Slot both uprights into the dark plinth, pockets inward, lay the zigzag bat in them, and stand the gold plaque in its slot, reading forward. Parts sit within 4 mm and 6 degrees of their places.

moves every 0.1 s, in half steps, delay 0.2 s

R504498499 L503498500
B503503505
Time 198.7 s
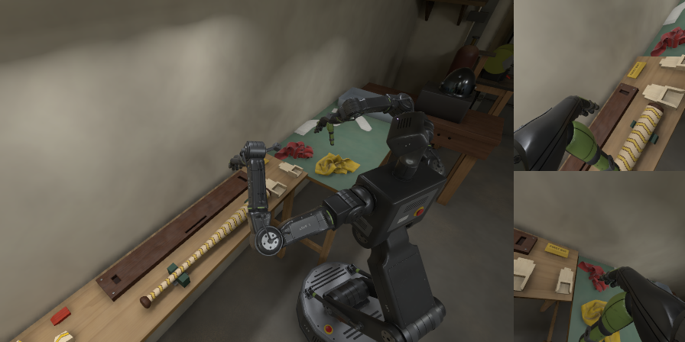C540 R581674522500600500455500589096t515488623i521606624m504606625r487607622l472604602e663637530 L490683459500600499546499411096t515512623i521394624m504394625r487393622l472396602e509680379

B511512518
L499498499 B521523536
B530533552
B535539561
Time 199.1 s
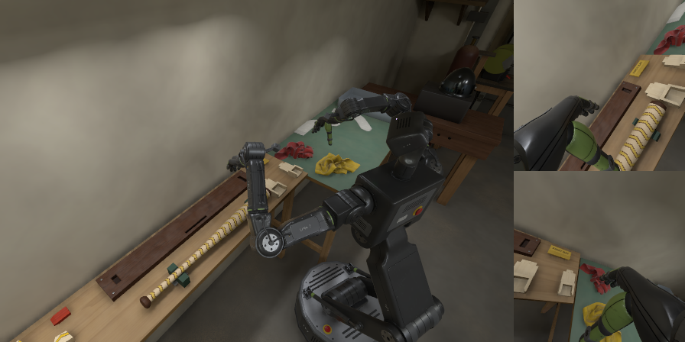C540 R568673520499600500448500586096t515488623i521606624m504606625r487607622l472604602e651637533 L481681450499600499552500415096t515512623i521394624m504394625r487393622l472396602e505680374

B537542565
B535541562
B531536555
B523527542
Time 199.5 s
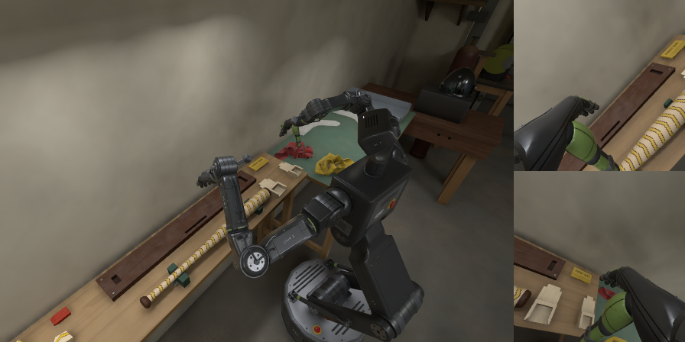C540 R530675512501600500435501576096t515488623i521606624m504606625r487607622l472604602e608637539 L456683429501600499566499425096t515512623i521394624m504394625r487393622l472396602e495681356

B514515525
hold
hold
hold
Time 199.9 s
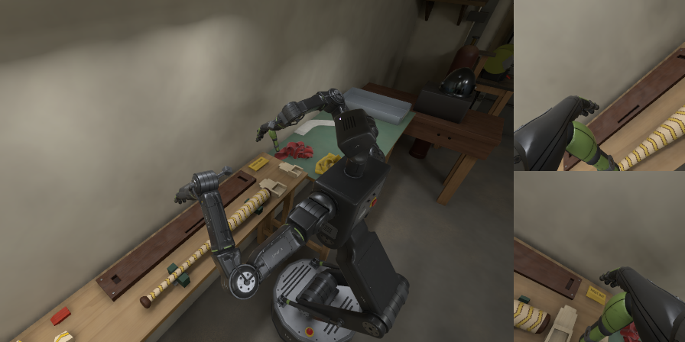C540 R514674505501600500428501570096t515488623i521606624m504606625r487607622l472604602e589637540 L447683416501600499572499431096t515512623i521394624m504394625r487393622l472396602e491680347

hold
hold
hold
hold
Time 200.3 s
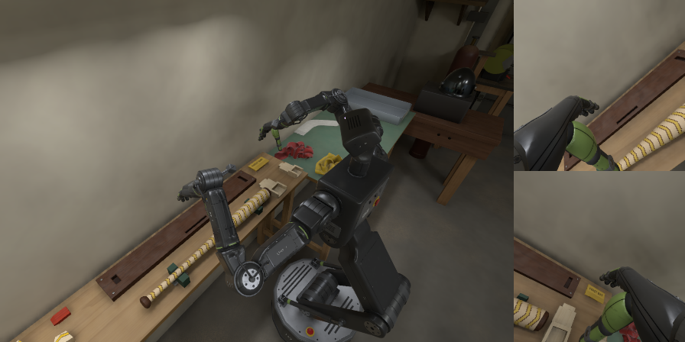C540 R515674506500600500429500570096t515488623i521606624m504606625r487607622l472604602e589637539 L449682417500600499572499431096t515512623i521394624m504394625r487393622l472396602e492680347

hold
hold
hold
hold
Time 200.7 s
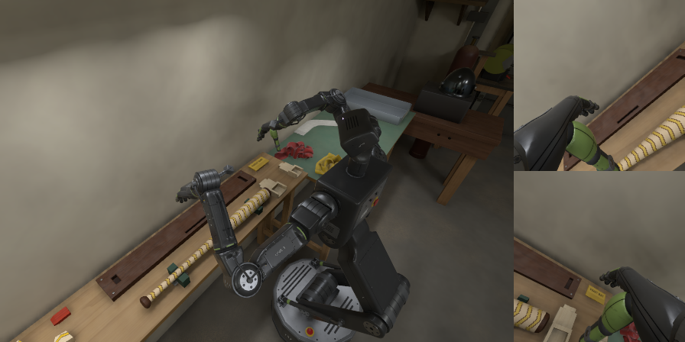C540 R515674506500600500429500570096t515488623i521606624m504606625r487607622l472604602e589637540 L448682417500600499572499431096t515512623i521394624m504394625r487393622l472396602e491680347

Li501500500r500505501
Lm501500500r500528499l501515506
Li502500500m502500500r501560478l505546502
Lr502560452l507564478
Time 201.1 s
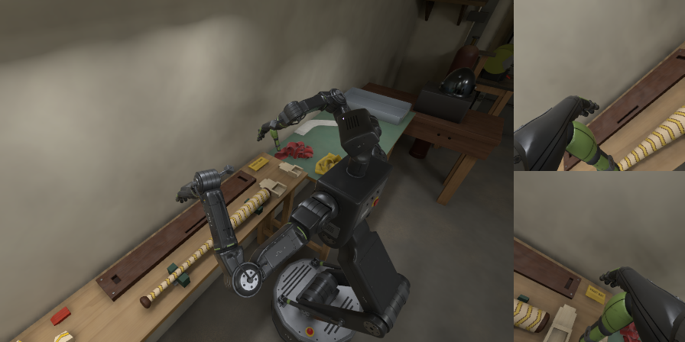C540 R515674505501600500429501570096t515488623i521606624m504606625r487607622l472604602e589637539 L448683417501600499572499431096t515512623i522395624m504394625r487401623l472398604e491680347

Lr503536447l506549454
Lr502509465l503521458
Ll500500478
Ll500498493
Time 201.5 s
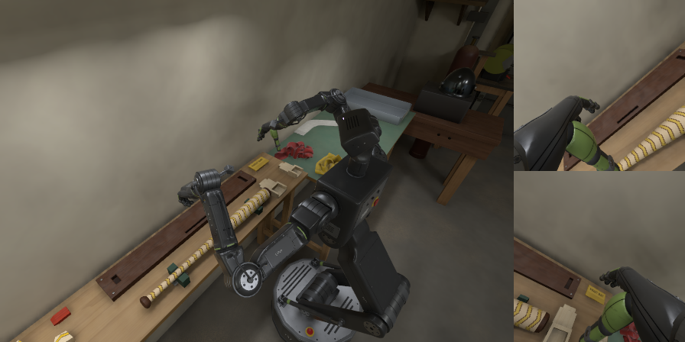C540 R515674506500600500429500570096t515488623i521606624m504606625r487607622l472604602e589637539 L448683417500600499572499431096t515512623i523394624m506394625r490460570l478463568e491680347

Lr500500499
Ri501500500r500495501
Rm501500500r500472499l501485506 Ll501500499
Ri502500500m502500500r501440477l505454502 Ll501500499
Rr502441452l507436478
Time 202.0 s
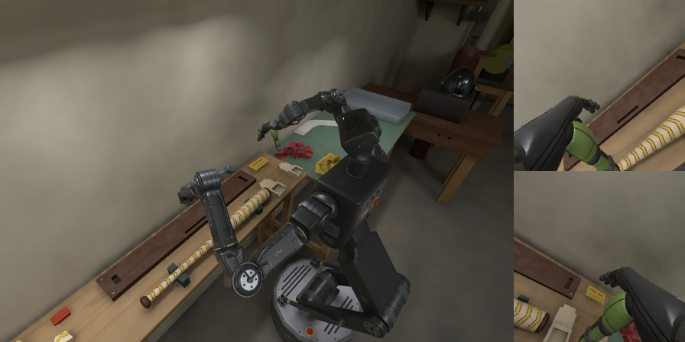C540 R515674506500600500429500570096t515488623i522606624m504606625r488604622l472604602e589637539 L448683417500600499572499431096t515512623i523394624m506394625r490460566l478461561e491680347

Rr504464447l506451454
Rr502491466l504479458
Rl501499479
Rr500501497l500501493
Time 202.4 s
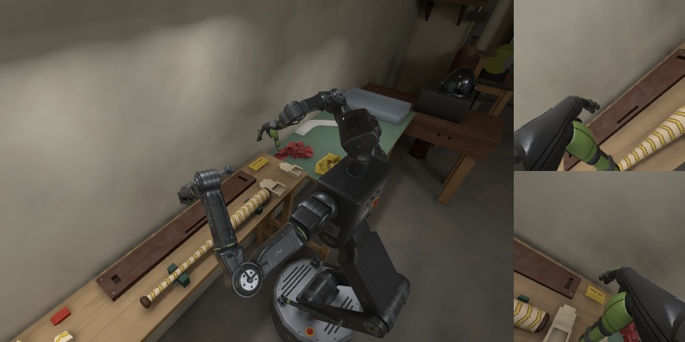C540 R515674505500600500429500570096t515488623i523606624m506606625r490540573l478537574e589637539 L448683417500600499572499431096t515512623i523394624m506394625r490460566l479461560e491680347

Rr500500499l500501497
Rr500500499 L504498502500502500500
Rl501500498 L507500507500504500500
Rl501500499 L508504512500508503500
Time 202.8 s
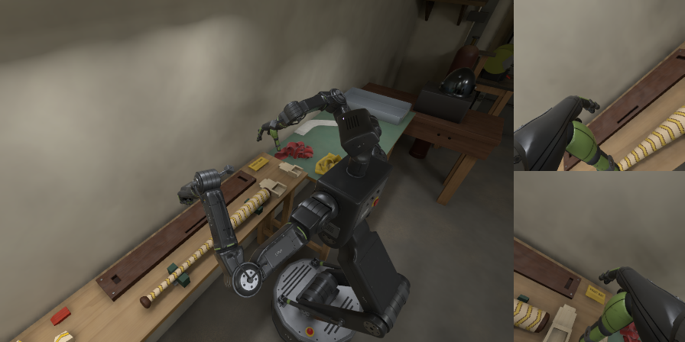C540 R515674505500600500429500570096t515488623i523606624m506606625r490540566l478539561e589637539 L448683417501600499572499430096t515512623i523394624m506394625r490460566l479461560e491680347

L511506517498512504500
L515508522500516503500e494508508
L520508528500520503500e491516511
L523510533500524506500e493512510
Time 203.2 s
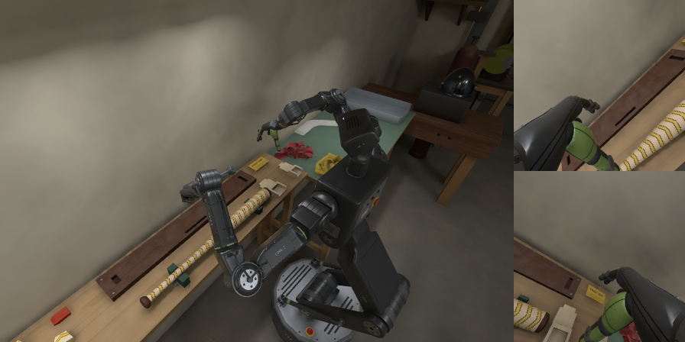C540 R515674505500600500429500570096t515488623i523606624m506606625r490540566l479539560e589637539 L450685421499600499564500423096t515512623i523394624m506394625r490460566l479461560e491681348

L527512538500528506500e493510510
L530514541500530506500e493508510
L534514545501532507500e489510515
L539514548500534508500e487512518
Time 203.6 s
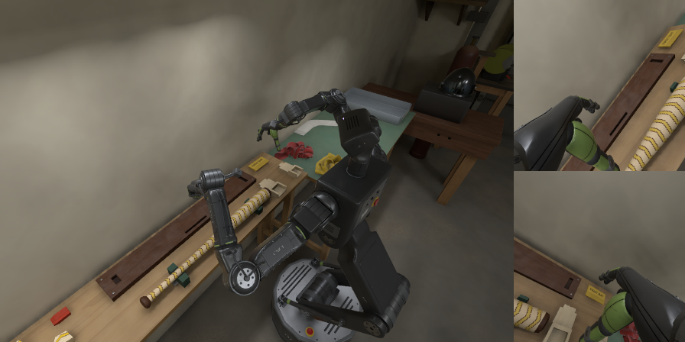C540 R515674506500600500429500570096t515488623i523606624m506606625r490540566l479539560e589637539 L456688429494600499546502411096t515512623i523394624m506394625r490460566l479461560e489682350

L542514551500538508500e485510519
L546512553501540510500e487504518
L550512552501540510500e487502518
L555512550502540509500e488498517
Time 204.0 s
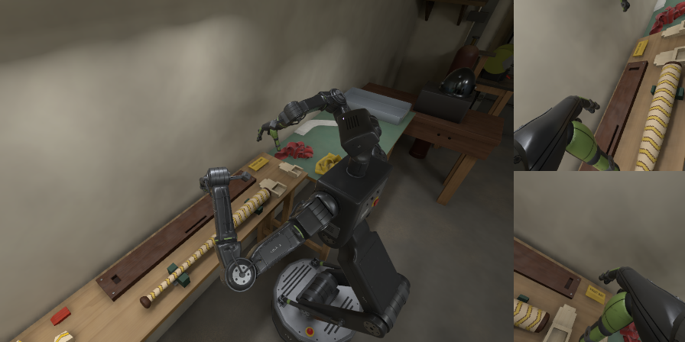C540 R515674506501600500429500570096t515488623i523606624m506606625r490540566l479539560e589637539 L463691439488599501522503403096t515512623i523394624m506394625r490460566l479461560e487684353

L556510549502540509500e487496518
L558510545501540510500e487492518
L558510542501540510500e487490518
L558510536501538510500e490486512
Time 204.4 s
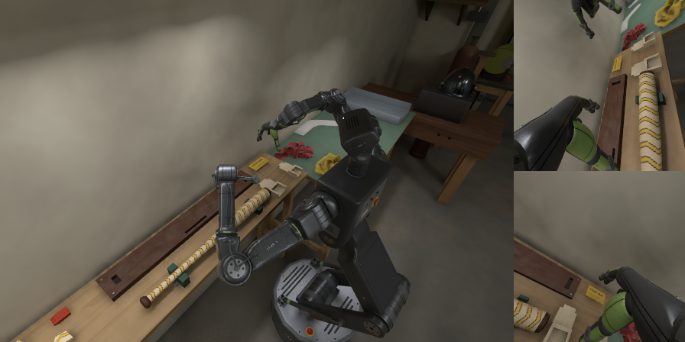C540 R515674506501600500429500570096t515488623i523606624m506606625r490540566l479539560e589637539 L475694449482598506492504400096t515512623i523394624m506394625r490460566l479461560e483683358

L557510532501536510500e490486512
L556510528501534510500e489486515
L553510522500532508500e490486512
L547508516501530507500e494486508
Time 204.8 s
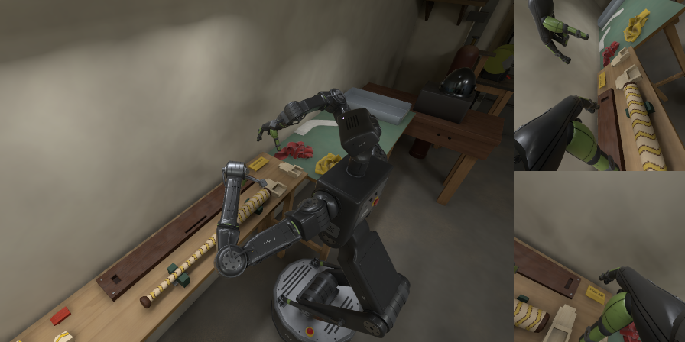C540 R515674506501600500429501570096t515488623i523606624m506606625r490540566l479539560e589637539 L486697457477597512464503407096t515512623i523394624m506394625r490460566l479461560e481681362

L542508513501526507500e495484507
L536508510500522506500e495484507
L532508508500518506500e495488507
L527506505500516503500e496492504
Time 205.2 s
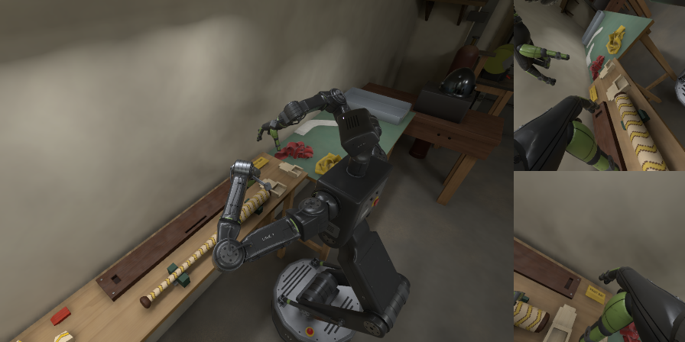C540 R515674505500600500429500570096t515488623i523606624m506606625r490540566l479539560e589636539 L495699460474595517446500416096t515512623i523394624m506394625r490460566l479461560e479677364

L521502502500512503500e497494506
L515500502500508503500e497496503
L510500502e499498501
Le500498500
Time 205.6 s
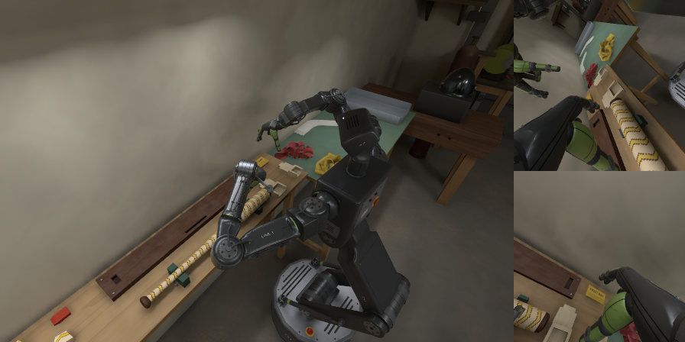C540 R515674505500600500429500570096t515488623i523606624m506606625r490540566l479539560e589637539 L499700461474595519438499421096t515512623i523394624m506394625r490460566l479461560e479676365

L503498500
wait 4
L506496500
hold
hold
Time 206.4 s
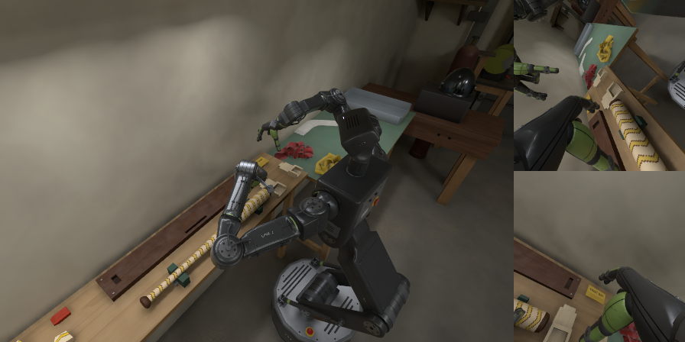C540 R515674505501600500429500570096t515488623i523606624m506606625r490540566l479539560e589637539 L499700461474595519438499421096t515512623i523394624m506394625r490460566l479461560e479675365

hold
R525504504492496497500t500511501i501492501m500488500 L526510522t500495501i501506501m500505500
R549510506482492495500 L551524546
R571514506469488493500t500507501i500493501 L568532565t500495501m500505500
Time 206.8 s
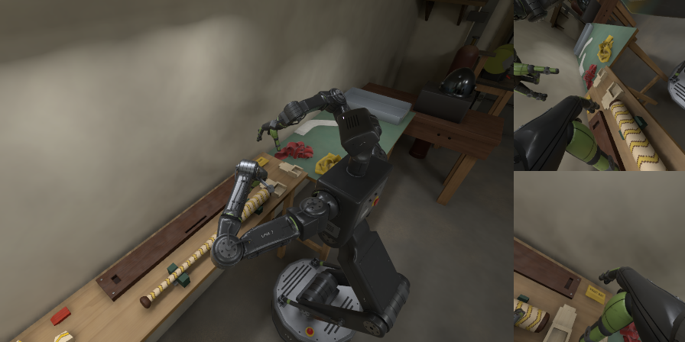C540 R518675505502600496427504569092t515493624i524601625m506600625r490540566l479539560e590637541 L503702463474595519438499421096t515510624i524398625m506396625r490460566l479461560e477676367

R584514499459486494500t500502500m501500500 L574536571t500495501i500502500m500501500e469508605
R593510485445486496500t500507501i500495501m500497500r500500499l500500499 L578538570t500498500m500502500
R596500471432488500500t500502500i500497500m500499500r501500500 L575536567500502500500
R597480470422490504500t500507501i500497500m500495500r500500499 L575538567t500501500i500499500
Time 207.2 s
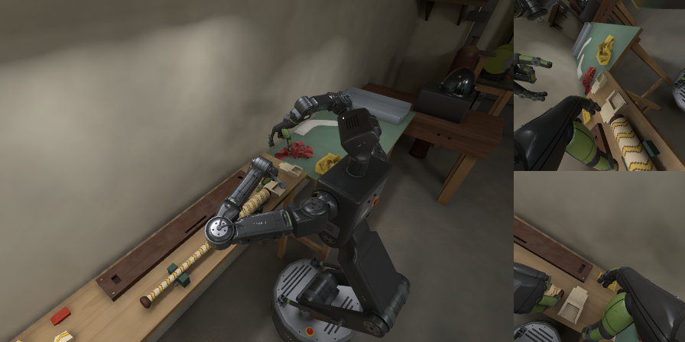C540 R536678502506592462422528555079t515501625i524595626m506595625r490540566l479539559e606648552 L518710479474595519438499421089t515505624i524401625m506400625r490460566l479461560e471678390

R594460475416496507500t500498499i500500499m500501500r500500501 L574540568
R585438492413504509500m500501500l500500501e630570514 L567542564
R575422507415510511500 L554544556
R564412528415518511500t500498500 L530548538
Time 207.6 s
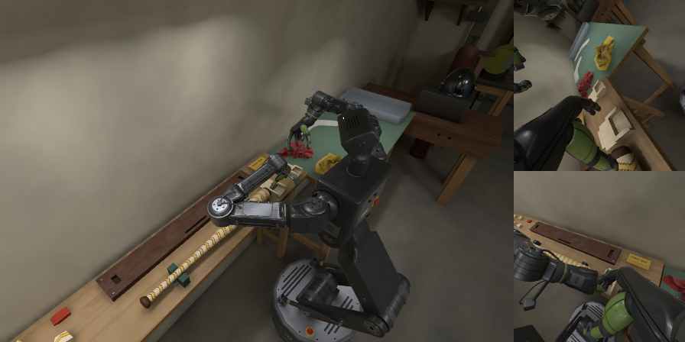C540 R554667497501554416418549531078t515500624i524594625m506594625r490540566l479539560e631665559 L533719493474595519438498422091t515506624i524400625m506400625r490460566l479461560e471684416

R553406546416522509500 L505546520
R545404567419526507500 L494528505
R542410581422528504500
R543418591424524500500
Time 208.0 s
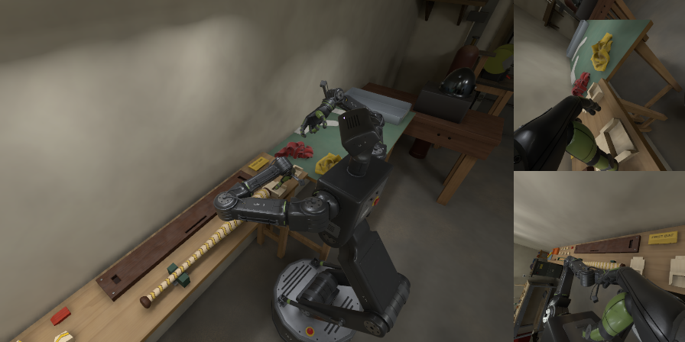C540 R565645508481497402419556514080t515499624i524594625m506594625r490540566l478539560e656674553 L535727497474595519438499422091t515506625i524400625m506400625r490460566l479461560e474690422

R546424597428520499500 L500498497
R546428599432516500500
R547432601435514503500
R547436601436512507500
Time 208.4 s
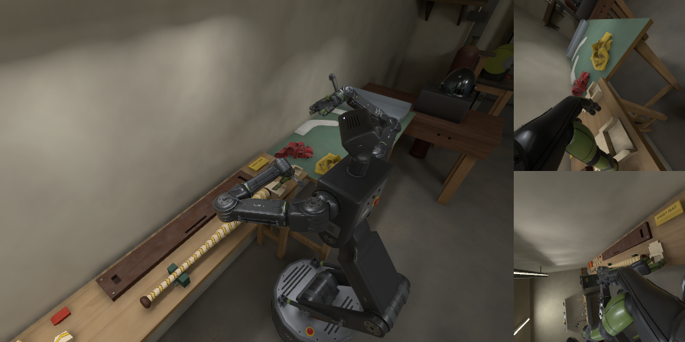C540 R575627531468448421419558495080t515499624i524594625m506594625r490540566l478539560e672675545 L535727497474595519438499422091t515506625i524400625m506400625r490460566l479461560e474690422

R548438602440510512500
R548442605443510515500
R548448608447512516500
R546458612450518516500
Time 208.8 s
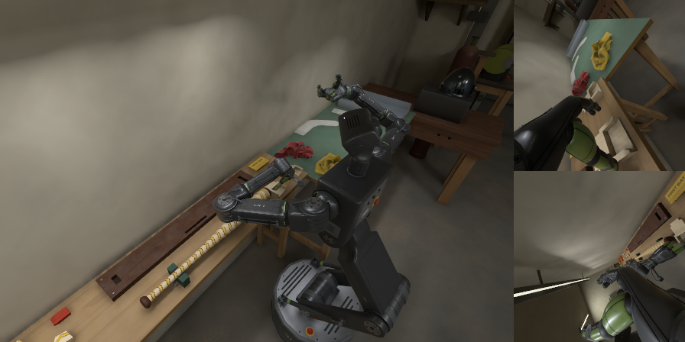C540 R586614556468417454413545479080t515499624i524594625m506594625r490540566l478539560e678673540 L535727497474595519438499422091t515506625i524400625m506400625r490460566l479461560e474690421

R542466614453522516500
R535478609457526512500
R528490602463526507500
R521496579473522503500
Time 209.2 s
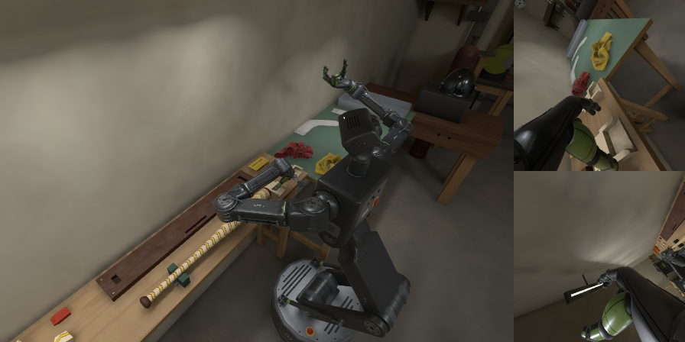C540 R594608579473405485406530482080t515499624i524594625m506594625r490540566l478539560e680672538 L535727497474595519438499422091t515506625i524400625m506400625r490460566l479461560e474690421

R512498554481516504500
R505498526490510501500
hold
hold
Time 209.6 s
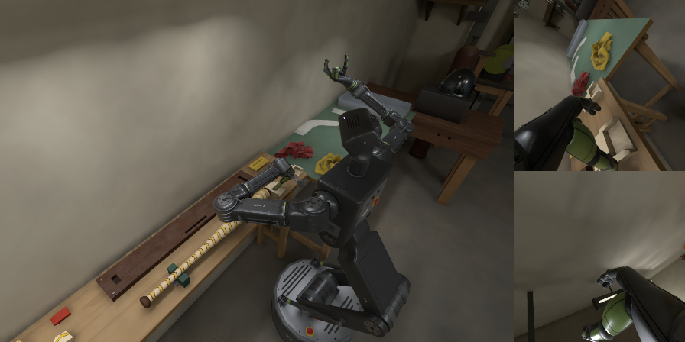C540 R598608593474403503404525490080t515499624i524594625m506594625r490540566l478539560e680672538 L535727497474595519438499422091t515506625i524400625m506400625r490460566l479461560e474690421

hold
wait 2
R499496493
R499494490 L497498497
hold
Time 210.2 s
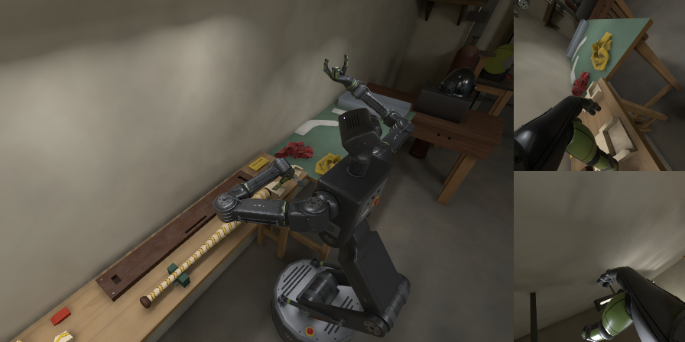C540 R598608593474403503404526490080t515499624i524594625m506594625r490540566l478539560e680672537 L535727497474595519438499422091t515506625i524400625m506400625r490460566l479461560e474690421

L499498496
hold
hold
L494516500
L490532504e500514492
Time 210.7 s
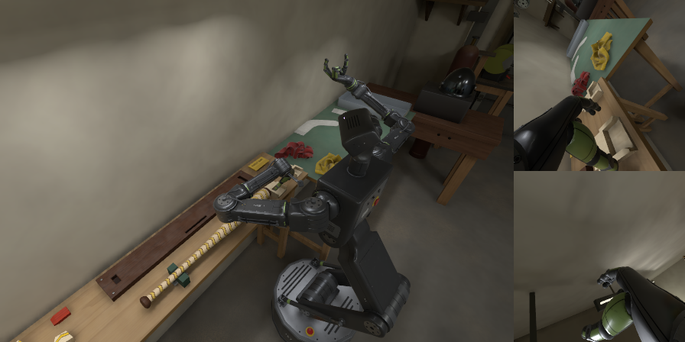C540 R598607592474403503404526490080t515499624i524594625m506594625r490540566l478539560e681672537 L534727497474595519438499422091t515506625i524400625m506400625r490460566l479461560e473690421

L486538505e502518490
L486538505501500501500e502520490
L487538504e503520492
Re497506503 L490534504e503518492
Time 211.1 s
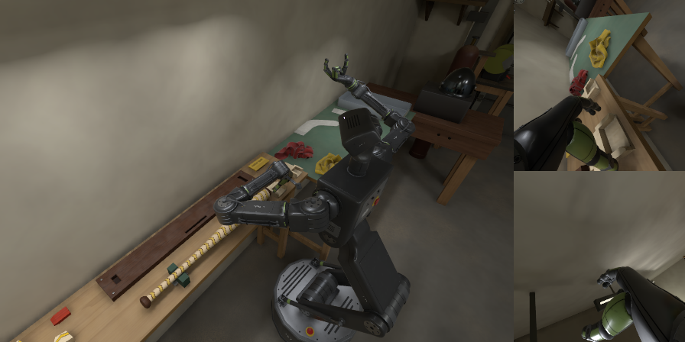C540 R598607592474403503404526490080t515499624i524594625m506594625r490540566l478539560e681672537 L532735499474595519438499422091t515506625i524400625m506400625r490460566l479461560e474694419

L493520501
hold
hold
hold
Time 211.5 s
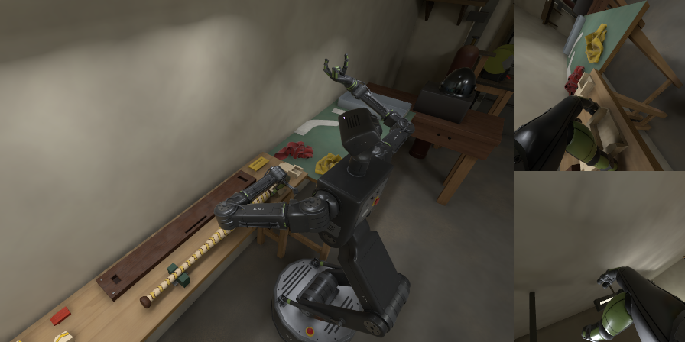C540 R598607592474403503404525490080t515499624i524594625m506594625r490540566l478539560e681673537 L531740499474594520438499422091t515506625i524400625m506400625r490460566l479461560e474696418

Lt500496500i500505500m500505500
hold
Lt500496500i500505500m500505500
Lt500496500i500505500m500505500
Lt500496500i500505500m500505500
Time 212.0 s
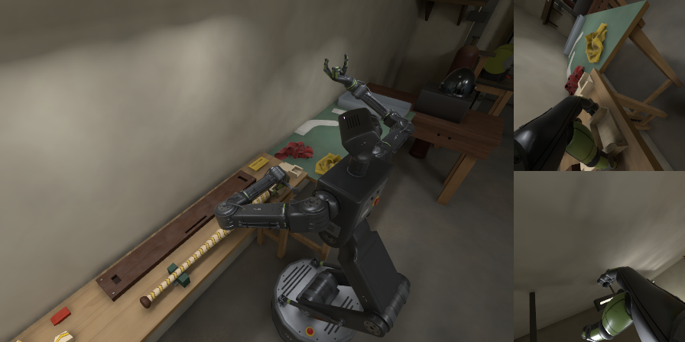C540 R598607592474403503404526490080t515499624i524594625m506594625r490540566l478539560e681673537 L531740499474594520438499422081t515502625i524406625m506406625r490460566l479461560e474696418

Lt500496500i500505500m500505500
Lt500501500i499500500m500501500
Lt500487501i499506501m500505500r500500499l500500499
Lt501473500i499512501m500511499r500500497l500500497
Lt502462497i499518500m500517498
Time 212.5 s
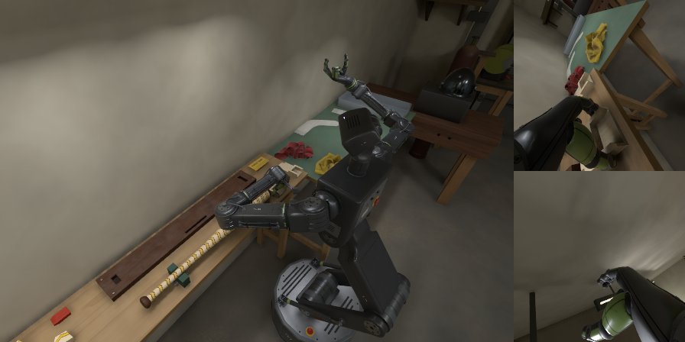C540 R598607592474403503404526490080t515499624i524594625m506594625r490540566l478539560e681673537 L531740499474594520438499422077t515500625i523409625m506409625r490460566l479461560e474696418

R501498501 L499494499i499518499r500500497l501500497
R505502520494508500500 L499474499501500499500i499519499m500518497r500500497l501499497
R508508544485518498500 L497454500502498496500t501465496
R515516573475528496500 L486446502502492487500r500500497l500500498
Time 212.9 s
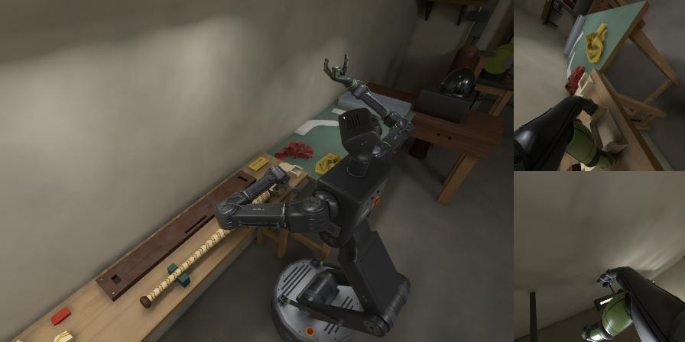C540 R598608596474404507404525493080t515499624i524594625m506594625r490540566l478539560e680673537 L530736500474595520438500422073t516498625i524410626m506410625r490460562l479460556e474695418

R522524594469538493500 L474446505504484478500t501464496r500500497l500500498
R524540606462548489500 L467452506504480472500
R527556609455554484500 L466458507505478470500r500499497l500499498
R537572605451556482500 L466462507505478470500
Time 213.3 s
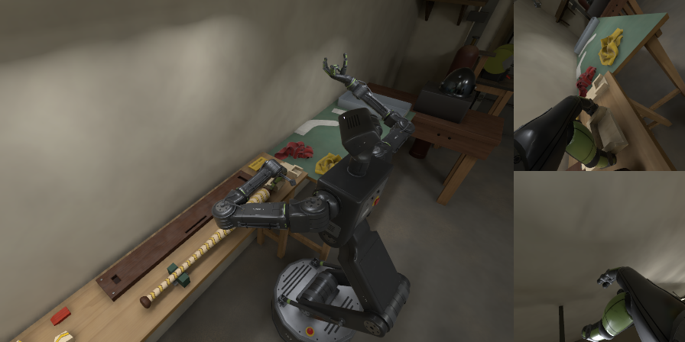C540 R603614615475409533405530512080t515499624i524594625m506594625r490540566l478539560e681673537 L526727501486597520447509416073t515498625i524410626m506410625r490460559l479460554e472691413

R549582594450558481500 L467462506504480472500
R561592577448558480500 L467462506503480470500r500499499l500499499
R570596561447558481500 L467464506505478470500
R579600541447556481500 L466466504505478470500
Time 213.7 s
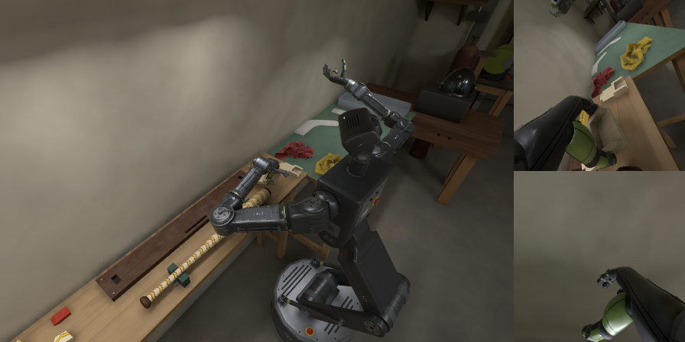C540 R616636639489435576424555536080t515499624i524594625m506594625r490540566l478539560e681673536 L519718503507597522467523408073t515498625i524410626m506410625r490459557l478459552e471691406

R581606523446552479500 L464468506505478470500r499499499l500500499
R575612502441546483500 L467472506504478472500
R557616482437538490500 L467476506503480470500
R526618460432522500500 L467478506505480470500
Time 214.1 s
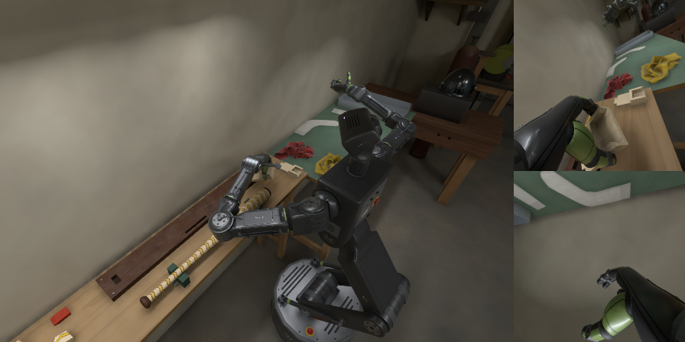C540 R631658644512467594444575534080t515499624i524594625m506594625r490540566l478539560e682672535 L513713505522594526486530406073t515498625i524410626m506410625r490458556l478458551e471692400

R492616442432506511500 L466480504505478470500
R466608428431494520500 L466482504504478472500
R448594417432488527500 L469484504504480472500
R439578407434484528500 L469488504505480470500e502504485
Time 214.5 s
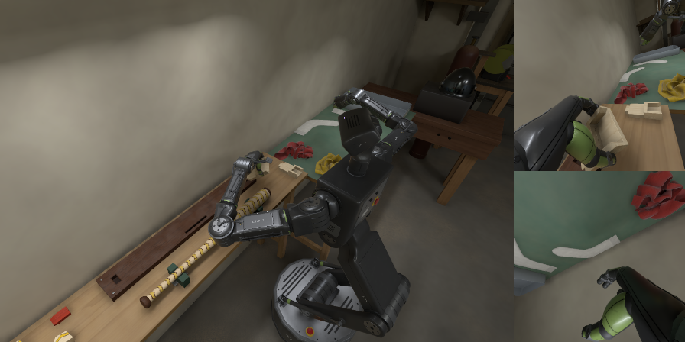C540 R632685633519516597441580498080t515499624i524594625m506594625r490540566l478539560e683672535 L507709507538586533508533406073t515498625i524410626m506410625r490458556l478458551e472694396

R433564398434480528500 L466490504504478469500
R432548388435476530500 L467492503503478470500
R434534381437476529500 L469494504504478472500
R440516376437474529500 L469496504505478470500
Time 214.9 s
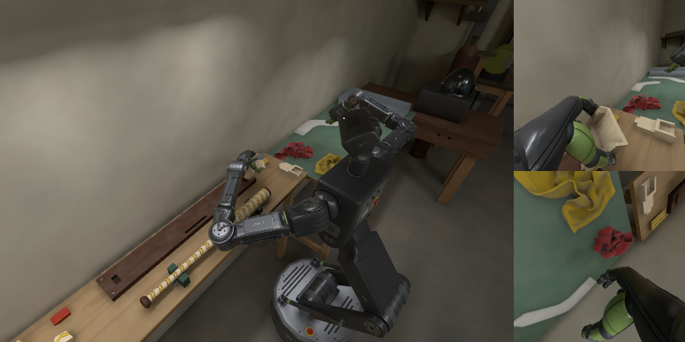C540 R617702611497562578429554455080t515499624i524594625m506594625r490540566l478539560e683672535 L500706509550575542530531410073t515498625i524410626m506410625r490458556l478458551e473695393

R443500376438474527500 L469496504505478470500
R449488386447476525500 L470498503505480470500
R453488396457480521500 L470500503504480472500
R447502404473486514500 L470500503504478472500
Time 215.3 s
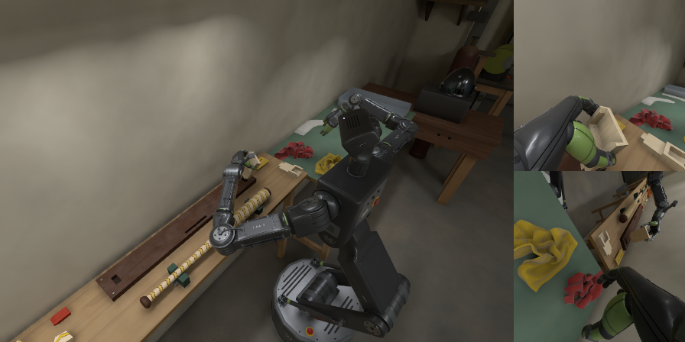C540 R603705584471586543434514427080t515499624i524594625m506594625r490540566l478539560e683672534 L494705511558562553550525417073t515498625i524410626m506410625r490458556l478458551e474698391

R437518411487494507500 L470500503505478470500
R433528415 L470500503504480469500
R431530417 L472502505503480470500
R431532417500500503500 L473504506504480472500
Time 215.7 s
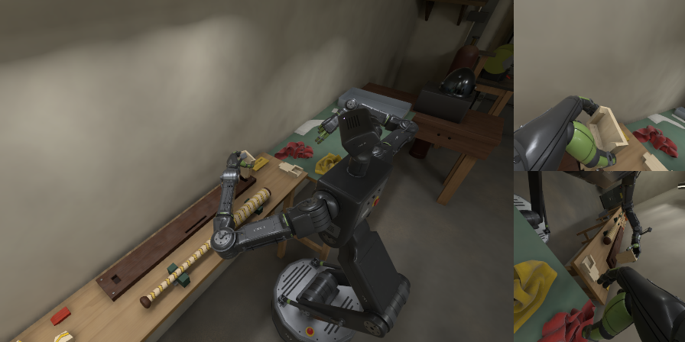C540 R590708565464589529438501422080t515499624i524594625m506594625r490540566l478539560e683672535 L488705513561547564567513427073t515498625i524410626m506410625r490458556l478458551e475701389

R433532418 L474510505505480473500
R434530417 L483522502502486482500
R434532417 L492530500500494492500
R436534425 L499520499500498497500
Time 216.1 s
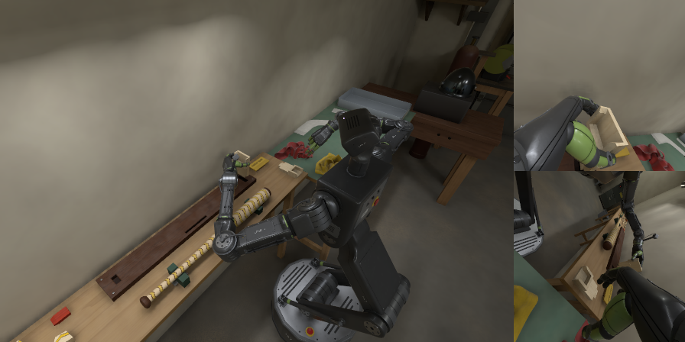C540 R575716547464588529438500422080t515499624i524594625m506594625r490540566l478539560e678675540 L482708515559534573578501437073t515498625i524410626m506410625r490458556l478458551e477706389

R440538438e445526540
R455542466
R471542492
R487528501
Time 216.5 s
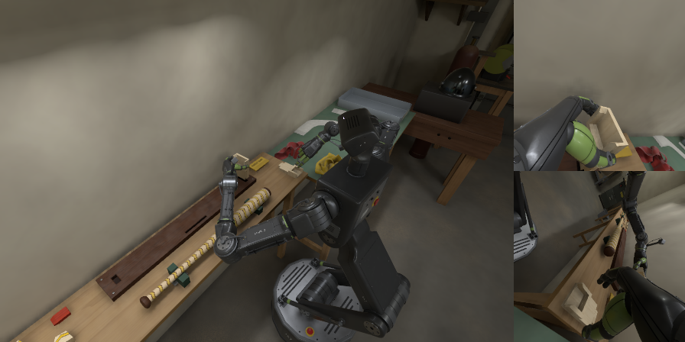C540 R562724535463588530438500422080t515499624i524594625m506594625r490540566l478539560e667680548 L482711515559533574578500438073t515498625i524410626m506410625r490458556l478458551e477707389

hold
L500498497t503464496i499518499r500499500
L500498497
R499498499
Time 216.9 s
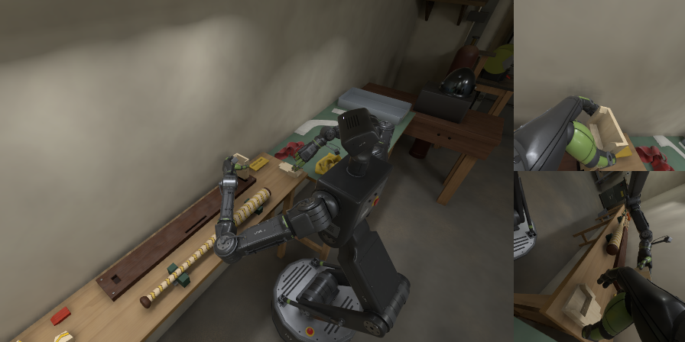C540 R561728535463588529438500422080t515499624i524594625m506594625r490540566l478539560e665682549 L482711515559534574578500438073t515498625i524410625m506410625r490458556l478458551e477707389

hold
R494506500 L501502499
R487520504 L504510499
R481532506500500497500 L506516497
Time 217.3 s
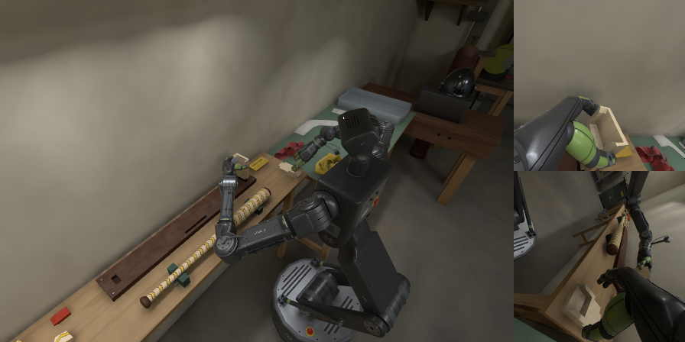C540 R560729536463588529438500422080t515499624i524594625m506594625r490540566l478539560e665683549 L482711515559534574578500438073t515498625i524410625m506410625r490457556l478458551e477707389

R481536509 L503516497500502500500
R484536509 L501514499
R487534509 L501512499500500500500
R490524507 L503514497
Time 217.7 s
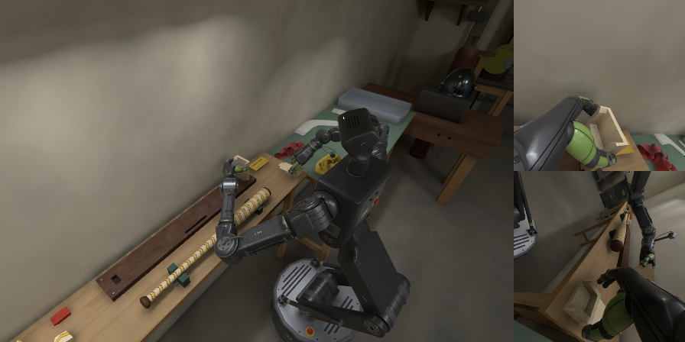C540 R556737538465589529438501422080t515499624i524594625m506594625r490540566l478539560e660686551 L482715515559534573578500437073t515498625i524410625m506410625r490457556l478458551e478708389

R496510501 L501514499
L501510499m499517498
R501498499
L500500497
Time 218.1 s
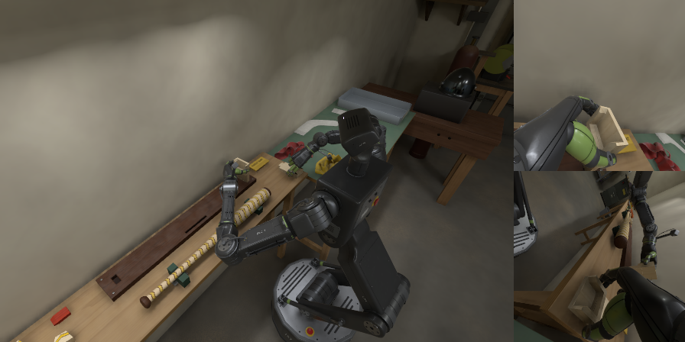C540 R555740539464589529438501422080t515499624i524594625m506594625r490540566l478539560e658688552 L483718515559533573578500437073t515498625i524410625m506410625r490457556l478459551e478709389

hold
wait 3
R501498501
hold
hold
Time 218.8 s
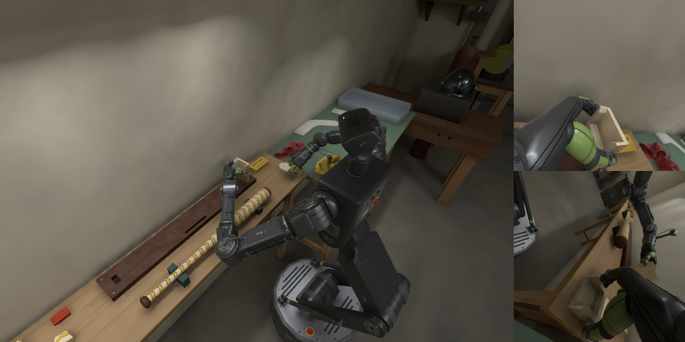C540 R555740539464589529438501422080t515499624i524594625m506594625r490540566l478539560e658688552 L483718515559534573578500437073t516498625i524410625m506410625r490457556l478459551e478709389

hold
Rt500505500i500494500m500495500 L501500499t501482500i500509500m500509499
Lt499500500i500501500m500501500
Rt500505500i500494500m500495500 Lt500502500i500498500m500498500
Rt500505500i500494500m500495500 Lt500504500i500496500m500496500
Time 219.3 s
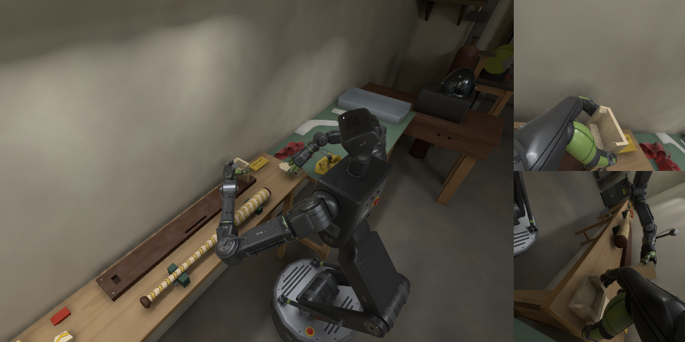C540 R555740539464589529438501422075t515501624i524591625m506592625r490540566l478539560e658688552 L483718515559534573578500437074t516499625i524410625m506410625r490457556l478459551e478709389

Rt500505500i500494500m500495500 Lt500507500i499492500m500489500r500501502l500501501
Rt500505500i500494500m500495500 Lt499508499i499492500r500503503l501503503
Rt500499500i500499500m500495500 Lt499504500i500494500m500494500r500502506l501502505
Rt500506500i500497500m500497499r500500499l500500499 Lr500501504
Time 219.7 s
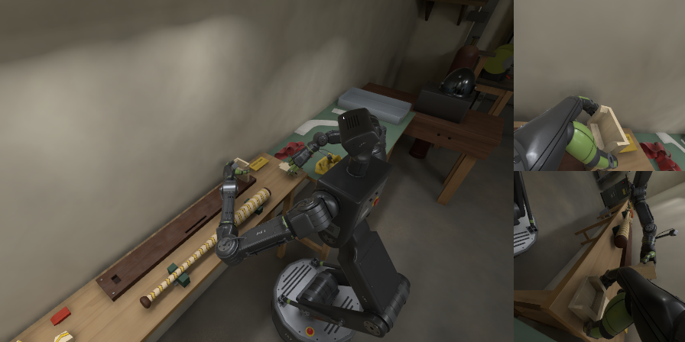C540 R555740539464589529438501422065t515506624i524585625m506586625r490540566l478539560e658688552 L483718515559534573578500437088t516505625i524403625m506402625r490458557l478459551e478709389

Rt501521499i499490500m500492499r500500497l501501498 Lr500500503
Rt502534495i499484499m500487497l501500497 Lr500500502l500499503
R501484499t502537494i499482498m500484497r500500497l501501497 L495494491r500500502
R501462499t502537493i498480497m500482496r500500497 L484488477r500500502e492474480
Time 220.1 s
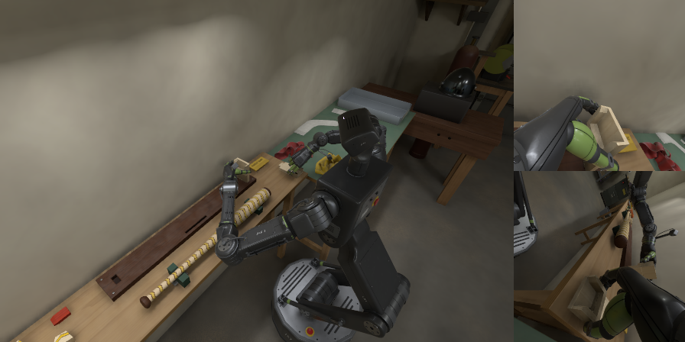C540 R555740539464589529438501422062t515507624i524584625m506584625r490540565l479539559e658688551 L483718515559534573578500437093t515507624i524399625m506399625r490460562l478461556e478709389

R507442505r500500497l501500498 L480480464r500500502l501500501e491464467
R516428518r500500497l500500498 L485474454r500500502l501500501
R522426524r500500497l500500498 L501466450r500500502
R522436524 L519460450l500501501
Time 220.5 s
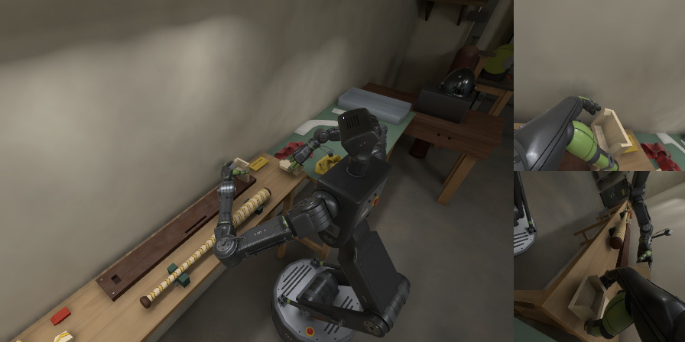C540 R556729541464589529438501422061t515508625i524584625m507584625r490540561l479540555e661684551 L479715509559534573578500437093t515507624i524399625m506399625r490460565l479460558e477703382

R516456518r500501497l500501498 L529462452
R508480509 L527466459
L519478474
Ri499481498r499501499l500501498 L509488489
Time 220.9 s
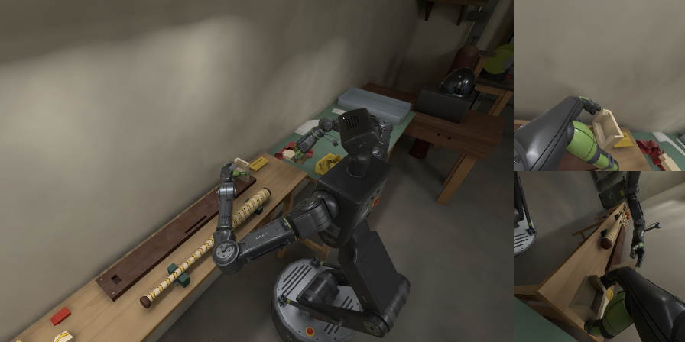C540 R560720545464589529438501422061t515508625i524584625m507584625r490541558l479541553e663681550 L483707498559534573578500437093t515507624i524399625m506399625r490460566l478461560e479698372

L503496497
L501498499
Rt503536493r500501499
hold
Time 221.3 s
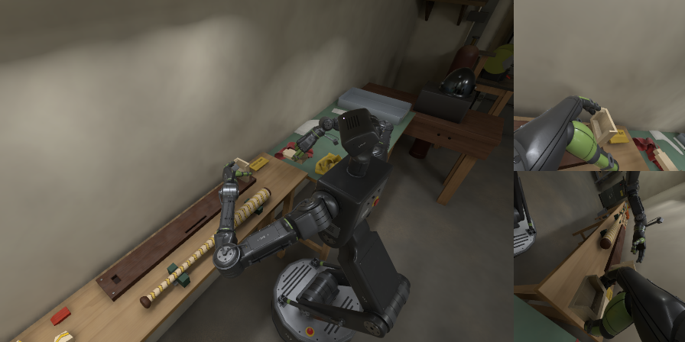C540 R559720545464589529438501422061t515508625i524584625m507584625r490541557l478541551e663682550 L484706497559534573578500437093t515507624i524399625m506399625r490460566l478461560e479697371

Li497496499m498492500
Li499486495m498486497
Li500488496m498486497
Lm499486496
Li501494497m500486495
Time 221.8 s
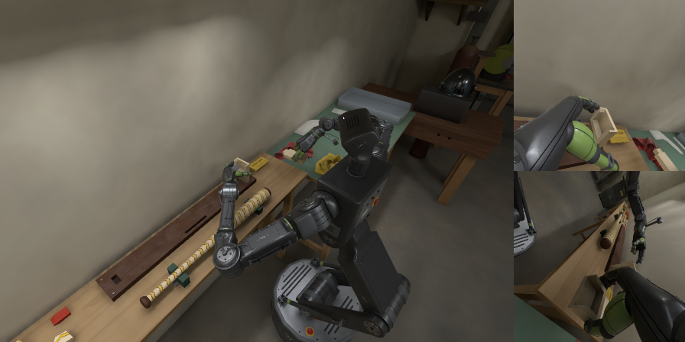C540 R559720545464589529438501422061t515508625i524584625m507584625r490542556l478541551e663682550 L484706497559534573578500437096t515507624i523387621m504385623r490460566l478461560e479697371

Li501494497m500488496
Lm500491497
Li501494497m500494498
Li501495497m500494498
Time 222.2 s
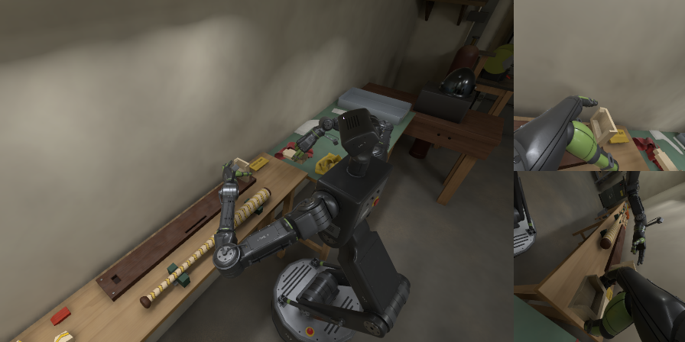C540 R559720545464589529438501422061t515508625i524584625m507584625r490542556l478541551e663682550 L484706497559534573578500437096t515507624i524381618m504371618r490460566l478461560e479697371

Li501495497m500495498
Li500495496m500495498
Li500495496m500496498
Li500495496
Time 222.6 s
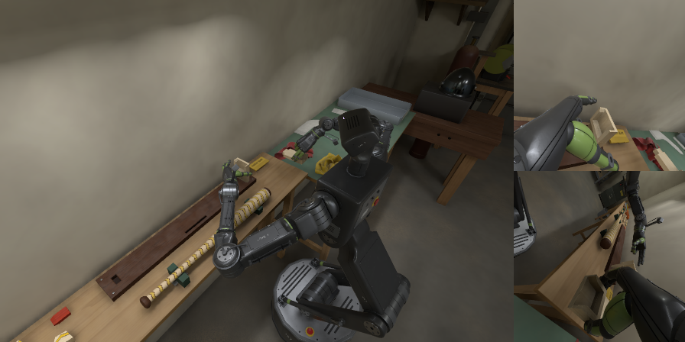C540 R559720545464589529438501422061t515508625i524584625m507584625r490542556l478541551e663682550 L484706497559534573578500437096t515507624i525377616m504364616r490460566l478461560e479697371

R500496500499500501500 L503496500m500498499
R500488503492506500500 L510490507500508508500
R500480508483514499500 L518482516499516517500i501495496
R500474511476520498500 L522478524498522524500i501495496
R500470511472522499500 L524476526498524527500i501495496
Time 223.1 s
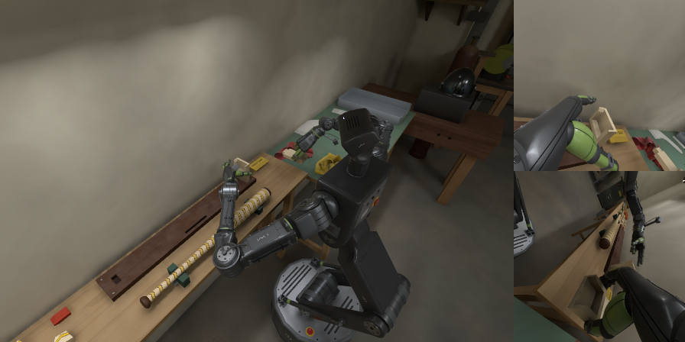C540 R559718546466591525434496425061t515508625i524584625m507584625r490542556l478541551e663681550 L486704499561537570574504433096t515507624i525376615m504362615r490460566l478461560e478696373

R498468513470522497500 L527474527498524527500i500495496
R498470513470522497500 L529474525498526527500i500495496
R498470510472522499500 L529474525498526527500i500495496
R500470511472524499500 L527476527498524527500i501495496
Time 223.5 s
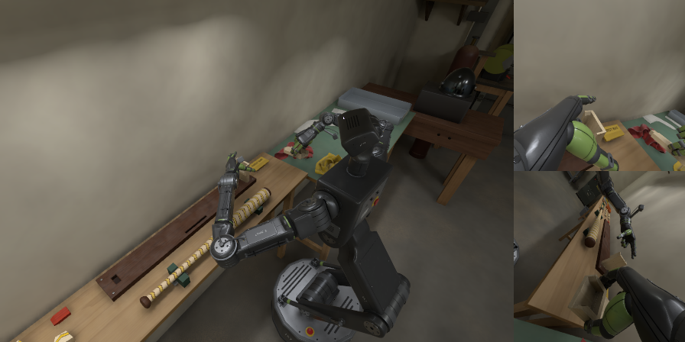C540 R559713548470595512424484437061t515508625i524584625m507584625r490542556l478541551e663681550 L491701504564549559560515422096t515507624i525374614m504362615r490460566l478461560e475696383

R500472511472524499500 L527478527498524527500i501495496
R498474510470522497500 L526482528498526527500i501495496
R498478510470522497500 L521486529498526527500i500495496
R500480508472522499500 L520492531498524527500i500495496
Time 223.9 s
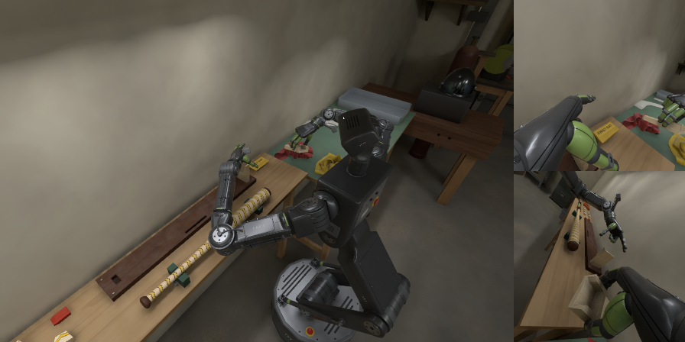C540 R558708550472596496414473457061t515508625i524584625m507584625r490542556l478541551e663680550 L497697509563563545540523411096t515507624i525371612m504362615r490460566l478461560e472695394

R501482507472524499500 L520496531498524527500i500495496
R501482507472524499500 L519500532499526528500i501495496e499486558
R501484507470522497500t504536493m499483497r500501499 L516504532499526528500i501495495e500482559
R500488506470522497500e509490498 L513506532498524527500i501496495
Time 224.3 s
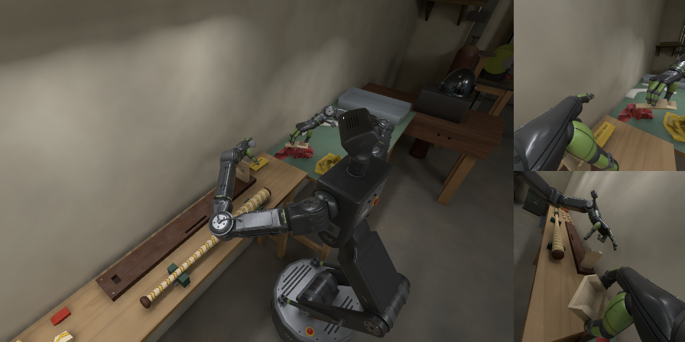C540 R558704552471593480408467479061t515508625i524584625m507584625r490542556l478541551e665680549 L501696516556576532517528405096t515507624i526366607m504362615r490460566l478461560e472693408

R500488503472522499500e509492495 L511512533498524527500i500496495
R501488504472522499500 L510514534498524527500i500495494
R503492503470522497500 L508520536498526527500i500495494
R501490501470524497500 L506520536498526527500
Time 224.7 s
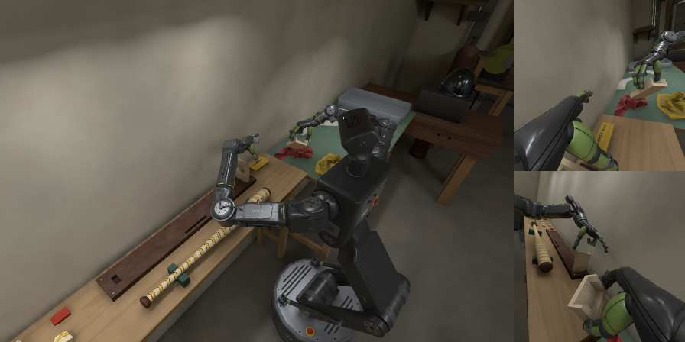C540 R558701553467588465406466502061t517508625i524584625m506584625r490543556l478541551e667679548 L503699523545587521492527404096t515507624i526361601m504362615r490460566l478461560e473689421

R500492500470524497500 L506524536499524528500
R501494501472522499500 L506528536499524528500
R501494501472522499500 L503530535498524527500
R501494501470522497500t501536492 L501532537498524527500
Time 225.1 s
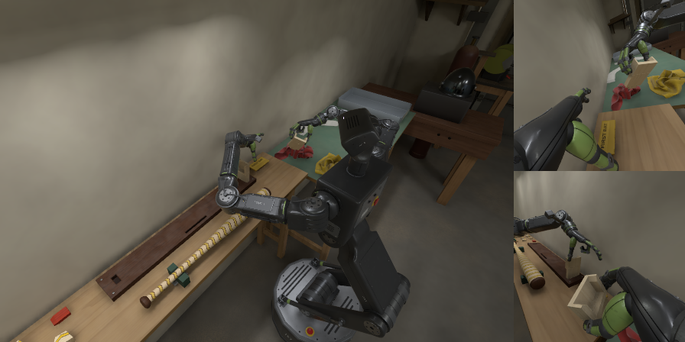C540 R558700554461579452408470526061t517508625i524584625m506584625r490543556l478541551e670678546 L504705531529595512469521407096t515507624i526357596m504362615r490460566l478461560e477687433

R501496501470522497500 L501532537499526528500
R501496499472524499500 L504532537499526528500
R501494499473524498500 L504534537498524527500
R503494500472522496500 L503534535499524525500
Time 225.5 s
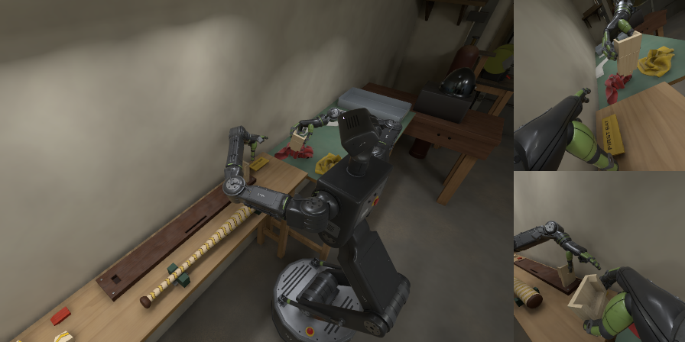C540 R558699554453568443414480547061t516508624i524584625m506584626r490543556l478541551e673678544 L504712540511599506448511415096t515507624i526357596m504362615r490460566l478461560e484685446

R501496499470522497500 L500540535500526527500
R501496499472522499500 L499546534499524525500
R501496499475520499500 L499550523498516518500
R501496499477516499500 L495548510500508511500
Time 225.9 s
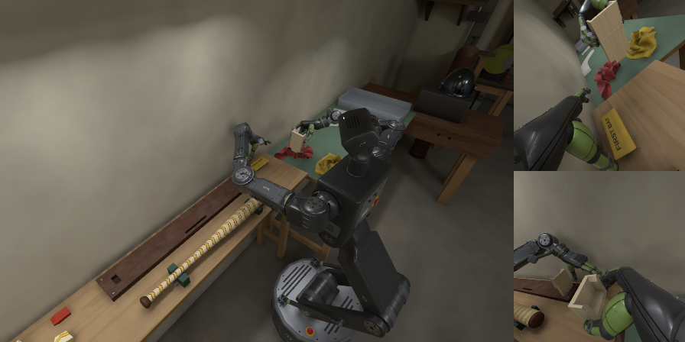C540 R558698555442554439425495566061t516508624i524584625m506584626r490543556l478541551e675677542 L503723549491600505430497428096t515507624i526357596m504362615r490460566l478461560e494684458

R500496497487510498500 L496530501
hold
L500498497
hold
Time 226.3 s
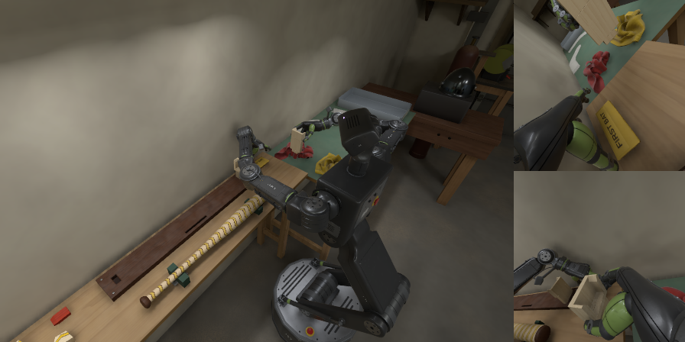C540 R558697555438548438431503572061t516508624i524584625m506584626r490543556l478541551e676676541 L503729551487599505428493431096t515507624i526357596m504362615r490460566l478461560e496686460

L500500497
L497512497
L494528497
L494536497
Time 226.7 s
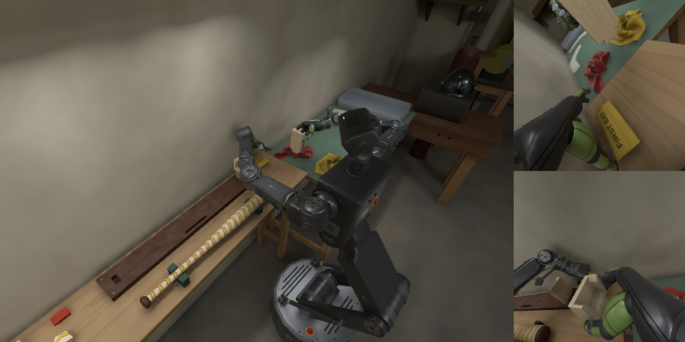C540 R558697555438548438431503572061t516508624i524584625m506584626r490543556l478541551e676676541 L503730551487599505428494431096t515507624i526357596m504362615r490460566l478461560e496687460

L494534497e506512500
L496534496e504510502
L494532497
L497518497
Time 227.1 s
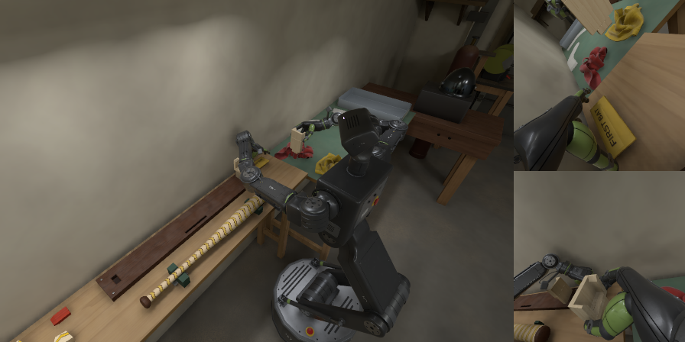C540 R558697555438548438431503572061t516508624i524584625m506584626r490543556l478541551e676676541 L501738551487599505428494431096t515507624i526357596m504362615r490460566l478461560e497690460

L500504497
hold
hold
hold
hold
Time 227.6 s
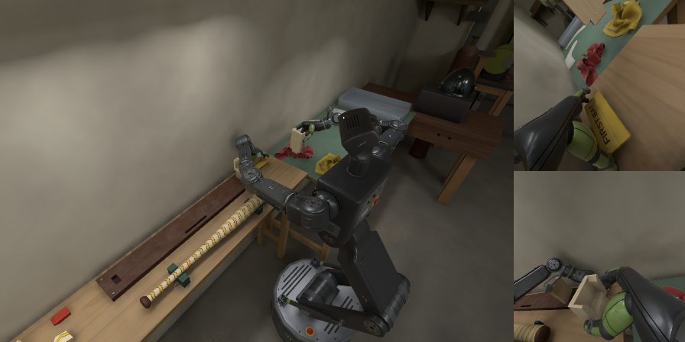C540 R558697555438548438431503572061t516508624i524584625m506584626r490543556l478541551e676676541 L501742551487599505428494431096t515507624i526357596m504362615r490460566l478461560e498691460

L502496496
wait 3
Lt501495500m500511507
hold
Lt502494500m500512507
Rt501536493 Lt502492500m500512506
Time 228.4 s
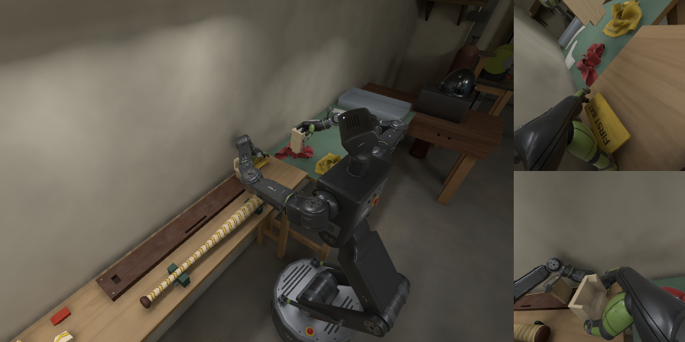C540 R558697555438548438431503572061t516508624i524584625m506584626r490543556l478541551e676676541 L501741551487599505428494431096t515505625i526357596m504367618r490460566l478461560e498691460

Lt503490499m500512505
Lt503488500m500512505
Lt502487500m500512505
Lt500484500
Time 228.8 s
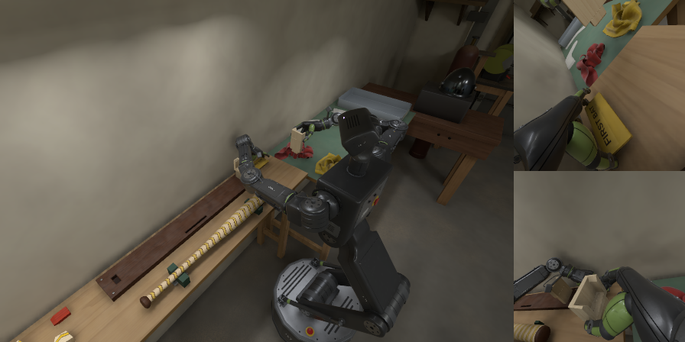C540 R558697555438548438431503572061t514508624i524584625m506584626r490543556l478541551e676676541 L501741551487599505428494431096t519501624i526357596m503371621r490460566l478461560e498691460

Lt499482500
hold
hold
hold
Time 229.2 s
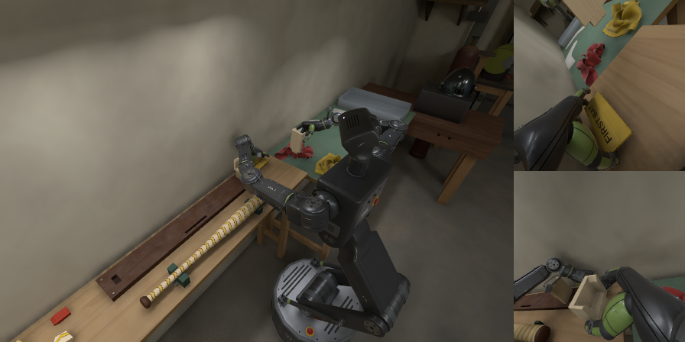C540 R558697555438548438430503572061t514508624i524584625m506584626r490543556l478541551e676676541 L501741551487599505428494431096t521499624i526357596m502370620r490460566l478461560e498691460

Rt504536493 L500478497
L502456496
L506444492
L512440483
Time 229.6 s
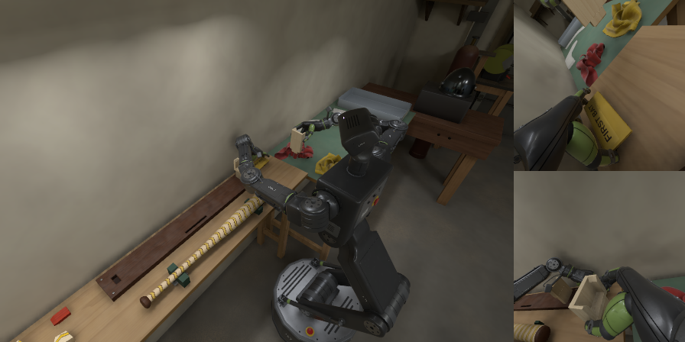C540 R558697555438548438430503572061t515508624i524584625m506584626r490543556l478541551e676676541 L501739551487599505428494431096t522498624i526357596m502369619r490460566l478461560e497689460

L522430471
L531420460501500499500
L537416455e466466466
L539414453e472460469
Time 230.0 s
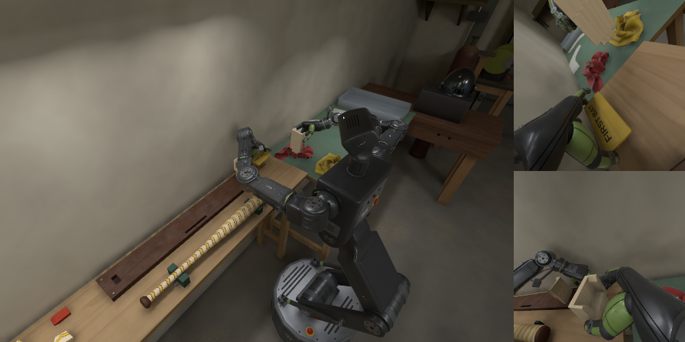C540 R558697555438548438430503572061t515508624i524584625m506584626r490543556l478541551e676676541 L504725547486599505428494431096t521498624i526357596m502369619r490460566l478461560e490684454

L540414452e478458476
L540414452
L534424457
L528438466
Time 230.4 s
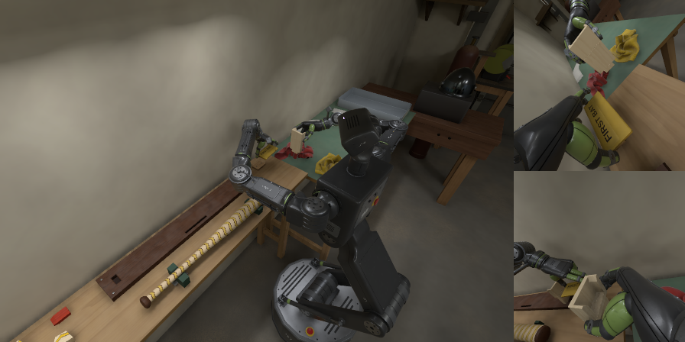C540 R558697555438548438430503572061t515508624i524584625m506584626r490543556l478541551e676676541 L513707537486599506428494431096t521498624i526357596m502369619r490460566l478461560e485676448

L516464479
hold
L500498497
hold
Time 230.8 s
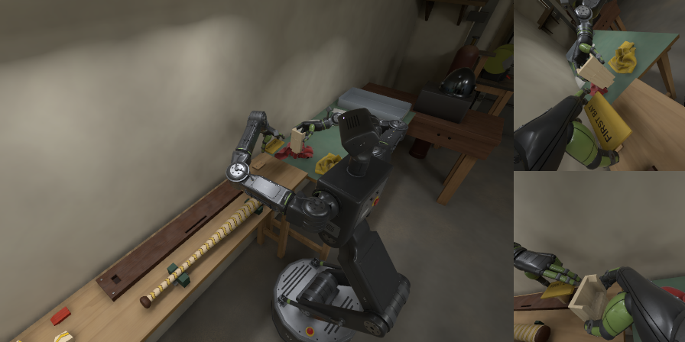C540 R558697555438548438431503572061t515508624i524584625m506584626r490543556l478541551e676676541 L517697531486599505428494430096t521498624i526357596m502369619r490460566l478461560e484672446

hold
B500504500
B499510501
B498517502
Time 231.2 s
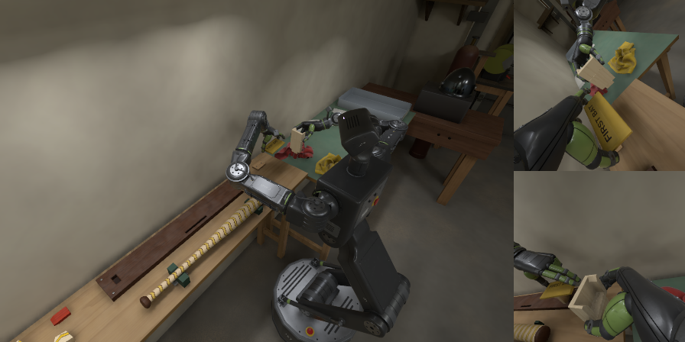C540 R558697555438548438430503572061t515508624i524584625m506584626r490543556l478541551e676676541 L517697531486599505428494431096t521498624i526357596m502369619r490460566l478461560e483672446

R495494491500500500500 L495496491 B497524503
B496531504
B495538505
B494544506
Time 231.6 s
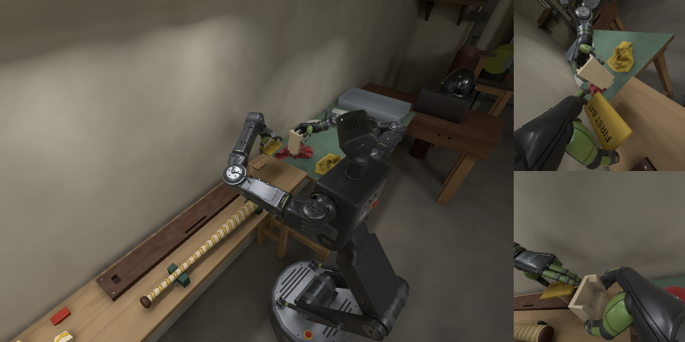C540 R552697548438548438430503571061t515508624i524584625m506584626r490543556l478541551e669676534 L512697524486599505429494430096t521498624i526357596m502368619r490460566l478461560e477672437

B494549506
B494553506
B493558507
R500498497 B492562508
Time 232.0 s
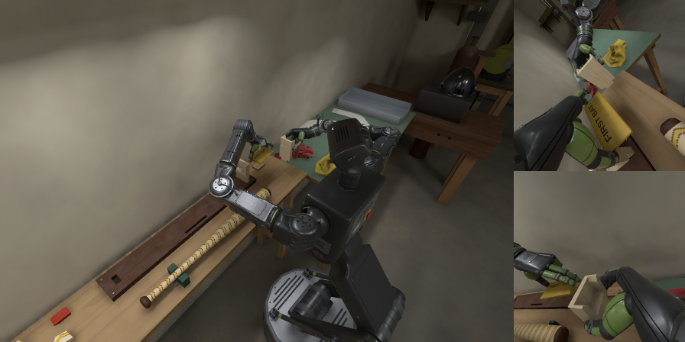C540 R538697531439548437429503570061t515508624i524584625m506584626r490543556l478541551e655676518 L498697507486599505430494429096t521498624i526357596m502369619r490460566l478461560e465672418

B491565508
B491568509
B491570509
B491572509
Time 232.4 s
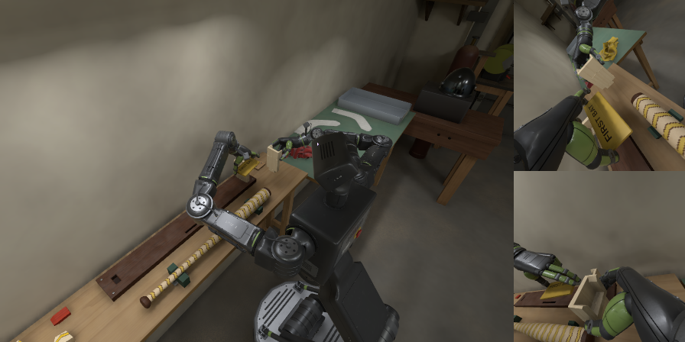C540 R520697508441548435427503569061t515508624i524584625m506584626r490543556l478541551e636676497 L480697482486599505432494427096t522498624i526357596m502369619r490460566l478461560e448672392

B491572509
B491572509
B491571509
B491569508
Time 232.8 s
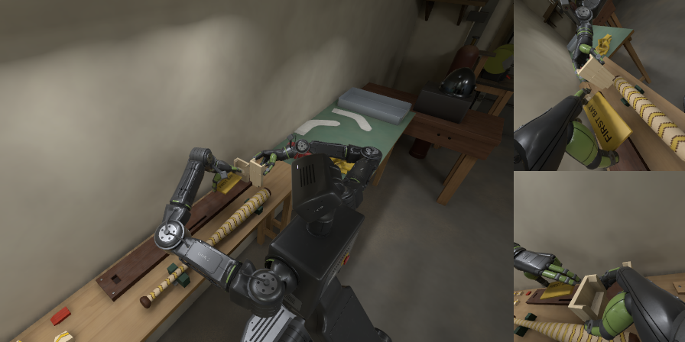C540 R496697477443548433425503566061t515508624i524584625m506584626r490543556l478541551e615676473 L458697450486599504434494425096t521498624i526357596m502369619r490460566l478461560e431672363

B491567508
B492564508
B493560508
B493556507
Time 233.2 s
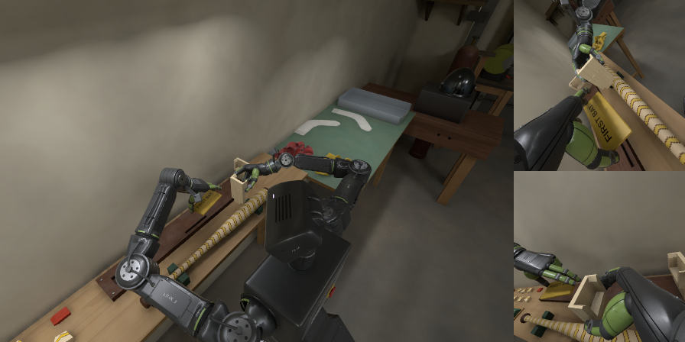C540 R478697450445548432423503564061t515508624i524584625m506584626r490543556l478541551e597676449 L440697423486599504436494424096t521498624i526357596m502369619r490460566l478461560e415672335

B493552506
B494547506
B495541505
B496534504
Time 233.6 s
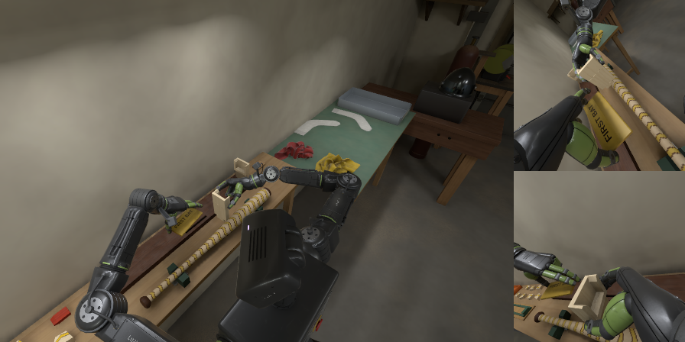C540 R465697432446548431422503563061t515508624i524584625m506584626r490543556l478541551e583676431 L428697404486599504437494422096t521498624i526357596m502369619r490460566l478461560e404672313

B497528503
B497521503
B498514502
Rt504536493i498480497 B499507501
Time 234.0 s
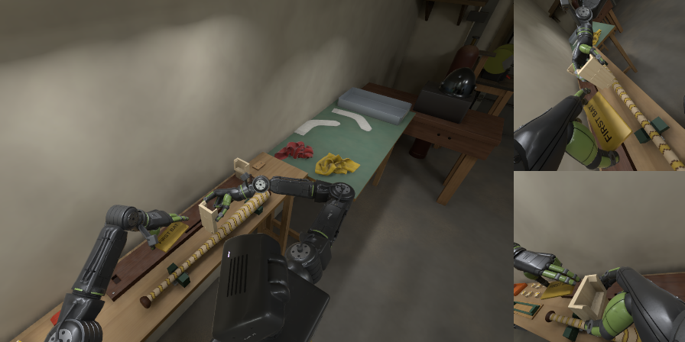C540 R456697419447548430422503562061t515508624i524584625m506584626r490543556l478541551e575676420 L419697390486599504438494422096t521498624i526357596m502369619r490460566l478461560e397672301

hold
hold
hold
hold
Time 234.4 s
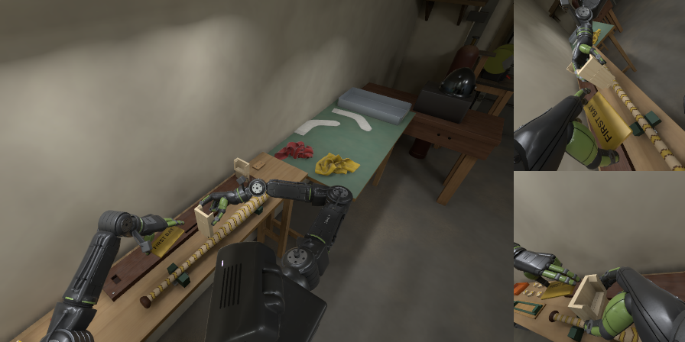C540 R455697416447548430421503562061t516508624i524584625m506584626r490543556l478541551e574676419 L418697388486599503438494421096t521498624i526357596m502368619r490460566l478461560e396672299

hold
hold
hold
hold
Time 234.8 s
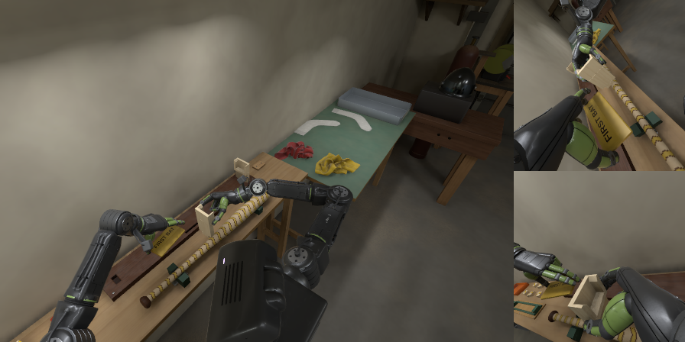C540 R455697416447548430421503562061t516508624i523584625m506584626r490543556l478541551e574676419 L418697388486599503438494421096t521498624i526357596m502369619r490460566l478461560e396672299

hold
R495498494 L497496494501500501500
R465500480 L480488481505502509500
R431504463 L459480464511502517500
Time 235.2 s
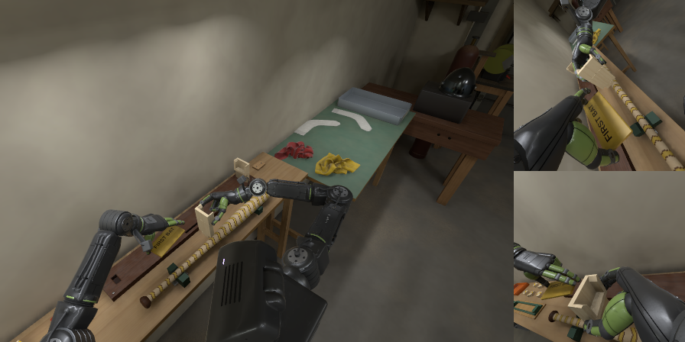C540 R455697416447548430421503562061t516508624i523584625m506584626r490543556l478541551e574676419 L418697388486599503438494422096t522498624i526357596m502369619r490460566l478461560e396672299

R408508454501500501500 L440474447516504523500
R401510452t501536493m500483496 L429474435519506526500
R400508451 L431480422516504526500
R402508449 L438488413513504523500e480504399
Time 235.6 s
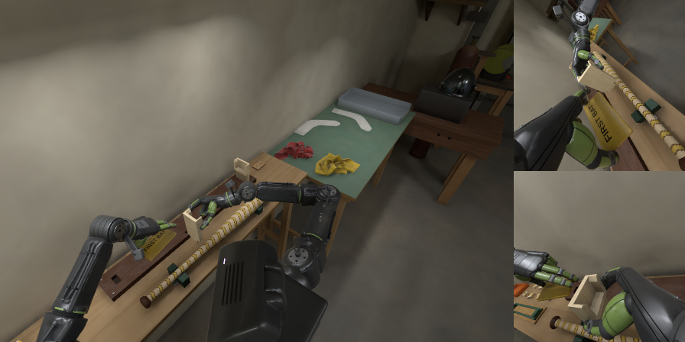C540 R437700408447548430421502561061t516508624i523584625m506584626r490543556l478541551e557682427 L405692378470594515437492423096t521498624i526357596m502369619r490460566l478461560e391672285

R403508451501502501500 L446494406512504519500
R403508454e389514507 L449496403511504517500
R401508452e391512500 L452500403509502516500
R400510454501500501500 L453504402509502516500
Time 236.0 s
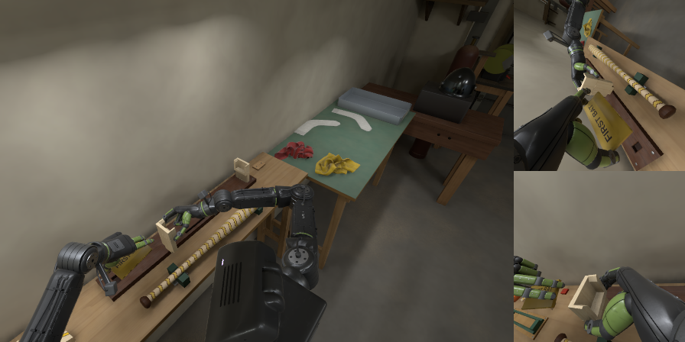C540 R418702399447548430421502562061t515508624i524584625m506584626r490543556l478541551e535686430 L393691362458588524436491424096t521498624i526357596m502369619r490460566l478461560e388674262

R400512454 L454506401509502516500
R403510454501502501500 L456506402508502514500
R404510455 L462504415508502512500
R410512458e404514461 L472502434505502509500
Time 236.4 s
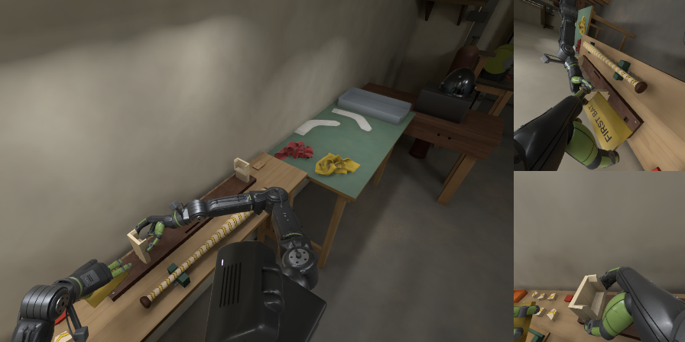C540 R393705388447548431421501561061t515508624i524584625m506584626r490543556l478541551e511690427 L381692339448579532436488424096t521498624i526357596m502368619r490460566l478461560e392678239

R426520467e426510464 L485500463503500506500
R448528480e452514471
R475536493500502503500e474522481
R494540500
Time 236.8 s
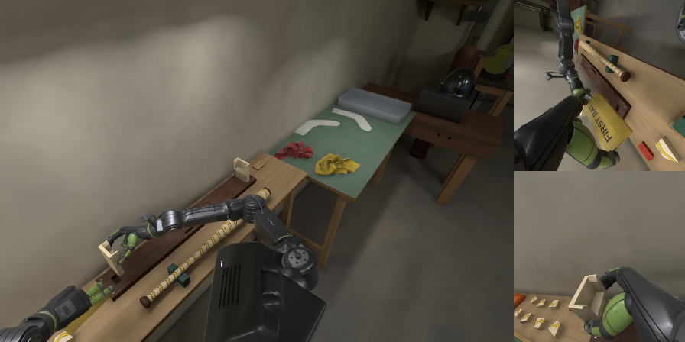C540 R377708381446548431421500561061t515508624i524584625m506584626r490543556l478541551e495693420 L376692329445576535436488424096t521498624i526357596m502369619r490460566l478461560e396679228

R504526502
hold
hold
hold
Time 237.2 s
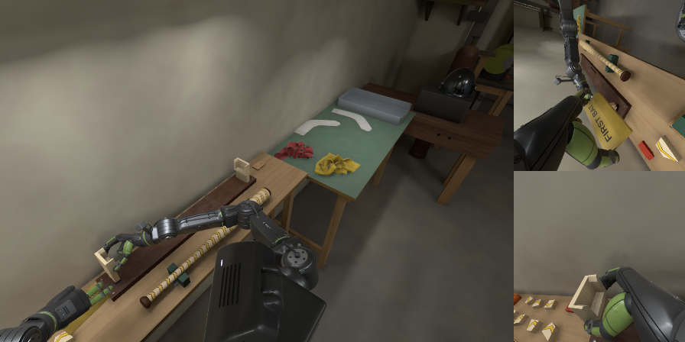C540 R375715380445548431422499562061t515508624i524584625m506584626r490543556l478541551e494696418 L377692330445576534436488424096t522498624i526357596m502368619r490460566l478461560e396679229

hold
hold
L503498503
R506498503 L504498504
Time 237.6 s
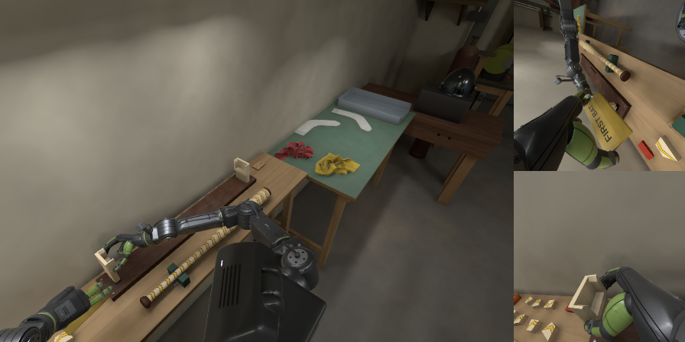C540 R375715380445548431422499562061t515508624i524584625m506584626r490543556l478541551e494696418 L376692330445576534436488424096t521498624i526357596m502369619r490460566l478461560e396679229

hold
hold
R503496500
hold
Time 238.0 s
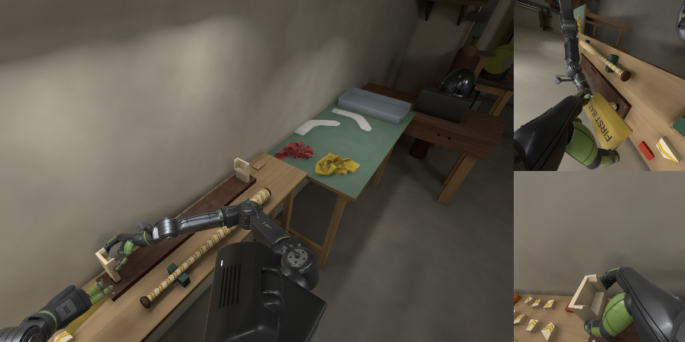C540 R375715381445548431422499562061t515508624i524584625m506584626r490543556l478541551e494696419 L376692330445576534436488424096t522498624i526357596m502369619r490460566l478461560e396679229

R503500500
R503508500499500499500
R501516499499502496500
R501516499
R503514500
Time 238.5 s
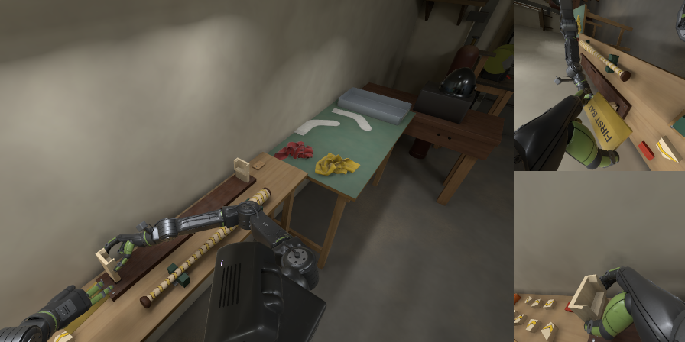C540 R375716381446548431422500562061t515508624i524584625m506584626r490543556l478541551e494697418 L377692330445576534436488424096t521498624i526357596m502368619r490460566l478461560e396679229

R503514503
R503514503
R503512500 L504498502
R503510500
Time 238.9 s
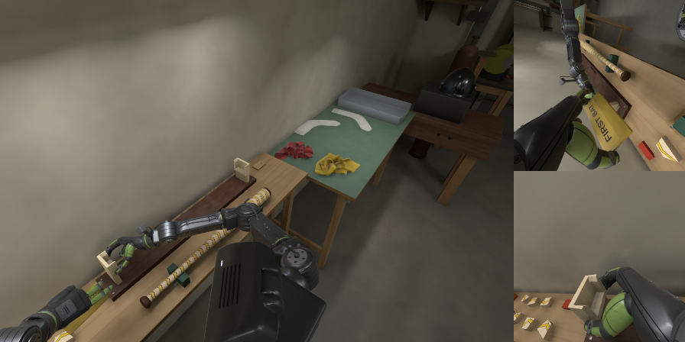C540 R375721381446549432422501563061t515508624i524584625m506584626r490543556l478541551e494699418 L376692330445576534436488424096t521498624i526357596m502369619r490460566l478461560e396679229

R503504500
hold
hold
hold
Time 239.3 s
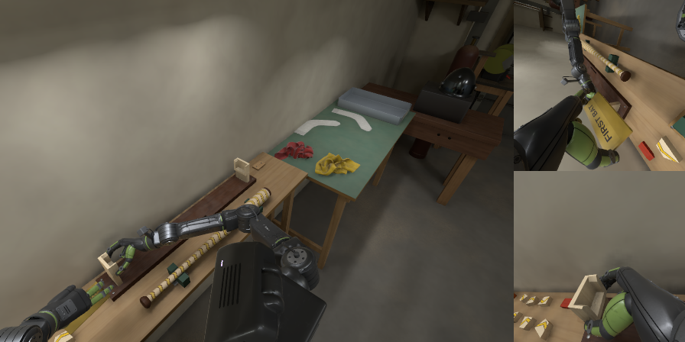C540 R375722381446549432422501563061t515508624i524584625m506584625r490543556l478541551e494700417 L377692330444576534436488424096t522498624i526357596m502368619r490460566l478461560e395679229

R503502500t502524497i499487499m499489498
Rt500506500i500497500m500497500
Rt500498500i500502500m500501500
Rt500497500i500504500m500504500
Rt499493500i500506500m500507500r500499501l500500501
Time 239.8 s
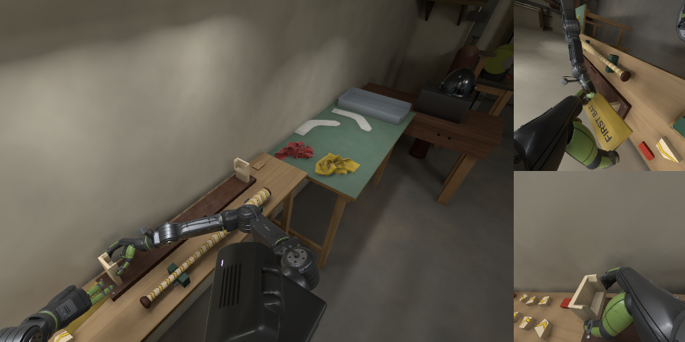C540 R375722381446549432422501563063t516507624i524584625m506584626r490543556l478541551e494700417 L377692330445576534436488424096t521498624i526357596m502369619r490460566l478461560e395679229

Rt499490500i500511500m500512500r500498504l500499504
Rt499494500i500506500m500506500r500499504l500499503
Rt500499500r500499507l501498506
R507492505t500503500r500499505l500500503
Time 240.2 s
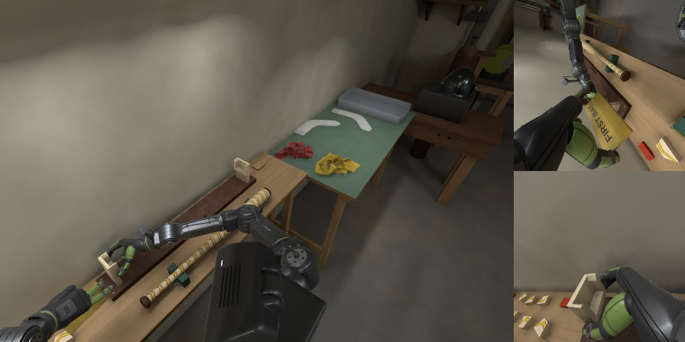C540 R375723381446549432422501563081t515498624i524593625m506594626r490541558l478541553e494700417 L377693330445576534436488424096t521498624i526357596m502369619r490460566l478461560e395679229

R519482521m500499500r500500504l500500503
R533472535r500500502l500500502
R544470544503500500500r500500502
R556474546507500496500e548466532
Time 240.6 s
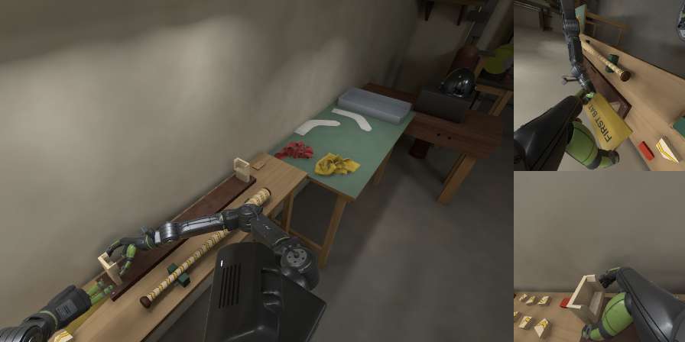C540 R377720384446549432422501563079t515500624i524594625m506594626r490541564l478540557e498698420 L376693330445576534436488424096t521498624i526357596m502368619r490460566l478461560e395679229

R574482548516500491500l501500501e562458535
R590488547523502487500e578460534
R599492548527502486500e584464529
R599494548527502486500l500499501e580466522
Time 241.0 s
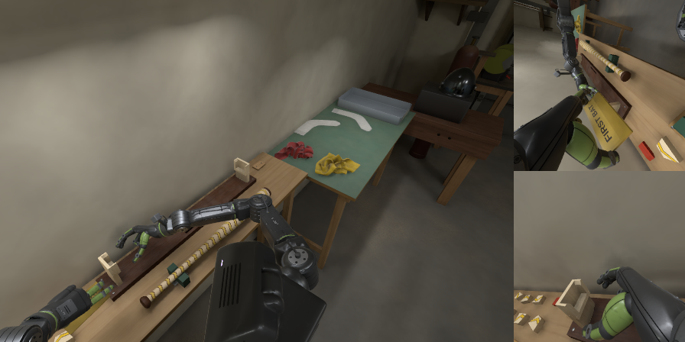C540 R393716395448559438423499564079t515500624i524594625m506594626r490541566l479540559e512690427 L377692330445576534436488424096t521498624i526357596m502369619r490460566l478461560e395679229

R597494549526502484500e580466516
R597496546526502484500e580468510
R597496546529502484500e580472505
R597496546529502484500e578474499
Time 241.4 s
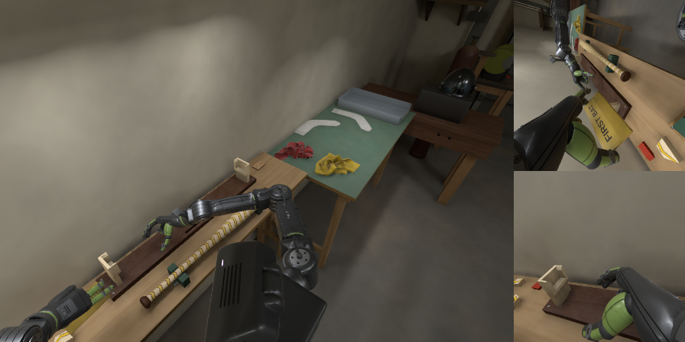C540 R415716406454575453424495565079t515500624i524594625m506594626r490541566l479539560e530683431 L377692331445576534436488424096t522498624i526357596m502368619r490460566l478461560e395679229

R599494548526502484500
R599496548526502484500
R596496548529502484500
R594496546529502484500
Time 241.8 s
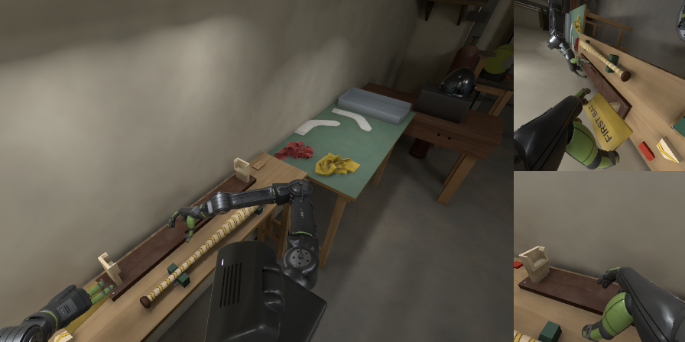C540 R436716417463588470425491565079t515500624i524594625m506594626r490541566l479539560e548678429 L377692331445576534436488424096t521498624i526357596m502369619r490460566l478461560e395679229

R594496546526502484500
R594496546526502484500
R596498548528502483500
R594500546526502484500
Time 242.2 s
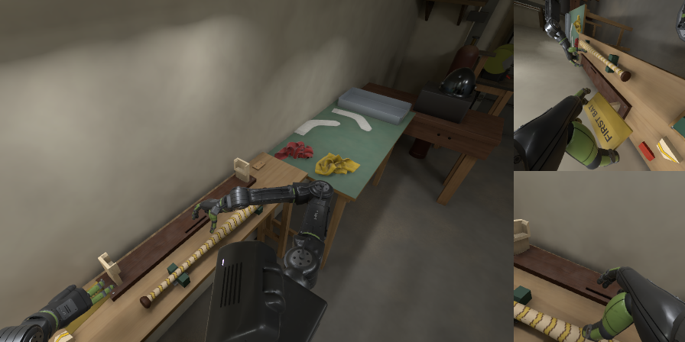C540 R455716427473595487424487564079t515500624i524594625m506594626r490541566l479539560e565676424 L377692331445576534436488424096t522498624i526357596m502369619r490460566l478461560e395679229

R589504543525502485500
R575514537523502487500
R543532526514502492500
R515540513506500497500
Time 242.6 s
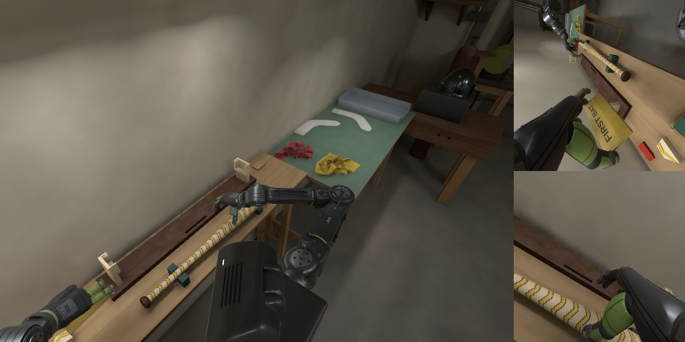C540 R477717438485598508424483562079t515500624i524594625m506594626r490541566l479539560e579675415 L377692331444576534436488424096t521498624i526357596m502369619r490460566l478461560e395679229

R501526504501500499500
hold
hold
hold
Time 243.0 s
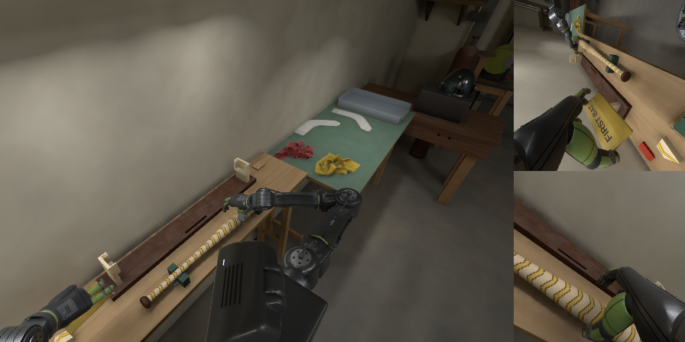C540 R479723440486598511423483562079t515500624i524594625m506594626r490541566l479539560e580675415 L377692331444576534436488424096t521498624i526357596m502369619r490460566l478461560e395679229

hold
R500498500
R499498499
R497498497
hold
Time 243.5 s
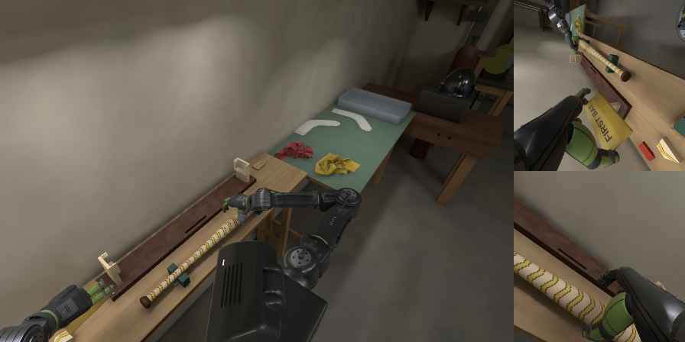C540 R479723440486598511423483562079t515500624i524594625m506594626r490541566l479539560e580675415 L377692331444576534436488424096t522498624i526357596m502368619r490460566l478461560e395679229

hold
R499516499t500503500i500497500m500498500
R494534497t500505500i500495500m500495500
R493542498
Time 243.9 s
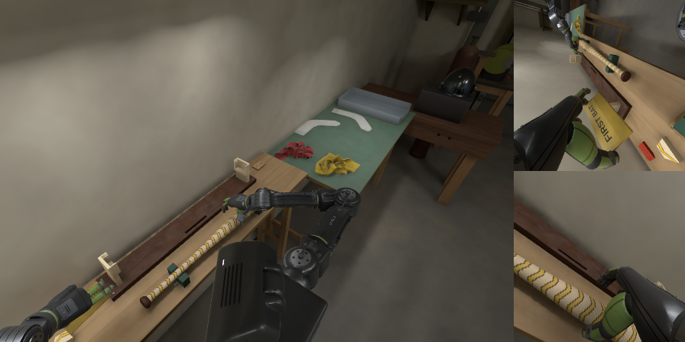C540 R478724440486598511423483562078t515500624i524593625m506593626r490541566l479539560e580675415 L377692331444576534436488424096t521498624i526357596m502369619r490460566l478461560e395679229

R494540503t500504500m500498499
R496538504t500513500i499494500m500494499r500500498l501501498
R497534503t500501500i500499500m500499500r500500501l501500500
R497520500t500498500r500500501
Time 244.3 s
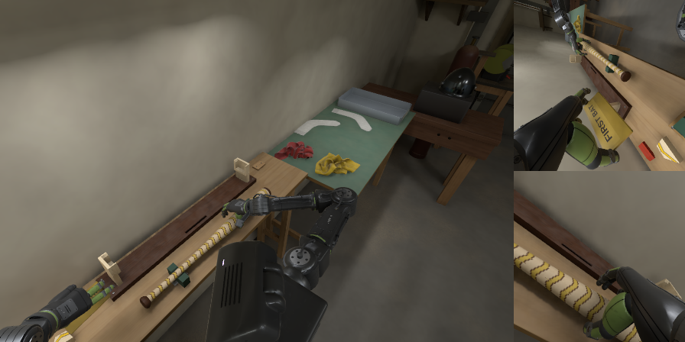C540 R477734440487599511423483562066t515507624i524588625m506589625r490541565l479539560e577676417 L377692331444576534436488424096t522498624i526357596m502369619r490460566l478461560e395679229

Rl500500501
hold
hold
Rt500505500i500495500m500495500
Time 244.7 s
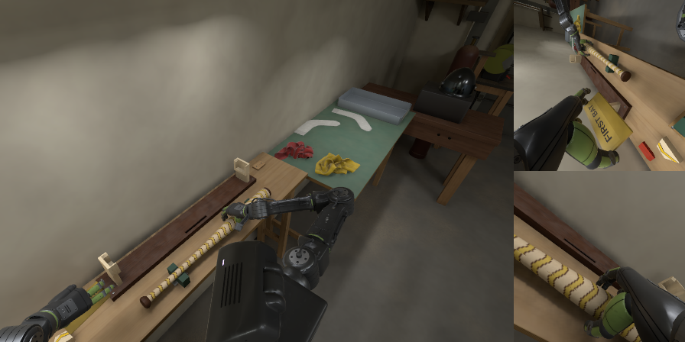C540 R476736440486598511423483562067t515506624i524588625m506588625r490541566l479539560e576676418 L377692331444576534436488424096t521498624i526357596m502368619r490460566l478461560e395679229

hold
Rt500505500i500495500m500495500
Rt500505500i500495500m500495500
Rt500504500i500495500m500495500
Rt500504500i500495500m500495500
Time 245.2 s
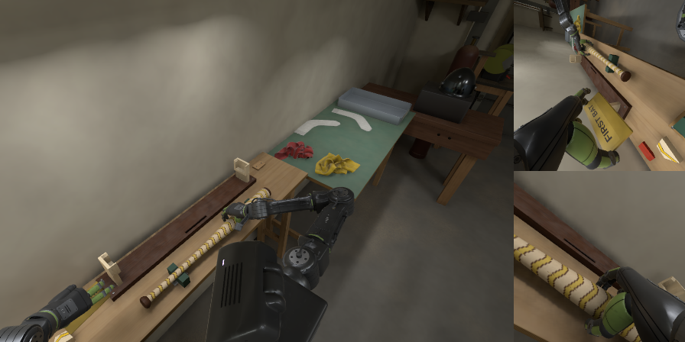C540 R476736441486598511423483562057t515510624i524583625m506583625r490541566l479539560e576676418 L377692331444576534436488424096t521498624i526357596m502369619r490460566l478461560e395679229

Rt500504500i500495500m500495500
Rt500504500i500495500m500495500
Rt500504500i500495500m500495500
Rt500499500i500499500m500499500
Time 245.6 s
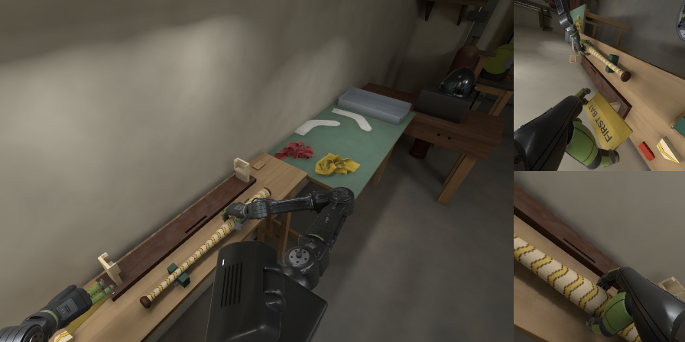C540 R476736441486598511423483562047t515515624i524576625m506577626r490541566l479539560e576676418 L377692331444576534436488424096t522498624i526357596m502368619r490460566l478461560e395679229

Rt501513498i499495499m500494498r500500499l500500499
Rt502526494i499489497m500489496r500500497l500500497
R501494499t503535490i498484496m499484494l501500497
R501476499r500500497
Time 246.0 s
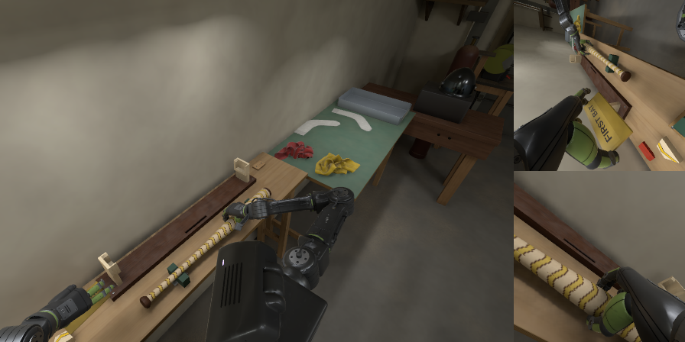C540 R476736441487598511423483562042t515517624i524574625m506575625r490541565l479539559e576676418 L377692331444576534436488424096t521498624i526357596m502369619r490460566l478461560e395679229

R500452500501500501500t503534490i498482496m499482494r500500497l501501497
R493436504
R484426509t502534490r500500497
R471416519m500484495r500500497l500500498
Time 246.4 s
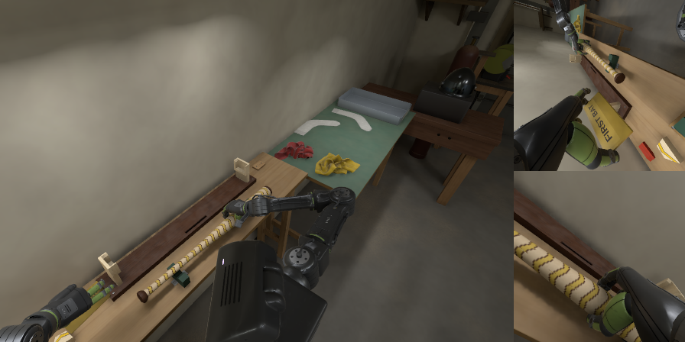C540 R476729441486598511424482562040t516518624i523573625m506573625r490540561l479540555e577676417 L377692331444576534436488424096t522498624i526357596m502369619r490460566l478461560e395679229

R462412527
R458410531i499484496r500501497l500500498
R458410531
R462418527e451484524 Le499500499
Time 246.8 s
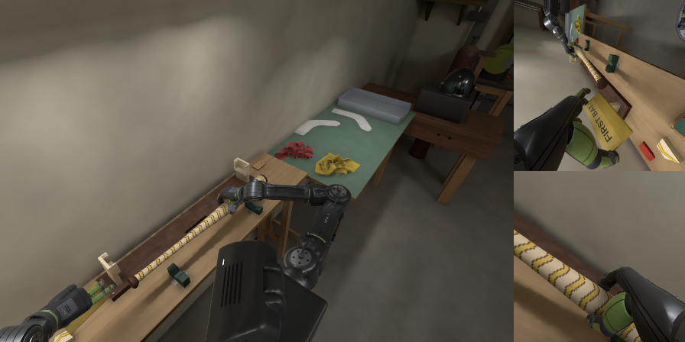C540 R467710448486598511423482562040t515518624i524573625m506573625r491541558l479540553e570676422 L377692331444576534436488424096t521498624i526357596m502368619r490460566l478461560e395679229

R469432520r499501499l500501499
R483456511
R496482501
Rr500501499l500501499
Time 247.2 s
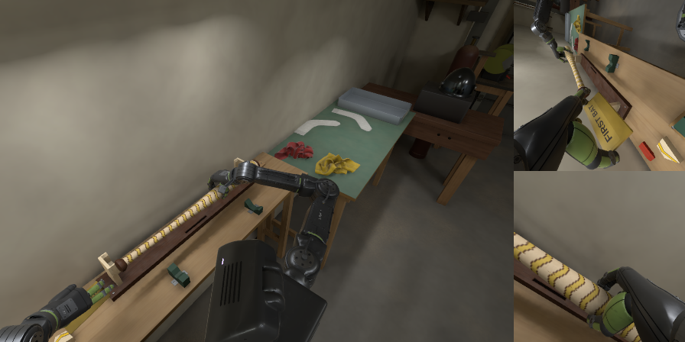C540 R461699452486598511423483562040t515518624i524573625m507573625r490542557l479541552e561673426 L377692331444576534436488424096t521498624i526357596m502369619r490460566l478461560e396679229

hold
hold
hold
R481494509504502496500
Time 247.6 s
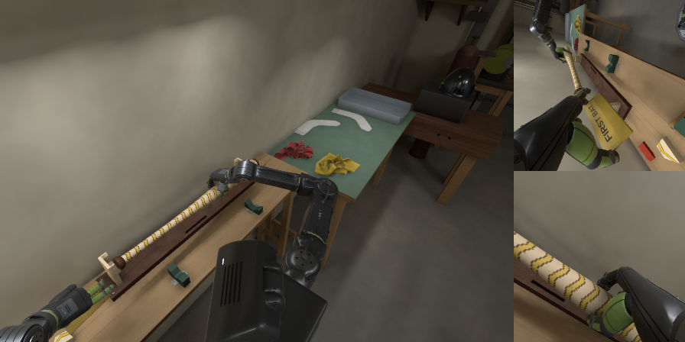C540 R461699453486598511423482562040t515518624i524573625m507573625r490543556l478542551e561673426 L377692331444576534436488424096t522498624i526357596m502368619r490460566l478461560e396679229

R461492522510504493500
R445494535
R440496541e437490514
R443498542
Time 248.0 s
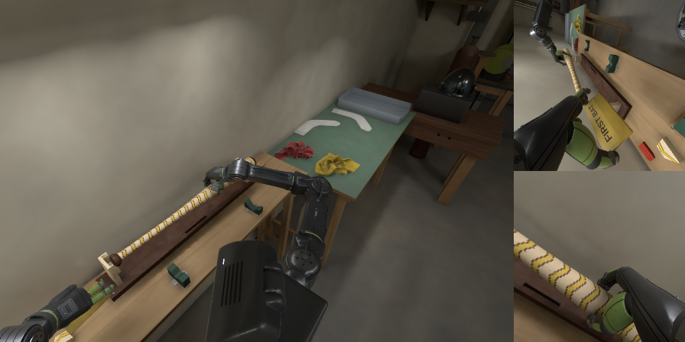C540 R453699459489598515424482562040t515518624i524573625m507573625r490543556l478542551e552673428 L377692331444576534436488424096t521498624i526357596m502369619r490460566l478461560e395679229

R452500536
R468514521
R487526509
R499528501
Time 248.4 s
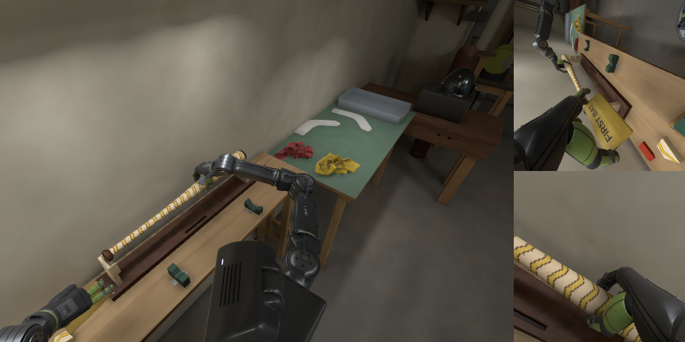C540 R443703466490598515424482562040t515518624i524573625m507573625r490543556l478542551e542672430 L377692331444576534436488424096t522498624i526357596m502369619r490460566l478461560e395679229

R501526499
R500524497
R500524497
R502522496
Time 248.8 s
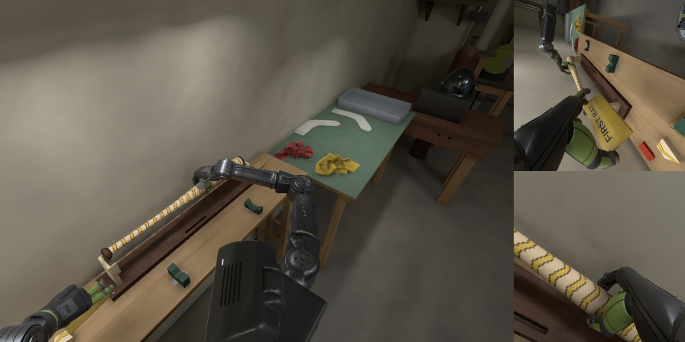C540 R443709467489598515424482562040t515518624i524573625m507573625r490543556l478542551e542675431 L377692331444576534436488424096t521498624i526357596m502369619r490460566l478461560e395679229

R502522496
R503522497
R503520497
R502510496t504535489
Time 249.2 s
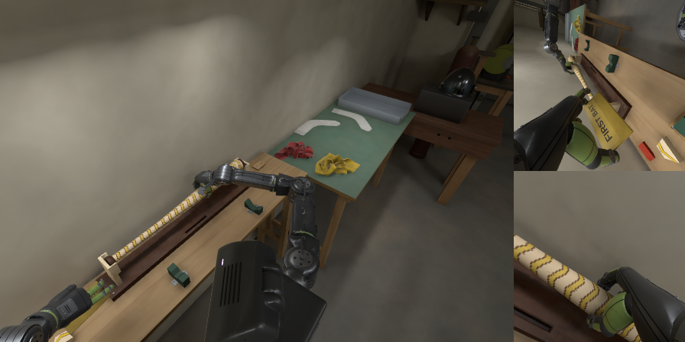C540 R443715466489598515424482562040t515518624i524573625m507573625r490543556l478542551e542677430 L377692331444576534436488424096t522498624i526357596m502369619r490460566l478461560e395679229

R500498497
hold
hold
R501498499t503526494i498488498m499487496 L523506522501502501500
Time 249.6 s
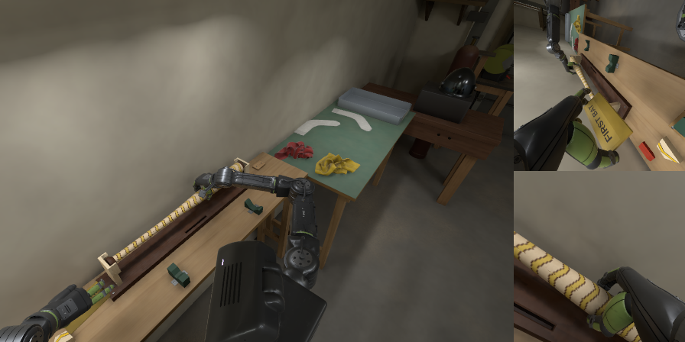C540 R443717466489598516424482562040t515518624i524573625m507573625r490543556l478542551e543677430 L377692331444576534436488424096t521498624i526357596m502369619r490460566l478461560e395679229

Rt501509499i499496500m500495499 L546514547503502506500
R501498499t500499500i500501500m500501500 L562522568504502507500e480504549
Rt500497500i500503500m500503500 L571524576505502509500
Rt500496500i500505500m500505500 L575526581507504510500
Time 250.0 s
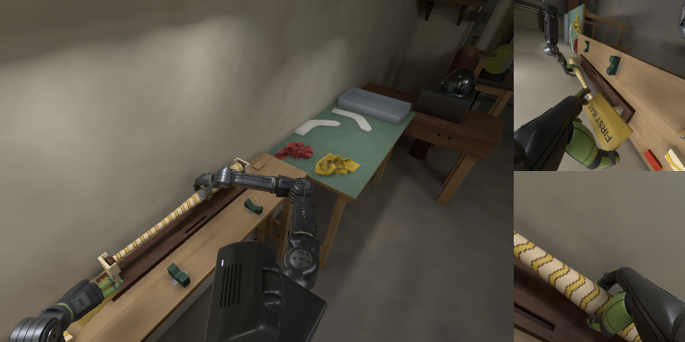C540 R443717466489598516424482562044t515516624i524574625m507575626r490543556l478542551e542678430 L387696342442573536436487424096t521498624i526357596m502369619r490460566l478461560e393680236

Rt500485499i500517499m500517499r500500503l500498504 L573526582507504510500
Rt500484500i500515500r500499504l500499503 L569526581505504509500
Rt500490500m500511500r500498507l501498506 L567528582505504509500
Rr500499504l500500503 L563528586505502509500
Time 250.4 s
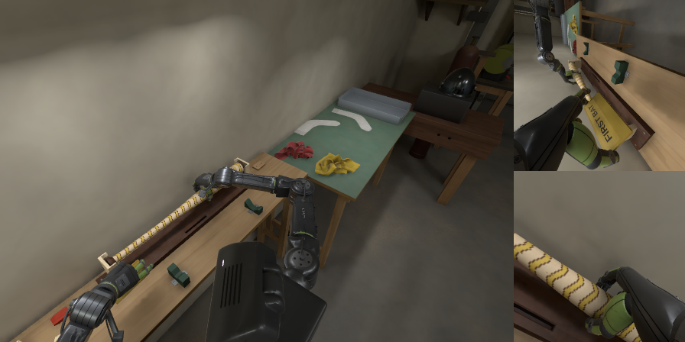C540 R443717467489598516424482562073t515502624i524590625m507590625r490542559l478541554e542678430 L402702360438567541435485425096t522498624i526357596m502368619r490460566l478461560e389684254

R502494496t500501500r500501504l500500503 L559526587505502509500
R505472493t500501500r500500502l500500502e499486501 L554524589505504509500
R507448490t500501500r500500502e503480500 L553526590507504507500
R515436489e507480499 L549526591507502507500
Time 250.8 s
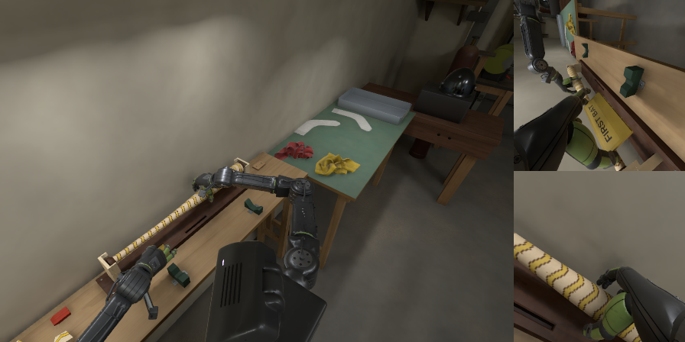C540 R444715466489598515424482562075t515501624i524591625m507592626r490542564l478540557e543677430 L413707378435562544435484426096t521498624i526357596m502369619r490460566l478461560e390688277

R529438493r500499501l501500501e521484497 L547526592505502509500
R559450502r500499501 L544526595505504509500
R587466512r500499501 L543526597504504507500
R604476518r500500501l500499501 L541526595504502507500
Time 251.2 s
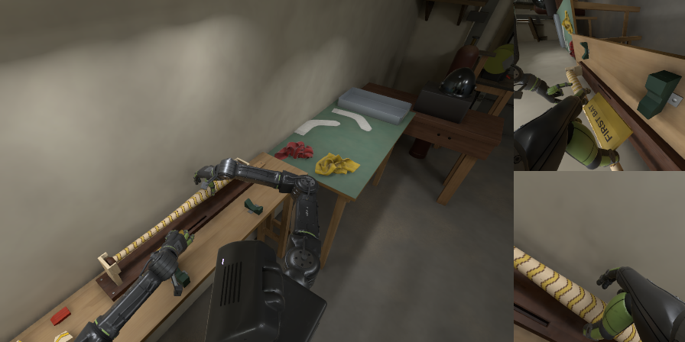C540 R450703466489598516424482562074t515502624i524591625m507592626r490540565l479540559e548673429 L423713399432556547434483426096t522498624i526357596m502368619r490460566l478461560e398692298

R607482521 L540524594507502507500e555508577
R607486521 L532524585505504506500e550488569
R607488521 L522522577504502504500e547480560
R608486520500500497500 L510518570503502503500
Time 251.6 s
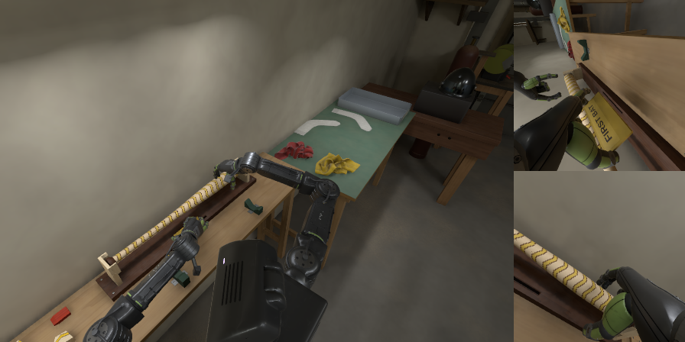C540 R476700471489598515424482562074t515502624i524591625m507592626r490540566l479539560e567674423 L433719421430551550434482427096t521498624i526357596m502369619r490460566l478461560e409693315

R607486521 L503520562
R597488519 L496518555501500501500
R583490516500500500500 L494516546
R549492509 L493510525
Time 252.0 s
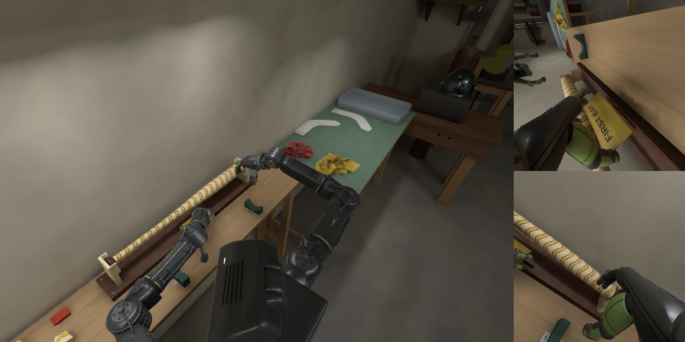C540 R496698475490598515424482562074t515502624i524591625m507592626r490540566l479539560e581675414 L435723434430550551434481427096t522498624i526357596m502369619r490460566l478461560e419692325

hold
hold
hold
hold
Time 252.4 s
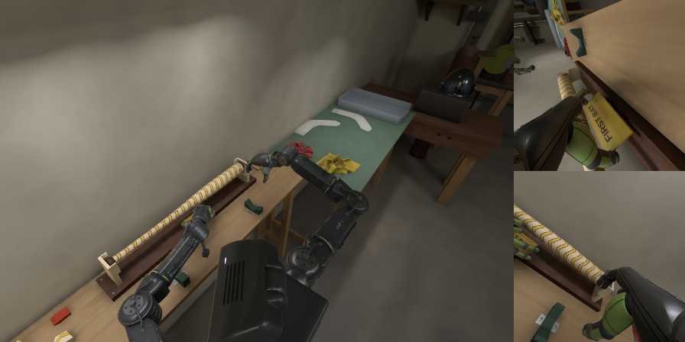C540 R502697476489598515424482562074t515502624i524591625m507592626r490540566l479539560e584675412 L434725438430550551434481427096t521498624i526357596m502369619r490460566l478461560e422692327

hold
R503498497
L499496496
R502496496
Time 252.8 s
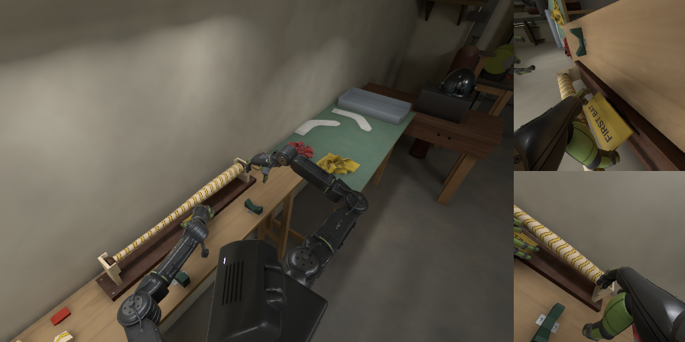C540 R502697476490598515424482562074t515502624i524591625m507592626r490540566l479539560e584675412 L434725438430550551434481427096t521498624i526357596m502369619r490460566l478461560e422692327

L499496496
hold
hold
L497500500505500506500
L493504501512500513500
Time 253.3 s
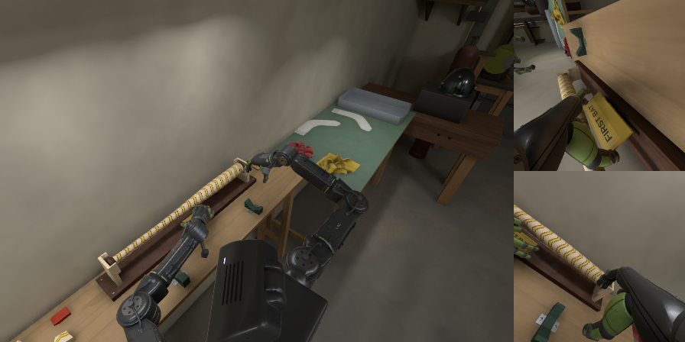C540 R502697476490598515424482562074t515502624i524591625m507592626r490540566l479539560e584675411 L434725437430550551434481427096t522497624i526357596m502368619r490460566l478461560e422692326

L490508504515500519500
L488508505516500520500
L491510502513500518500
L494512500511500512500
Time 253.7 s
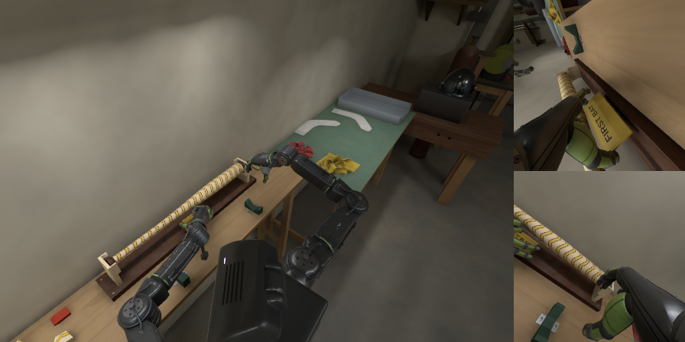C540 R502697476490598515424482562074t515502624i524591625m507592626r490540566l479539560e584675412 L431726439424535555437481425096t521498624i526357596m502369619r490460566l478461560e422696326

L497512500
L500512497
L505504493497500497500
L509502489495500494500
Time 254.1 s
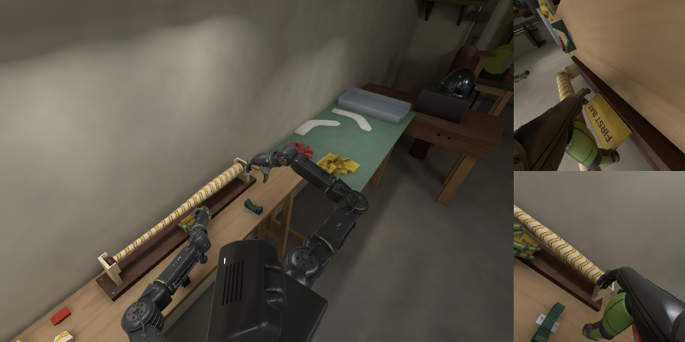C540 R502697476490598515424482562074t515502624i524591625m507592626r490540566l479539560e584675412 L431729440423529557437482424096t521498624i526357596m502369619r490460566l478461560e423700325

L510500491495500494500
L510502491493500493500
L510506491495500491500
L507506490496500493500
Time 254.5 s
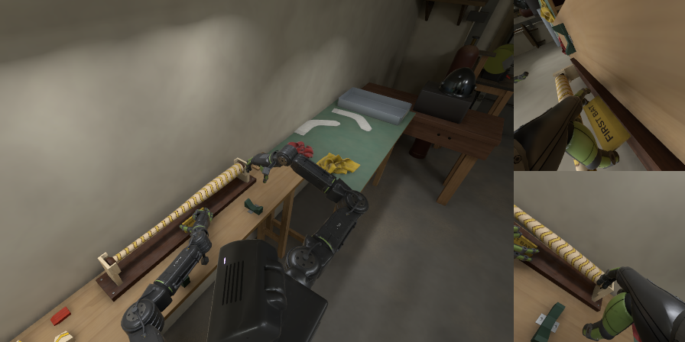C540 R502697476490598515424482562074t515502624i524591625m507592626r490540566l479539560e584675412 L432730438424535555437481425096t521498624i526357596m502369619r490460566l478461560e423700325

L505504493
L502500496499500499500
hold
hold
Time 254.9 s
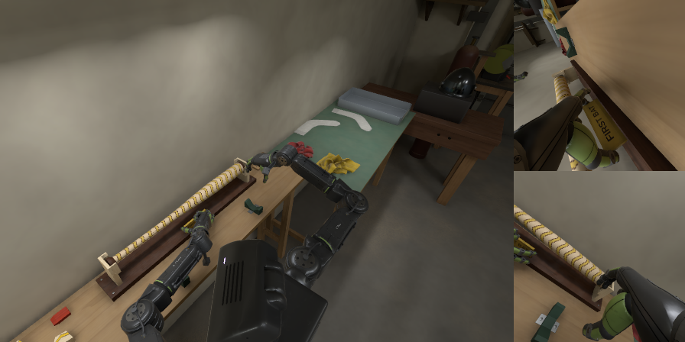C540 R502697476490598515424482562074t515502624i524591625m507592626r490540566l479539560e584675412 L433732437425538554436481425096t521498624i526357596m501369619r490460566l478461560e423700325

Lt498506500m500492496
Lt497507500m500489492
Lt497503501m500489492
Lt498504501m501491493
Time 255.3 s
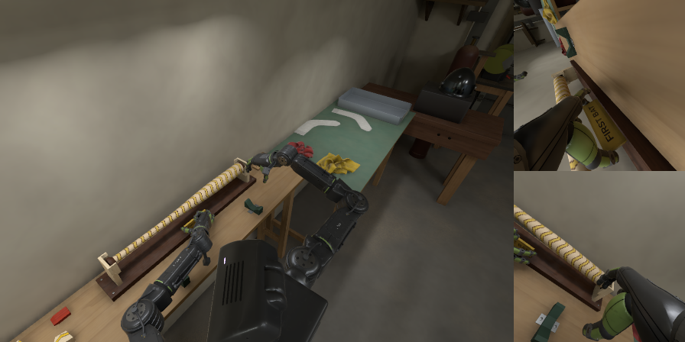C540 R502697476490598515424482562074t515502624i524591625m507592626r490540566l479539560e584675412 L433732437425539554436481425096t519501624i526357596m502363616r490460566l478461560e423700325

Lt498505500m502498499
Lt499508498m502502501
Lt499507498m501504503
Lm501502502
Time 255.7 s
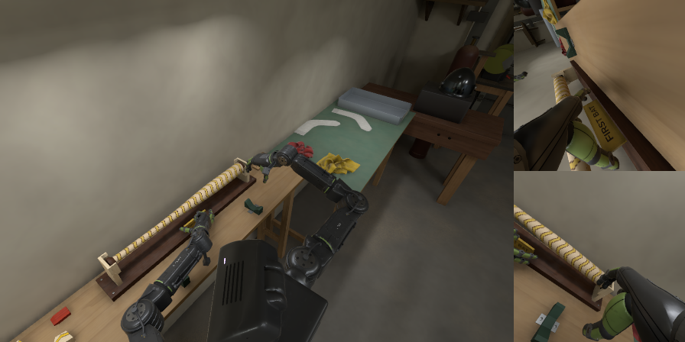C540 R502697476490598515424482562074t515502624i524591625m507592626r490540566l479539560e584675412 L433732437425539554436481425096t517507625i526357596m503356611r490460566l478461560e423700325

hold
hold
hold
hold
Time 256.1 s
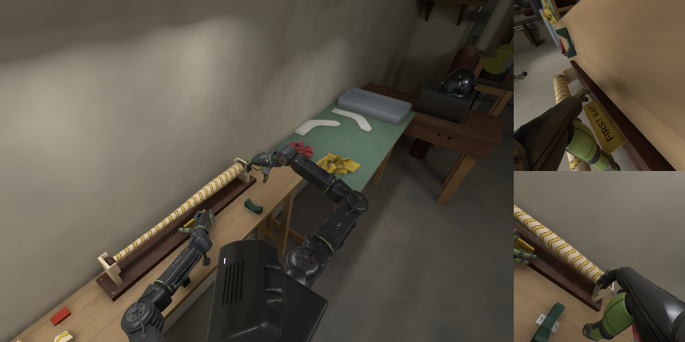C540 R502697476490598515424482562074t515502624i524591625m507592626r490540566l479539560e584675412 L433732437425539554436481425096t516512623i526357596m504359613r490460566l478461560e423700325

hold
hold
hold
hold
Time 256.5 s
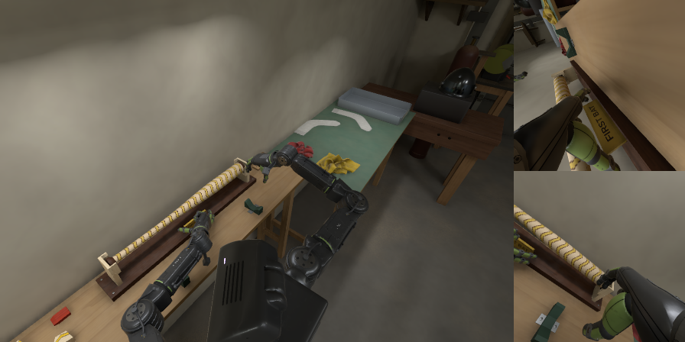C540 R502697476490598515424482562074t515502624i524591625m507592626r490540566l479539560e584675412 L433732437425539554436481425096t516513623i526357596m504359613r490460566l478461560e423700325

hold
hold
hold
hold
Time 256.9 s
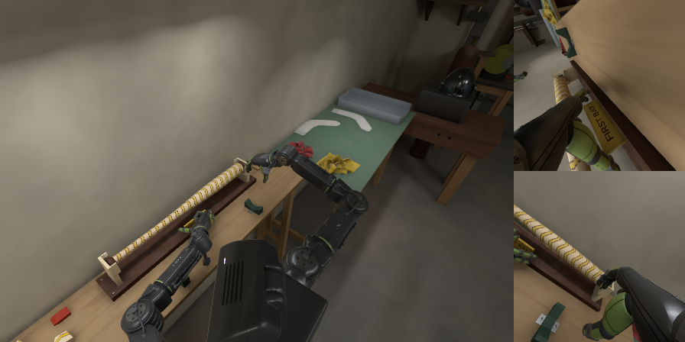C540 R502697476490598515424482562074t515502624i524591625m507592626r490540566l479539560e584675412 L433732437425539554436481425096t516513623i526357596m504359613r490460566l478461560e423700325

hold
hold
hold
L519490482
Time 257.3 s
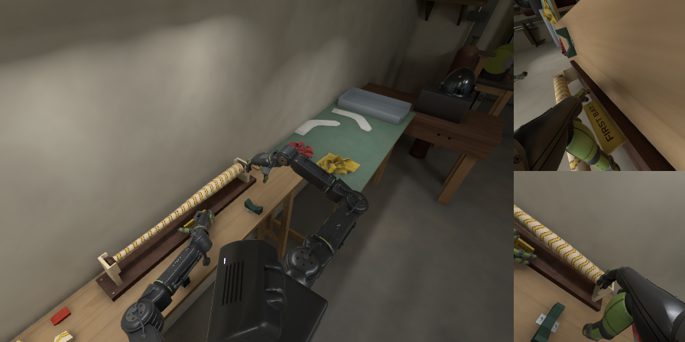C540 R502697476490598515424482562074t515502624i524591625m507592626r490540566l479539560e584675412 L433732437425539554436481425096t516513623i526357596m504359613r490460566l478461560e423700325

L538482468
L547474459e492494497
L550464460
L551444458
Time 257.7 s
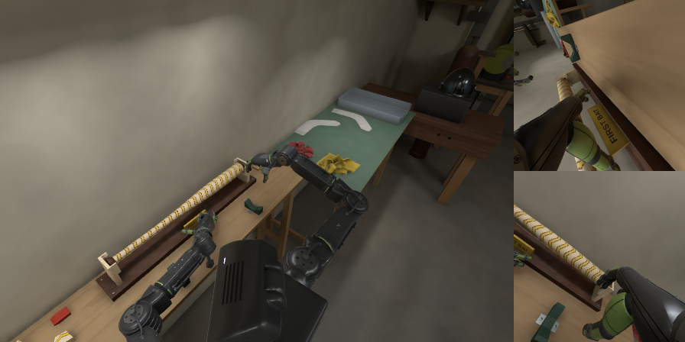C540 R502697476490598515424482562074t515502624i524591625m507592626r490540566l479539560e584675412 L440729432425539554436482425096t516513623i526357596m504359613r490460566l478461560e421700323

R500498497 L553428457
L547430462
L535442470e501460513
L519466482e502468511
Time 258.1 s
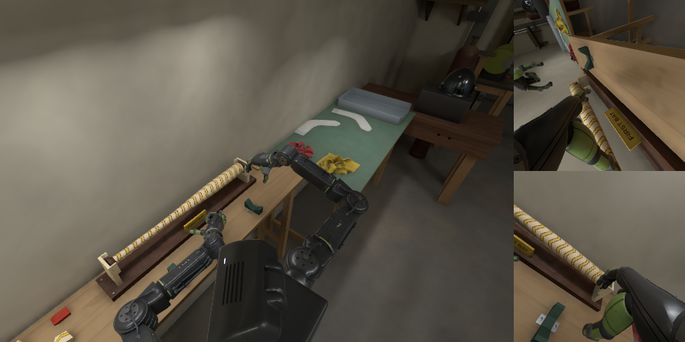C540 R502697476490598515424482562074t515502624i524591625m507592626r490540566l479539560e584675412 L451716423425539554436482425096t516513623i526357596m504359613r490460566l478461560e420695324

Le503486506
L500498497
hold
hold
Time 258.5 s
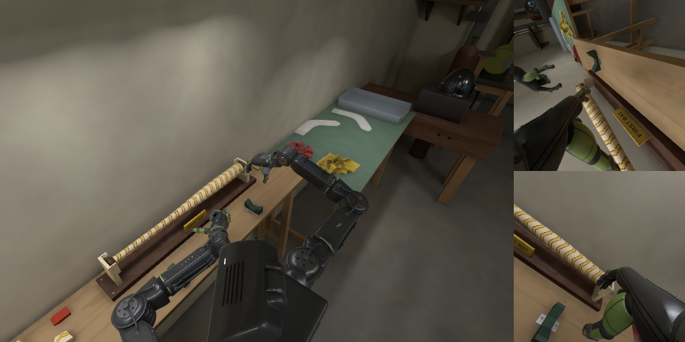C540 R502697476490598515424482562074t515502624i524591625m507592626r490540566l479539560e584675412 L453712421425539554436482425096t516513623i526357596m504359613r490460566l478461560e419691325

hold
hold
hold
hold
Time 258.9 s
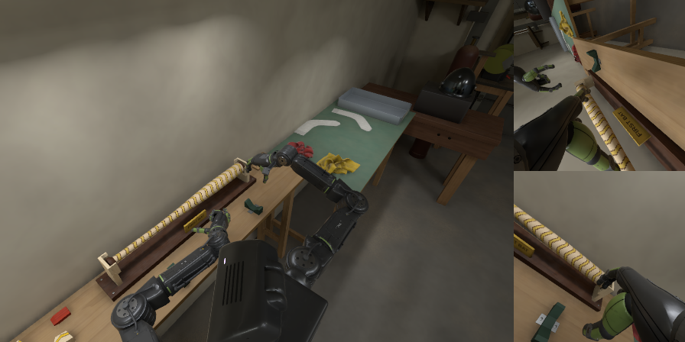C540 R502697476490598515424482562074t515502624i524591625m507592626r490540566l479539560e584675412 L453712421425539554436482425096t516513623i526357596m504359613r490460566l478461560e419691325

hold
hold
hold
hold
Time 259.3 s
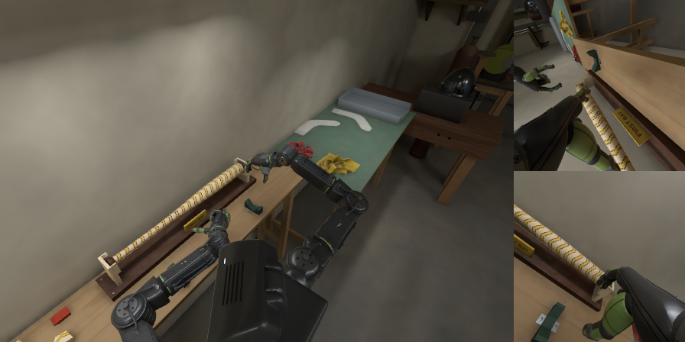C540 R502697476490598515424482562074t515502624i524591625m507592626r490540566l479539560e584675412 L453712421425539554436482425096t516513623i526357596m504359613r490460566l478461560e419691325

done
